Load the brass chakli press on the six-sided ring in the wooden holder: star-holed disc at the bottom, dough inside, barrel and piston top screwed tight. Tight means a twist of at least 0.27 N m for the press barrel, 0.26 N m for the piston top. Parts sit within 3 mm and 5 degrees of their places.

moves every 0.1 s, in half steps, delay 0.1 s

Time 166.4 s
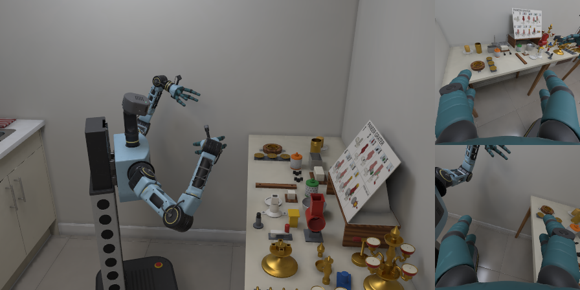C524 R497692675495536593597481512112t519434631i519566631m481566631r481434631e467729585 L469678798581534452452492413112t519566631i519434631m481434631r481566631e393728821

R497500499 L497498499
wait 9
R499496498 L497498499
R499490498e501492502 L497492499e500492500
R497480499e500482500 L497482499e500482500
R497470499e500470500 L499468498e500470500
R497458499e500458500 L499458498e502460499
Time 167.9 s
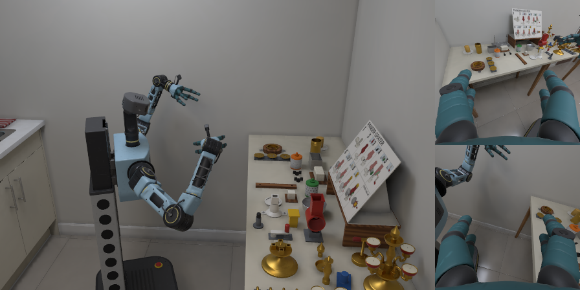C524 R497690675495536593597481512112t519434631i519566631m481566631r481434631e467728585 L469677798581534452452492413112t519566631i519434631m481434631r481566631e392727821

R497448499e500448500 L499446498e500448500
R497438499e503440503 L497436499e498438501
R497428499e509436505 L497428499e492426501
R497430499e507438506 L497430499e494430500
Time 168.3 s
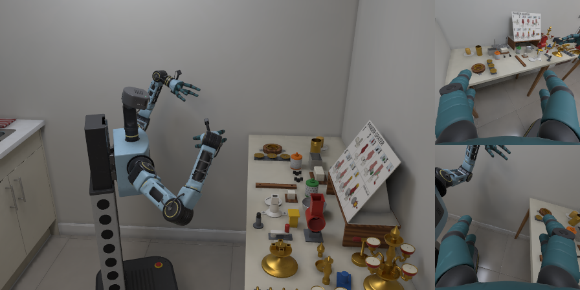C524 R497682675495536593597481512112t519434631i519566631m481566631r481434631e467718585 L469668798581534452452492413112t519566631i519434631m481434631r481566631e392716821

R497432499e505438502 L497434499e496432502
R497444499e501446502 L497446499e500446500
R499442498e501446502 L497444499e498444501
R499442498e500444500 L497440499e500442500
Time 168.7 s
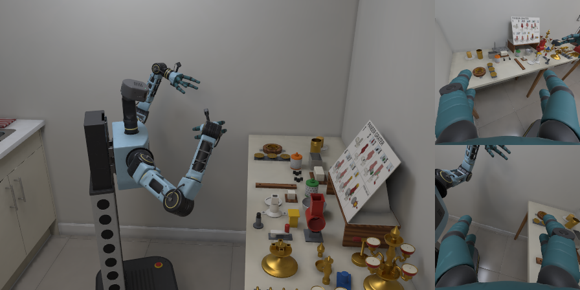C524 R497672675495536593597481512112t519434631i519566631m481566631r481434631e468711586 L469659798581534452452492413112t519566631i519434631m481434631r481566631e392708821

R497442499e500442500 L497440499e500442500
R497444499e499444498 L497444499e502446499
R497446499e500446500 L497446499e500448500
R497448499e500448500 L499448498e500448500
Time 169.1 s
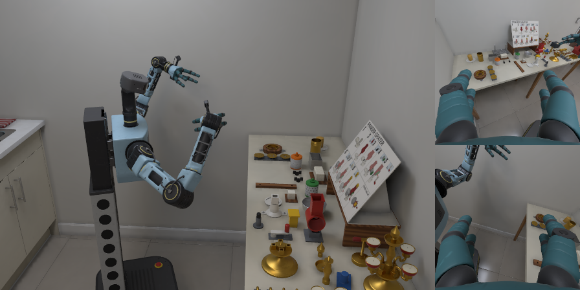C524 R497663675495536593597481512112t519434631i519566631m481566631r481434631e468702586 L469650798581534452452492413112t519566631i519434631m481434631r481566631e392699821

R497448499e501448502 L499446498e500448500
R497444499e501446502 L497444499e500444500
R497440499e501442502 L497440497e500440500
R497438499e500438500 L497438497e500438500
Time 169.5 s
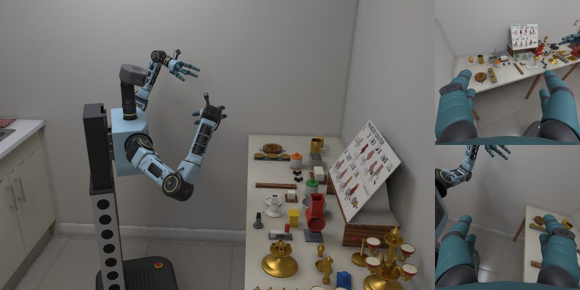C524 R497655675495536593597481512112t519434631i519566631m481566631r481434631e468694586 L469641798581534452452492413112t519566631i519434631m481434631r481566631e392691821

R497438499e500438500 L497438499e500438500
R497438499e500438500 L497438499e500438500
R499438498e500440500 L497438499e502440499
R499438498e500438500 L497438499e502440499
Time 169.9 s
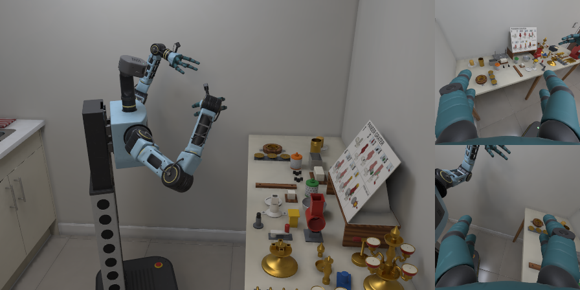C524 R497645675495536593597481512112t519434631i519566631m481566631r481434631e468684586 L469632798581534452452492413112t519566631i519434631m481434631r481566631e392681821

R497438499e500438500 L497438499e502438499
R497436497e500438500 L497436499e500436500
R497436497e500438500 L497436499e500436500
R497436497e500438500 L497436499e500436500
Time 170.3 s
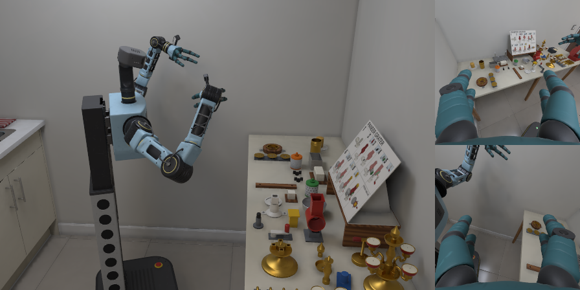C524 R497634675495536593597481512112t519434631i519566631m481566631r481434631e468672586 L469621798581534452452492413112t519566631i519434631m481434631r481566631e392669821

R497438499e500438500 L497438497e500438500
R497444499e497440499 L497442497e502444499
R497452499e494444496 L497450499e508454499
R497460499e494456496 L497460499e508464499
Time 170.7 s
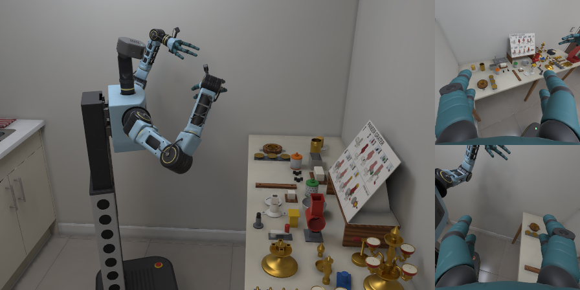C524 R497625675495536593597481512112t519434631i519566631m481566631r481434631e467662585 L469611798581534452452492413112t519566631i519434631m481434631r481566631e392660821

R497472499e497468497 L497472499e504474498
Le502486499
hold
hold
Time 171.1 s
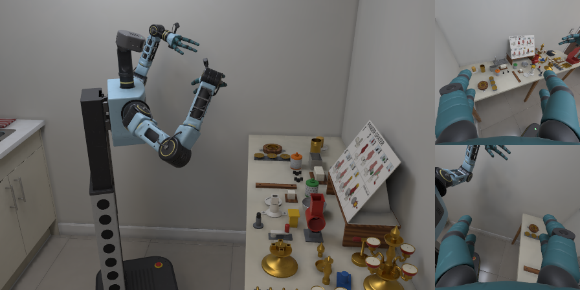C524 R497621675495536593597481512112t519434631i519566631m481566631r481434631e467659585 L469607798581534452452492413112t519566631i519434631m481434631r481566631e393658821

hold
hold
B504500497
B511501492
L502498499 B520502485
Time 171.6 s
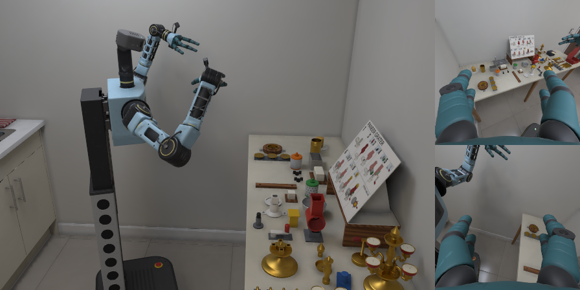C524 R497621675496536593597481512112t519434631i519566631m481566631r481434631e467658585 L469607798581534452452492413112t519566631i519434631m481434631r481566631e394658821

B528502479
B535502474
B542502469
B548503465
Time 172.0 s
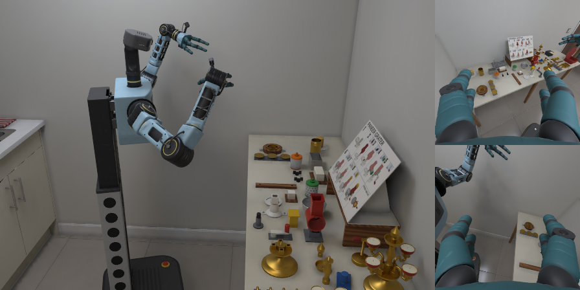C524 R508621672502536593598481506112t519434631i519566631m481566631r481434631e473658584 L488607797578534447446492416112t519566631i519434631m481434631r481566631e418657825

L498498496 B553503461
B557503458
B560502455
B562502454
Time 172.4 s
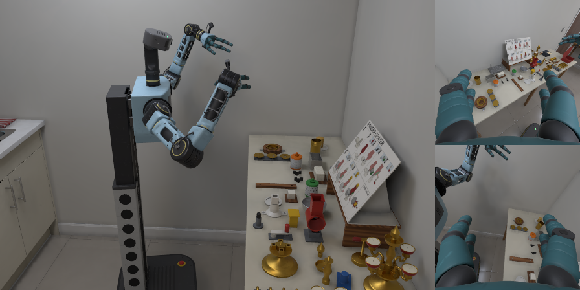C524 R524621666511536593598481496112t519434631i519566631m481566631r481434631e479658582 L517607792572534440438492422112t519566631i519434631m481434631r481566631e445657827

B562502453
B562503453
B560503455
B558503457
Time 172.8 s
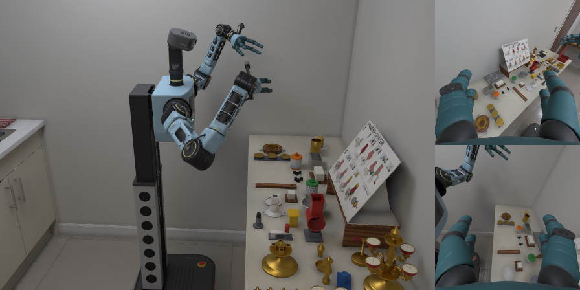C524 R544621655523536590597481483112t519434631i519566631m481566631r481434631e488658578 L554607781563534431428492431112t519566631i519434631m481434631r481566631e487657825

B554502460
B549502463
B543502468
B536503473
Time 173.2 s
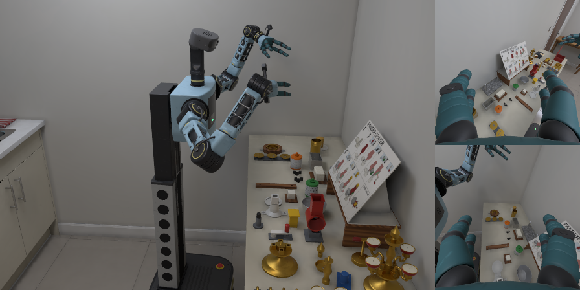C524 R563621643534536587594481471112t519434631i519566631m481566631r481434631e497658573 L589607766554534423420492440112t519566631i519434631m481434631r481566631e531657818

B529502478
B522502484
B514501490
hold
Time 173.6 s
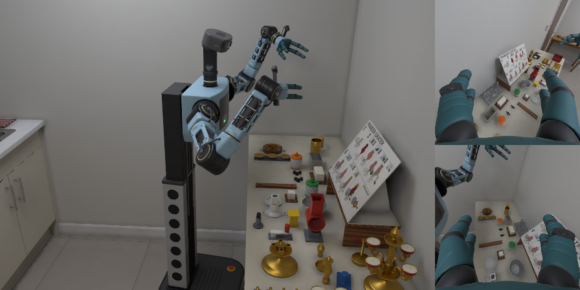C524 R570621636539536585592481465112t519434631i519566631m481566631r481434631e501658571 L603607758549534420417492445112t519566631i519434631m481434631r481566631e547657814

hold
hold
hold
hold
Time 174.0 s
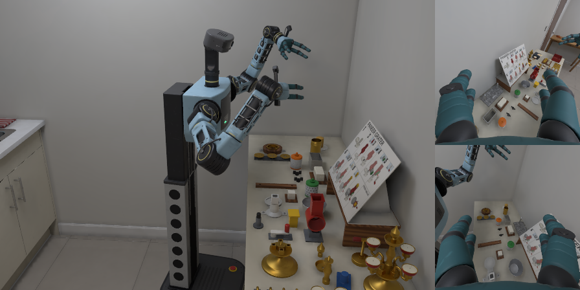C524 R570621636540536584592480465112t519434631i519566631m481566631r481434631e501658571 L603607758549534420416492446112t519566631i519434631m481434631r481566631e547657814

hold
hold
hold
hold
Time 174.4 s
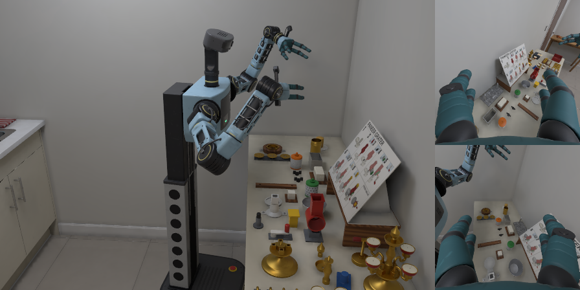C524 R571621636540536584592481465112t519434631i519566631m481566631r481434631e501658571 L604607758549534420417492445112t519566631i519434631m481434631r481566631e547657814

hold
L498502494497502503500
L500508478488506513500
L499514460474510528500e499512498
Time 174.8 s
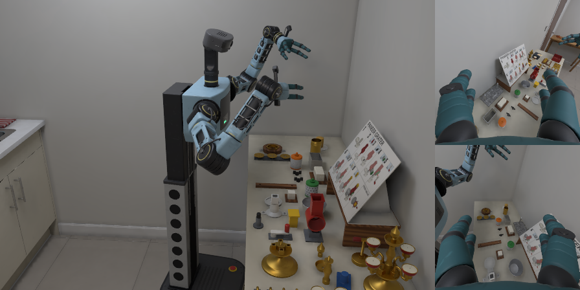C524 R570621636540536584592481465112t519434631i519566631m481566631r481434631e501658571 L604607758549534420416492446112t519566631i519434631m481434631r481566631e547657814

L497520439458516545500e498522496
L492526421441522567500e499538492
L490528411425526591500e496546491
L493528408411530620500e491558489
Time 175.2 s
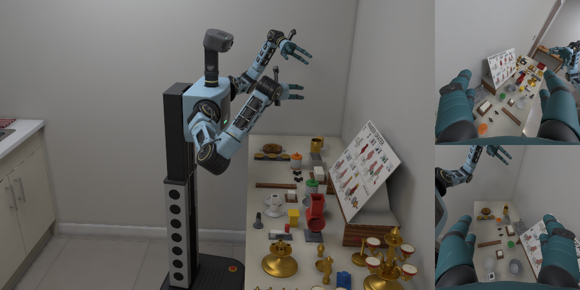C524 R570621636540536584592481465112t519434631i519566631m481566631r481434631e501658571 L603610748533525409419459459112t519566631i519434631m481434631r481566631e547662813

L500528416397534650500e483568485
L518530432386538682500e472576485
L544542459377540712500e458584482
L579570487369544741500e441586483
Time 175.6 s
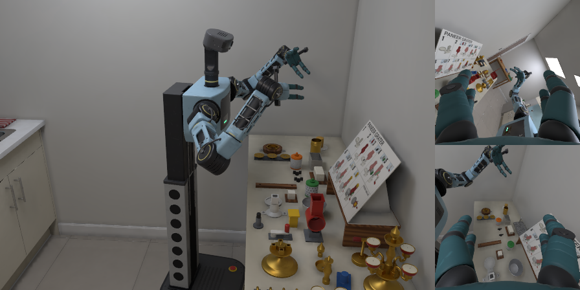C524 R570621636540536584592481465112t519434631i519566631m481566631r481434631e501658571 L604614734511486402476404511112t519566631i519434631m481434631r481566631e543673811

L613624512360548766500e423584481
L634700528349552788500e404580483
L628794532336548804500e387570483
L589876529327534808500
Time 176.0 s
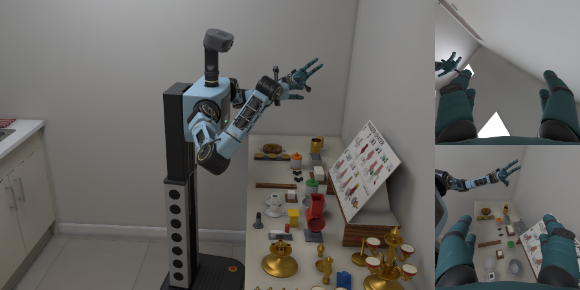C524 R570621636540536584592481465112t519434631i519566631m481566631r481434631e501658571 L619627735535449421579470554112t519566631i519434631m481434631r481566631e535683809

L537904526339506790500
L496864532369478747500e410534476
L476788547412456699500e445530475
L469716567444442661500e475530471
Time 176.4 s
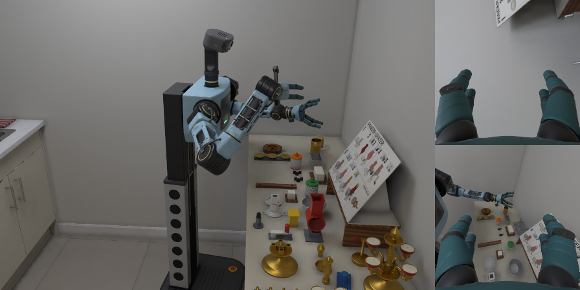C524 R570621636540536584592481465112t519434631i519566631m481566631r481434631e501658571 L631692742587503451494600495112t519566631i519434631m481434631r481566631e515692804

L460670581465436637500
L445642587475430625500
L424618585481428613500
L407598579484426606500e506530467
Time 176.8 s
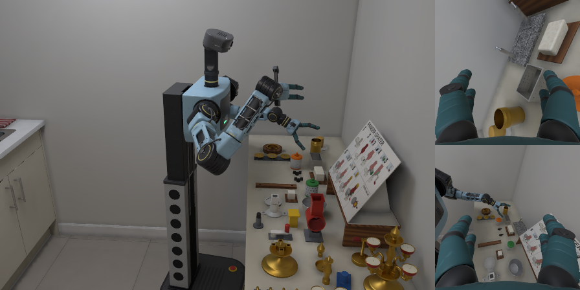C524 R570621636540536584592481465112t519434631i519566631m481566631r481434631e501658571 L624721754575559472435565462112t519566631i519434631m481434631r481566631e513697800

L395578571490428597500e509528468
L388560560493432589500e509526468
L389542551498436581500e513522473
L394526543501442573500e512520476
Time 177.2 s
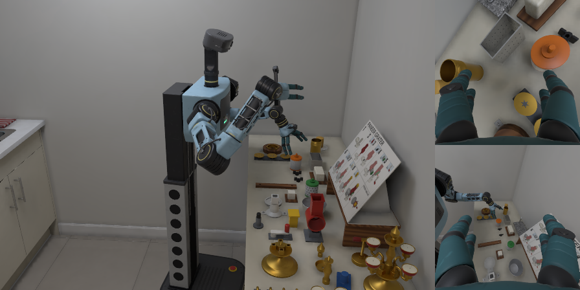C524 R570621636540536584592481465112t519434631i519566631m481566631r481434631e501658571 L607735765543590489431524431112t519566631i519434631m481434631r481566631e513701795

L404514535504450563500e513516480
L416506527507458553500e512514482
L431500521507466543500
L448498517506474532500
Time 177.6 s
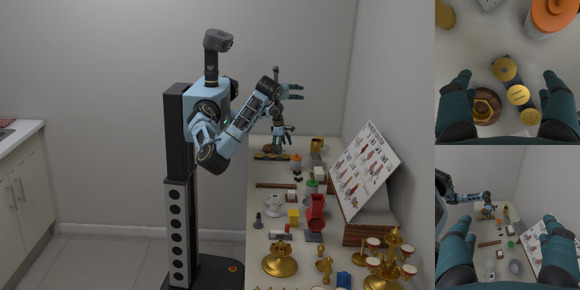C524 R570621636540536584592481465112t519434631i519566631m481566631r481434631e501658571 L593738769515599496446505416112t519566631i519434631m481434631r481566631e514703792

L466496512505482522500
L481496508
hold
hold
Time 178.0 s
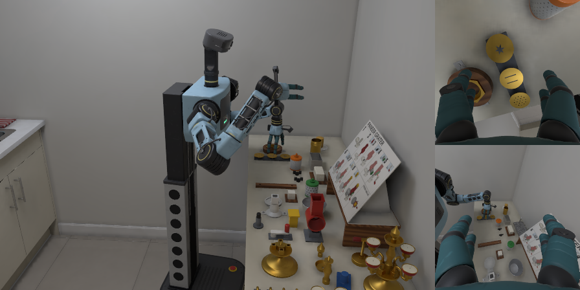C524 R570621636540536584592481465112t519434631i519566631m481566631r481434631e501658571 L586738771501600500456500410112t519566631i519434631m481434631r481566631e514703791

hold
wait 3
L496500502
hold
hold
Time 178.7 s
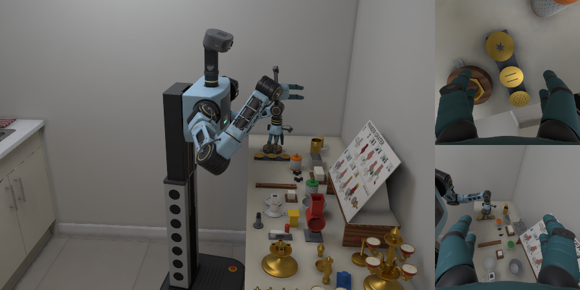C524 R570621636540536584592481465112t519434631i519566631m481566631r481434631e501658571 L585738772500600500456500410112t519566631i519434631m481434631r481566631e514703791

hold
L506498500t500497500i500504500m500504500r500497500
L516498498t500488500i500512500m500512500r500488500e522492511
L536502494i500512500m500512500e545482525
L554510489t500489500i500511500m500511500r500489500e562472535
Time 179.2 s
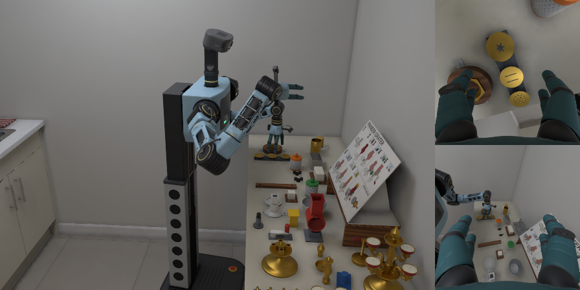C524 R570621636540536584592481465112t519434631i519566631m481566631r481434631e501658571 L586738771500600500456500410108t519562631i519438631m481438631r481562631e515703791

L564520487t500489500i500511500m500511500r500489500e570468534
L565526489t500489497i500511498m500511498r500489499e566470525
L549526493t500489491i500511493m500511493r500489494e549480515
L531520496t500490489i500512487m500512487r500489488
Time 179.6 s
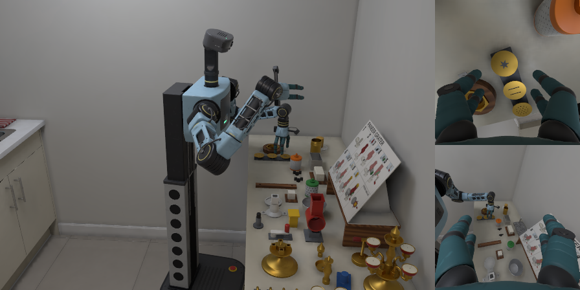C524 R570621636540536584592481465112t519434631i519566631m481566631r481434631e501658571 L595740770499600500456500410078t519546631i519452631m481452631r481548631e525699797

L514512498t500495491i500506491m500506491r500494491
Lt500497494i500505492m500505492r500495491
L500502500t500497499i500505500m500505500r500495500
Lt500499499i500501498m500501498r500498497
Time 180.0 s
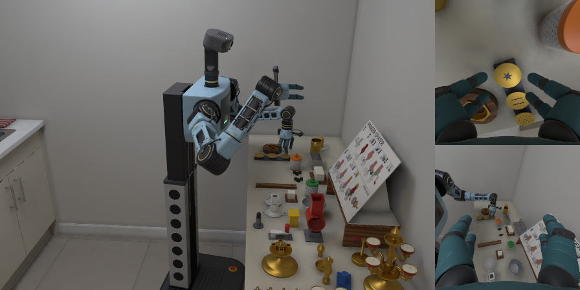C524 R570621636540536584592481465112t519434631i519566631m481566631r481434631e501658571 L599743769500600500456500410058t519537620i519463621m481463621r481538621e529698797

hold
Li500499498m500499498
L498504501
L498516501
L498532501
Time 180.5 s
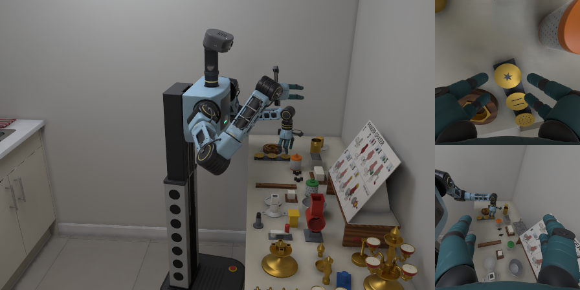C524 R570621636540536584592481465112t519434631i519566631m481566631r481434631e501658571 L600743769500600500456500410056t519536619i519464619m481464619r481536618e529698797

L498548501
L498550501
L497542499
L498526501
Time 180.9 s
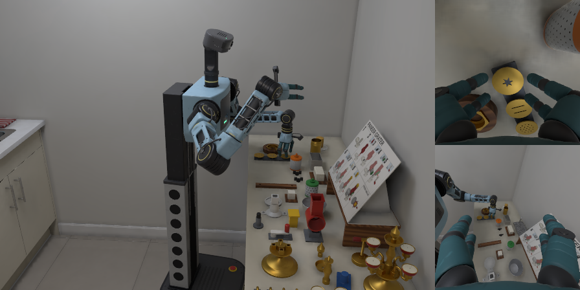C524 R570621636540536584592481465112t519434631i519566631m481566631r481434631e501658571 L600749769500600500456500410056t519536619i519464618m481464618r481536618e528699796

hold
hold
hold
hold
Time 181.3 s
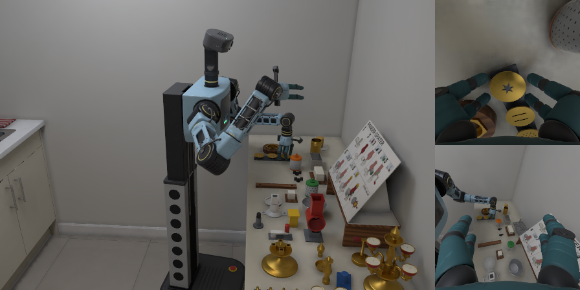C524 R570621636540536584592481465112t519434631i519566631m481566631r481434631e501658571 L600753769500600500456500410056t519536619i519464618m481464618r481536618e528700796

L497502499t500492494i500508494m500508494r500492494
Lt500489491i500511491m500511491r500489491
L497504499t500490492i500511492m500510492r500489492
Lt500491495i500509495m500509495r500491495
Lt500501501i500501501m500500501r500499501
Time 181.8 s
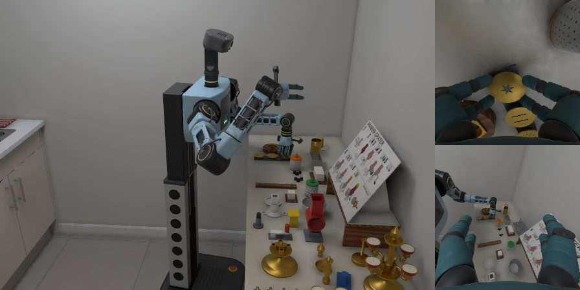C524 R570621636540536584592481465112t519434631i519566631m481566631r481434631e501658571 L600753769500600500456500410037t519526611i519473612m481473612r481527611e528700795

Lt500498498i500504498m500504498r500496498
Lt500497498i500506497m500506497r500495497
L498502501t500496497i500507496m500507496r500494496
L497496503r500493496
L494490507500498500500t500495497i500507496m500507496
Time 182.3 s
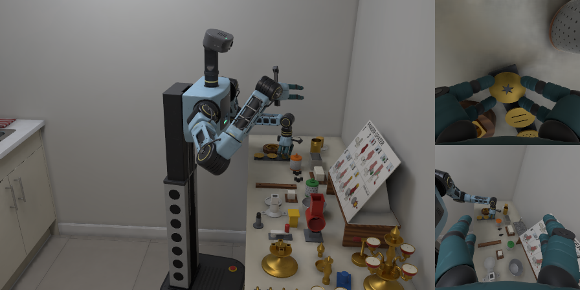C524 R570621636540536584592481465112t519434631i519566631m481566631r481434631e501658571 L600753769500600500456500410034t519525610i519475610m481475610r481525610e528700795

L489478520499492498500
L478468541499482498500
L468462565500472500500
L458464584500462500500
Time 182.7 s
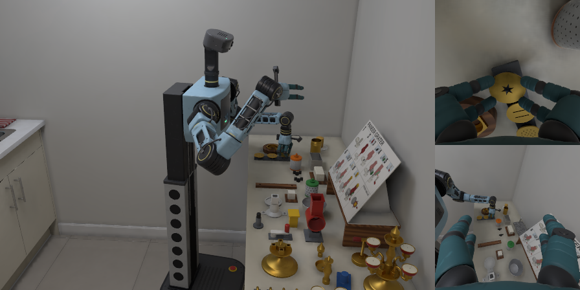C524 R570621636540536585592481465112t519434631i519566631m481566631r481434631e501658571 L598751771501600500460500409034t519525609i519475610m481475610r481525610e526699797

L456468593500456500500
L454472599500452500500
L455478596501454502500
L458486588501458502500
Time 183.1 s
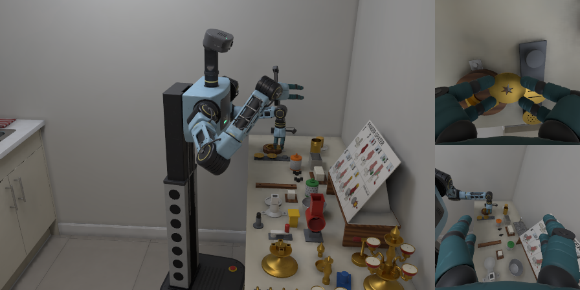C524 R570621636540536585592481465112t519434631i519566631m481566631r481434631e501658571 L591745787501600499484499401033t519525609i519475610m481475610r481525610e514697800

L467496572501466502500
L476504548503476501500
L485506528503486501500
hold
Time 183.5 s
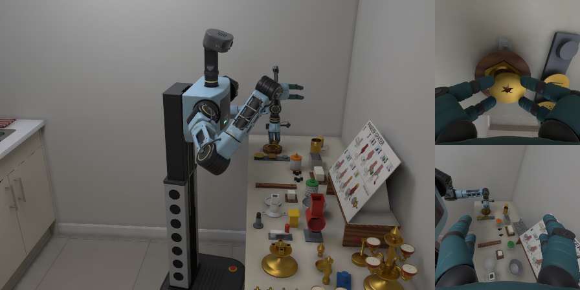C524 R570621636540536584592481465112t519434631i519566631m481566631r481434631e501658571 L586744797500600499501499400033t519525609i519475610m481475610r481525610e509697799

hold
hold
L498500501
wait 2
L498506501
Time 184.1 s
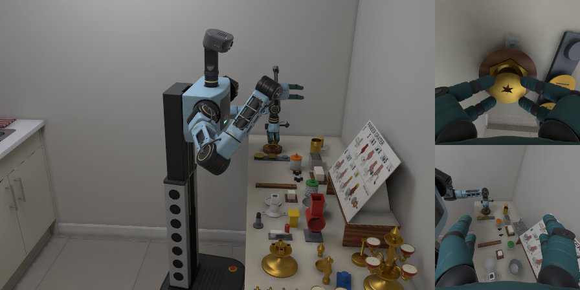C524 R570621636540536584592481465112t519434631i519566631m481566631r481434631e501658571 L586745798500600500503500400033t519525609i519475610m481475610r481525610e509697799

L500514500
L500524500
L499530498
L497526499
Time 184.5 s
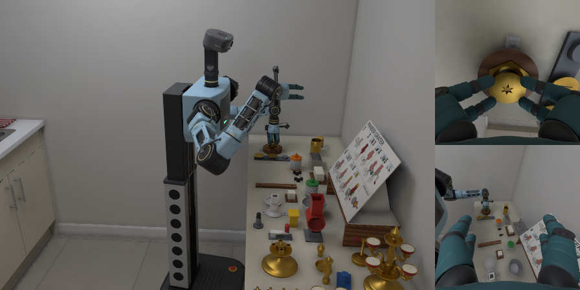C524 R570621636540536584592481465112t519434631i519566631m481566631r481434631e501658571 L586748798500600500503500400033t519525609i519475610m481475610r481525610e509697799

L497520499
hold
hold
hold
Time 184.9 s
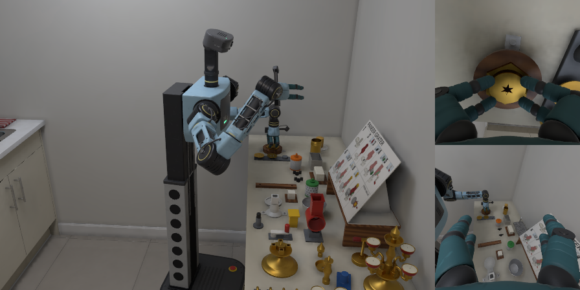C524 R570621636540536584592481465112t519434631i519566631m481566631r481434631e501658571 L586751798500600500503500400033t519525609i519475610m481475610r481525610e509698798

hold
Lt500496498i500507497
Lt500500501i500502500m500502500r500498500
Lt500504504i500497503m500497503r500503503
Lt500506505i500495504m500495504r500506504
Lt500506504i500494504m500494504r500506504
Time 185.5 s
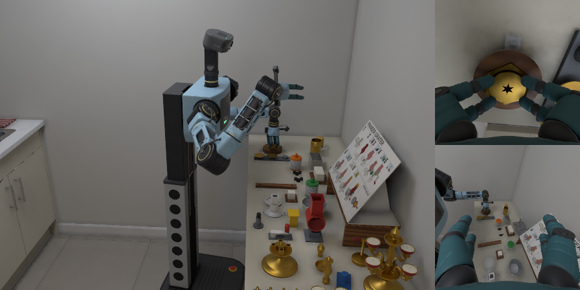C524 R570621636540536584592481465112t519434631i519566631m481566631r481434631e501658571 L586751798500600500503500400039t519528613i519473612m481473612r481527612e509698798

Lt500503502r500504502
L500496500i500498501m500498501r500501501
L498490501
L498478501
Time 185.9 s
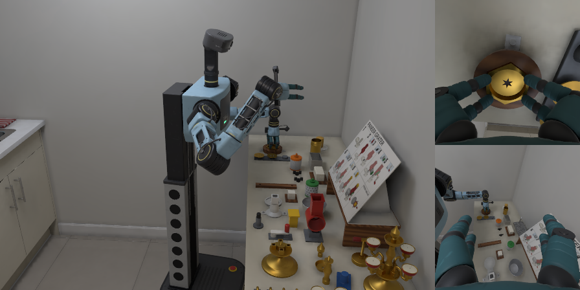C524 R570621636540536584592481465112t519434631i519566631m481566631r481434631e501658571 L586750798500600500503500400045t519531614i519470614m481470614r481530614e509698798

L498464501
L498458501e503490512
L497462499e505490511
L497472499
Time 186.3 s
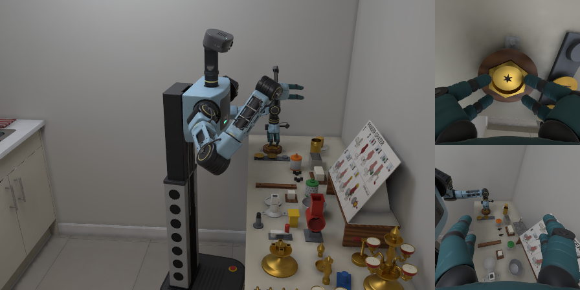C524 R570621636540536584592481465112t519434631i519566631m481566631r481434631e501658571 L586745798500600500503500400045t519531615i519470614m481470614r481530614e509696800

L498484501
hold
hold
hold
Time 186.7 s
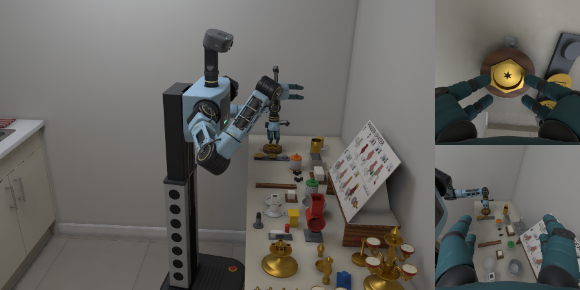C524 R570621636540536584592481465112t519434631i519566631m481566631r481434631e501658571 L586743798500600500503500400045t519531615i519470614m481470614r481530614e510696800

hold
Lt500504505i500495505m500495505r500505505
Lt500516513i500484513m500484513r500516513
Lt500527516i500472516m500472516r500528516
Lt500527511i500471512m500471512r500529512
Li500481506m500481506r500519506
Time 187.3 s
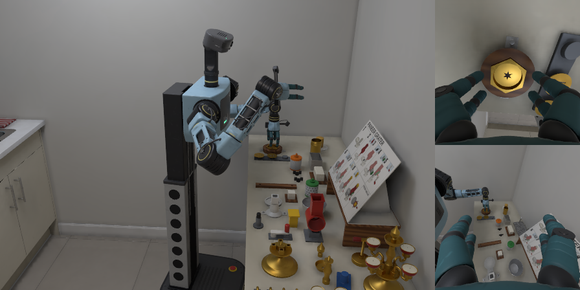C524 R570621636540536584592481465112t519434631i519566631m481566631r481434631e501658571 L586743798500600500503500400086t518552630i519450628m481450629r481550628e510696800

Lt500510500i500489501m500489501r500512501
Li500495500m500495500r500505500
hold
L500498500t500494500i500506500m500506500r500493500
L505494502499500498500t500487500i500512500m500512500r500488500
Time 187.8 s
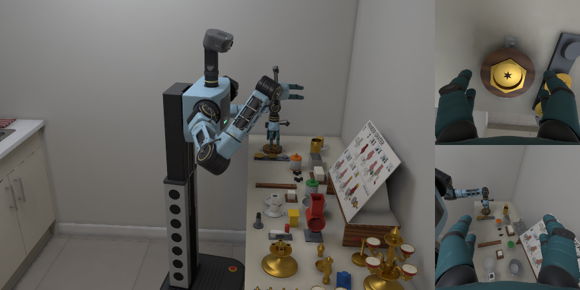C524 R570621636540536584592481465112t519434631i519566631m481566631r481434631e501658571 L586743798500600500503500400112t518566631i519434631m481434631r481566631e510696800

L517488504500500494500t500488500i500512500r500488500
L542478509500500483500t500488500i500511500m500510500r500489500
L571470515500502472500t500488500i500511500m500510500r500489500
L600466522501504459500t500488500i500511500m500511500r500489500
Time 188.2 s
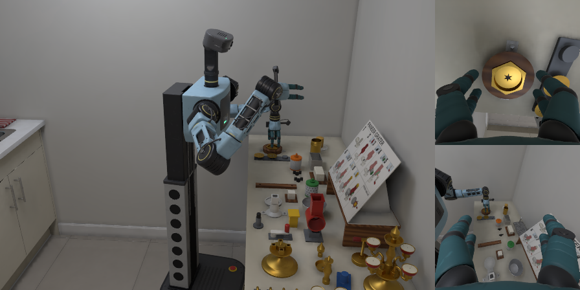C524 R570621636540536584592481465112t519434631i519566631m481566631r481434631e501658571 L590741799505600500503500400087t518551631i519448631m481447632r481552631e512696800

L621464527501504448500t500488500i500511500m500510500r500489500
L632464528501504439500t500495500i500510500m500510500r500490500
L636466527501504433500t500496500i500504500m500504500r500496500e526514485
L636468527500504431500t500498500i500504500m500504500r500496500
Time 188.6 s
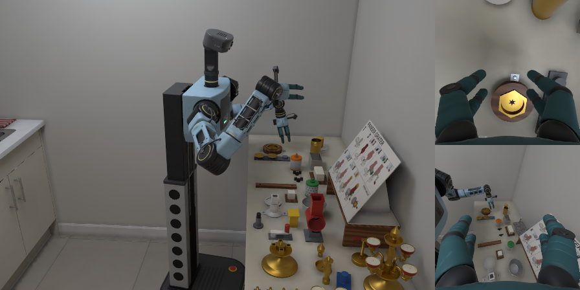C524 R570621636540536584592481465112t519434631i519566631m481566631r481434631e501658571 L609735803530595500501499400063t518539631i519460631m481459632r481540631e518698799

L638472526499504429500t500499500i500501500m500500499r500499500
L639474524500504431500t500496499i500507499m500506499r500493499
L638478520500504435500t500499500i500502500m500503500r500498500
L624486512499502444500t500497500i500505500m500505500r500495500
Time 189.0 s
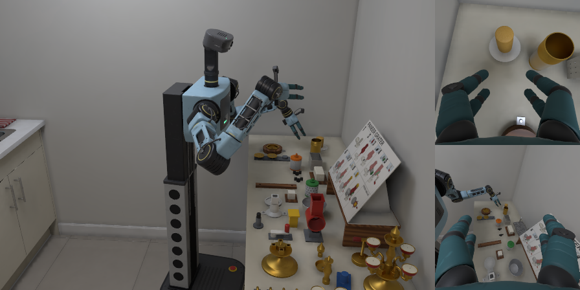C524 R570621636540536584592481465112t519434631i519566631m481566631r481434631e501658571 L629731807559581498498499400058t518537631i519462631m481461631r481537631e522700796

L606494507499502455500t500501500i500499500m500501500r500501500
L576502502500500468500t500501500
L548504500500500478500m500499500
L523504499
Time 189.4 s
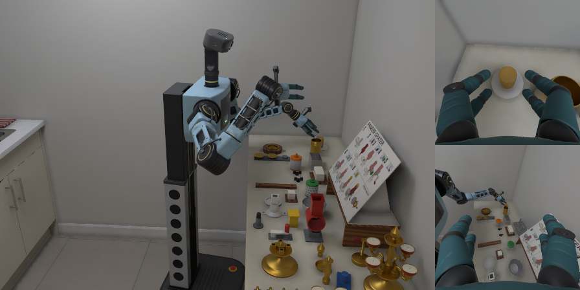C524 R570621636540536584592481465112t519434631i519566631m481566631r481434631e501658571 L647730808577564497497499400055t518536631i519465631m481464631r481535631e531702792

L509502501501500493500
hold
hold
hold
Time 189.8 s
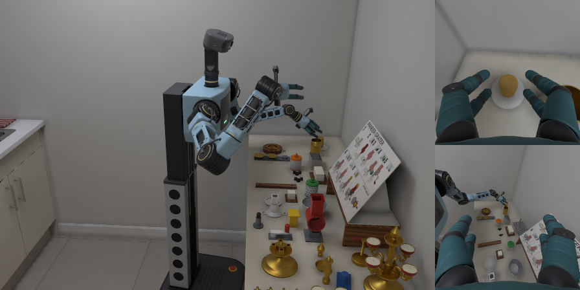C524 R570621636540536584592481465112t519434631i519566631m481566631r481434631e501658571 L651730809581559497497500400057t518536631i519464631m481464631r481536631e532702791

L501510497
L505520496
L511540495
L516552496
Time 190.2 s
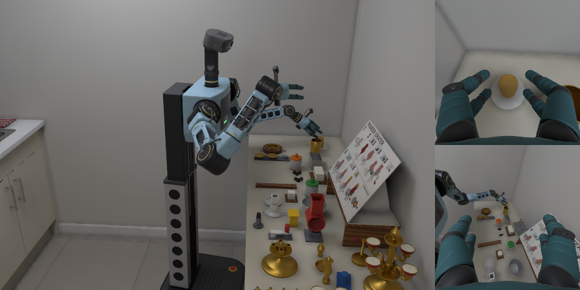C524 R570621636540536584592481465112t519434631i519566631m481566631r481434631e501658571 L651732808581559497497500400057t518536631i519464631m481464631r481536631e533702790

L516558498
L514552498
L511538500
L506526500
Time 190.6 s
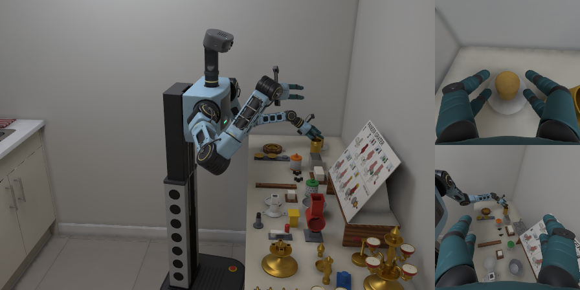C524 R570621636540536584592481465112t519434631i519566631m481566631r481434631e501658571 L654741808581559497497500400057t518536631i519464631m481464631r481536631e537703788

L502514499
hold
hold
hold
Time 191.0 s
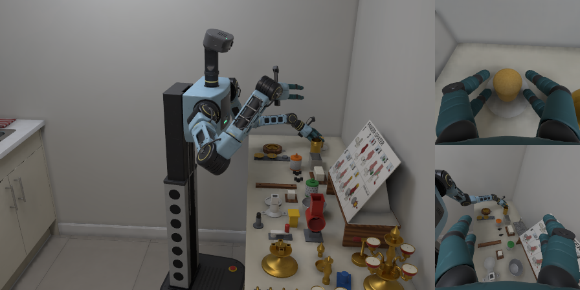C524 R570621636540536584592481465112t519434631i519566631m481566631r481434631e501658571 L655744808581559497497500400057t518536631i519464631m481464631r481536631e537703787

hold
hold
hold
L497496499
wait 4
L498500501t500488500i500512500m500512500r500488500
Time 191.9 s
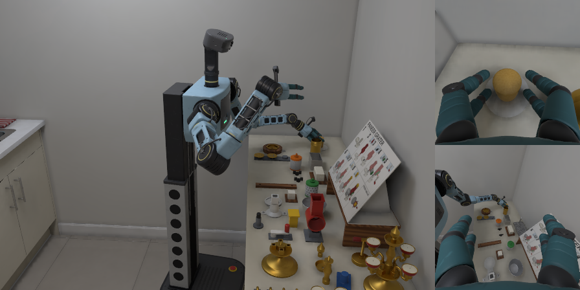C524 R570621636540536584592481465112t519434631i519566631m481566631r481434631e501658571 L655743808581559497497500400057t518536631i519464631m481464631r481536631e537703787

L498502501
L498502501t500488500i500512500m500512500r500488500
Lt500492500i500508500m500508500r500492500
Lt500498499i500504499m500505499r500495499
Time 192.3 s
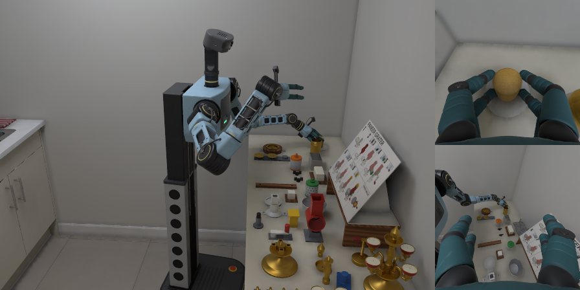C524 R570621636540536584592481465112t519434631i519566631m481566631r481434631e501658571 L655744808581559497497500400037t518526631i519473631m481473631r481527631e537703787

Lt500496498i500508497m500508497r500493497
hold
Li500507498m500507498r500493498
Li500505499
L496496500
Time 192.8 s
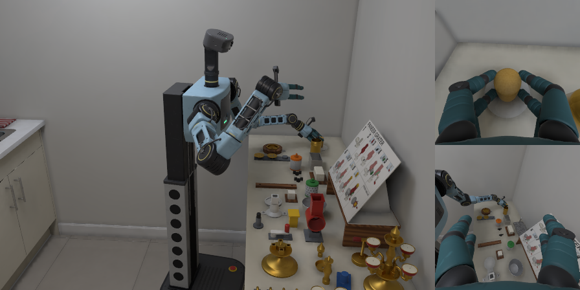C524 R570621636540536584592481465112t519434631i519566631m481566631r481434631e501658571 L655744808581559497497500400033t519525630i519475630m481475631r481525630e537703787

L491490499r500494499
L474482500500502500500i500505499
L447474498
L419470496500506500500
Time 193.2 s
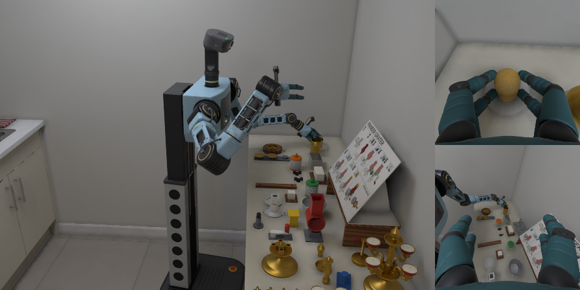C524 R571621636540536584592481465112t519434631i519566631m481566631r481434631e501658571 L652742808580559497496500400033t519524630i519476630m481475631r481525631e534703788

L391472492500510500500e392500526
L373474491500516500500
L362476489500520500500
L358478486500524500500
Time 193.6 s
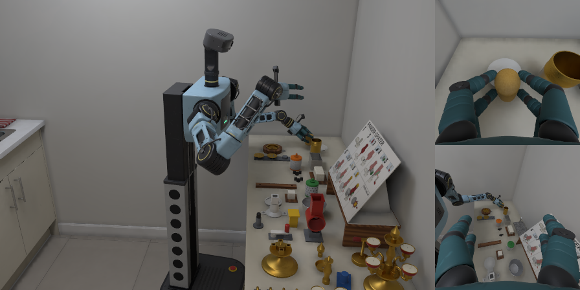C524 R570621636540536585592481465112t519434631i519566631m481566631r481434631e501658571 L637739807580559493491500400032t519524630i519476630m481475631r481525631e521704791

L358480484500524500500
L358480480500522500500
L358482480500520500500t500498500
L358482480498518501500
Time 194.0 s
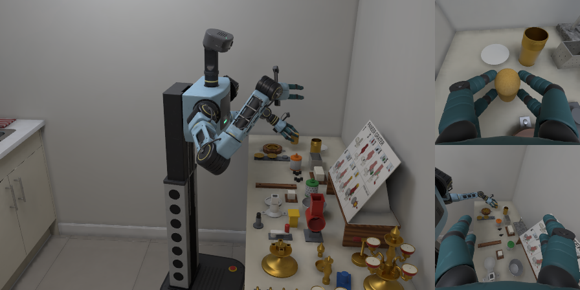C524 R570621636540536585592481465112t519434631i519566631m481566631r481434631e501658571 L615736804579560484480500402032t519524630i519476630m481475631r481524631e500700792

L361484481498516501500
L372488483499512498500
L388496485499510498500
L415502487e441488446
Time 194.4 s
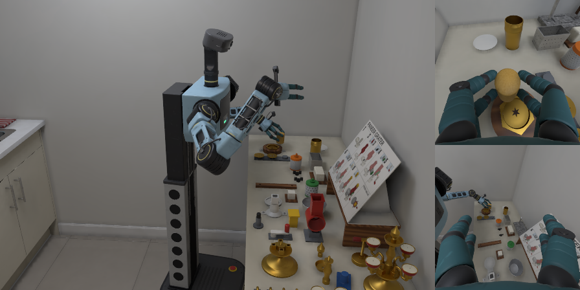C524 R570621636540536585592481465112t519434631i519566631m481566631r481434631e501658571 L594733800577559478472500404032t519524630i519476630m481475631r481524631e482694787

L443508493500506500500e468502453
L468510496e488512464
hold
hold
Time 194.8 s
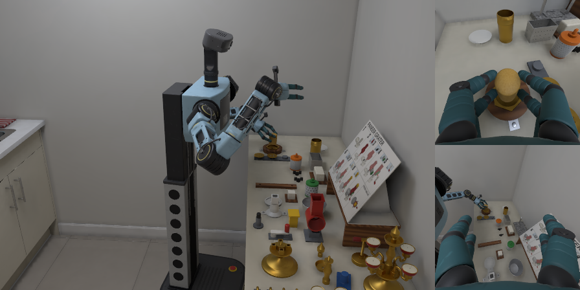C524 R570621636540536584592481465112t519434631i519566631m481566631r481434631e501658571 L584735799577559475469500405032t519524630i519476630m481475631r481524631e474694778

hold
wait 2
L500502500
L500506500
L502516499
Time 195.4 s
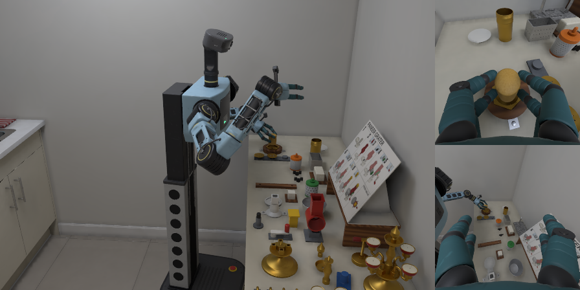C524 R570621636540536584592481465112t519434631i519566631m481566631r481434631e501658571 L584735799577559475469500405032t519524630i519476630m481475631r481524631e474694778

L502524499
L502530499
L500530500
L498522501
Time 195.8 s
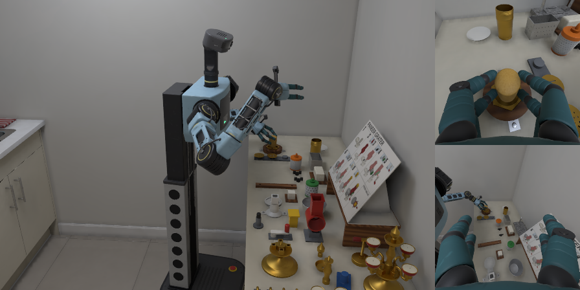C524 R570621636540536584592481465112t519434631i519566631m481566631r481434631e501658571 L585739798577559475469500405032t519524630i519476630m481475631r481524631e476695777

L498514501
L498508501
hold
hold
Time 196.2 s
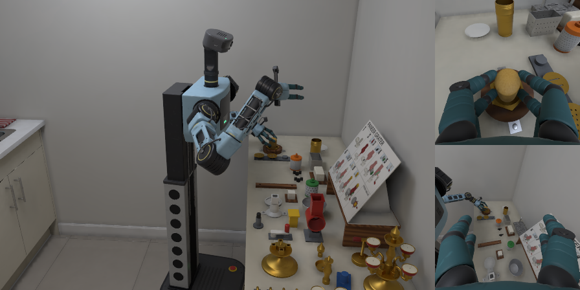C524 R570621636540536584592481465112t519434631i519566631m481566631r481434631e501658571 L585741798577559475469500405032t519524630i519476630m481475631r481524631e476696777

hold
Lt500499500i500502500m500503500r500497500
Lt500501500i500500501m500501500r500501500
Lt500502500i500498500m500498500r500502500
Lt500504500i500496500m500496500r500504500
Lt500511500i500489500m500489500r500510500
hold
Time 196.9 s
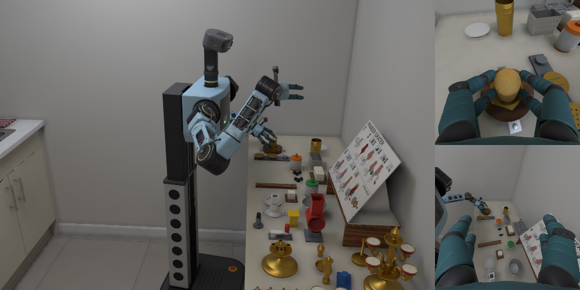C524 R570621636540536584592481465112t519434631i519566631m481566631r481434631e501658571 L585742798577559475469500405041t519529631i519472631m481471631r481529631e476696777

Lm500493500
hold
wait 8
L502494499t500503500i500497500m500497500r500503500
L506486500501500502500
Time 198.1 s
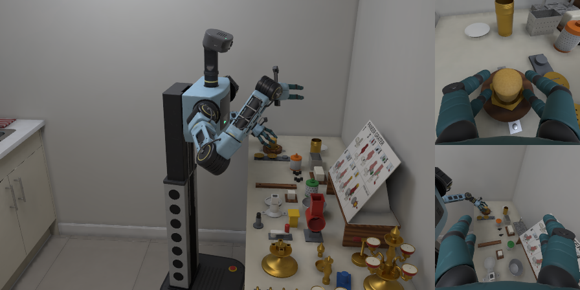C524 R570621636540536584592481465112t519434631i519566631m481566631r481434631e501658571 L585741798577559475469500405055t519536631i519465631m481465631r481535631e476696777

L519476494501500508500
L535470490503498514500
L557468481506496521500
L579470472509494529500
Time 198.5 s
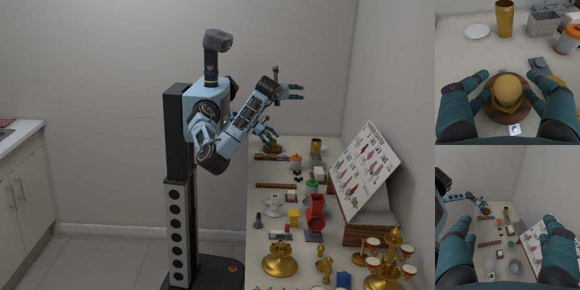C524 R570621636540536584592481465112t519434631i519566631m481566631r481434631e501658571 L588738797574563476469500405060t519538631i519462631m481462631r481538631e479695782

L602468465511490539500
L617468463513488549500
L627462462514484555500
L628460465516482560500
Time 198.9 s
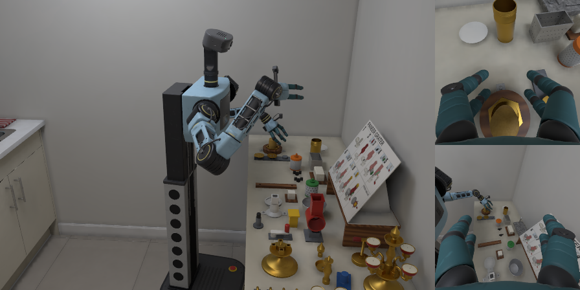C524 R570621636540536584592481465112t519434631i519566631m481566631r481434631e501658571 L601735792562576481472499404060t519538630i519462631m481462631r481538631e492697791

L628458465516480560500
L624458471517480562500
L621458475515480559500
L617458479512482556500
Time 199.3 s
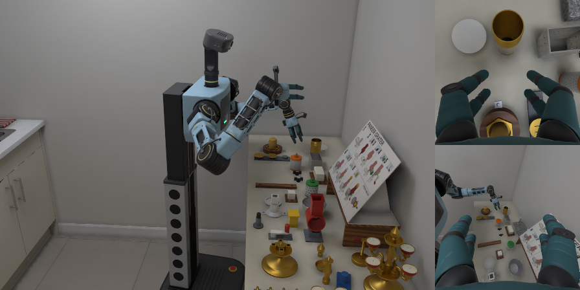C524 R570621636540536584592481465112t519434631i519566631m481566631r481434631e501658571 L624730786531595493483498401061t519538630i519462631m481462631r481538631e537690802

L608466478508484546500
L596474476504488537500
L570484476502494525500
L546492479502498514500
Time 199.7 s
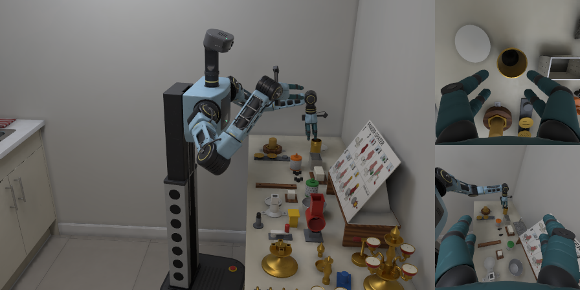C524 R570621636540536584592481465112t519434631i519566631m481566631r481434631e501658571 L639726784507600499492500400061t519538630i519462631m481462631r481538631e559684793

L522498485500500506500
hold
hold
hold
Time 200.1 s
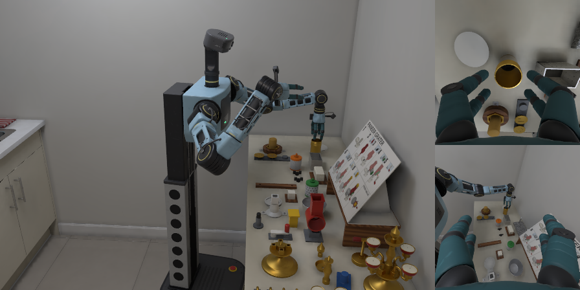C524 R570621636540536584592481465112t519434631i519566631m481566631r481434631e501658571 L644725782500600500494500400061t519538630i519462631m481462631r481538631e568680785

hold
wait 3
L497498497
hold
hold
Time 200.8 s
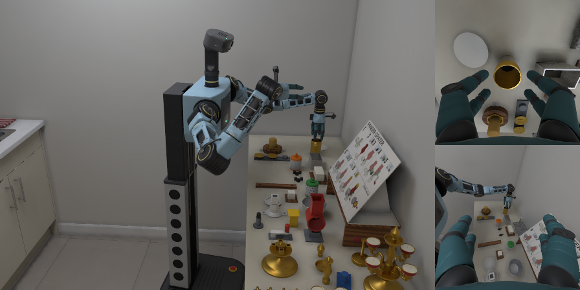C524 R570621636540536584592481465112t519434631i519566631m481566631r481434631e501658571 L645725782500600500493500400061t519538630i519462631m481462631r481538631e568680785

hold
hold
L496508502
L496518502
L494534502
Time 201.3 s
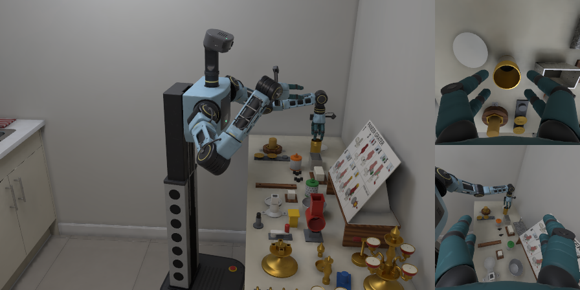C524 R570621636540536584592481465112t519434631i519566631m481566631r481434631e501658571 L645726781500600500493500400061t519538630i519462631m481462631r481538631e568680785

L496546502
L496550502
L497546499
L496534500
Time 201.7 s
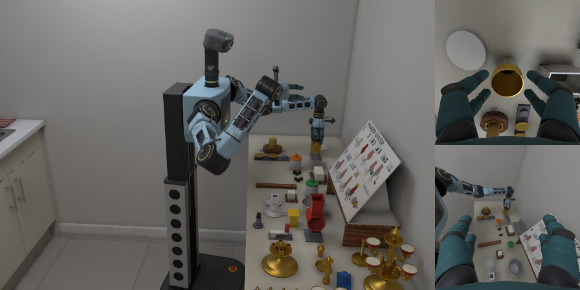C524 R570621636540536584592481465112t519434631i519566631m481566631r481434631e501658571 L644733782500600500493500400061t519538630i519462631m481462631r481538631e568682784

L496522500
L496512502
hold
hold
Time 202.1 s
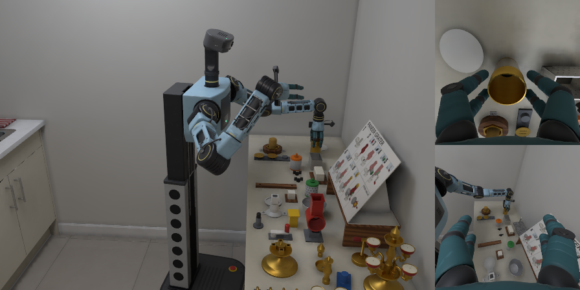C524 R570621636540536584592481465112t519434631i519566631m481566631r481434631e501658571 L644737782500600500493500400061t519538630i519462631m481462631r481538631e567683784

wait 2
Lt500488500i500512500m500512500r500488500
L499500498
L499500498501502502500t500488500i500512500m500512500r500488500
Lt500497500i500506499m500505499r500495499
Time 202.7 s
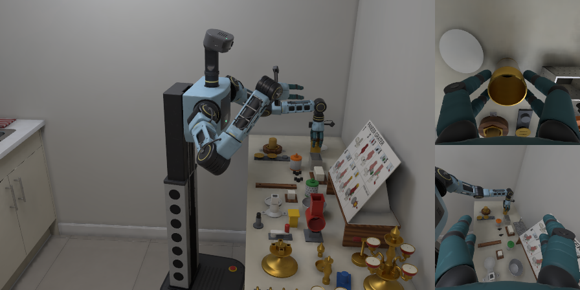C524 R570621636540536584592481465112t519434631i519566631m481566631r481434631e501658571 L644737782500600500493500400046t519530631i519469631m481469631r481531631e567683784

Lt500488497i500522494m500520495r500481495
L498500501500500500500t500478492i500536485m500534486r500467486
Lt500474490i500540482m500538483r500463483
Lt500476491r500464484
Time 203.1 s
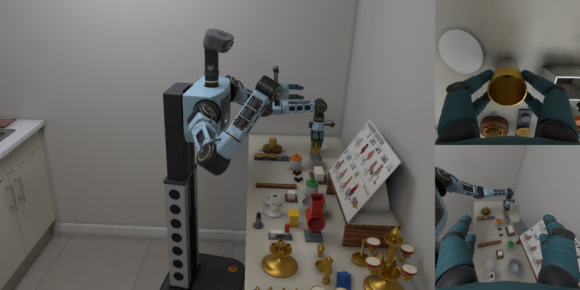C524 R570621636540536584592481465112t519434631i519566631m481566631r481434631e501658571 L644737782499600500493500400041t519528630i519471631m481472631r481527630e568683783

L496494502i500538483
L493488503
L479474506500498500500
L455458512500494500500
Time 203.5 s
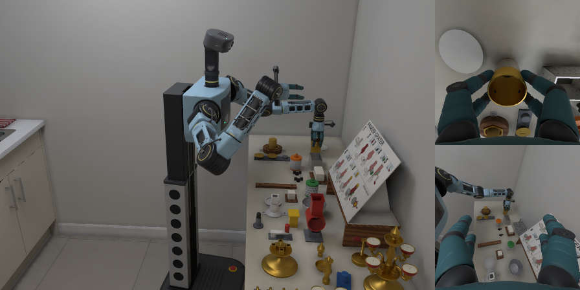C524 R570621636540536584592481465112t519434631i519566631m481566631r481434631e501658571 L644737782499600500493500400040t519527630i519471631m481472631r481527630e568683783

L427444521500480500500
L398434531500462500500
L375428538500442500500e400494599
L360424544500424500500e386460617
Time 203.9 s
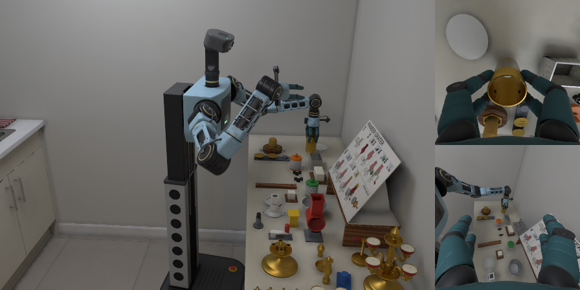C524 R570621636540536585592481465112t519434631i519566631m481566631r481434631e501658571 L636730784500600500501500400040t520527630i519471631m481472631r481527630e560685791

L352426545501412502500e377420628
L349428537499408503500e375430602
L351434532499412503500e377462565
L358446532499420503500e380494534
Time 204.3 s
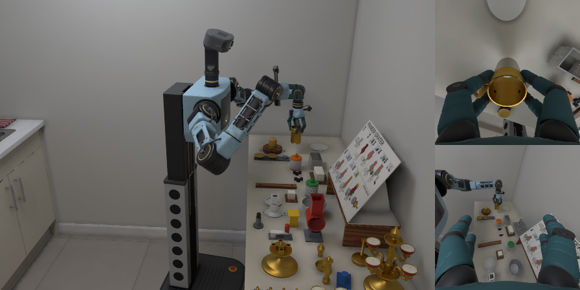C524 R570621636540536585592481465112t519434631i519566631m481566631r481434631e501658571 L614719792501600500544500410040t520527630i519471631m481472631r481527630e540678810

L369464534500430504500e385502519
L386482533502444504500e396502510
L412498527502458504500e419504503
L441506520502472504500
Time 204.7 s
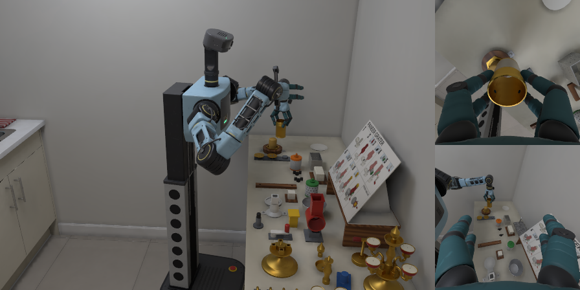C524 R570621636540536585592481465112t519434631i519566631m481566631r481434631e501658571 L591712796501600500577499436040t520527630i519471631m481472631r481527630e518678813

L468508511
L484506504501492502500
hold
hold
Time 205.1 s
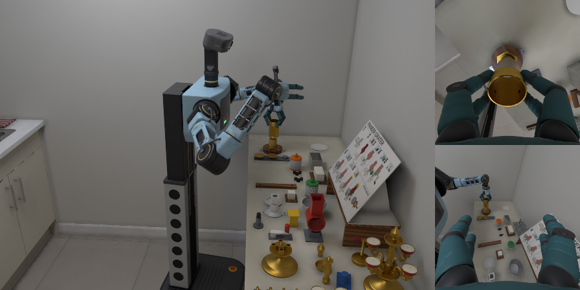C524 R570621636540536584592481465112t519434631i519566631m481566631r481434631e501658571 L586714798500600500583500444040t520527630i519471631m481472631r481527630e514679813

hold
hold
hold
L497500499
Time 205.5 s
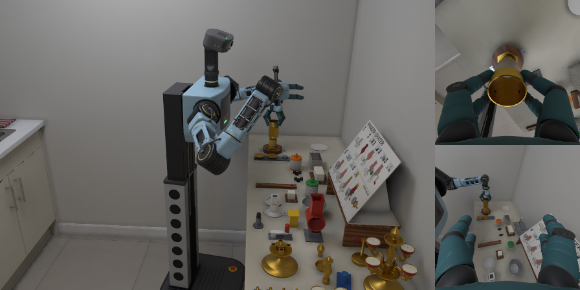C524 R570621636540536584592481465112t519434631i519566631m481566631r481434631e501658571 L586714798500600500583500444040t520527630i519471631m481472631r481527630e514679813

L497506499
L497518497
L495530498
L495540498
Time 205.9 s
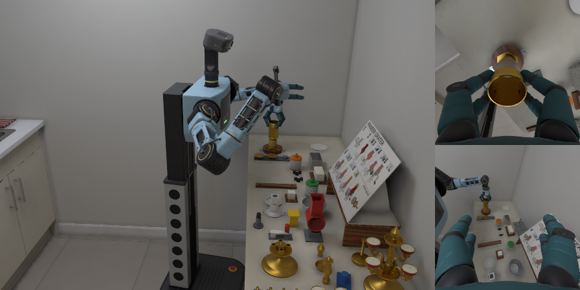C524 R570621636540536584592481465112t519434631i519566631m481566631r481434631e501658571 L586716798500600500583500444040t520527630i519471631m481472631r481527630e513679813

L496548500
L497552499t499477492i501538483m501537483r501465484
L497554499i501538483m501537483r501465484
L497546499i501538483m501537483r501465484
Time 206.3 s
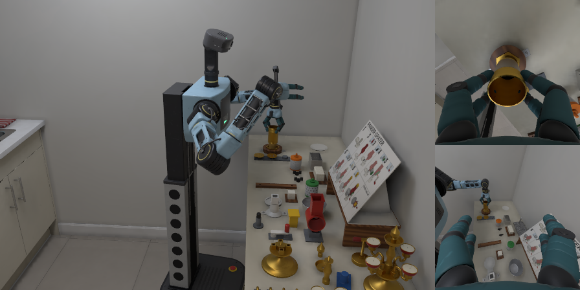C524 R570621636540536584592481465112t519434631i519566631m481566631r481434631e501658571 L586724798499600500583501444040t519527630i519471631m481472631r481527630e512681812

L497536499i501538483m501537483r501465484e495502498
L497524499i501538483m501537483r501465484e496498502
L497514499i501538483m501537483r501465484
Li501538483m501537483r501465484
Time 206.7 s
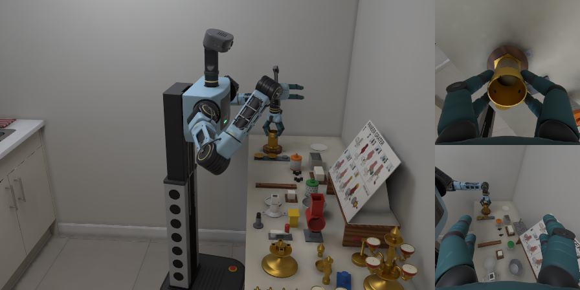C524 R570621636540536584592481465112t519434631i519566631m481566631r481434631e501658571 L586731798499600500583500444040t519527630i519471631m481472631r481527630e511681811

Li502538483m502537483r502465484
Li502538483m502537483r502465484
Li502538483m502537483r502465484
Li502538483m502537483r502465484
Li502538483m502537483r502465484
L497498499500508500500i502538483m502537483r502465485
L497500499500524500500i502538483m502537483r502465485
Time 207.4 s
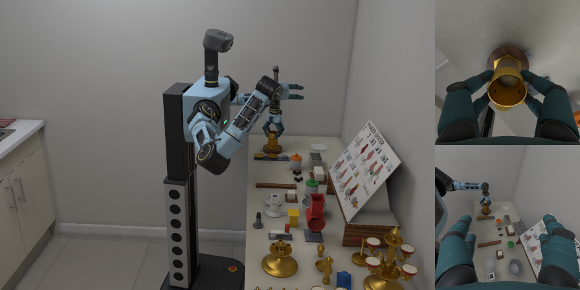C524 R570621636540536584592481465112t519434631i519566631m481566631r481434631e501658571 L586731798500600500583500444040t519527630i519471631m481472631r481527630e511681811

L497500499500548500500i502538483m502537483r502465484
L497498499500570500500i502538483m502537483r502465484
L497498499500594500500i502538482m502537483r502465484
L497500499500618500500i502538483m502537483r502465485
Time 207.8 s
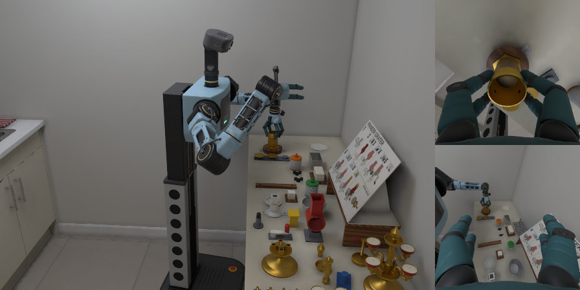C524 R570621636540536584592481465112t519434631i519566631m481566631r481434631e501658571 L586731798499600500566501424040t519527630i519471631m481472631r481527630e511680812

L497500499499638498500i502538483m502537483r502465485
L497500499500648500500i502538483m502537483r502465485
L497498499498652501500i502538483m502537483r502465485
L497498499500654500500i502538483m502537483r502465485
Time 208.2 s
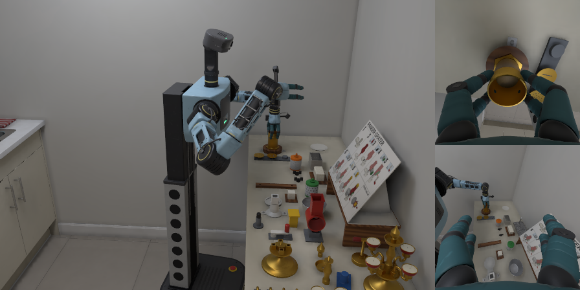C524 R570621636540536584592481465112t519434631i519566631m481566631r481434631e501658571 L586731798500600500499500400040t519527630i519471631m481472631r481527630e511676814

L497500499498654501500i502538483m502537483r502465485
L497500499500654500500i502538482m502537483r502465484
L497500499498654501500i502538483m502537483r502465485
L497498499498654501500i502538483m502537483r502465485
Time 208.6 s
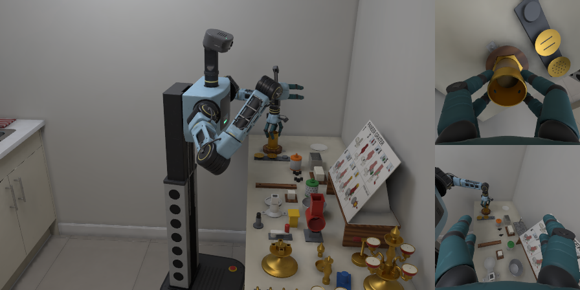C524 R570621636540536584592481465112t519434631i519566631m481566631r481434631e501658571 L586731798500600500425500434040t519527630i519471631m481472631r481527630e512672816

L497500499498654501500i502538483m502537483r502465485
L497500497500654500500i502538483m502537483r502465485
L497500497500654500500i502538483m502537483r502465485
L497502497500654500500i502538483m502537483r502465485
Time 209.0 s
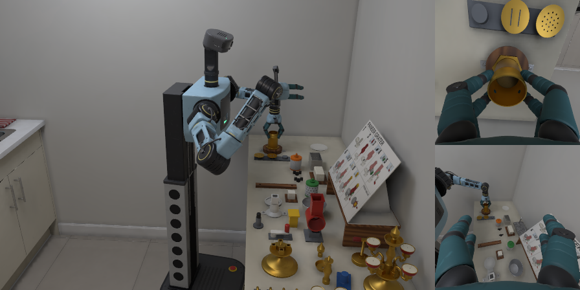C524 R570621636540536584592481465112t519434631i519566631m481566631r481434631e501658571 L586732798500600500402500521040t519527630i519471631m481472631r481527630e512668818

L497502497498654501500i502538483m502537483r502465485
L497502497500654500500i502538483m502537483r502465485
L497502497500654500500i502538483m502537483r502465485
L495504498500654500500i502538483m502537483r502465484
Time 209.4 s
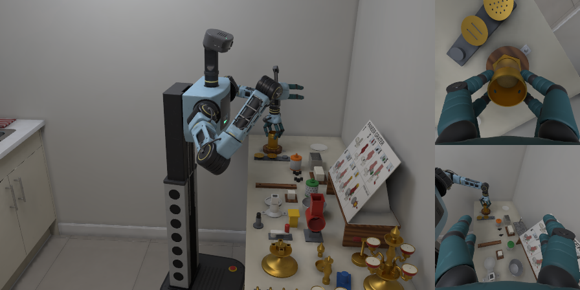C524 R570621636540536584592481465112t519434631i519566631m481566631r481434631e501658571 L586732798500600500450500587040t519527630i519471631m481472631r481527630e512666818

L495504498501654502500i502538483m502537483r503465484
L495504498501654502500i503538483m503537483r503465484
L495504498501654502500i503538483m503537483r503465484
L495504498500654500500i503538483m503536483r503465484
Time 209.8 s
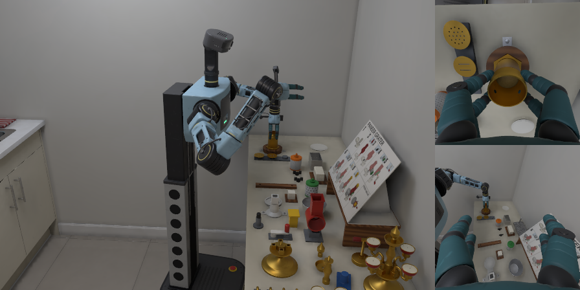C524 R570621636540536584592481465112t519434631i519566631m481566631r481434631e501658571 L586732798500600500531500595040t519528630i519472631m481473630r481527630e513664819

L495504498500654500500i503538483m503536483r503465484
L496504500500654500500i503538483m503536483r503465484
L496504500500654500500i503538483m503536483r503465484
L496504500500654500500i503538483m503536483r503464484
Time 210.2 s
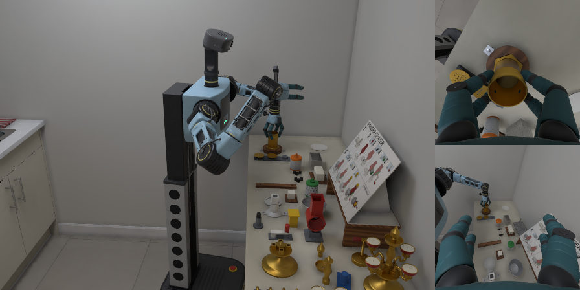C524 R570621636540536584592481465112t519434631i519566631m481566631r481434631e501658571 L586732798500600500591500541040t519528630i519472631m481473630r481527630e514662819

L496504500500630500500i503538483m503536483r503465484
L496504500500586500500i503538483m503536484r503465485
Li503538483m503536484r503465485
Li503538483m503536483r503465484
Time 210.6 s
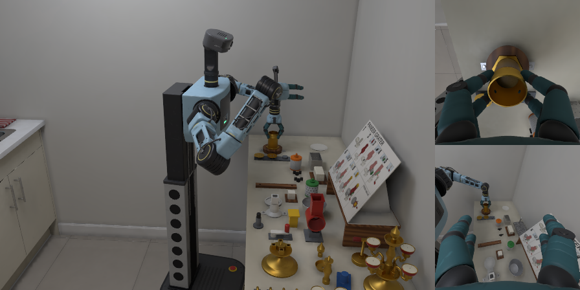C524 R570621636540536584592481465112t519434631i519566631m481566631r481434631e501658571 L586732798500600500599500487040t519528630i519472631m481473630r481527630e514661819

Li503538483m503536483r503465484
Li503538483m503536483r503465484
L498498501500500500500t498477492i503538483m503536484r503465485
Li503538483m503536484r503465485
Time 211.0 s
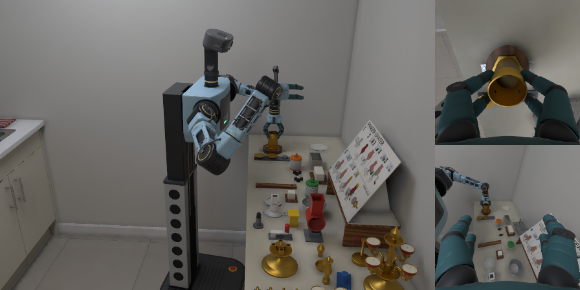C524 R570621636540536584592481465112t519434631i519566631m481566631r481434631e501658571 L586732798500600500599500483040t519528630i519472631m481473630r481527630e514661819

Li503538483m503536483r503465484
Li503538483m503536483r503465484
L497496499i503538483m503536483r503465484
Li503538483m503536483r503465484
Li503538483m503536483r503465484
Li503538483m503536483r503465484
Lt499478493i502536485m502535485r502466486
L497502499t500489497i502519495m502518495r502483495
L496506500500498500500t500501500i500499500m500499500r500501500e499508498
L496506500500470500500t500502500i500498500m500498500r500502500e493532492
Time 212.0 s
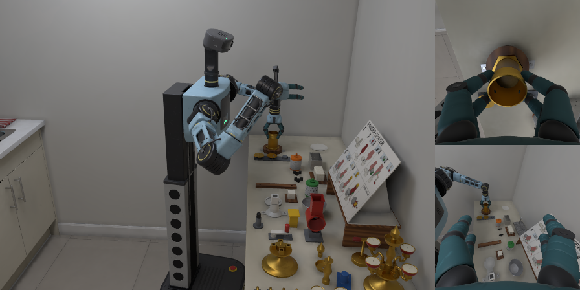C524 R570621636540536584592481465112t519434631i519566631m481566631r481434631e501658571 L586732798500600500599500483041t518528630i519471631m481472630r481527630e514661819

L496506502500424500500t500504500i500496500m500496500r500504500e483570479
L498506501500384500500t500506500i500494500m500493500r500507500
L497504499500360500500t500506500i500494500m500492500r500507500
L497500499500352500500t500504501i500496500m500495500
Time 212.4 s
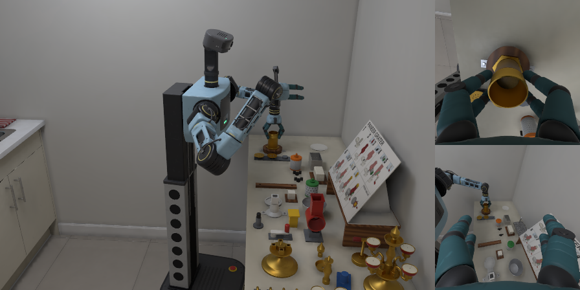C524 R570621636540536584592481465112t519434631i519566631m481566631r481434631e501658571 L586733798500600500599500513050t519533630i519467631m481468630r481532630e512669817

L497498499500348500500t500501501r500502501
L497498499500346500500
L499498498500346500500e498532486
L497500499500346500500
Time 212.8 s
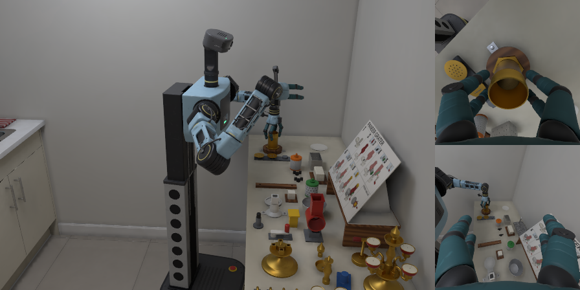C524 R570621636540536584592481465112t519434631i519566631m481566631r481434631e501658571 L585733798500600500550500587057t519537631i519464631m481464630r481537631e511677814

L497500499500348500500m500500501
L498498501500348500500
L498498501500348500500
L498498501500346500500
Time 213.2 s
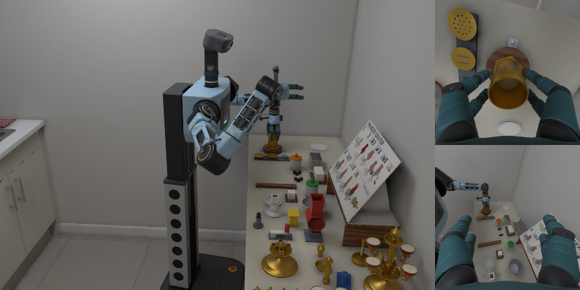C524 R570621636540536584592481465112t519434631i519566631m481566631r481434631e501658571 L585733798500600500480500598057t519536631i519464631m481463631r481537631e510682811

L497500499500346500500e504534477
L499500498500346500500e503520486
L497500499500346500500e503504497
L498498501500346500500e501504497
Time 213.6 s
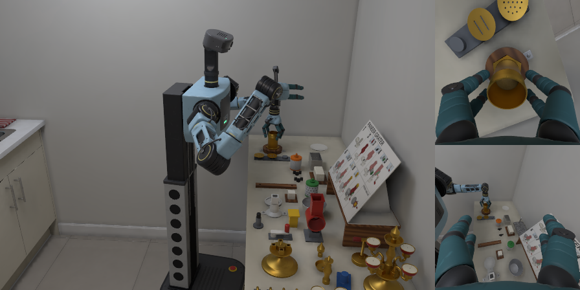C524 R570621636540536584592481465112t519434631i519566631m481566631r481434631e501658571 L585733798500600500414500551057t519536631i519464631m481463631r481537631e510688808

L498498501500348500500e501496502
L498498501500348500500e501502497
L498500501500348500500e500498500
L498500501500346500500e500502500
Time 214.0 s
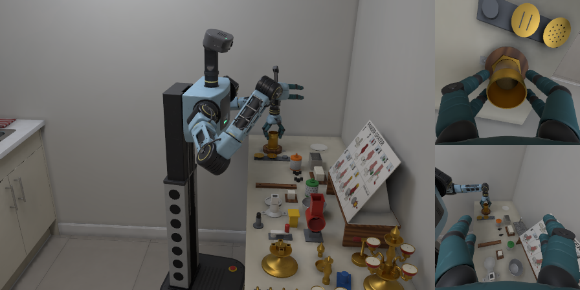C524 R570621636540536584592481465112t519434631i519566631m481566631r481434631e501658571 L585732798499600500404499471057t519536631i519464631m481463631r481537631e511688807

L498500501500346500500e500500500
L498498501502346499500e499498503
L497498499502346499500e498498501
L497498499502346499500e499504498
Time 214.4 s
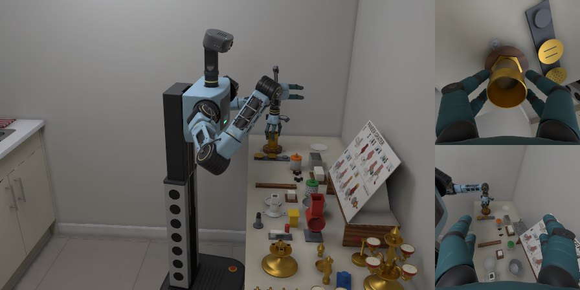C524 R570621636540536584592481465112t519434631i519566631m481566631r481434631e501658571 L585733798499600500457499409057t519536631i519464631m481463631r481537631e511688807

L497498499500348500500e500502500
L498498501499348498500e501512491
L498498501500348500500
L498498501500346500500e504540466
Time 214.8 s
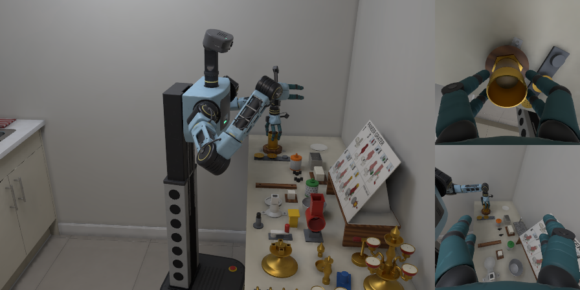C524 R570621636540536584592481465112t519434631i519566631m481566631r481434631e501658571 L585732798500600500547500412057t519536631i519464631m481463631r481537631e510689806

L500498500500346500500
L499500498502376499500e512554450
L499500498502420499500
hold
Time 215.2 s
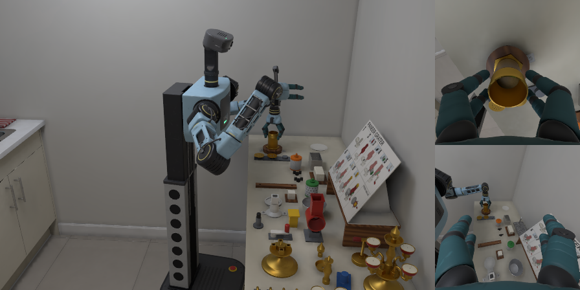C524 R570621636540536584592481465112t519434631i519566631m481566631r481434631e501658571 L586732798500600500593500464057t519536631i519464631m481463631r481537631e511695801

hold
hold
hold
L498496501t500493500i500507501m500507500r500493500
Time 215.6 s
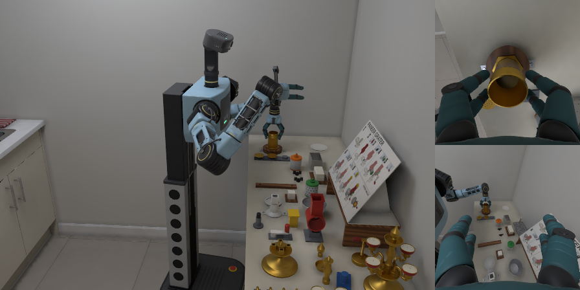C524 R570621636540536584592481465112t519434631i519566631m481566631r481434631e501658571 L586732798500600500598500480057t519536631i519464631m481463631r481537631e512698798

Lt500488500i500512501m500512500r500488500
L499494503t500488500i500512500m500512500r500488500
Lt500499499i500503499m500503499r500497499
Lt500489497i500517495m500516495r500485495
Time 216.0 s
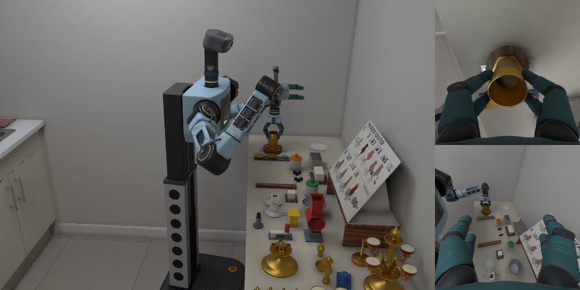C524 R570621636540536584592481465112t519434631i519566631m481566631r481434631e501658571 L586732798500600500598500480044t519529632i519470632m481471632r481529632e512698798

L496498502500508500500t500479493i500532488m500531488r500470488
L498498501500546500500t500474490i500539482m500538483r500463483
L497496499500592500500i500538483m500536484
L498496501500628500500t499476491e492446549
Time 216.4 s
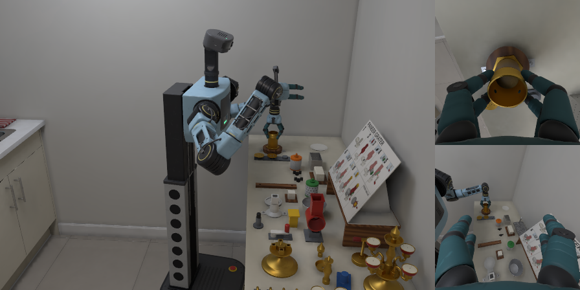C524 R570621636540536584592481465112t519434631i519566631m481566631r481434631e501658571 L586732798500600500595500469040t519527630i519472631m481473631r481527630e512698799

L496496502500646500500r500465484e491424564
L496496502500652500500t499477492m500536483
L497496499500652500500e497430551
L497496499498654501500
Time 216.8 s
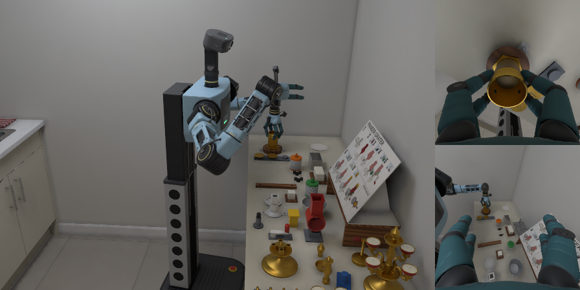C524 R570621636540536584592481465112t519434631i519566631m481566631r481434631e501658571 L586732798500600500547501412040t519527630i519472631m481473631r481527630e511688807

L497496499498654501500
L497496499498654501500
L497496499500652500500
L497496499499652498500
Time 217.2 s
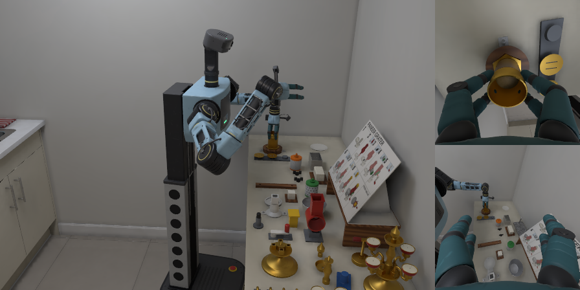C524 R570621636540536584592481465112t519434631i519566631m481566631r481434631e501658571 L586732798499600500466500406040t519527630i519472631m481473631r481527630e511680812

L497496499500654500500
L497496499498654501500
L497496499498654501500
L497496499498654501500e502492504
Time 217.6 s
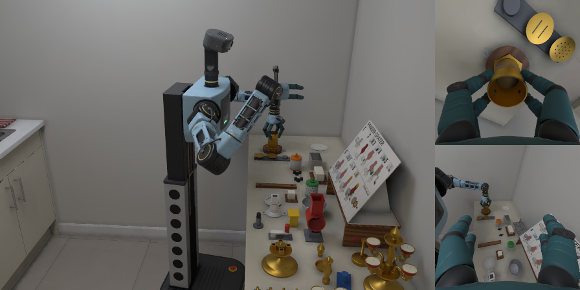C524 R570621636540536584592481465112t519434631i519566631m481566631r481434631e501658571 L586732798500600500404500472040t519527630i519472631m481473631r481527630e511674815

L497496497500654500500
L497496497500654500500e502502499
L497496497500654500500e502504499
L495496498500652500500
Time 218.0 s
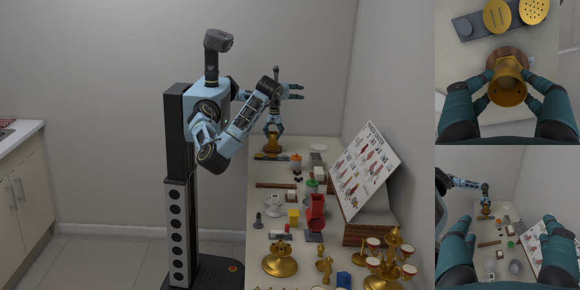C524 R570621636540536584592481465112t519434631i519566631m481566631r481434631e501658571 L586732798500600500415500552040t519527630i519472631m481473631r481527630e511673816

L495496498500652500500e504498500
L495496498500652500500e503496501
L497496497502654499500e504496500
L495496498502654499500e504502498
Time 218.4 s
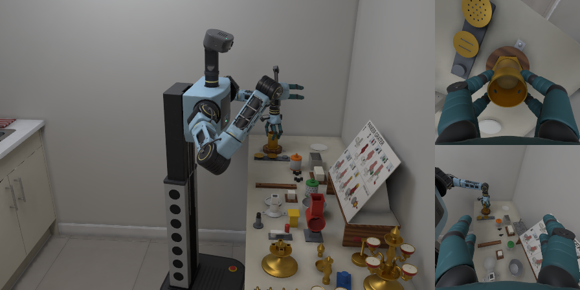C524 R570621636540536584592481465112t519434631i519566631m481566631r481434631e501658571 L586732798500600499470501595040t519527630i519472631m481473631r481527630e511673816

L496496500502654499500
L496496500501654502500e504504498
L496496500501654502500
L496496500500654500500e504504498
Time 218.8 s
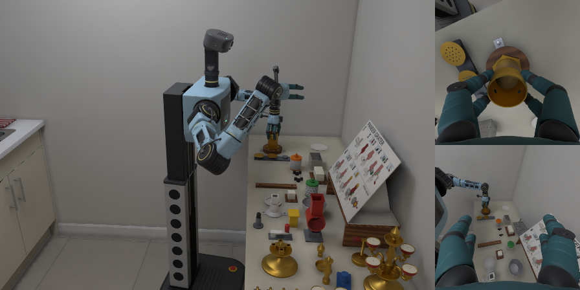C524 R570621636540536584592481465112t519434631i519566631m481566631r481434631e501658571 L586732798500600500560500580040t519527630i519472631m481473631r481527630e511673816

L496496500500654500500e502502499
L496496500500654500500
L497496499500646500500
L497496499500606500500
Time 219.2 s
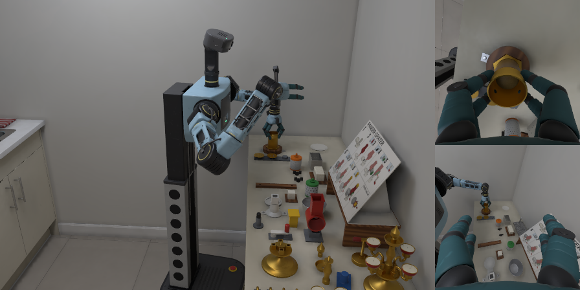C524 R570621636540536584592481465112t519434631i519566631m481566631r481434631e501658571 L586733798499600500599501510040t519527630i519472631m481473631r481527630e511672816

L497496499500562500500
hold
hold
hold
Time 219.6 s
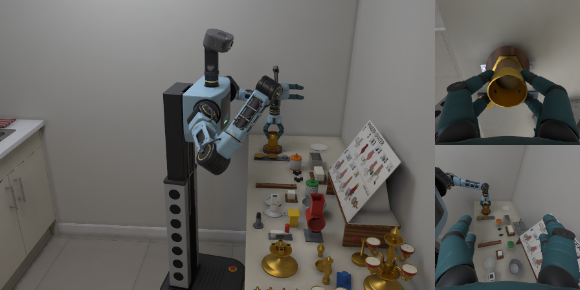C524 R570621636540536584592481465112t519434631i519566631m481566631r481434631e501658571 L586733798499600500599501484040t519527630i519472631m481473631r481527630e512671816

hold
Lt499488497i501521494m501519494r501481495
L496496500500492500500t501500500i500499500m500501500r500501500
L496496500500454500500t500502500i500498500m500498500r500502500
L496496500500408500500t500503500i500496500m500496500r500503500
L497496499502372499500t499506500i500493500m500492500r500507500
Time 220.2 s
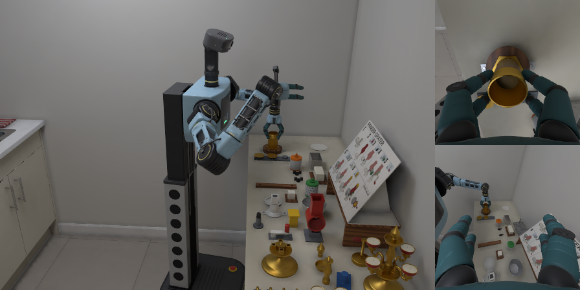C524 R570621636540536584592481465112t519434631i519566631m481566631r481434631e501658571 L586732798499600500600501494045t520530630i519470631m481471631r481530631e511672816

L497498499502354499500t499507501i500493500m500492500r500508500
L498498501500348500500t499507501i500495500m500494500r500507500
L498500501500346500500t499502500i500498500m500498500r500503500
L500500500500346500500
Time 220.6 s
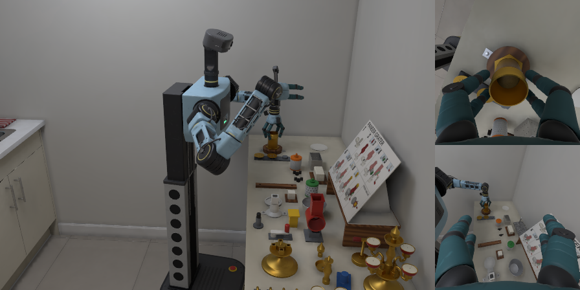C524 R570621636540536584592481465112t519434631i519566631m481566631r481434631e501658571 L586732798500600500575500566059t519538631i519463631m481464631r481537631e510678813

L500500500500346500500t500498500r500499500
L497498499500346500500
L497498499500346500500e500540474
L497498499500346500500e503524486
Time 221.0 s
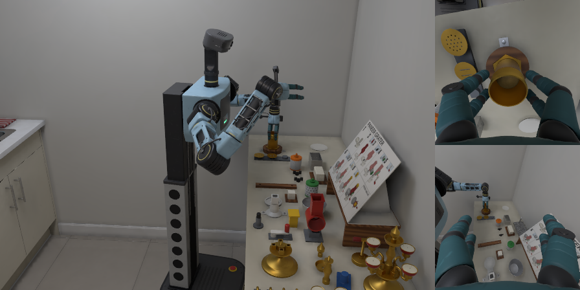C524 R570621636540536584592481465112t519434631i519566631m481566631r481434631e501658571 L586732798500600500512500599057t518536631i519463631m481464631r481537631e510683810

L498498501500346500500e503514490
L498500501500346500500e501506497
L498498501500346500500e502502499
L498498501500346500500e501504497
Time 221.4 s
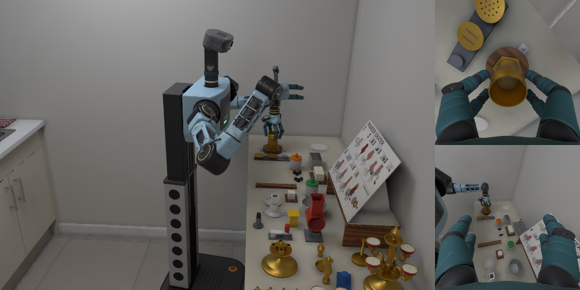C524 R570621636540536584592481465112t519434631i519566631m481566631r481434631e501658571 L585732798500600500434500576057t519536631i519463631m481464631r481537631e510687808

L498498501500346500500e502500499
L498498501500346500500e501504497
L497500499500346500500e500502500
L497500499500346500500e499496503
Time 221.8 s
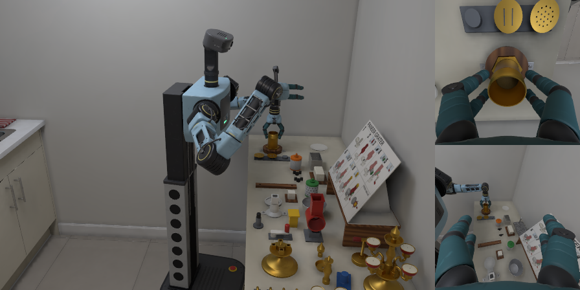C524 R570621636540536584592481465112t519434631i519566631m481566631r481434631e501658571 L585732798499600500400499502057t519536631i519463631m481464631r481537631e511687808

L497498499500346500500e500500500
L498498501500346500500e500498500
L498498501502346499500e500500500
L498498501502346499500e501504497
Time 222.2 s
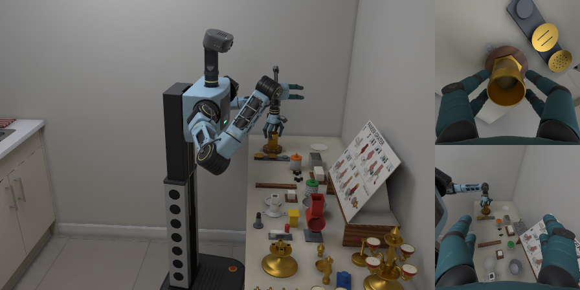C524 R570621636540536584592481465112t519434631i519566631m481566631r481434631e501658571 L585732798499600500439499420057t519536631i519463631m481464631r481537631e511687808

L498500501502346499500e500502500
L497498499500346500500e501498502
L497498499500346500500e500500500
L498498501500346500500
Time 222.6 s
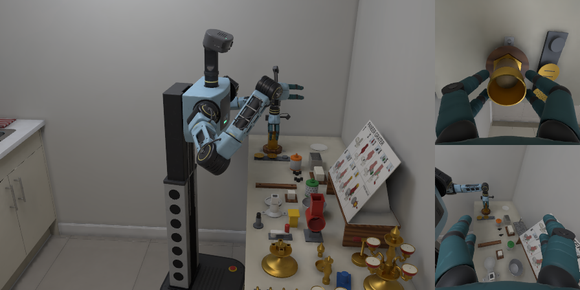C524 R570621636540536584592481465112t519434631i519566631m481566631r481434631e501658571 L585732798499600500508500400057t519536631i519463631m481464631r481537631e511687808

L498500501500346500500
L498500501502346499500e506548461
L500498500502354499500e513568436
L499498498502394499500
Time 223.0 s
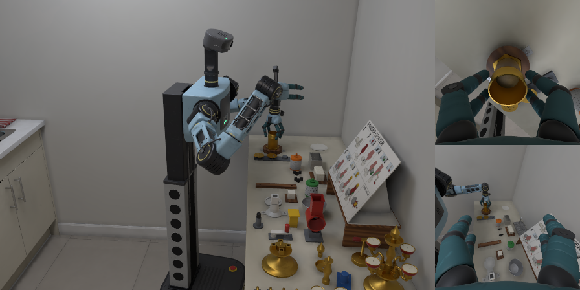C524 R570621636540536584592481465112t519434631i519566631m481566631r481434631e501658571 L585732798500600500585500448057t519536631i519463631m481464631r481537631e511694802

L499500498500438500500e512544456
hold
L497500499
hold
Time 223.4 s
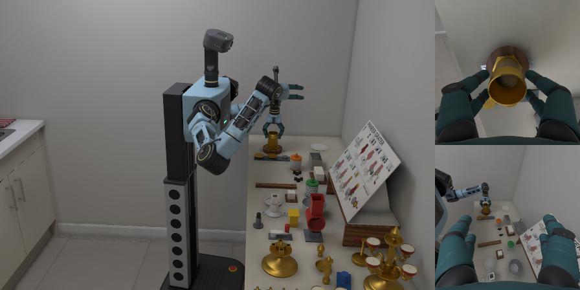C524 R570621636540536584592481465112t519434631i519566631m481566631r481434631e501658571 L586732798500600500598500481057t519536631i519463631m481464631r481537631e513699797

hold
L498500501t500488500i500512500m500512500r500488500
L498502501
Lt500488500i500512500m500512500r500488500
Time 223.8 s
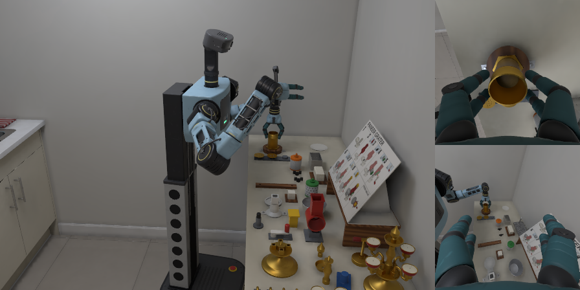C524 R570621636540536584592481465112t519434631i519566631m481566631r481434631e501658571 L585732798500600500598500482053t519534631i519465631m481465631r481535631e513700797

L497502499t500495499i500506499m500506499r500495499
Lt500485495i500522493m500521493r500480494
L497502499500508500500t500476491i500536485m500535485r500466486
L498502501500544500500t500473490i500539483m500537483r500464484
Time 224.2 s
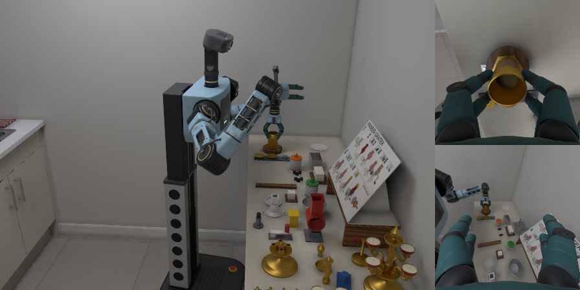C524 R570621636540536584592481465112t519434631i519566631m481566631r481434631e501658571 L586732798500600500598500481042t519529631i519471631m481473631r481527631e513700797

L498500501500588500500
L498500501500622500500e488450550
L498500501500640500500t499475491i500539483m500535484e488428565
L498500501498644501500
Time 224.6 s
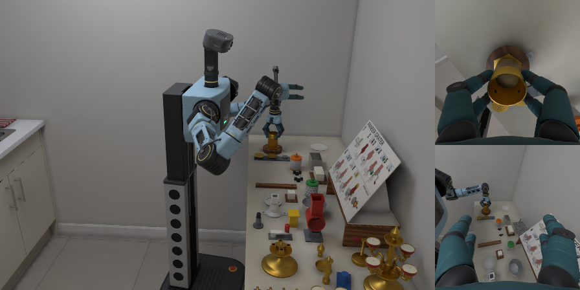C524 R570621636540536585592481465112t519434631i519566631m481566631r481434631e501658571 L585732798500600501575501434042t519528630i519471631m481473630r481526630e511693803

L498500501498646501500e495432552
L498500501498646501500
L500500500497646499500
L500500500499646498500e500452528
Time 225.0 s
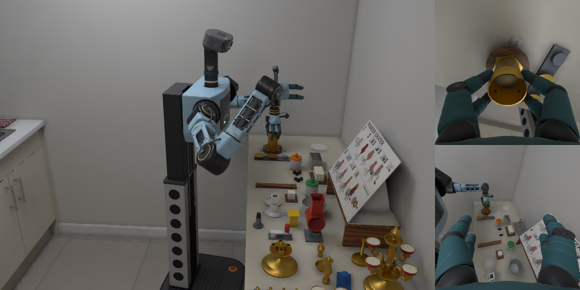C524 R570621636540536585592481465112t519434631i519566631m481566631r481434631e501658571 L585732798499600500515501401042t519528630i519471631m481473630r481526630e511685809

L497500499500646500500
L497500499500648500500e503466518
L499500498498648501500
L499500498498648501500
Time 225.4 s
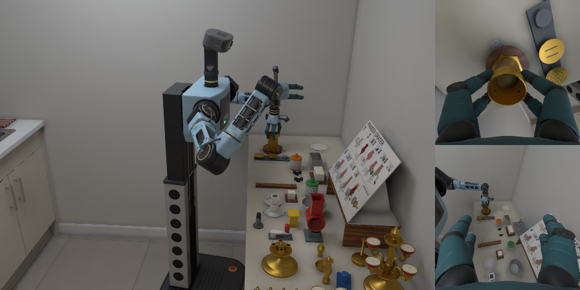C524 R570621636540536584592481465112t519434631i519566631m481566631r481434631e501658571 L585732798500600500432500427042t519528630i519471631m481473630r481526630e511678814

L499500498500646500500
L498500496500646500500
L497500497500646500500e506480509
L497500497501646502500e503498501
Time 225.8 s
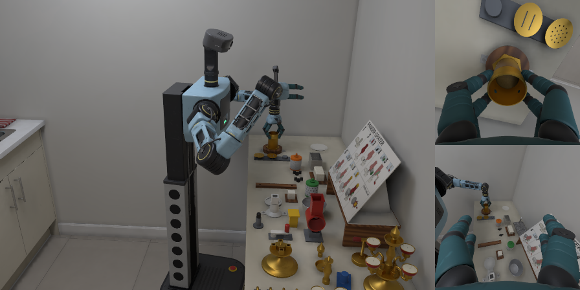C524 R570621636540536584592481465112t519434631i519566631m481566631r481434631e501658571 L586732798500600500400500497042t519528630i519471631m481473630r481526630e511673816

L497500497501646502500
L497500497501648502500e502504499
L495500498500648500500
L495500498500648500500e500500500
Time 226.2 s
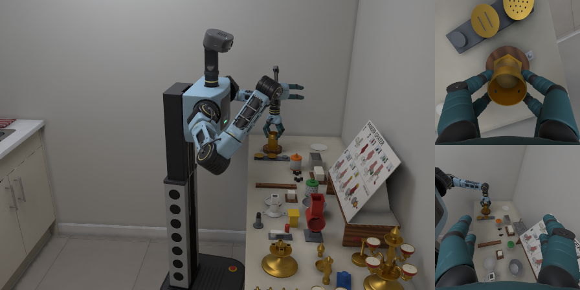C524 R570621636540536584592481465112t519434631i519566631m481566631r481434631e501658571 L586732798500600500428500570042t519528630i519471631m481473630r481526630e511673816

L495500498500646500500e499504498
L495500498501646502500
L495500498501646502500e501508497
L495500498501646502500
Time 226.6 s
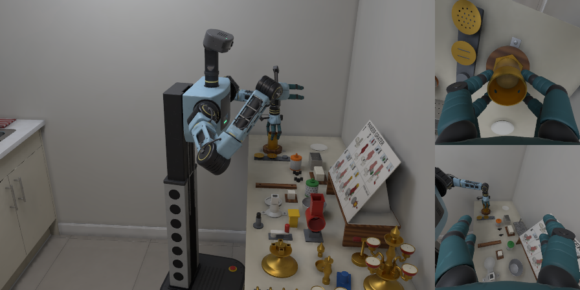C524 R570621636540536584592481465112t519434631i519566631m481566631r481434631e501658571 L586732798500600500489500599042t519528630i519471631m481473630r481526630e511673816

L496500500500646500500e500500500
L494500500500648500500e499502498
L494500502500648500500
L494500500500646500500i501538482m501535484r501466485
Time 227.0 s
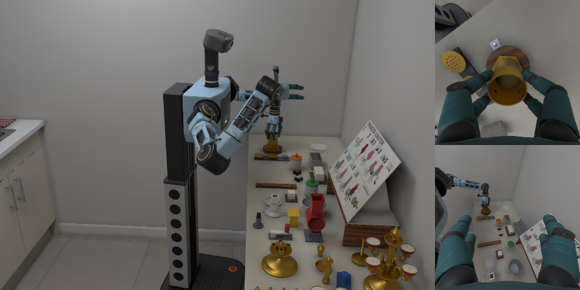C524 R570621636540536584592481465112t519434631i519566631m481566631r481434631e501658571 L586733798500600500564500577042t519528630i519471631m481473630r481526630e511673816

L496500502500638500500e502488506
L496500502500602500500i501539482m501535484r501466485
L496500502500560500500i501538482m501535484r501466484
Li501538482m501535484r501466484
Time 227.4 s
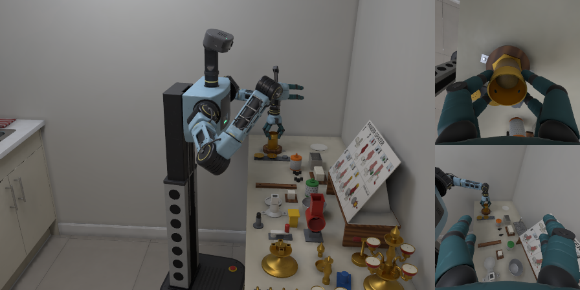C524 R570621636540536584592481465112t519434631i519566631m481566631r481434631e501658571 L586733798499600500598501519042t519528630i519471631m481473630r481526630e512672816

Li501538482m501535484r501466484
Li501538482m501535484r501466484
Li501538482m501535484r501466484
Lt499487497i501521494m501519495r501482495
Lt500499500i500500501m500499500r500499500
L496498502500474500500t500502500i500498500m500498500r500502500
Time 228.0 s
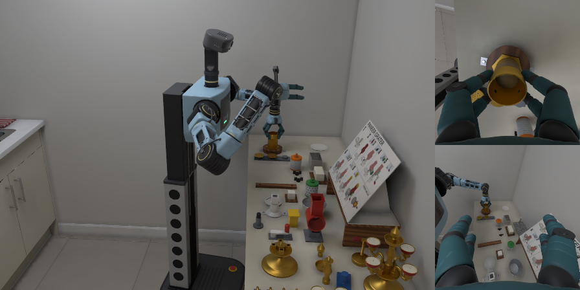C524 R570621636540536584592481465112t519434631i519566631m481566631r481434631e501658571 L586733798499600500599501512043t519529630i519470631m481473631r481527631e512671816

L496498502500430500500t500504500i500496500m500496500r500504500
L496498502500386500500t500506500i500494500m500493500r500508500
L496498502502360499500t499507500i500494500m500492500r500508500
L498498501502350499500t499504500i500497500m500494500
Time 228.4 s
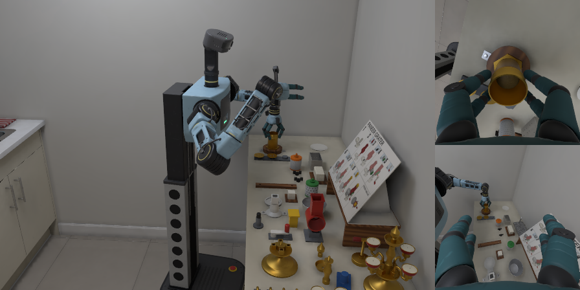C524 R570621636540536584592481465112t519434631i519566631m481566631r481434631e501658571 L585732798500600500588501548053t519534631i519466631m481468631r481533631e511673816

L500498500500348500500t499501500m500497500r500503500
L500498500500348500500r500501500
L498500501500346500500
L497498499500346500500
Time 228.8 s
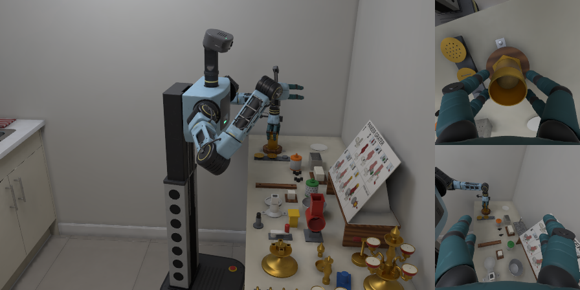C524 R570621636540536584592481465112t519434631i519566631m481566631r481434631e501658571 L586732798500600500515500599057t518537631i519464631m481464631r481537631e510681812

L497498499500346500500
L497498499500348500500e503528481
L499498498500348500500e503516490
L498500501500372500500e501498502
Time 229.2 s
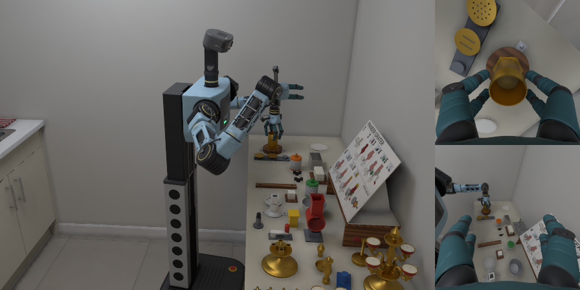C524 R570621636540536584592481465112t519434631i519566631m481566631r481434631e501658571 L585732798500600500437500578057t518537631i519464631m481464631r481537631e510687808

L498498501500416500500
L498498501500458500500
hold
hold
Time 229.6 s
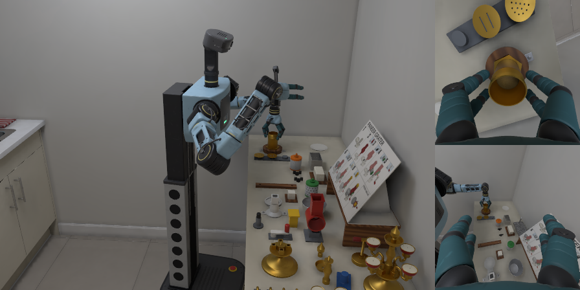C524 R570621636540536584592481465112t519434631i519566631m481566631r481434631e501658571 L585732798500600500413500550057t518537631i519464631m481464631r481537631e510686808

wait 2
L498502501t500494500i500506500m500506500r500494500
L498504501t500488500i500512500m500512500r500488500
L498506501t500488500i500512500m500512500r500488500
Lt500498500i500502500m500501500r500499500
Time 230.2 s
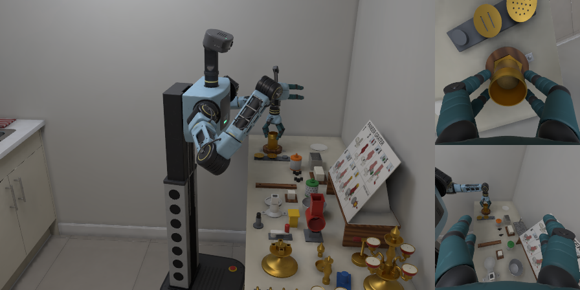C524 R570621636540536584592481465112t519434631i519566631m481566631r481434631e501658571 L586732798500600500413500549048t518532631i519468631m481468631r481532631e511686808

Lt500492498i500514496m500515496r500485496
L500502500500506500500t500482494i500529489m500530489r500471490
L500502500500534500500t500474491i500538483m500540483r500461483
L498500501500566500500m500538483
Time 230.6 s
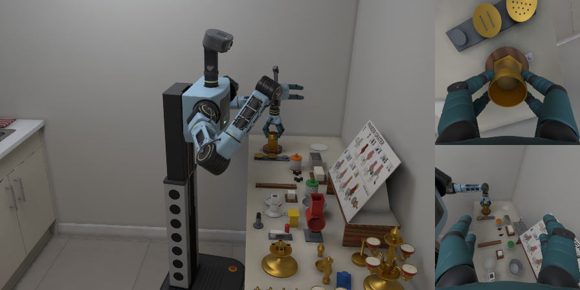C524 R570621636540536584592481465112t519434631i519566631m481566631r481434631e501658571 L586733798499600500414499550039t519528630i519473631m481472630r481529631e511686809

L498500501500592500500m500537484
L498500501500604500500t500476491
L498500501500608500500
L498500501500608500500
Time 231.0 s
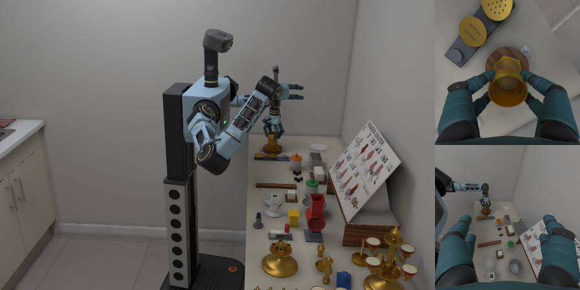C524 R570621636540536584592481465112t519434631i519566631m481566631r481434631e501658571 L586733798499600500440499580038t519527630i519473631m481473630r481528631e511683811

L497500499498596501500
L497500499498582501500
L497500499498570501500
L497500499500564500500
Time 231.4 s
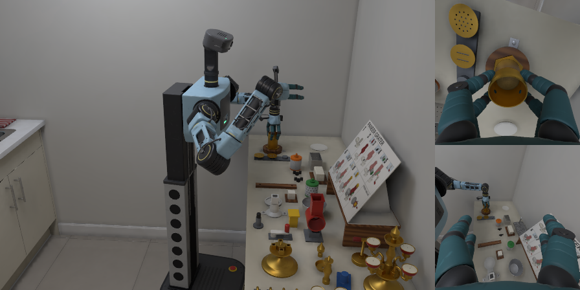C524 R570621636540536584592481465112t519434631i519566631m481566631r481434631e501658571 L586733798500600500494500600038t520527630i519473631m481473630r481528630e511678814

L497500499500562500500
L497500499500562500500
L497500499500562500500
L497500499500562500500
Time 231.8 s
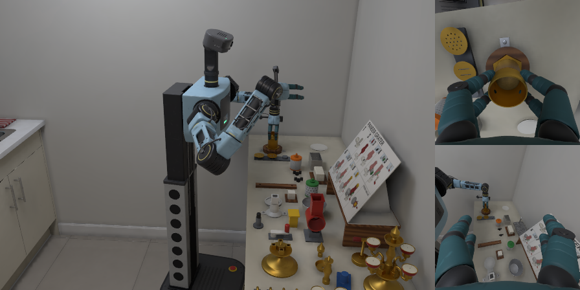C524 R570621636540536584592481465112t519434631i519566631m481566631r481434631e501658571 L586733798500600500528500596038t520527630i519473631m481473630r481528630e511675815

L497500499500562500500
L497500499500562500500
L497500499500562500500e503498501
L497500499500562500500
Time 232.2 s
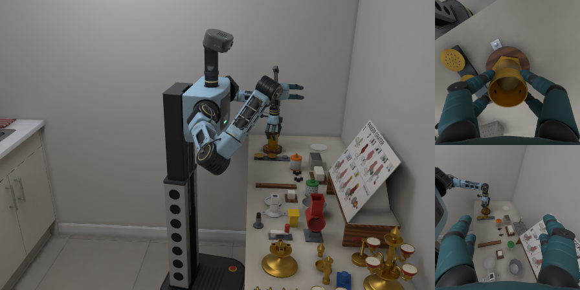C524 R570621636540536584592481465112t519434631i519566631m481566631r481434631e501658571 L586733798500600500558500582038t520527630i519473631m481473630r481529631e511674815

L497500499500552500500
L497498499500490500500e500500500
Lt498477492i501536483m501535484r501462483
Li501536483m501535484r501462483
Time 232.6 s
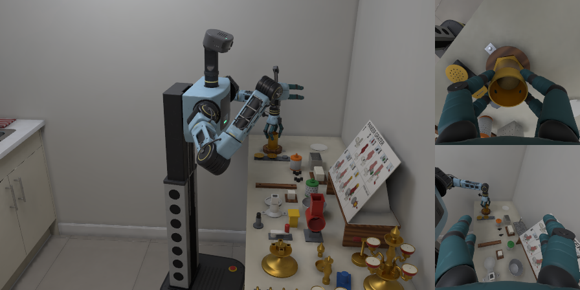C524 R570621636540536584592481465112t519434631i519566631m481566631r481434631e501658571 L586733798500600500569500572038t521527630i519473631m481473630r481528630e511674815

Lt498477492i501536484m501535484r501462483
Li501536484m501536484r501462483
Li501536484m501536484r501462483
L498498501500502500500i502536484m502536484r502462483
L500498500500512500500i502536484m502536484r502462483
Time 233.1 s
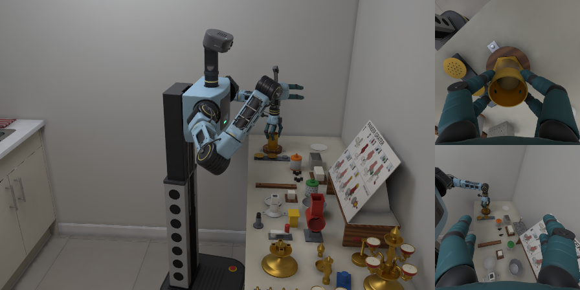C524 R570621636540536584592481465112t519434631i519566631m481566631r481434631e501658571 L586733798500600500564500577038t520527630i519473631m481473630r481528630e511674815

L500500500500518500500i502536484m502536484r502462483
Li502536484m502536484r502463483
L497498499500510500500i502536484m502536484r502463483
Li502536484m502536484r502462483
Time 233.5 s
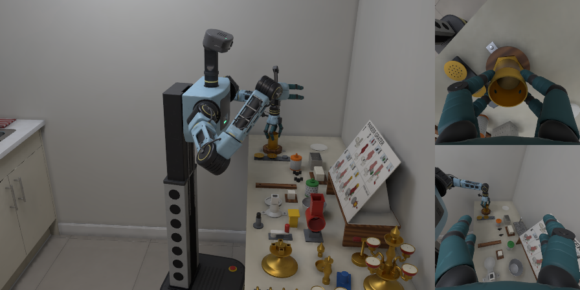C524 R570621636540536584592481465112t519434631i519566631m481566631r481434631e501658571 L586733798500600500569500572038t520527630i519473631m481473630r481528630e511673816

Li502536484m502536484r502462483
Li502536484m502536484r502462483
Li502536484m502536484r502462483
Li502536484m502536484r502462483
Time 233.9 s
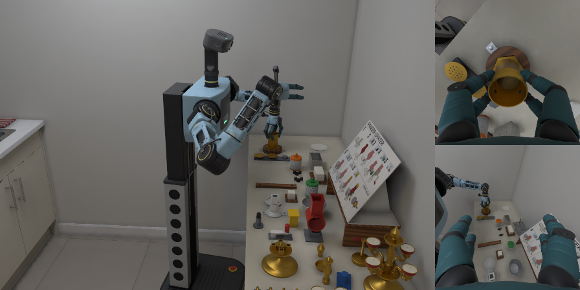C524 R570621636540536584592481465112t519434631i519566631m481566631r481434631e501658571 L586733798500600500570501572038t520527630i519473631m481473630r481528631e511673816

Li502536484m502536484r502462483
Li502536484m502536484r502462483
Lt498477492i502536484m502536484r502462483
Li502536484m502536484r502462483
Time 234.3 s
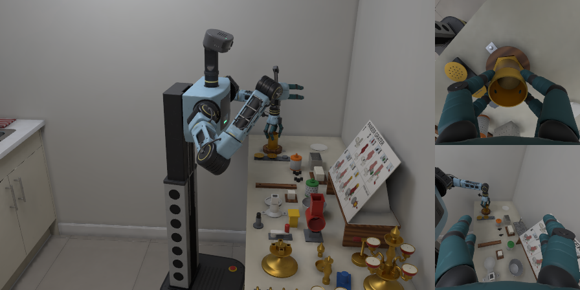C524 R570621636540536584592481465112t519434631i519566631m481566631r481434631e501658571 L586733798500600500570500572038t520527630i519473631m481473630r481528631e511673816

Li503536484m503536484r502462483
L497500499500504500500i503536484m503536484r503462483
L497500499500510500500i503536483m503536483r503463483
Li503536484m503536484r503462483
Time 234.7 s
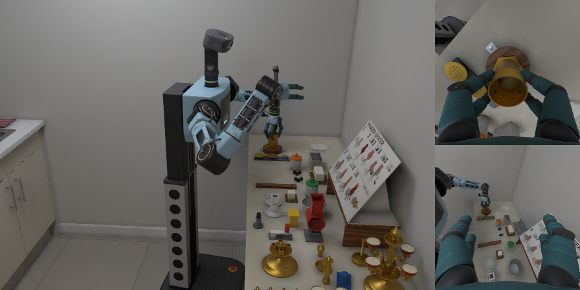C524 R570621636540536584592481465112t519434631i519566631m481566631r481434631e501658571 L586733798500600500570501572038t520527630i519473631m481473630r481528631e511673816

Li503536484m503536484r503462483
Li503536483m503536483r503462482
Li503536483m503536483r503462482
Li503536483m503536483r503462482
Li503536484m503536484r503462483
Li503536484m503536484r503462483
Li503536483m503536483r503462482
Li503536483m503536483r503462482
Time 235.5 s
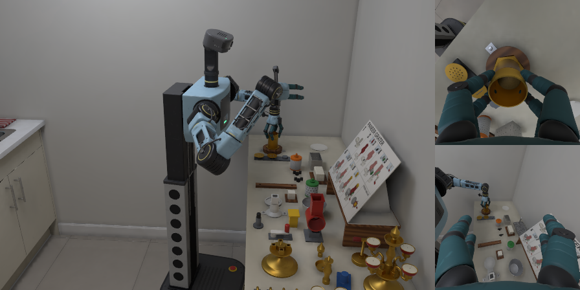C524 R570621636540536584592481465112t519434631i519566631m481566631r481434631e501658571 L586733798500600500572500570038t520527630i519473631m481473630r481528630e511673816

Li503536483m503536483r503462482
Lt499485496i502525491m502525491r502474491
Lt500496500i501506499m501506499r501494499
Lt500501500i500498500m500498500r500502500
Lt500503500i500497500m500496500r500503500
Lt499506500i500493500m500493500r500506500
Lt499508500i500492500m500492500r500506500
Lt499508500i500494500r500506500
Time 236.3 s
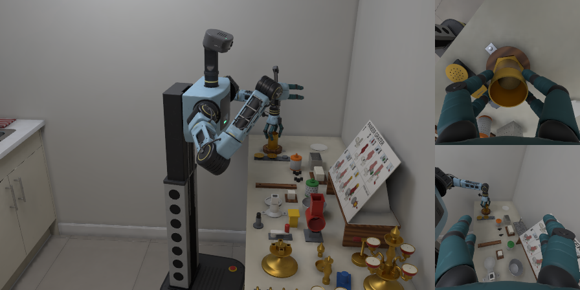C524 R570621636540536584592481465112t519434631i519566631m481566631r481434631e501658571 L586733798500600500572501569046t520531630i519469631m481469631r481533631e511673816

Lt499503500m500497500r500502500
L498498501t499500500
Lt500499501
L498498501t500499501
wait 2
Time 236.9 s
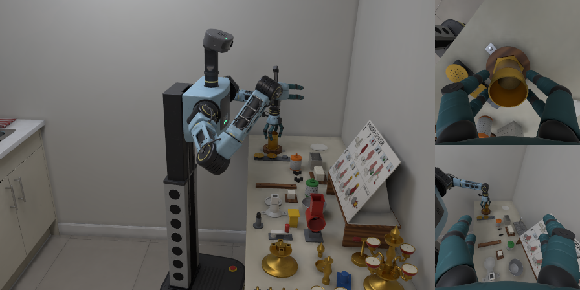C524 R570621636540536584592481465112t519434631i519566631m481566631r481434631e501658571 L586733798500600500573501569057t519536631i519464631m481464631r481537631e511673816

L498492501
L498484501502498499500
L497470499500486500500
L497458499500470500500
L497446499499438498500
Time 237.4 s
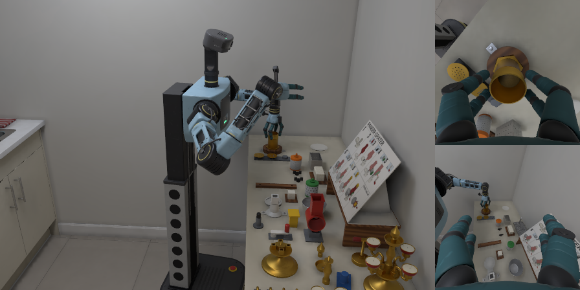C524 R570621636540536584592481465112t519434631i519566631m481566631r481434631e501658571 L586729798500600500569500573057t519536631i519464631m481464631r481537631e511673816

L498444501500410500500
L497446499500386500500
L498454501498372501500e508516493
L499466498500364500500
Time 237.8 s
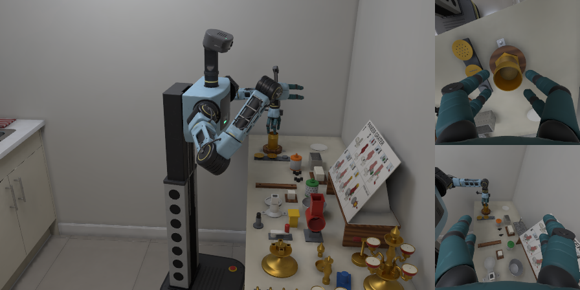C524 R570621636540536584592481465112t519434631i519566631m481566631r481434631e501658571 L586722798500600500530500595057t519536631i519464631m481464631r481537631e511675815

L501478497500362500500e508506499
L508482493501360502500e519496503
L518482486499360503500e532486509
L536476477500360504500e552464518
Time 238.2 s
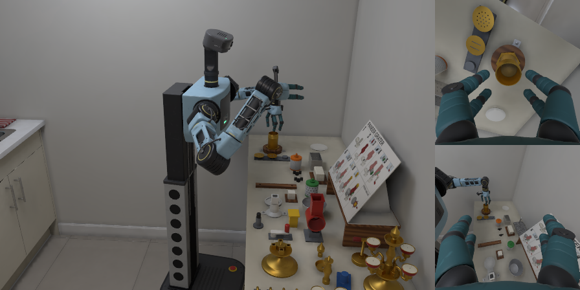C524 R570621636540536584592481465112t519434631i519566631m481566631r481434631e501658571 L586718797500600500457500590057t519536631i519464631m481464631r481537631e512677814

L549472467499360507500e575450519
L563464457497360510500
L571460452496360510500
L577456450493360509500
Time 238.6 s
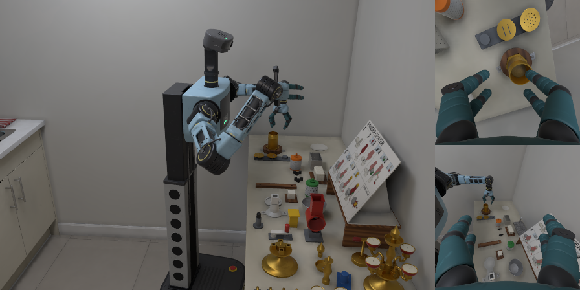C524 R570621636540536584592481465112t519434631i519566631m481566631r481434631e501658571 L594714792496600498407497536057t519536631i519464631m481464631r481537631e523671817

L580454446490360508500
L581452445488358507500
L583452445487358505500
L584450447486358502500
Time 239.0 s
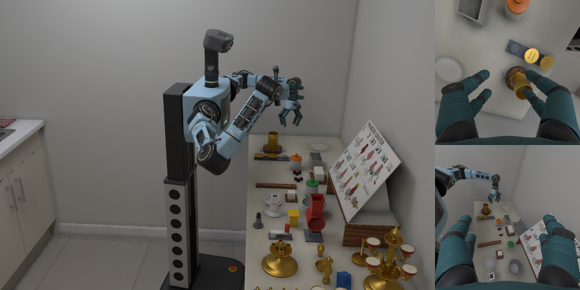C524 R570621636540536584592481465112t519434631i519566631m481566631r481434631e501658571 L607707783495599491408491463057t519536631i519464631m481464631r481537631e537656818

L583452445485358500500e552384468
L581454445485358495500e543420467
L577458445484360493500
L568460449488364492500
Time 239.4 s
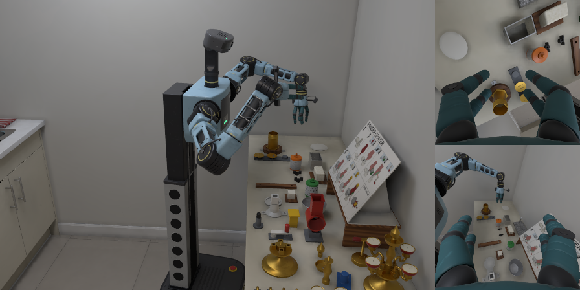C524 R570621636540536584592481465112t519434631i519566631m481566631r481434631e501658571 L622699774507598484468486406057t519536631i519464631m481464631r481537631e548633812

L559464454488372492500
L544472465493394492500
L531480475493420492500
L516488485496452495500
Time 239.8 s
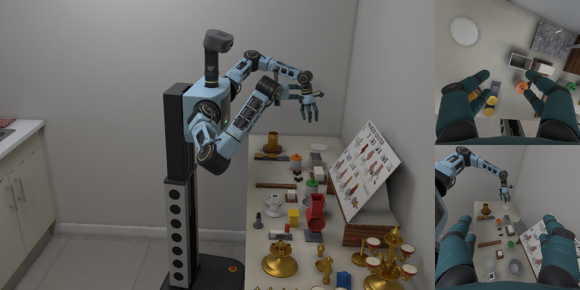C524 R570621636540536584592481465112t519434631i519566631m481566631r481434631e501658571 L631694768520597488528482406057t519536631i519464631m481464631r481537631e552625808

hold
hold
hold
hold
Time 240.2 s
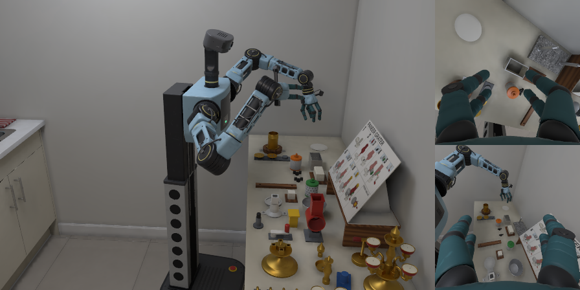C524 R570621636540536584592481465112t519434631i519566631m481566631r481434631e501658571 L632694767522597489537481409057t519536631i519464631m481464631r481537631e553624807

hold
B500498499
B500492495
L497498499 B500482490
B500472484
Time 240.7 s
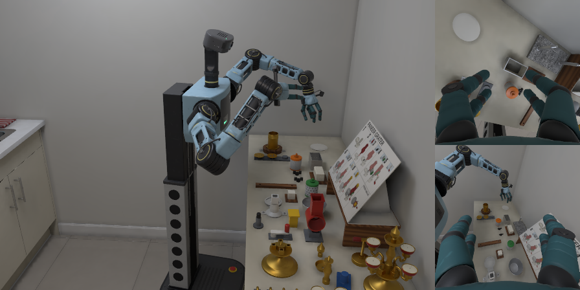C524 R570621635541536584591481464112t519434631i519566631m481566631r481434631e500658570 L632694765522597488536481409057t519536631i519464631m481464631r481537631e553624805

B499463479
B499455473
B498448469
B498442466
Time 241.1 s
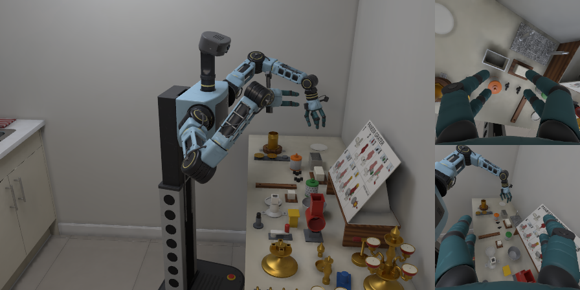C524 R561621613546536581589481458112t519434631i519566631m481566631r481434631e489658556 L632694739521597487530481407057t519536631i519464631m481464631r481537631e555624788

B498438464
B498434462
B497432460
B497430459
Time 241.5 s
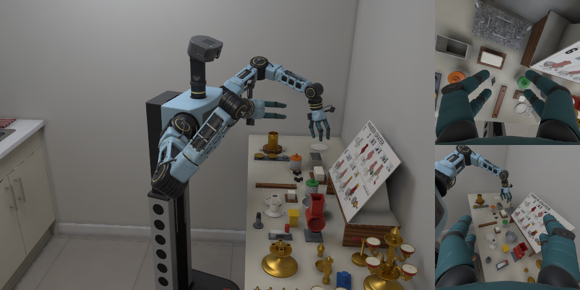C524 R541621577555536575583481448112t519434631i519566631m481566631r481434631e460658526 L627694694519597485519481404057t519536631i519464631m481464631r481537631e556624747

B497431459
B498434461
B498438463
B498442466
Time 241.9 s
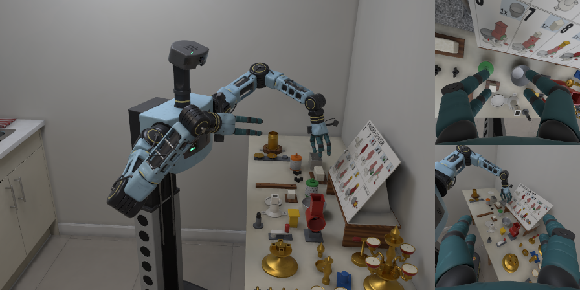C524 R521621548563535569578481440112t519434631i519566631m481566631r481434631e439658509 L618694655518597483509481402057t519536631i519464631m481464631r481537631e554624721

B498448470
B499455474
B499463478
B499472483
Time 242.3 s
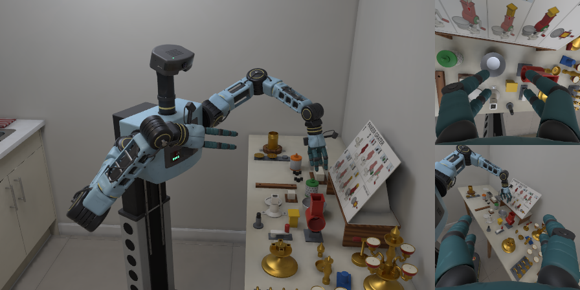C524 R500621524569535563572481433112t519434631i519566631m481566631r481434631e412658490 L607693622516597482500481402057t519536631i519464631m481464631r481537631e548624689

B500482489
B500491495
B505494496
B516490492
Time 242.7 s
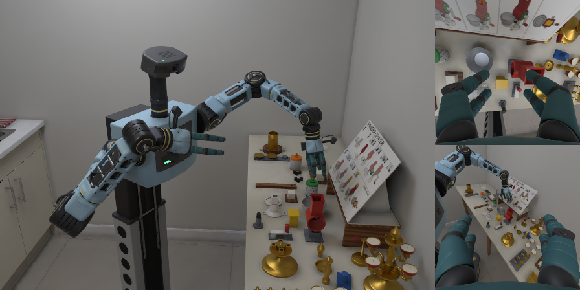C524 R495621519570536562570481432112t519434631i519566631m481566631r481434631e407658487 L604694615516597481498481402057t519536631i519464631m481464631r481537631e547624683

B529481484
B540473478
B547467474
B550465472
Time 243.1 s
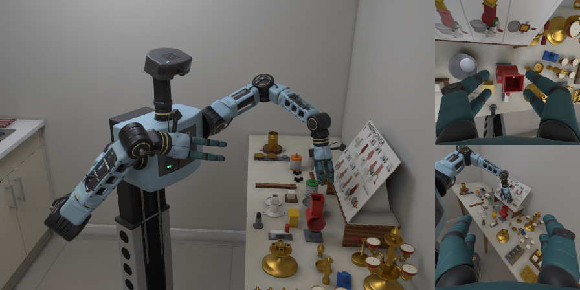C524 R496620504573536558567480428112t519434631i519566631m481566631r481434631e406658477 L609694595515597480494480402057t519536631i519464631m481464631r481537631e554624667

B547467473
B540472477
B530479483
B518488490
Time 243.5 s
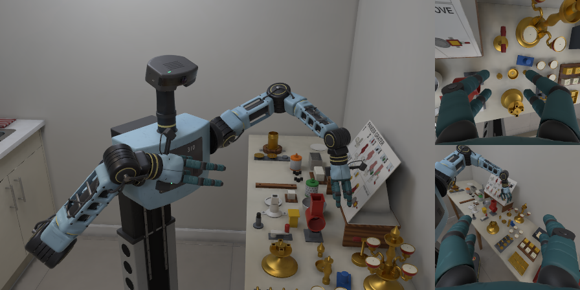C524 R495621475577536553561481423112t519434631i519566631m481566631r481434631e402658455 L615694557513597480486481403057t519536631i519464631m481464631r481537631e566624633

hold
hold
hold
hold
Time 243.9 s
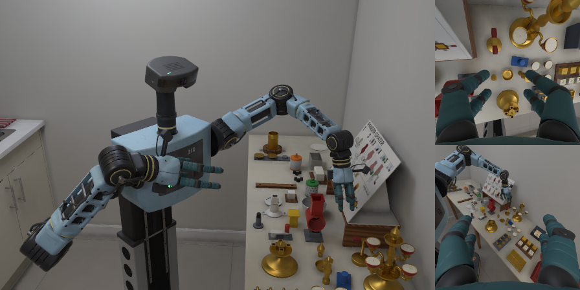C524 R494620475577536552561480423112t519434631i519566631m481566631r481434631e402658454 L615694556513597479485481403057t519536631i519464631m481464631r481537631e566624630

hold
hold
hold
hold
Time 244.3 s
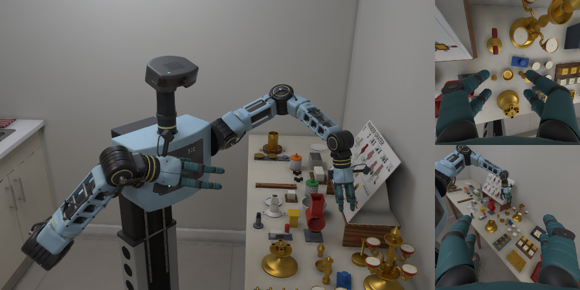C524 R495621473577536552561481423112t519434631i519566631m481566631r481434631e402658453 L615694555513597479485481403057t519536631i519464631m481464631r481537631e567624630

hold
hold
hold
hold
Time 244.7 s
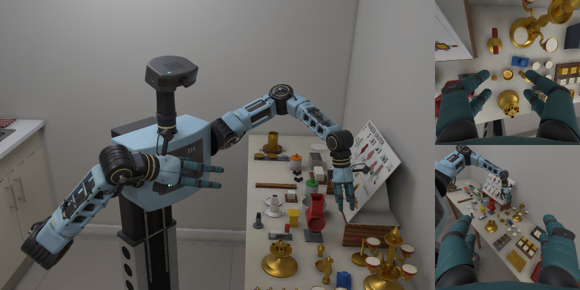C524 R494621474577536552561481423112t519434631i519566631m481566631r481434631e402658453 L615694555513597479485481403057t519536631i519464631m481464631r481537631e567624630

hold
hold
L502496510
L511492526499496498500
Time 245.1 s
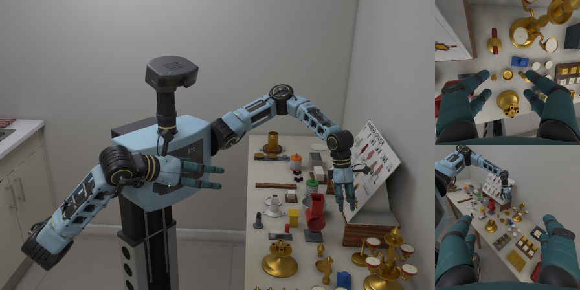C524 R495621474577536552561481423112t519434631i519566631m481566631r481434631e402658453 L615694555513597479485481403057t519536631i519464631m481464631r481537631e567624630

L522484554500492496500
L530482580502488495500e483548559
L535484602502486495500e480574568
L533496608501484497500e478604569
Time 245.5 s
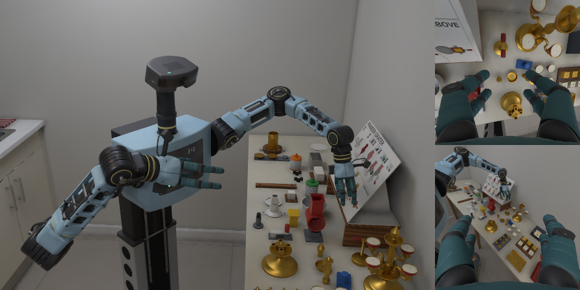C524 R494621474577536552561481423112t519434631i519566631m481566631r481434631e402658453 L618692563516597480489481402057t519536631i519464631m481464631r481537631e565627635

L521512595500486500500
L508528563500490504500e489652526
L494536522500496506500e500656489
L482534477500502506500e511646452
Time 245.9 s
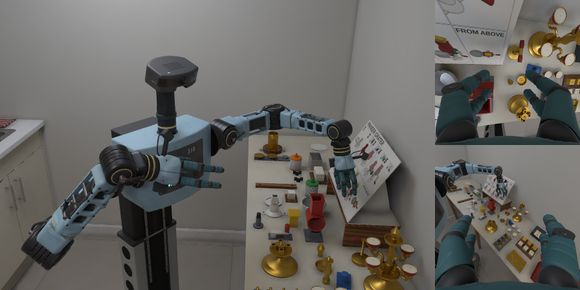C524 R495621474577536552561481423112t519434631i519566631m481566631r481434631e402659453 L622693577517596480496480402057t519536631i519464631m481464631r481537631e562647644

L474522437502510504500e520634421
L468504411501514502500e524616400
L469488402502516499500e526588393
L471478412501514497500e523558402
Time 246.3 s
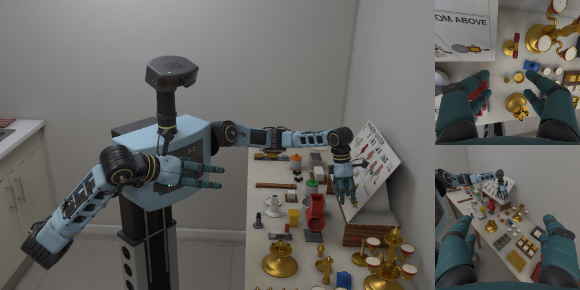C524 R495621474577536552561481423112t519434631i519566631m481566631r481434631e402658454 L619697569513597479492480402057t519536631i519464631m481464631r481537631e564669636

L478478435501512497500e516534427
L485484463
L491492484
hold
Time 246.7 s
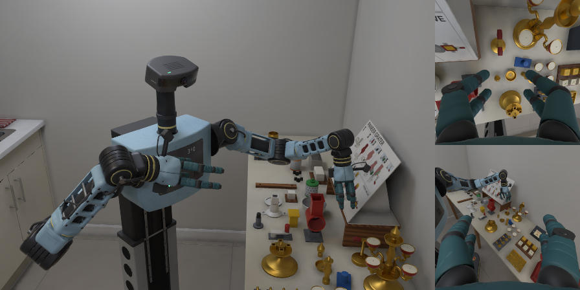C524 R494621474577536552561481423112t519434631i519566631m481566631r481434631e401658454 L616694558513597479486481403057t519536631i519464631m481464631r481537631e567677623

hold
hold
hold
hold
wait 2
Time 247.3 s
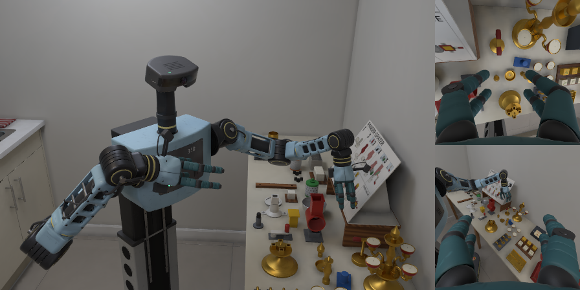C524 R494621474577536552561481423112t519434631i519566631m481566631r481434631e401658454 L616694558513597479486481403057t519536631i519464631m481464631r481537631e567677622

L499498503
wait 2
L499500503
hold
Lt500498500i500503501m500503501r500497501
L500500500t500488500i500512501m500512501r500488501
L505500496i500512500m500512500r500488500e506492498
L515508490t500488500i500512500m500512500r500488500e509486496
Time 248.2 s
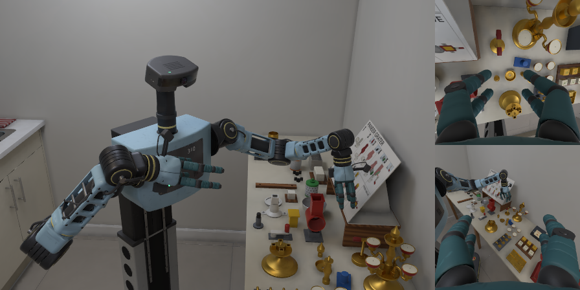C524 R494621474577536552561481423112t519434631i519566631m481566631r481434631e401658454 L616694558513597479486481403040t519528631i519471632m481472631r481529632e567677622

L526520485t500495499i500509498m500509498r500491498e512488487
L541538479t500498500i500502500m500502500r500498500e511496474
L554554478499502498500t500495498i500507498m500507498r500493498
L563570481t500499500i500500501m500500501r500500501
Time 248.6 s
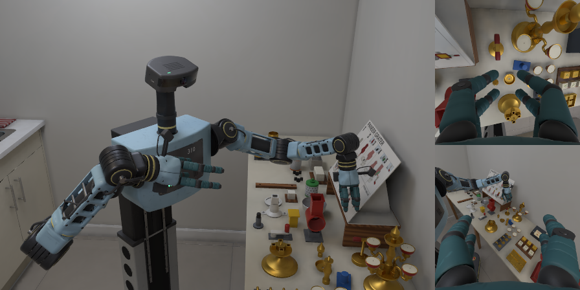C524 R494621474577536552561481423112t519434631i519566631m481566631r481434631e402658454 L622699555512597479486481403027t519522631i519479631m481479631r481522631e569675619

L566580486t500496499i500506499m500506499r500494499
L563584496t500502501i500498501m500498501r500502501
L554584506
L539576512499498498500t500502501
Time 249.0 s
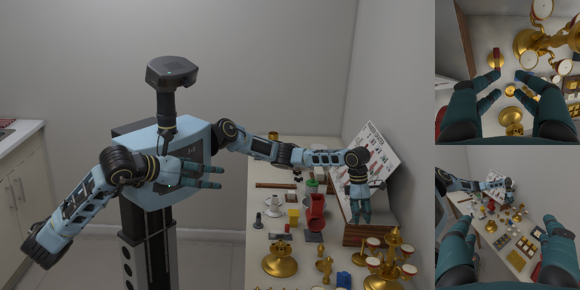C524 R495621474577536552561481423112t519434631i519566631m481566631r481434631e401658454 L632712553512597479485481403025t519521631i519480631m481480631r481520631e569677614

L528566515
L516552513
L508536510
L502522506
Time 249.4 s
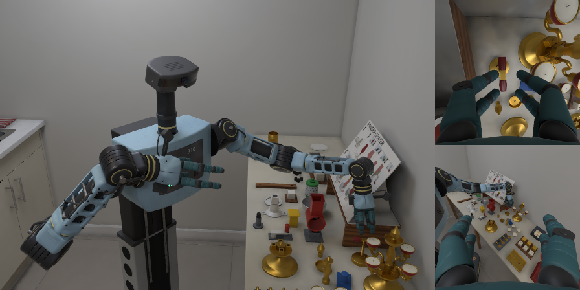C524 R495621474577536552561481423112t519434631i519566631m481566631r481434631e401658454 L636721555513597479486481403027t519522631i519479631m481479631r481521631e569679613

L499510503
hold
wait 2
L498504501
L498510501
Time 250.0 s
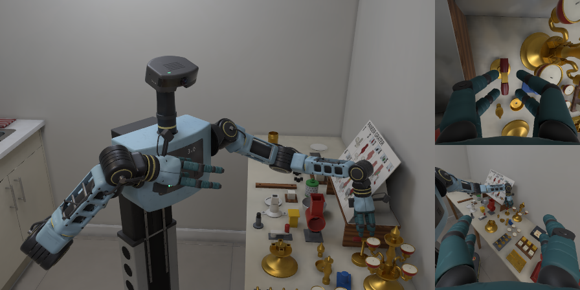C524 R494621474577536552561481423112t519434631i519566631m481566631r481434631e401658454 L636722556513597479486481403027t519522631i519479631m481479631r481522631e568680613

L498520501
L500530500
L500536500
L498536501502500499500
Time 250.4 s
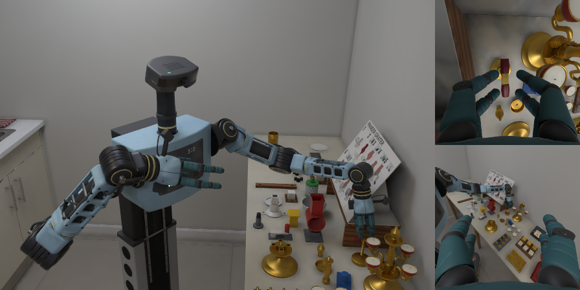C524 R494621474577536552561481423112t519434631i519566631m481566631r481434631e401658454 L637725555513597479486481403027t519522631i519479631m481479631r481522631e568681612

L498528501
L498520501
L498510501
hold
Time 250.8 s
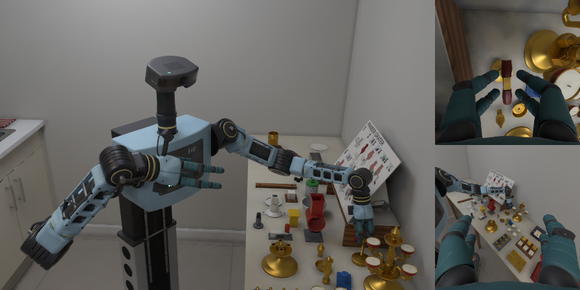C524 R495621474577536552561481423112t519434631i519566631m481566631r481434631e401658454 L637730555513597480486481403027t519522631i519479631m481479631r481522631e567682611

hold
hold
L496500502498498501500t500495500i500505500m500505500r500495500
L496502502
Lt500495500i500505500m500505500r500495500
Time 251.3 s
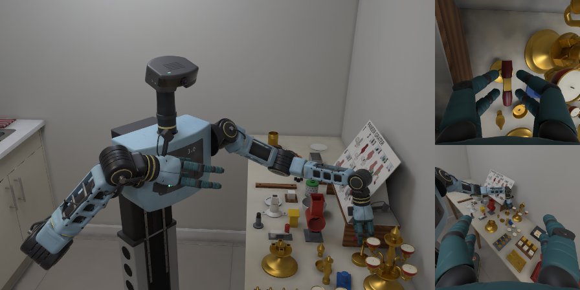C524 R494621474577536552561481423112t519434631i519566631m481566631r481434631e401658454 L637731555513597480486481403025t519521631i519479631m481480631r481521631e567682611

L499500503t500495500i500505500m500505500r500495500
Lt500495500i500505500m500505500r500495500
Lt500495500i500505500m500505500r500495500
Lt500495498i500508497m500508497r500492497
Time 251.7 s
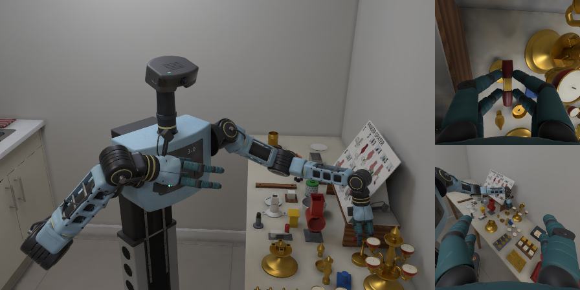C524 R494621474577536552561481423112t519434631i519566631m481566631r481434631e401658454 L637731555513597479487481403014t519515632i519485632m481485632r481516632e567682611

Lt500486493i500522489m500522489r500478489
Lt500478487i500533479m500533479r500467479
Lt500479489i500532481m500531481r500469481
Lt500478488i500533479m500532479r500468479
Lt500477487i500535477m500534477r500466478
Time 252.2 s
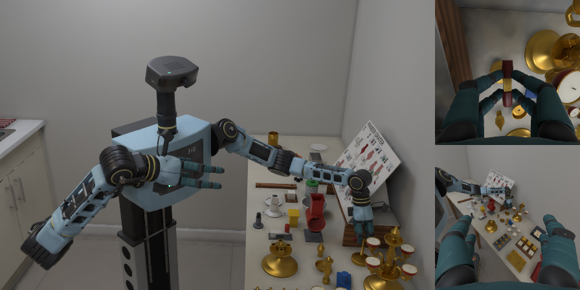C524 R495621474577536552561481423112t519434631i519566631m481566631r481434631e401658454 L637731555513597479487481403010t519513630i519487631m481487631r481513631e567682612

L496496502r500466477
L496490500i500535476
L487476499
L475458497
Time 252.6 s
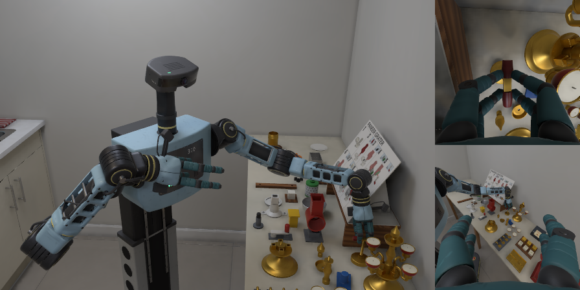C524 R495621474577536552561481423112t519434631i519566631m481566631r481434631e401658454 L637731555513597479487481403010t519512630i519487631m481487631r481513630e567682612

L458440498
L440422496
L423408497
L411396499
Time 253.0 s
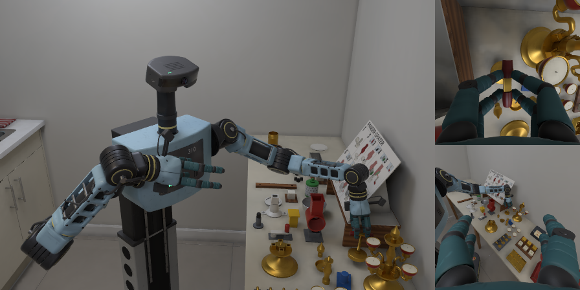C524 R495621474577536552561481423112t519434631i519566631m481566631r481434631e401658454 L630722554514597479487481403010t519512630i519487631m481487631r481513630e566682617

L405390500
L404390502
L411398504
L424410503e508472519
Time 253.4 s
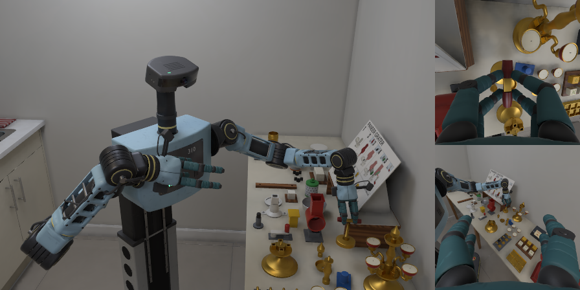C524 R495621474577536552561481423112t519434631i519566631m481566631r481434631e402658454 L618708554514597479487481403010t519512630i519487631m481487631r481513630e565680622

L441430502e510468515
L460450501t500477488m500535476e509472511
L475468502
hold
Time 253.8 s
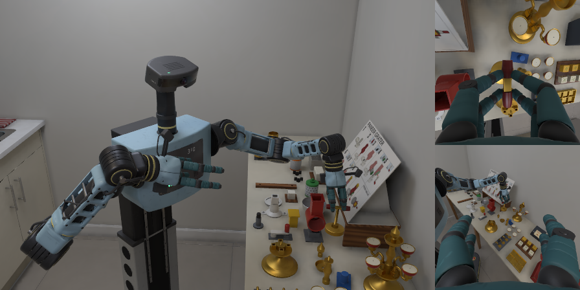C524 R494621474577536552561481423112t519434631i519566631m481566631r481434631e402658454 L608696554514597479487481403010t519512630i519487631m481487631r481513630e566676626

hold
hold
hold
hold
B493499500
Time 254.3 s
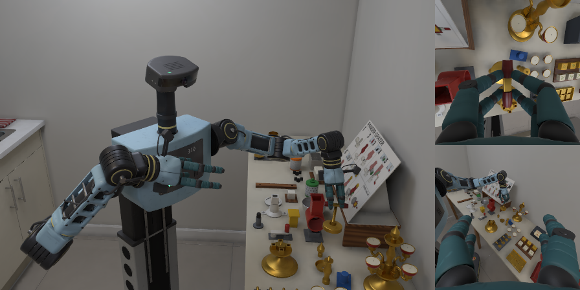C524 R495621474577536552561481423112t519434631i519566631m481566631r481434631e401658454 L607694554513597479487481403010t519512630i519487631m481487631r481513630e567675626

B480498500
B464496500
B452495500
B443494500
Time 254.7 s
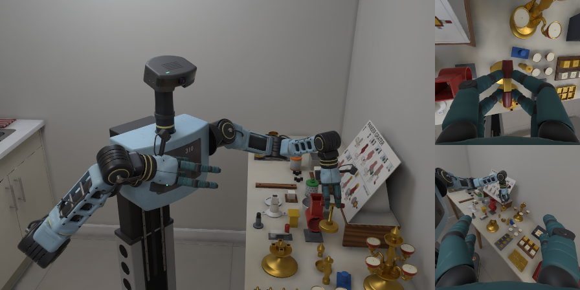C524 R491621477577536552561481423112t519434631i519566631m481566631r481434631e395658458 L602695557512597480487481403010t519512630i519487631m481487631r481513630e561674631

B438493500
L500500500 B436493500
B440494500
B447495500
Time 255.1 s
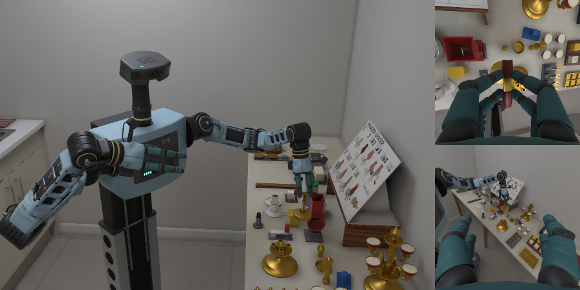C524 R469620495577536552561480423112t519434631i519566631m481566631r481434631e376658474 L581693575513597479487481403010t519512630i519487631m481487631r481513630e542675646

B457495500
B470496500
B485498500
B496503504
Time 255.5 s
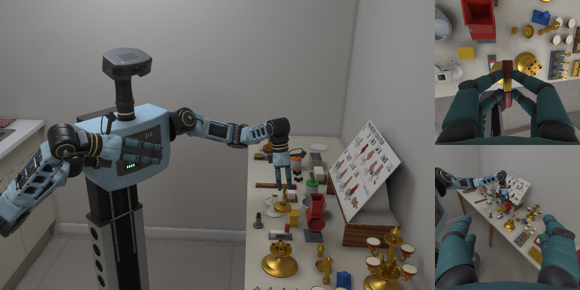C524 R453620507578536552561480423112t519434631i519566631m481566631r481434631e361658486 L565693587513597479487481403010t519512630i519487631m481487631r481513630e526675658

B500511512
B500521523
B499531533
B498540543
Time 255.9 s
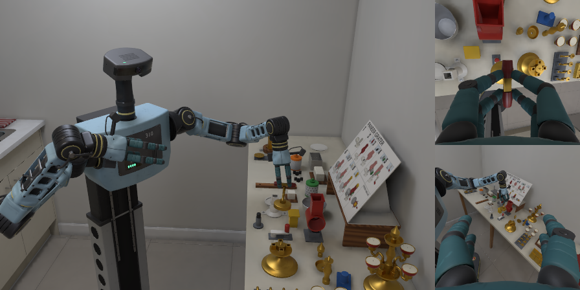C524 R462621510575535556564481426112t519434631i519566631m481566631r481434631e373658488 L570694595514597480491482402010t519512630i519487631m481487631r481513630e528675670

B497548552
B496554560
B496560566
B495564570
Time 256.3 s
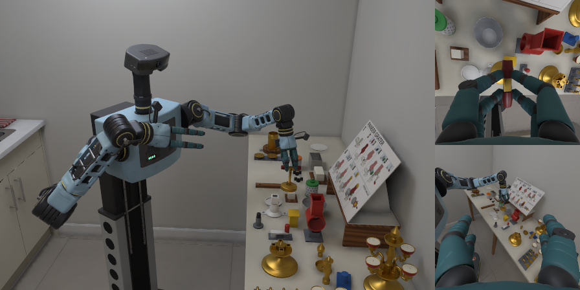C524 R484621532567536565573481435112t519434631i519566631m481566631r481434631e396658496 L581694630517597482504481402010t519512630i519487631m481487631r481513630e529675695

B495566573
B495567574
B495567573
B495565571
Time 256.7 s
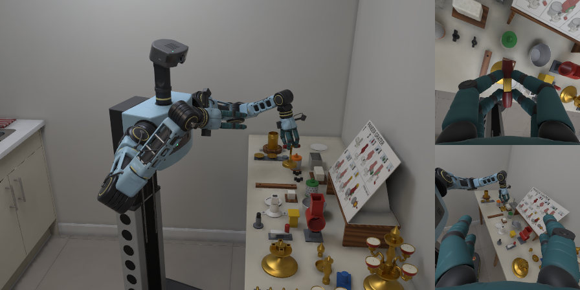C524 R518621574550536579586481453112t519434631i519566631m481566631r481434631e445658522 L589694692520597486526481405010t519512630i519487631m481487631r481513630e523675748

B495561567
B496555561
Lt500478489i500536476r500466478 B497549553
B498541545
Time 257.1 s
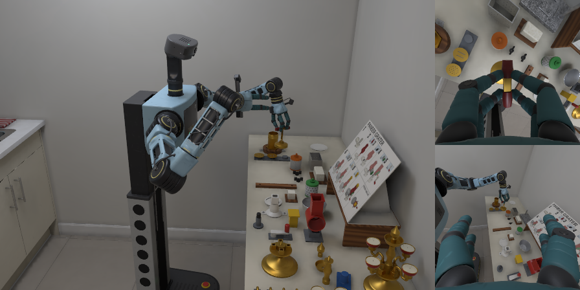C524 R537621614535536586594481470112t519434631i519566631m481566631r481434631e473658547 L585694743522597490543481412010t519512630i519487631m481487631r481513630e510675783

B499533536
B499523526
B500513515
hold
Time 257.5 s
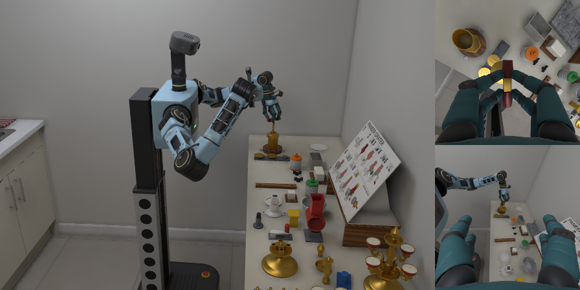C524 R544621635527536589596481479112t519434631i519566631m481566631r481434631e485658560 L579694768523597492552481417010t519513630i519487631m481487631r481513630e502675798

hold
hold
hold
hold
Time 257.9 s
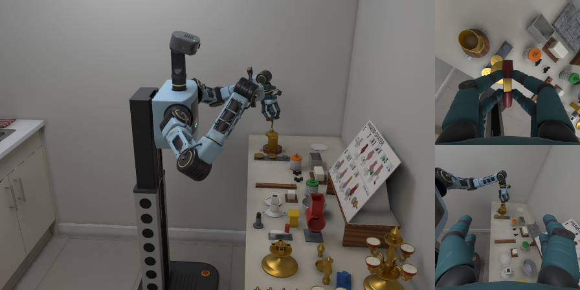C524 R544621634526536590596481479112t519434631i519566631m481566631r481434631e485658560 L579694767523597493552481417010t519513630i519487631m481487631r481513630e502675798

L499498513500496500500
L501496523500490500500
L507498549502474499500
L512504577504458498500
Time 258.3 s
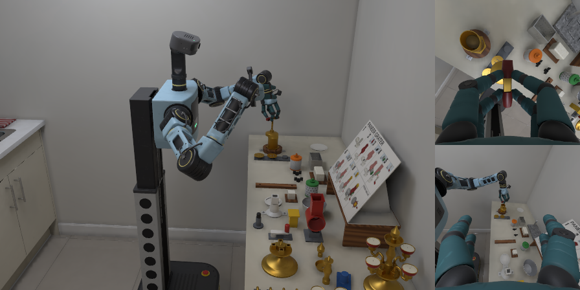C524 R544621635526536590596481480112t519434631i519566631m481566631r481434631e485658560 L579694770523597493554481418010t519513630i519487631m481487631r481513630e502674798

L519512607506442498500
L522518625506434498500
L523524620506438498500
L519526605506448498500
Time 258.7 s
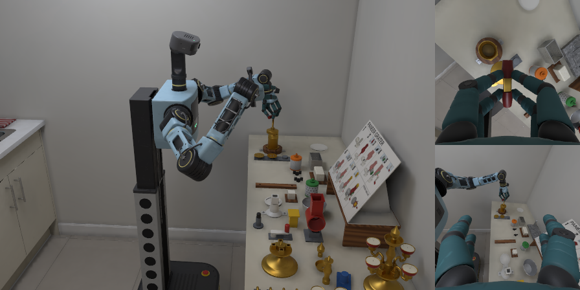C524 R544621635526536590596481480112t519434631i519566631m481566631r481434631e485658560 L582696786525597502576482437010t519513630i519487631m481487631r481513630e500673800

L512524573506464498500
R497500497 L507520543506478498500
L502512521
hold
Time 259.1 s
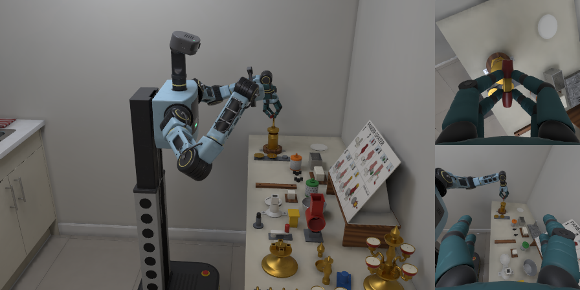C524 R544621635526536590596481480112t519434631i519566631m481566631r481434631e485658560 L585700798524597508586483452010t519513630i519487631m481487631r481513630e500673800

hold
hold
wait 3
L496496495
hold
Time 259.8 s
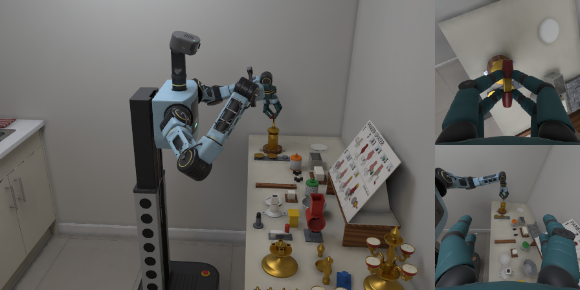C524 R544621635526536590596481480112t519434631i519566631m481566631r481434631e485658560 L585701799524596510587483454010t519513630i519487631m481487631r481513630e499673800

hold
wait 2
L497498499
L498502496i500536475m500536475
L498508496
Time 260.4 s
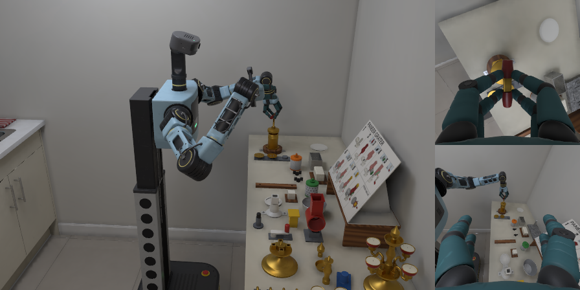C524 R544621635526536590596481480112t519434631i519566631m481566631r481434631e485658560 L585701798524596510587483454010t519513630i519487631m481487631r481513630e499673800

L498514496
L498514496
L497510499
L497504499
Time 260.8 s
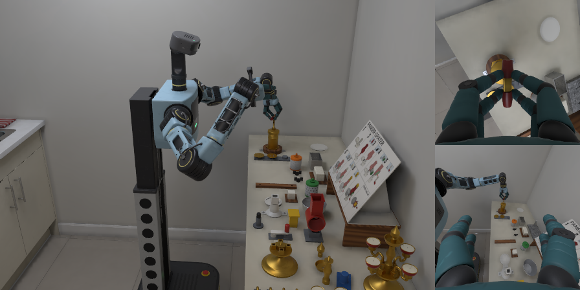C524 R544621635526536590596481480112t519434631i519566631m481566631r481434631e485658560 L585703798524596510587483454010t519513630i519487631m481487631r481513630e499674799

hold
hold
hold
L497500497
hold
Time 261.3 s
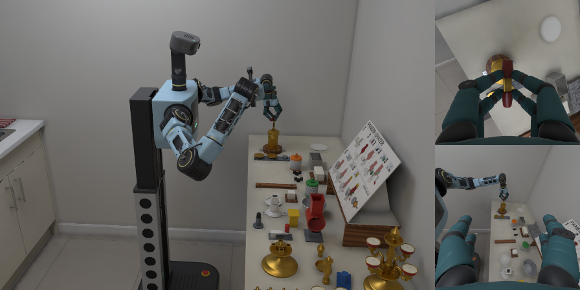C524 R544621635526536590596481480112t519434631i519566631m481566631r481434631e485658560 L585704798524596510587483454010t519513630i519487631m481487631r481513630e499674799

L495502498
L495502498
hold
hold
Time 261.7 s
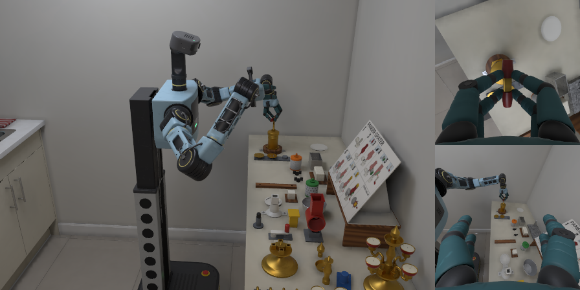C524 R544621635526536590596481480112t519434631i519566631m481566631r481434631e485658560 L585705798525596510587483454010t519513630i519487631m481487631r481513630e499675799

hold
L497500499t500489495i500520490m500520490r500481491
Lt500499500i500500501m500501500r500499500
Lt500502500i500498500m500498500r500502500
Lt500504500i500496500m500496500r500504500
Lt500508500i500492500m500492500r500507500
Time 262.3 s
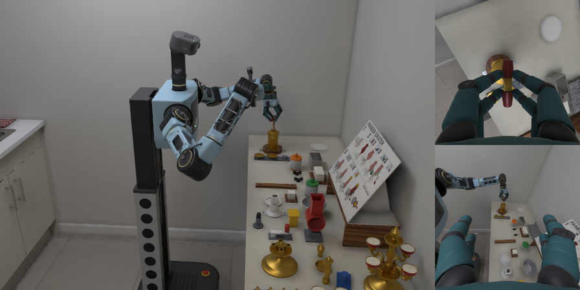C524 R544621635526536590596481480112t519434631i519566631m481566631r481434631e485658560 L585705798525596510587483454014t519515631i519485631m481485631r481516631e499675799

Lt500509500i500492500m500492500r500508500
Lt500506500i500494500r500506500
Lt500502500r500503500
L498498501499500503500
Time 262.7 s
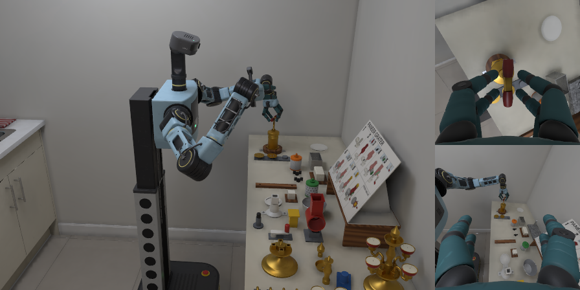C524 R544621635526536590596481480112t519434631i519566631m481566631r481434631e485658560 L585705798524596510587483454030t519524631i519477631m481478631r481523631e499675799

L498498501497500508500
L500498500494500513500
L501498502491500521500
L501498502489502526500
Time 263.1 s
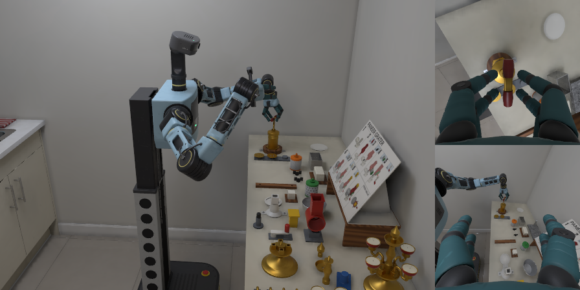C524 R544621635526536590596481480112t519434631i519566631m481566631r481434631e485658560 L585705798520598508588486454031t519523631i519477631m481477631r481523631e501675799

L502496504488502529500
L503496501490502528500
L500496500492502523500
L500496500493502516500
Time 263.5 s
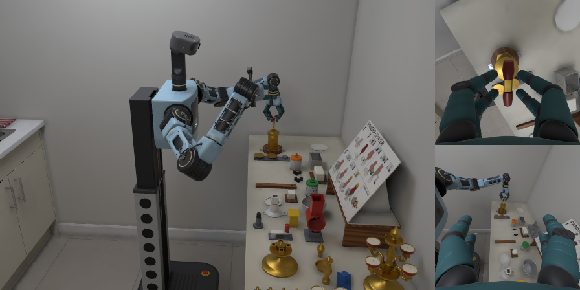C524 R544621635526536590596481479112t519434631i519566631m481566631r481434631e485658560 L586705798505600502589496454031t519523631i519477631m481477631r481523631e508673795

hold
hold
L496498500501500502500
hold
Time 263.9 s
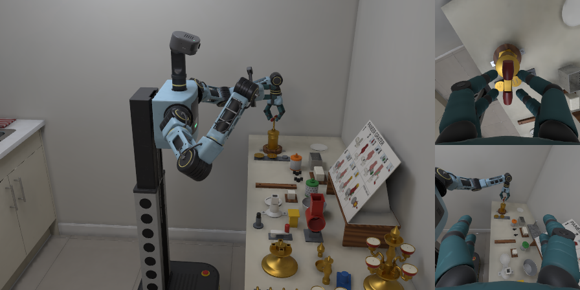C524 R544621635526536590596481480112t519434631i519566631m481566631r481434631e485658560 L586705798500600499588500453031t519523631i519477631m481477631r481523631e512672793

L497498499
hold
Lt500496500i500505500m500505500r500495500
hold
L499498498t500496500i500505500m500505500r500495500
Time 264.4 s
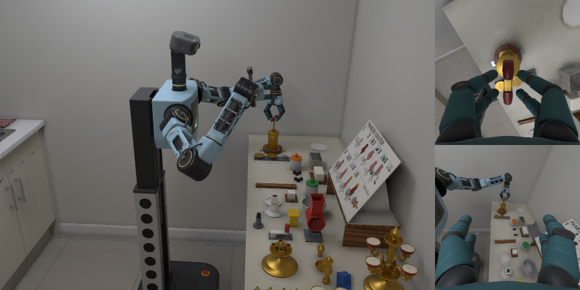C524 R544621635526536590596481480112t519434631i519566631m481566631r481434631e485658560 L586705798499600500588500453029t519523631i519477631m481477631r481522631e513672793

Lt500496500i500505500m500505500r500495500
Lt500496500i500505500m500505500r500495500
Lt500496500i500505500m500505500r500495500
Lt500496500i500505500m500502500r500495500
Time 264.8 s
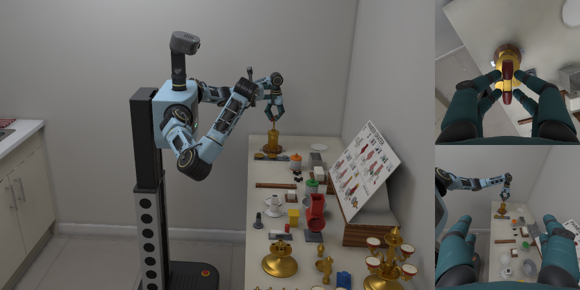C524 R544621635526536590596481480112t519434631i519566631m481566631r481434631e485658560 L586705798500600500588500453017t519517631i519484631m481484631r481516631e513672792

Lt500496501i500500499m500499500r500501500
Lt500496499i500509497m500509497r500491497
Lt500487493i500524488m500524488r500476488
Lt500478487i500536478m500536478r500465478
Lt500477487i500537476m500537476r500464476
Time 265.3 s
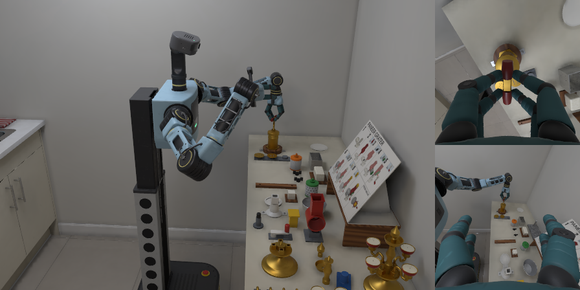C524 R544621635526536590596481480112t519434631i519566631m481566631r481434631e485658560 L586705798499600500588500453012t519514630i519486631m481486631r481514631e513672792

Lt500478488
L497498499501510497500
L497500499501526497500
L497502499499548498500
L497502499500570500500
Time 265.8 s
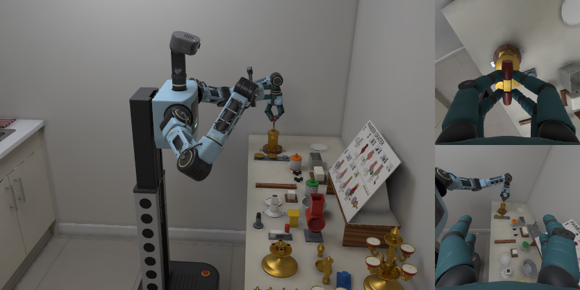C524 R544621635526536590596481480112t519434631i519566631m481566631r481434631e485658560 L586705798500600500586500449011t519513630i519486631m481486630r481513631e512672793

L497504499500594500500
L497504499502616499500
L497504499500634500500
L497504499500644500500
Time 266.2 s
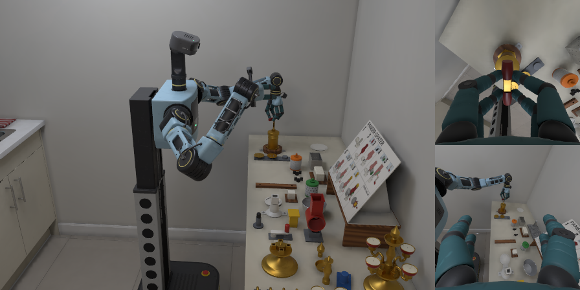C524 R544621635526536590596481480112t519434631i519566631m481566631r481434631e485658560 L586705798500600500549500413011t519513630i519486631m481486630r481513630e512670794

L497506499500648500500
L497504499500650500500
L499504498500650500500
L499506498500650500500
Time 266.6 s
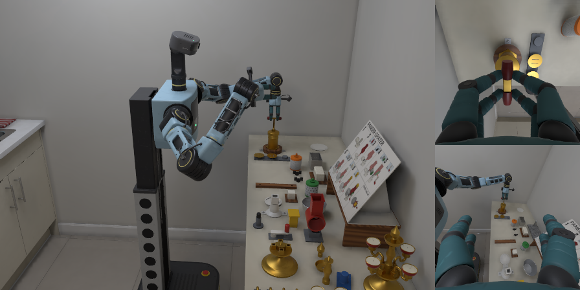C524 R544621635526536590596481480112t519434631i519566631m481566631r481434631e485658560 L586705798500600500472500404011t519513629i519486631m481486630r481513630e511668795

L499506498500650500500
L498506496500650500500
L498506496500650500500
L498506496500650500500
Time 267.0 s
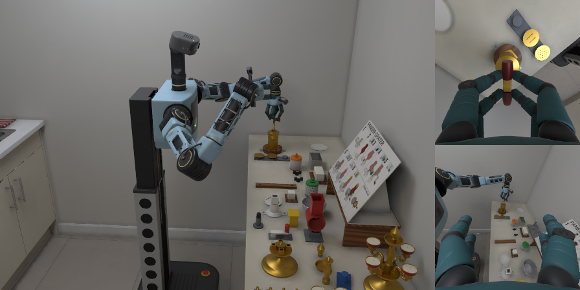C524 R544621635526536590596481480112t519434631i519566631m481566631r481434631e485658560 L586705798500600501411501454011t519513629i519486631m481486630r481513630e511667796

L497506499500650500500
L497508499501650502500
L497508497501650502500
L497508497501650502500
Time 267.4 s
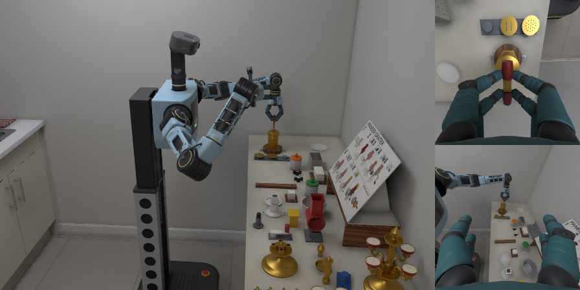C524 R544621635526536590596481480112t519434631i519566631m481566631r481434631e485658560 L586705798501600500405501532010t519513629i519487631m481486630r481513630e510665797

L497510497501650502500
L497510499501650502500
L497512499501650502500
L496512500501650502500
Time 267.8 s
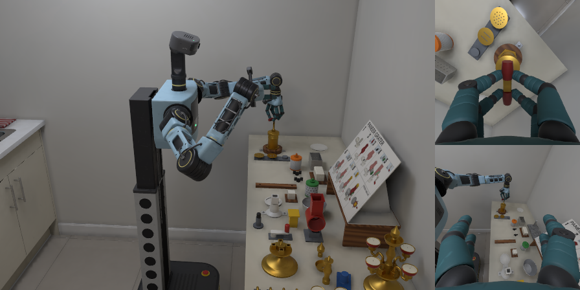C524 R544621635526536590596481480112t519434631i519566631m481566631r481434631e485658560 L586705798501600500449500586010t519513629i519487631m481487630r481513630e510664797

L496512500501650502500
L496512500501652502500
L497512499501650502500
L497512499501650502500
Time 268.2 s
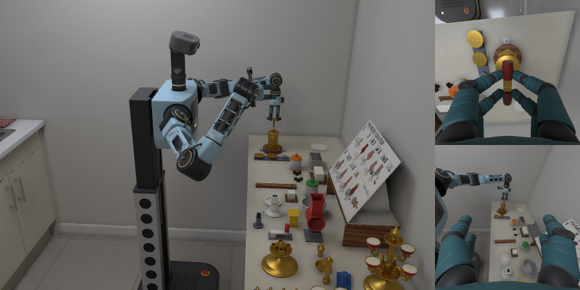C524 R544621634526536590596481480112t519434631i519566631m481566631r481434631e485658560 L586705798501600500537500593010t519513630i519487630m481487630r481513630e510663798

L497512499503650501500
L497512499503650501500
L496510500500626500500
L496510500500584500500
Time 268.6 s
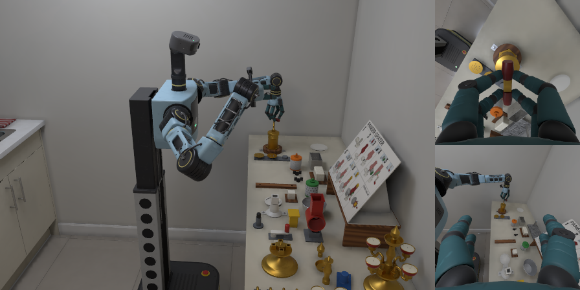C524 R544621634526536590596481480112t519434631i519566631m481566631r481434631e485658560 L586705798500600500593500538010t519513630i519487630m481487630r481513630e510662798

hold
hold
hold
hold
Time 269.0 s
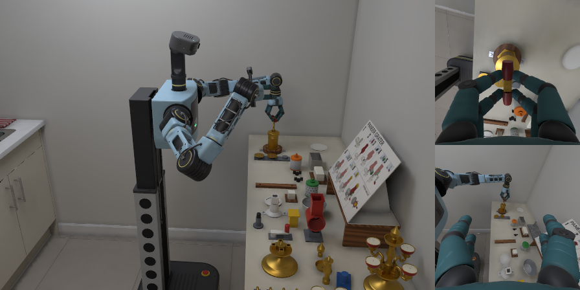C524 R544621635526536590596481480112t519434631i519566631m481566631r481434631e485658560 L586705798501600500599499512010t519513630i519487630m481487630r481513630e510662798

L498500501500500500500
hold
hold
hold
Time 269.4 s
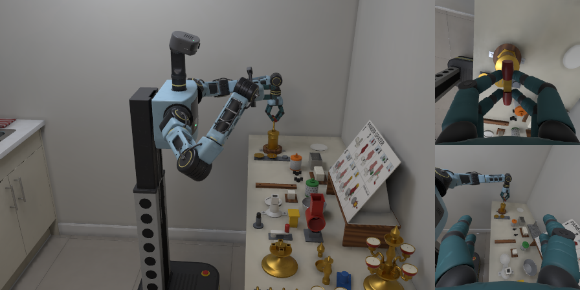C524 R544621635526536590596481480112t519434631i519566631m481566631r481434631e485658560 L586705798500600499599500512010t519513630i519487630m481487630r481513630e510662798

L497498499
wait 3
L497500499t500479490i500534478m500534479r500466478
L497504499t500490496i500518492m500518492r500482492
L497510499t500501500i500499500m500499500r500501500
Lt500502500i500498500m500498500r500502500
L497506499501500502500t500504500i500496500m500496500r500504500
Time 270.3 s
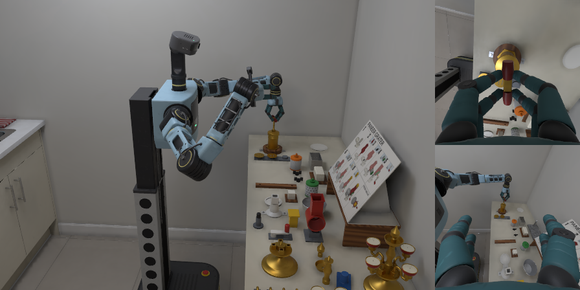C524 R544621635526536590596481480112t519434631i519566631m481566631r481434631e485658560 L586705798501600500599499512014t519515630i519486631m481485631r481515631e510662798

L497480499t500512500i500487500m500487500r500512500
L496450500501498502500t500514501i500485500m500486500r500514500
L495448498503486501500t500510501i500488500r500511500
L495464498503468501500i500494500m500494500
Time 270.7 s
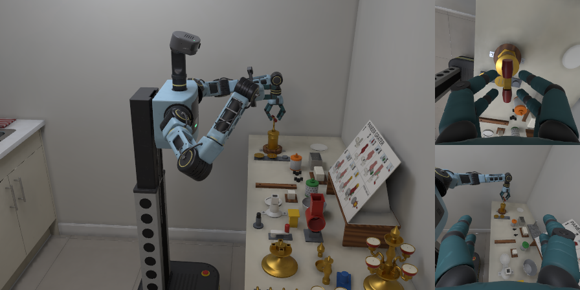C524 R544621635526536590596481480112t519434631i519566631m481566631r481434631e485658560 L586702798500600500599500513037t519527631i519474631m481474631r481526631e510662798

L497484497500432500500
L497496499500394500500t500501500
L498500501500368500500
L498500501500354500500
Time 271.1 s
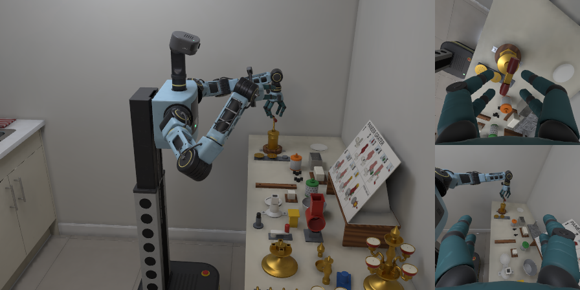C524 R544621635526536590596481480112t519434631i519566631m481566631r481434631e485658560 L586700798499600500582500557043t519530631i519471631m481470631r481530631e511661798

L497498499500350500500
L497498499502348499500
L497500499502348499500
L497500499502348499500
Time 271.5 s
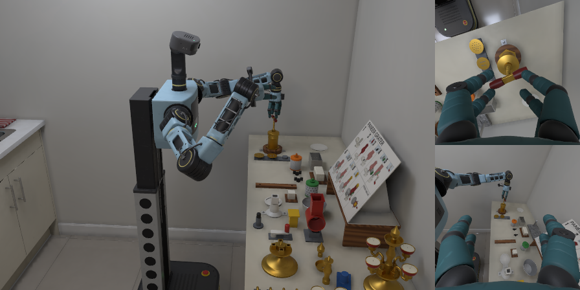C524 R544621635526536590596481480112t519434631i519566631m481566631r481434631e485658560 L586700798499600500525500597043t519530631i519471631m481470631r481530631e511663797

L497500499499348498500
L496498500499348498500e505508496
L497498499500348500500
L496498500500348500500
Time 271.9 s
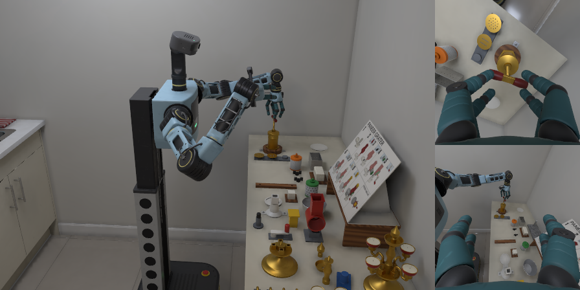C524 R544621635526536590596481480112t519434631i519566631m481566631r481434631e485658560 L586700798500600500446500584043t519530631i519471631m481470631r481530631e512664796

L497500499500348500500
L497500499502348499500
L497500499502348499500e500498500
L498498501502348499500
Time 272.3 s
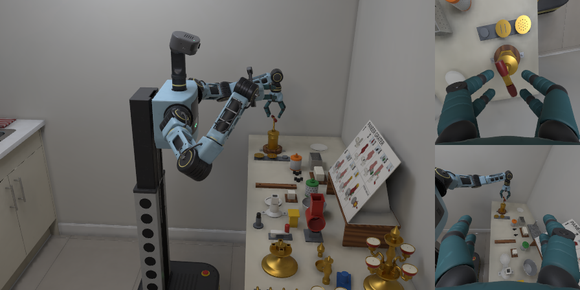C524 R544621635526536590596481480112t519434631i519566631m481566631r481434631e485658560 L586700798499600500402499517043t519530631i519471631m481470631r481530631e512666795

L496498502501348497500
L498498501499348498500e500498500
L497498499499348498500
L497498499500348500500
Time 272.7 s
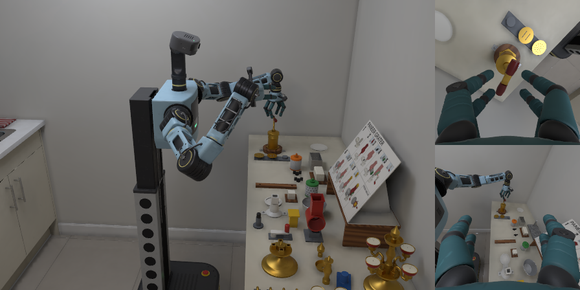C524 R544621635526536590596481480112t519434631i519566631m481566631r481434631e485658560 L586700798499600500420500440043t519530631i519471631m481470631r481530631e512666795

L497498499502348499500e503502497
L497500499502348499500e501494502
L497500499502348499500
L496498500502348499500
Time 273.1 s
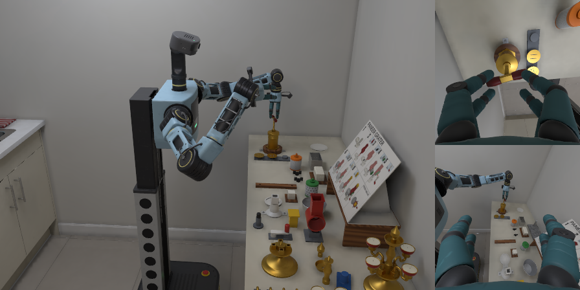C524 R544621635526536590596481480112t519434631i519566631m481566631r481434631e485658560 L586700798499600501501501400043t519530631i519471631m481470631r481530631e512666796

L496498500499348498500e502500499
L497498499499348498500
L497500499501348497500e502500499
L497500499502354499500
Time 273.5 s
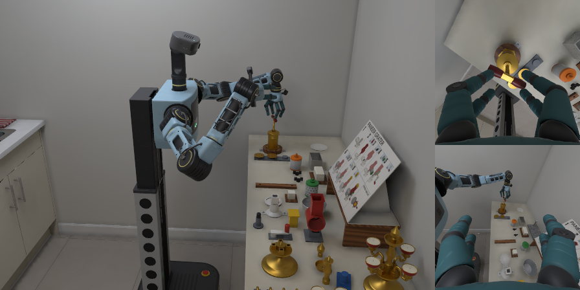C524 R544621635526536590596481480112t519434631i519566631m481566631r481434631e485658560 L586700798500600500574500433043t519530631i519471631m481470631r481530631e512666795

L497500499500388500500
L497502499500428500500
L498522501500464500500
L498542501
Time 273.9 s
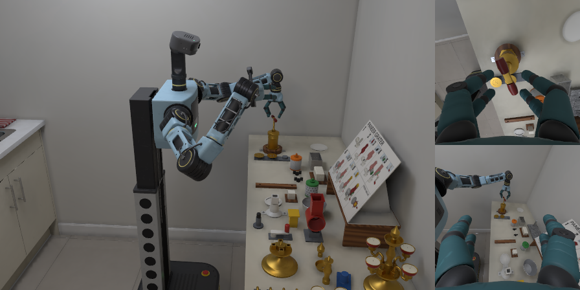C524 R544621635526536590596481480112t519434631i519566631m481566631r481434631e485658560 L586700798499600500597501477043t519530631i519471631m481470631r481530631e512667795

L496542500
L496528500
hold
hold
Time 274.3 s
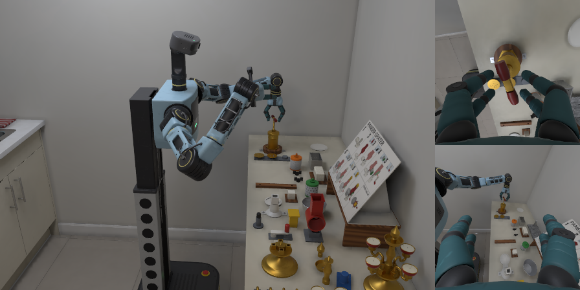C524 R544621635526536590596481480112t519434631i519566631m481566631r481434631e485658560 L585706798499600500598501479043t519530631i519471631m481470631r481530631e511669795

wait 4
L498498501
hold
hold
hold
L497496499t500495500i500504500m500505500r500495500
L497492499
Lt500495500i500504500
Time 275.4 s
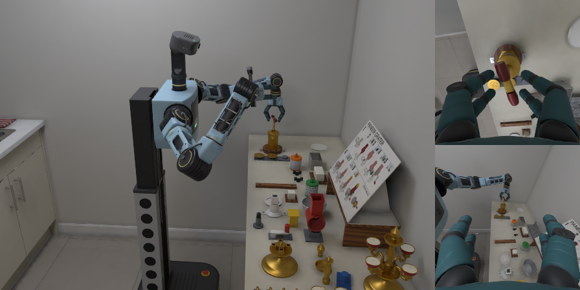C524 R544621635526536590596481480112t519434631i519566631m481566631r481434631e485658560 L586706798499600500598501479040t519528631i519472631m481472631r481528631e511669795

L497494499t500495500i500504500m500504500r500495500
Lt500495500i500504500m500504500r500495500
L497498499500508500500t500495500i500504500m500504500r500501500
L497498499500544500500t500495500i500504500m500504500r500501500
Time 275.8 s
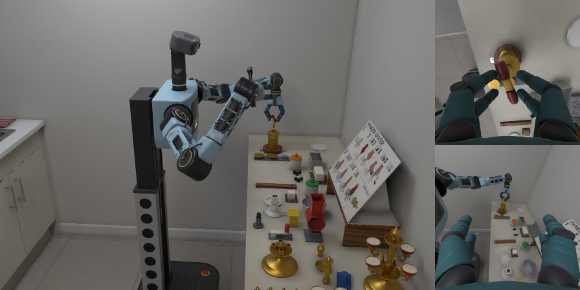C524 R544621635526536590596481480112t519434631i519566631m481566631r481434631e485658560 L586705798499600500598501478028t519521631i519477631m481478631r481525631e512669795

L496498500500588500500t500495500i500499500m500504500
L497498499500622500500t500495500m500504500
L497498499500638500500t500495500m500504500
L498498501498644501500t500495500m500504500
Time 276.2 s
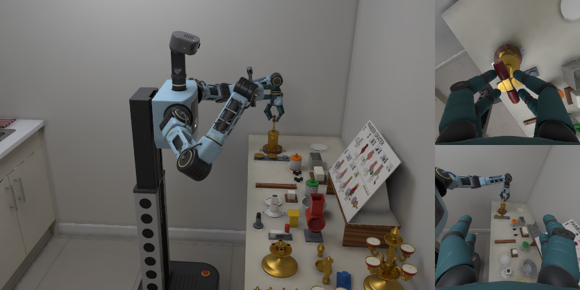C524 R544621635526536590596481480112t519434631i519566631m481566631r481434631e485658560 L586705798499600501573501431024t519515631i519475631m481482631r481527631e511668795

L498498501498646501500t500495500m500504500
L498500501498646501500i500501500m500504501e499482507
L497500499500646500500t500496498i500510498m500507498r500489498
L497500499500646500500t500488494i500524492m500519491r500476492
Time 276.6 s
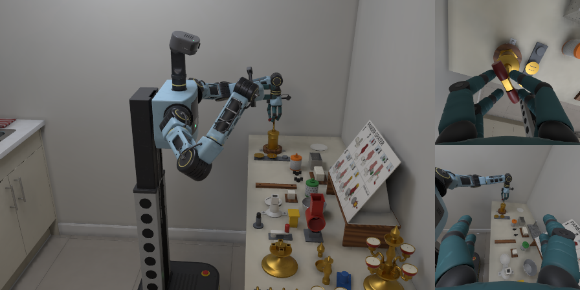C524 R544621635526536590596481480112t519434631i519566631m481566631r481434631e485658560 L585705798499600501503501400019t519510631i519474631m481487631r481526631e511665797

L497500499498648501500t500481488i500536483m500530481r500464483
L497498499498648501500t500480488i500536481m500529480r500465482
L497496499498648501500r500467482
L497496499500646500500r500468483
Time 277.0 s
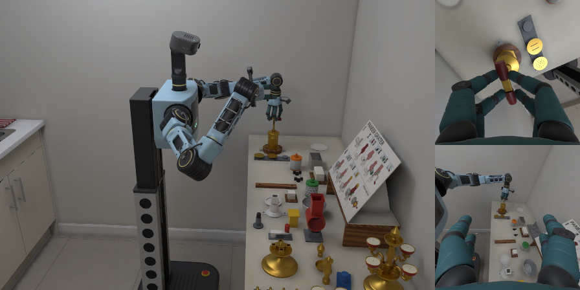C524 R544621635526536590596481480112t519434631i519566631m481566631r481434631e485658560 L586705798499600500430500428012t519507629i519479630m481491629r481519630e510664797

L497496497500646500500
L497496497498646501500
L497496497498646501500
L497496497498646501500
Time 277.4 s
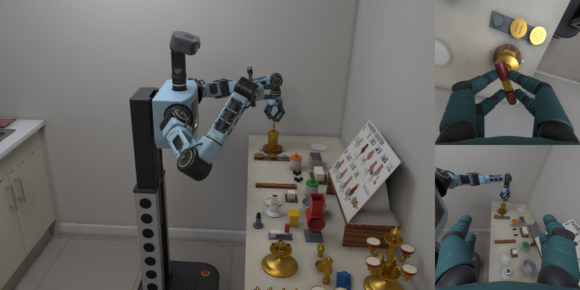C524 R544621635526536590596481480112t519434631i519566631m481566631r481434631e485658560 L586705798499600500400499499012t519507629i519479630m481491629r481519630e510663798

L497496499500646500500
L497496497500648500500
L497496497500648500500
L497496497500648500500
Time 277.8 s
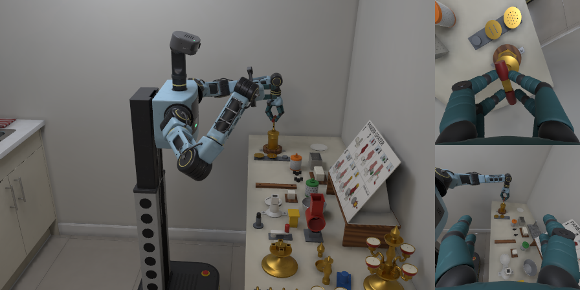C524 R544621635526536590596481480112t519434631i519566631m481566631r481434631e485658560 L586706798500600500423499564012t519507629i519479630m481491629r481519630e510662798

L497496497500646500500
L497496497501646502500e504488500
L497496497501646502500
L495496498499646503500
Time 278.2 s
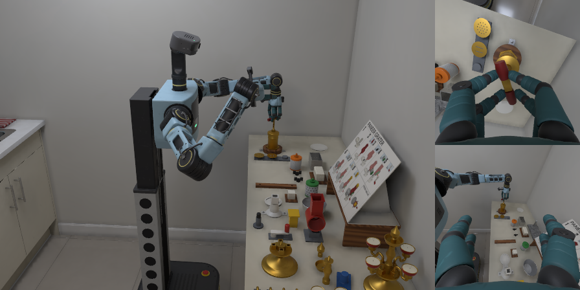C524 R544621635526536590596481480112t519434631i519566631m481566631r481434631e485658560 L586706798500600501501499600012t519508629i519480630m481491629r481519630e510661799

L495496498499646503500
L496496500498646501500
L495496498500646500500
L495496498500646500500
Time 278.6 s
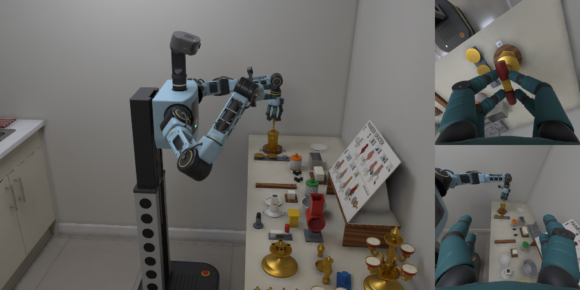C524 R544621635526536590596481480112t519434631i519566631m481566631r481434631e485658560 L586706798499600500565500576012t519508629i519480630m481491629r481519630e510660799

L495496498500640500500
L497496499500604500500
hold
hold
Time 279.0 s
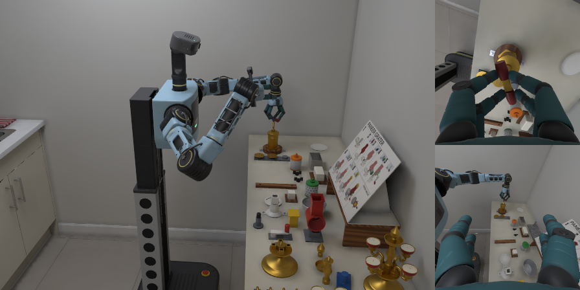C524 R544621635526536590596481480112t519434631i519566631m481566631r481434631e485658560 L586706798500600500599500515012t519508629i519480630m481491629r481519630e509660799

L496496500t500486493i500527488m500521488r500475489
Lt500487493i500526488m500520488r500477489
Lt500484492i500529486m500524486r500473487
Lt500492496i500516494m500513494r500486495
Lt500499500i500499500m500501500r500500501
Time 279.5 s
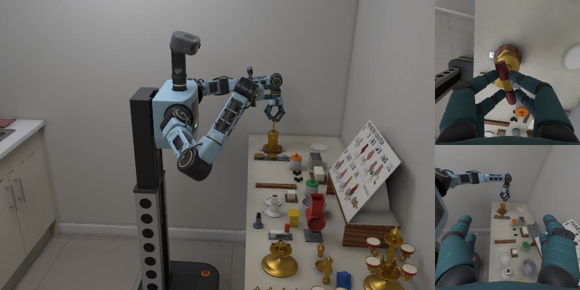C524 R544621635526536590596481480112t519434631i519566631m481566631r481434631e485658560 L586706798500600500599500512013t519508629i519479630m481491629r481520630e509660799

L497496499501494502500t500502500i500498500m500498500r500502500
L497496499501484502500t500503500i500496500m500496500r500504500
L497484499500480500500t500509500i500494500m500492500r500505499
L496460500t500511501i500496500m500491501r500506500
L496450500499484498500t500510501i500501500m500492501r500502500
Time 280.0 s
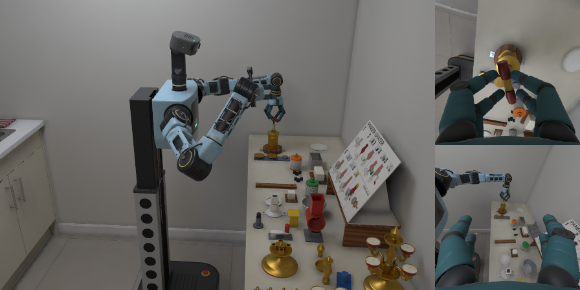C524 R544621635526536590596481480112t519434631i519566631m481566631r481434631e485658560 L586705798499600500598501517022t519513630i519476630m481486629r481524631e510660799

L497460499499476498500t500505501i500504501r500497501
L497478499500450500500m500497501
L497492499500414500500r500496500
L497496499500384500500i500501500r500498500
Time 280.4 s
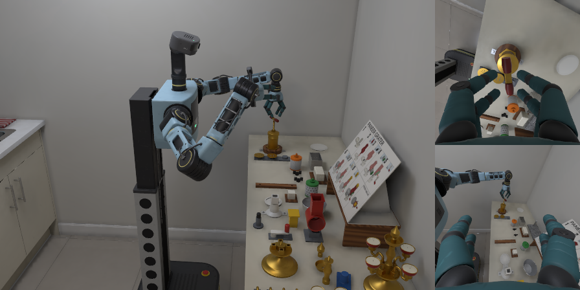C524 R544621635526536590596481480112t519434631i519566631m481566631r481434631e485658560 L586699798500600500594500535030t519523631i519477631m481479630r481524631e510658799

L497498499500366500500e504498498
L497498499500358500500
L497498499500354500500
L497498499500354500500
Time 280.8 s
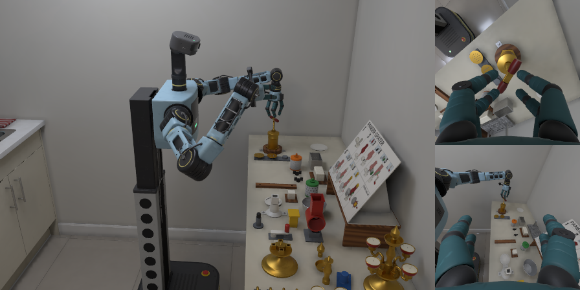C524 R544621635526536590596481480112t519434631i519566631m481566631r481434631e485658560 L586699798500600500548500588029t519523631i519478631m481478631r481523631e510658799

L497500499500354500500
L497500499500354500500
L497500499500354500500
L497498499499354498500
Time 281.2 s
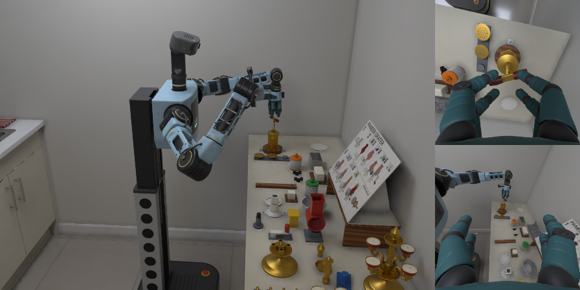C524 R544621635526536590596481480112t519434631i519566631m481566631r481434631e485658560 L586699798500600500481500598029t519523631i519478631m481478631r481523631e510659798

L497498499499354498500
L498498501500354500500
L497498499500354500500
L496500500500354500500e504500498
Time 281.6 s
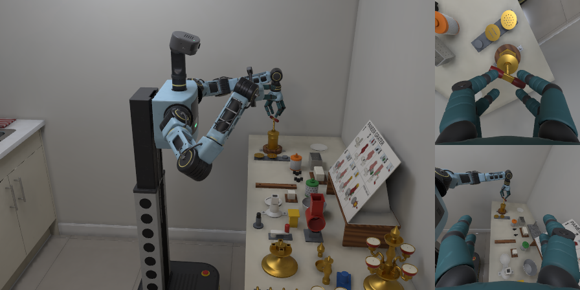C524 R544621635526536590596481480112t519434631i519566631m481566631r481434631e485658560 L586699798500600500412500547029t519523631i519478631m481478631r481522631e511661798

L497498499500354500500
L497498499499376498500
L498498501499412498500
L496512500500450500500
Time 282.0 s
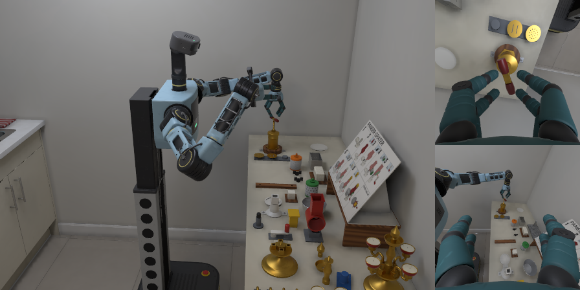C524 R544621635526536590596481480112t519434631i519566631m481566631r481434631e485658560 L586699798500600500402500481029t519523631i519478631m481478631r481522631e511661798

L497536499
L497546499500492500500
L497536499
hold
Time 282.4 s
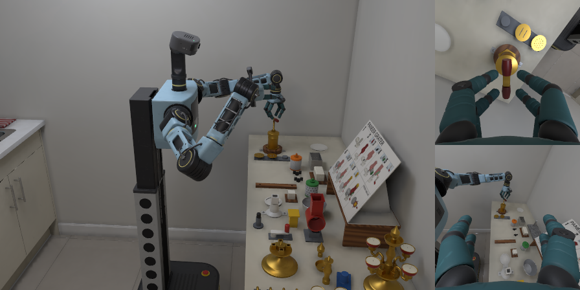C524 R544621635526536590596481480112t519434631i519566631m481566631r481434631e485658560 L586704798500600500408500460029t519523631i519478631m481478631r481522631e510663798

hold
hold
hold
L498500501t500495500i500505500m500504500r500495500
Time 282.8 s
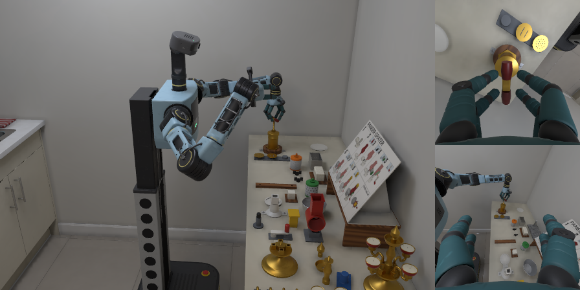C524 R544621635526536590596481480112t519434631i519566631m481566631r481434631e485658560 L585705798500600500408500461029t519523631i519478631m481478631r481522631e510663798

L498502501
Li500505500m500504500r500495500
Lt500495500i500505500m500504500r500495500
Li500505500m500504500r500495500
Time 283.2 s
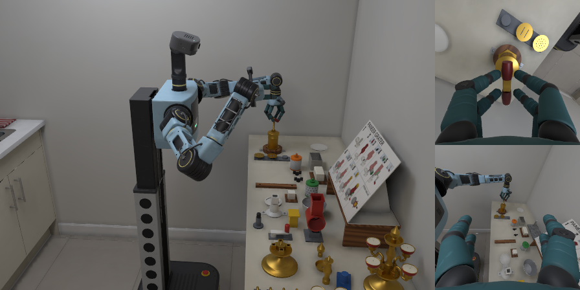C524 R544621635526536590596481480112t519434631i519566631m481566631r481434631e485658560 L586705798500600500408500461019t519518631i519482631m481482631r481518631e510663798

L497500499500506500500t500495500i500502500m500504500r500495500
L497500499500542500500t500501500i500500499m500499500r500495500
L496500500500584500500t500496499i500508497m500507498r500493498
L497500499500618500500t500486494i500524490m500521491r500479490
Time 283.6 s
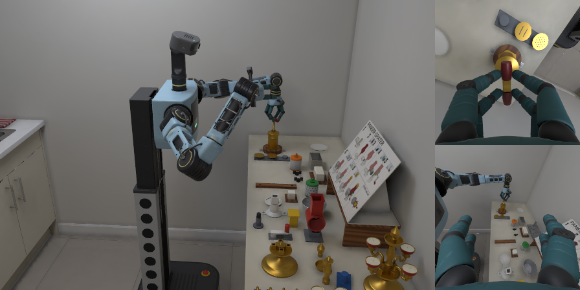C524 R544621635526536590596481480112t519434631i519566631m481566631r481434631e485658560 L586705798500600500405500470016t519515631i519483631m481483631r481514632e510663798

L497498499500634500500t500478488i500536479m500534480r500467479
L497498499500638500500t500476486i500538475m500536477r500464475
L497498499500640500500t500477487i500537476
L497496499500640500500
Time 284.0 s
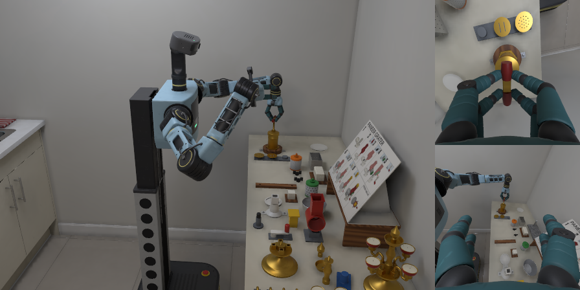C524 R544621635526536590596481480112t519434631i519566631m481566631r481434631e485658560 L586706798500600500412500547011t519512630i519485631m481486630r481513631e510663798

L497496499500640500500r500465476
L497496497502642499500
L497496497502642499500
L497496497500642500500
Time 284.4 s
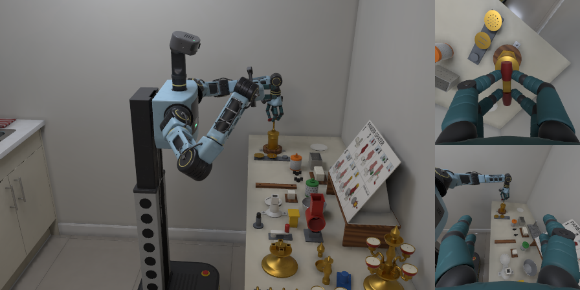C524 R544621635526536590596481480112t519434631i519566631m481566631r481434631e485658560 L586706798500600500460500592011t518512630i519485631m481486630r481513631e510662798

L497496497500640500500
L497498497500640500500
L497498497500640500500e503488501
L497496497500642500500
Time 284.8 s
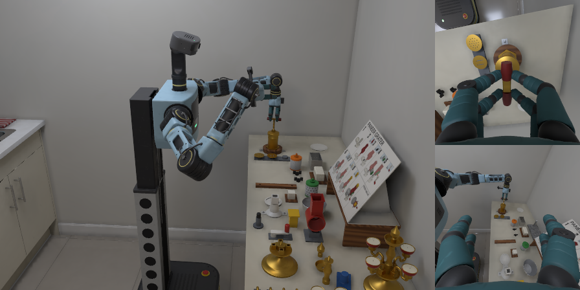C524 R544621635526536590596481480112t519434631i519566631m481566631r481434631e485658560 L586706798500600500534500594011t518512630i519485631m481486630r481513631e509661799

L497496499502642499500
L497498499502642499500
L497498499500634500500
L497498497500598500500
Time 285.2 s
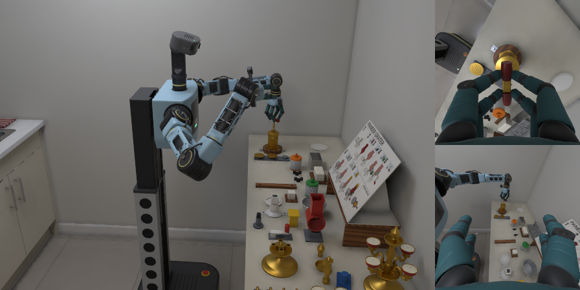C524 R544621635526536590596481480112t519434631i519566631m481566631r481434631e485658560 L586706798500600500590500544011t518512630i519485631m481486630r481513631e509660799

hold
L495496498
hold
hold
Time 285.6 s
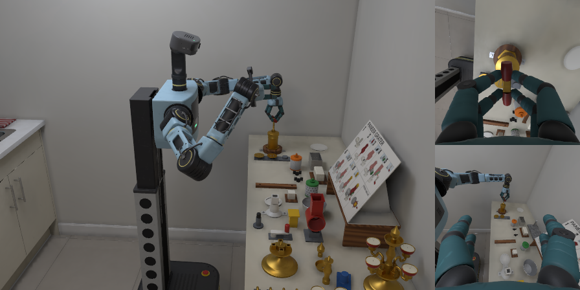C524 R544621635526536590596481480112t519434631i519566631m481566631r481434631e485658560 L586706798500600500599500512011t518512630i519485631m481486630r481513631e509660799

L497496497500502500500
hold
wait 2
Lt500489495i500521490m500519491r500480490
Lt500501500i500501500m500501500r500501500
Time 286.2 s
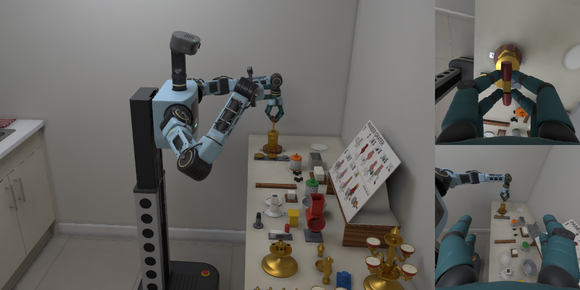C524 R544621635526536590596481480112t519434631i519566631m481566631r481434631e485658560 L586706798500600500599500511011t518512630i519485631m481486630r481513631e509660799

Lt500502500i500498500m500498500r500502500
L497494499t500503500i500496500m500496500r500503500
L497472499t500510500i500489500m500489500r500511500
L497452499499498498500t500519500i500484500m500483500r500519499
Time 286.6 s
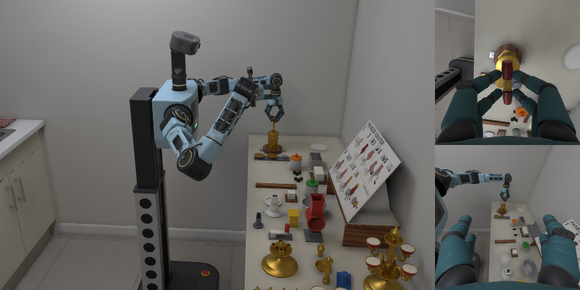C524 R544621635526536590596481480112t519434631i519566631m481566631r481434631e485658560 L586705798500600500599500511018t518516630i519482631m481483631r481517631e509660799

L497452499499486498500i500487500m500487500
L496468500500468500500t500508501m500492500r500509500
L497486499500430500500r500502500
L497494499500394500500
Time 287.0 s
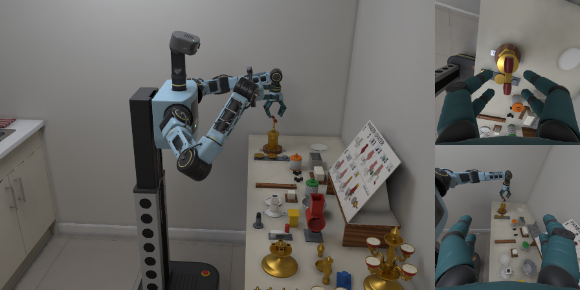C524 R544621635526536590596481480112t519434631i519566631m481566631r481434631e485658560 L585699798500600500597500525049t518533631i519468631m481469631r481533631e510658799

L497498499500368500500
L497498499500356500500
L497498499500352500500
L498498501500350500500
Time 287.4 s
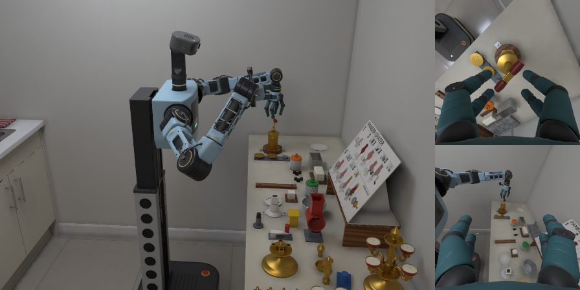C524 R544621635526536590596481480112t519434631i519566631m481566631r481434631e485658560 L586699798500600500555500584048t518532631i519468631m481468631r481533631e510659799

L497500499500350500500e503504497
L497500499500350500500
L497500499500350500500
L497498499499350498500
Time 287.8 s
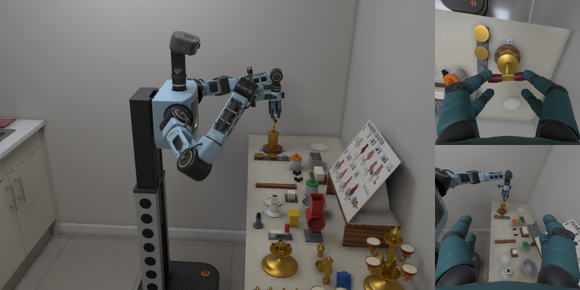C524 R544621635526536590596481480112t519434631i519566631m481566631r481434631e485658560 L586699798500600500476500597048t518532631i519468631m481468631r481533631e511660798

L497498499499350498500
L498498501499350498500
L496498502498348501500
L496500502498348501500e503502497
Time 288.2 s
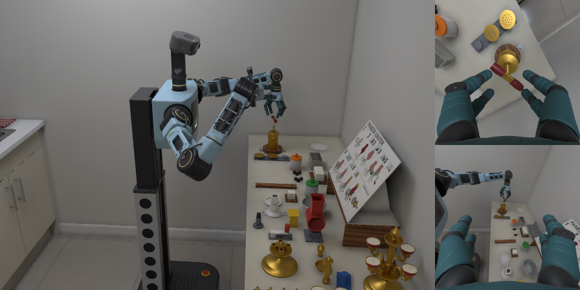C524 R544621635526536590596481480112t519434631i519566631m481566631r481434631e485658560 L586699798500600500413500549048t518532631i519468631m481468631r481533631e511661798

L497498499500348500500
L497498499500350500500
L497498499500350500500
L497500499500350500500
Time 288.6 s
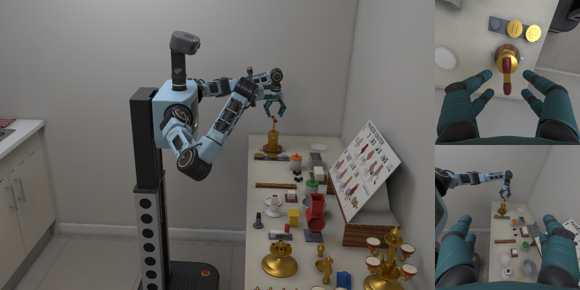C524 R544621635526536590596481480112t519434631i519566631m481566631r481434631e485658560 L586699798500600500402500480048t518532631i519468631m481468631r481533631e511661798

L497500499500350500500
L497500499500350500500
L497498499501350497500
L497498499502350499500e500508496
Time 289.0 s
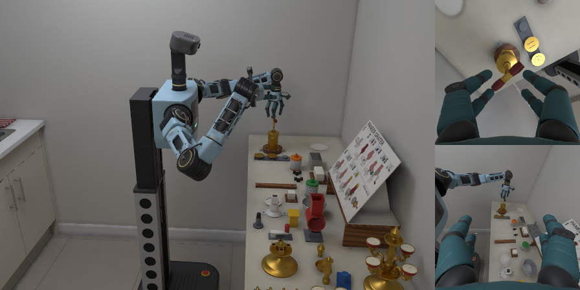C524 R544621635526536590596481480112t519434631i519566631m481566631r481434631e485658560 L586699798500600500447499415048t518532631i519468631m481468631r481533631e512663797

L497498499502350499500
L497498499500350500500
L497498499499350498500
L496500500499348498500
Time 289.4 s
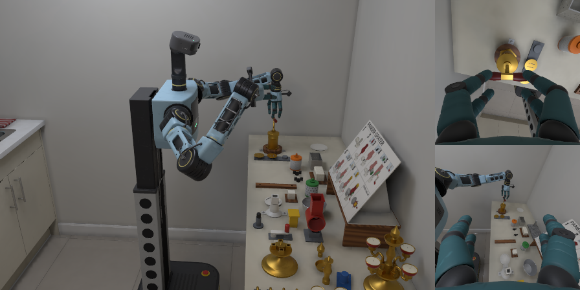C524 R544621635526536590596481480112t519434631i519566631m481566631r481434631e485658560 L586699798500600500526500403048t518532631i519468631m481468631r481533631e512665796

L496500500500348500500
L497498499500356500500
L497498499500390500500e506506493
L497502499500430500500
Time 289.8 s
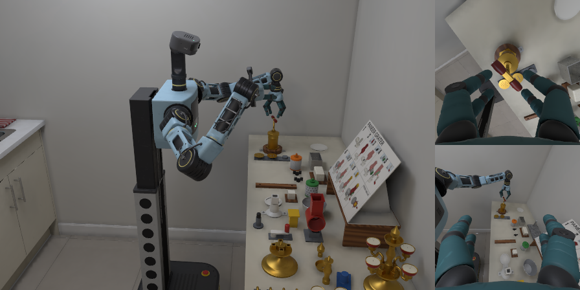C524 R544621635526536590596481480112t519434631i519566631m481566631r481434631e485658560 L586699798500600500591500458048t518532631i519468631m481468631r481533631e513667795

L497524499500466500500
L497544499500486500500
L497542499
hold
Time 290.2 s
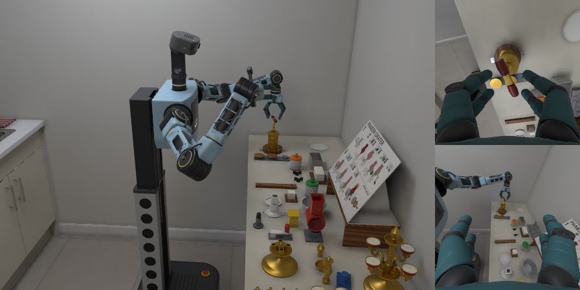C524 R544621635526536590596481480112t519434631i519566631m481566631r481434631e485658560 L586704798500600500596500472048t518532631i519468631m481468631r481533631e512669795

L497510499
hold
hold
hold
L496500502t500495500i500505500m500505500r500495500
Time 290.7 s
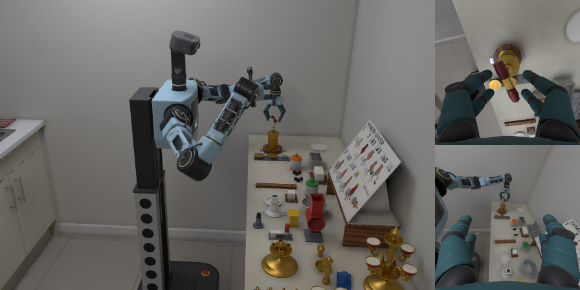C524 R544621635526536590596481480112t519434631i519566631m481566631r481434631e485658560 L586705798500600500596500472048t518532631i519468631m481468631r481533631e511669795

L496502502
Lt500494500i500505500r500495500
Lt500494500i500505500m500505500r500495500
Lt500494500i500505500m500505500r500495500
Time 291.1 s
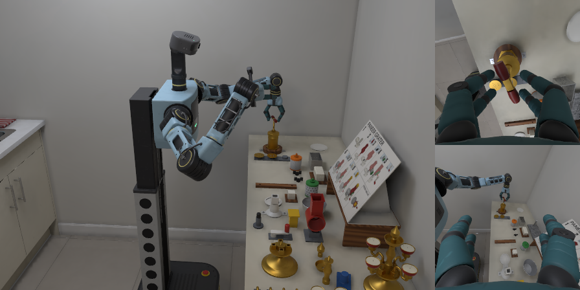C524 R544621635526536590596481480112t519434631i519566631m481566631r481434631e485658560 L585706798500600500596500472038t518527631i519472631m481473631r481528631e511669795

L497500499500508500500t500494500i500505500m500505500r500499500
L497500499500544500500t500494500i500505500m500505500r500501500
L497500499500586500500t500494500i500501500m500505500
L497498499500620500500t500494500m500505500
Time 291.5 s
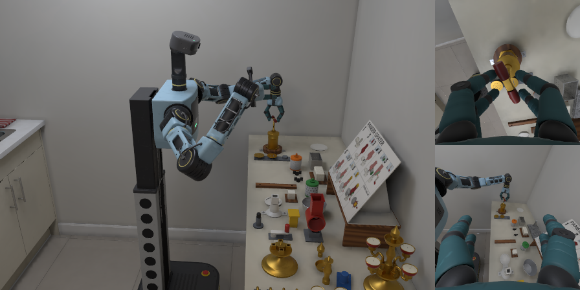C524 R544621635526536590596481480112t519434631i519566631m481566631r481434631e485658560 L585706798500600500590500456027t518518631i519475632m481479631r481528631e511669795

L497498499500636500500t500494499m500505500
L497498499500642500500t500494499m500505500
L497498499500644500500t500495500m500505500
L497500499500644500500m500505500
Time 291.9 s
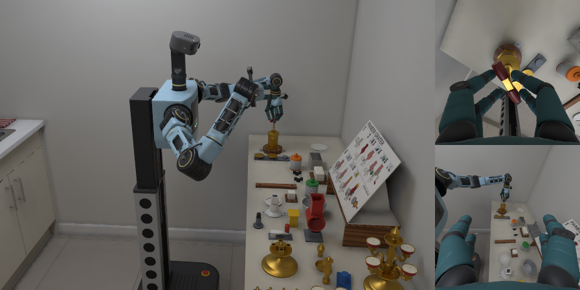C524 R544621635526536590596481480112t519434631i519566631m481566631r481434631e485658560 L585706798500600500536500407021t518511631i519474632m481485631r481529631e511667796

L497498499500644500500m500505500
L497500499500644500500t500499500i500503499m500501500r500498500
L497498499500644500500t500493497i500514496m500509496r500488497e499484507
L499500498500644500500t500485492i500527490m500520489r500474492
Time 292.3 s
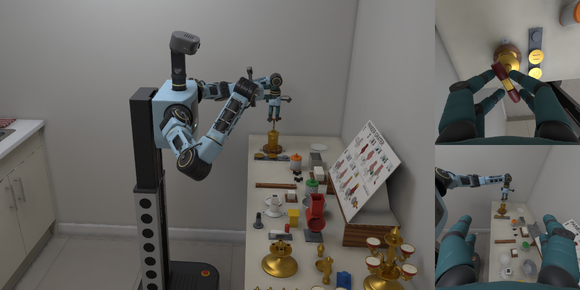C524 R544621635526536590596481480112t519434631i519566631m481566631r481434631e485658560 L585706798500600500469500405020t518509631i519473632m481488631r481528631e510666796

L497498499500644500500t500478486i500539481m500531479r500463483
L497498499500644500500t500478486i500539479m500530479r500466483
L497496499500646500500i500538480
L497496497500646500500r500468484
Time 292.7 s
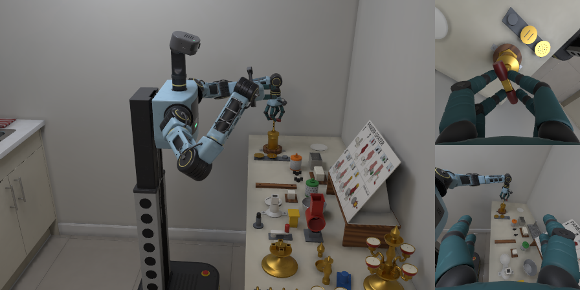C524 R544621635526536590596481480112t519434631i519566631m481566631r481434631e485658560 L585706798500600500411500454013t519506629i519477631m481492629r481522630e510664798

L497496497500644500500
L497496497500644500500t500479487
L497496497500644500500
L497496497500644500500
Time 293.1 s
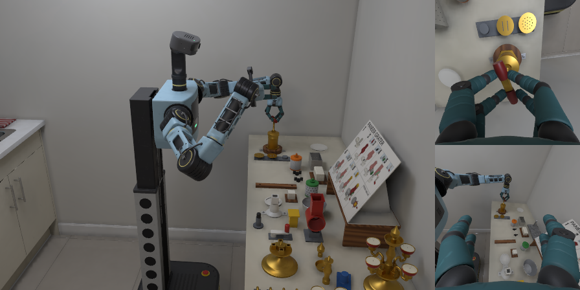C524 R544621635526536590596481480112t519434631i519566631m481566631r481434631e485658560 L586706798500600500408500540013t519506629i519477631m481492629r481522630e509663798

L497496497500640500500
L497496497500620500500
L497496497500594500500
L497498497500490500500t499481488i500540479m500526482r500464482
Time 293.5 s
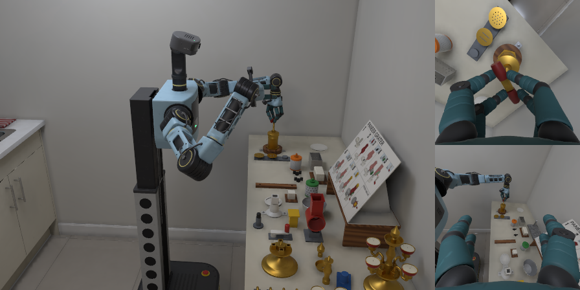C524 R544621635526536590596481480112t519434631i519566631m481566631r481434631e485658560 L586706798500600500451500587015t519504628i519473632m481496627r481527631e509663798

L495496498t499483490m500523484r500460481
hold
Lt499481489i500541478m500525483
hold
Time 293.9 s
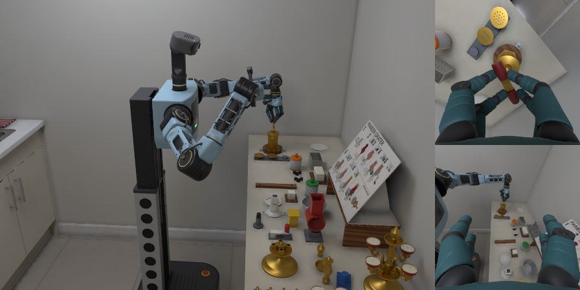C524 R544621635526536590596481480112t519434631i519566631m481566631r481434631e485658560 L586706798500600500438500579013t519506629i519477631m481494628r481523631e509663798

L497496497500502500500t499482490i500536481m500524485r500468484
L497496497500506500500t499487494i500529487m500517491r500475490
L497496499500508500500t500487493
L497496499500508500500t500486492i500531485m500519489r500473488
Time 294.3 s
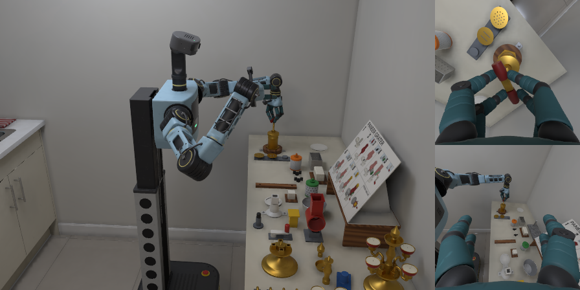C524 R544621635526536590596481480112t519434631i519566631m481566631r481434631e485658560 L586706798500600500439500579014t519506629i519476631m481494628r481524631e509663798

Lt499483490i500535482m500522487r500469485
Lt499482489i500539479m500525484r500465482
Lt499481489i500540478m500526483r500463481
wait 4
L494494496
hold
hold
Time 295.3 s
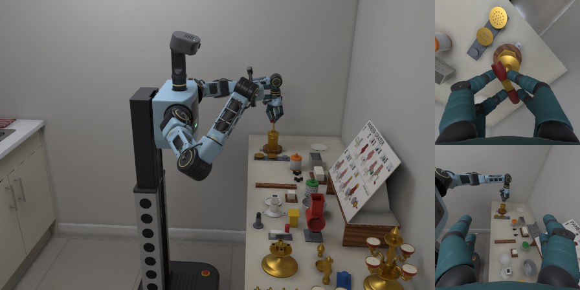C524 R544621635526536590596481480112t519434631i519566631m481566631r481434631e485658560 L586706798500600500441500580013t519505629i519476631m481494628r481524631e509663798

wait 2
Lt500489494i500525490m500515492r500478491
Lt500499499i500502499m500501499r500498499
Lt500502500i500498500m500498500r500502500
Lt500504500i500496500m500496500r500503500
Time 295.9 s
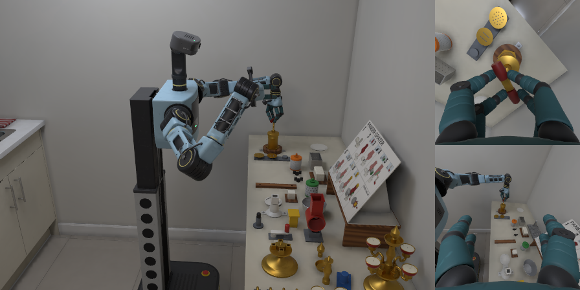C524 R544621635526536590596481480112t519434631i519566631m481566631r481434631e485658560 L586706798500600500441500581017t519507629i519474631m481493628r481526631e509663798

Lt500514501i500492500m500487501r500508500
Lt500526501i500482499m500473502r500518500
Lt499522501i500485499m500477502r500512500
Li500494500r500504500
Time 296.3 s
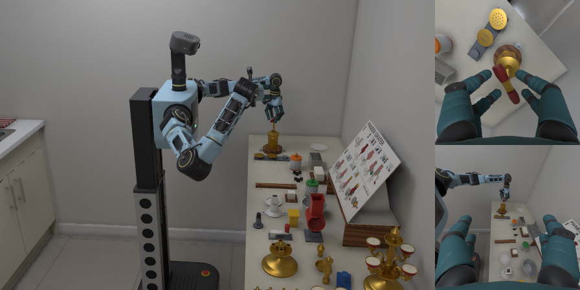C524 R544621635526536590596481480112t519434631i519566631m481566631r481434631e485658560 L585706798500600500442500581046t519525631i519463631m481477630r481537631e509663798

Li500504500r500495500
Li500508500r500494500
Lt500501501
hold
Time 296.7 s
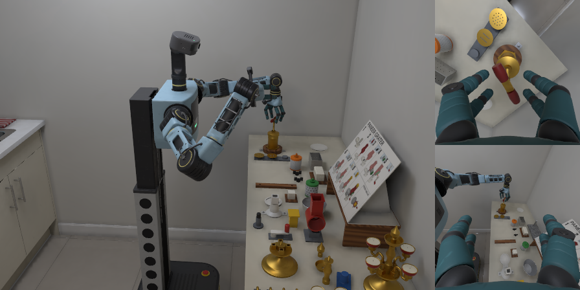C524 R544621635526536590596481480112t519434631i519566631m481566631r481434631e485658560 L585706798500600500442500581053t518533631i519465631m481466631r481535631e509663798

hold
hold
hold
L498500501
hold
hold
L498500501
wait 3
L497490499t500511500i500489500m500489501r500510500
L497476499t500512500i500488500m500488501r500512500
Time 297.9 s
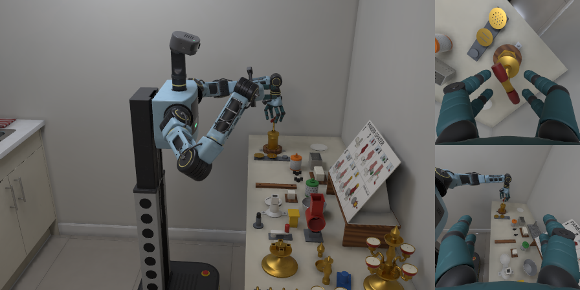C524 R544621635526536590596481480112t519434631i519566631m481566631r481434631e485658560 L586706798500600500442500581052t518534631i519466631m481466631r481534631e509663798

L492454497502500495500i500490500m500490500
L487432494503500492500
L478416489507500486500
L473410487508500484500
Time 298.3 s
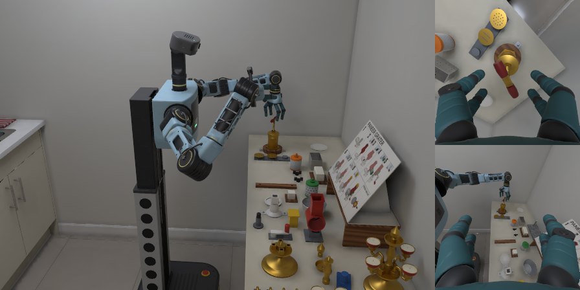C524 R544621635526536590596481480112t519434631i519566631m481566631r481434631e485658560 L585699798503600501442501581074t518546631i519455631m481455631r481545631e508660800

L473422487508500484500
L477440490507500486500
L484466493
L492482497502500495500
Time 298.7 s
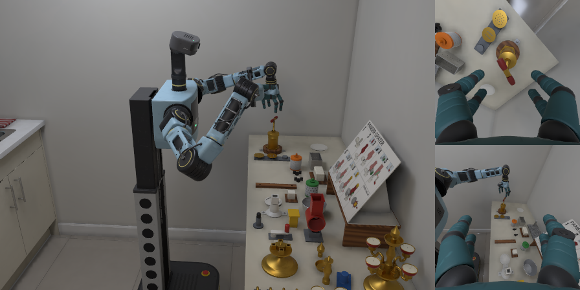C524 R544621635526536590596481480112t519434631i519566631m481566631r481434631e485658560 L581687796512599506442502581075t518546631i519455631m481455631r481546631e503657803

hold
L497498499
hold
hold
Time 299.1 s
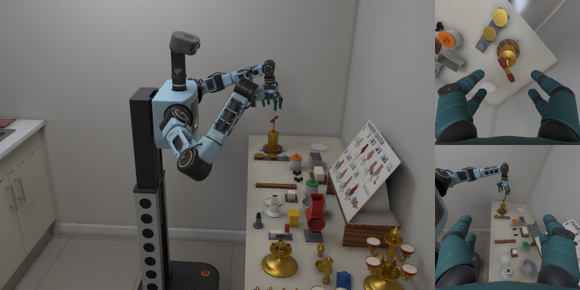C524 R544621635526536590596481480112t519434631i519566631m481566631r481434631e485658560 L581686796513599507442502581075t518546631i519455631m481455631r481546631e502657803

hold
hold
hold
hold
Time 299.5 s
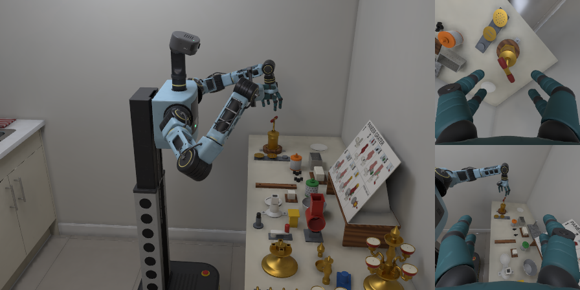C524 R544621635526536590596481480112t519434631i519566631m481566631r481434631e485658560 L581686796513599507442502581075t518546631i519455631m481455631r481546631e502657803

hold
hold
hold
hold
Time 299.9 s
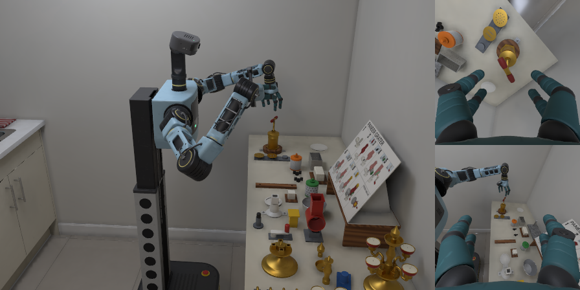C524 R544621635526536590596481480112t519434631i519566631m481566631r481434631e485658560 L581686796513599507442502581075t518546631i519455631m481455631r481546631e502657803

done
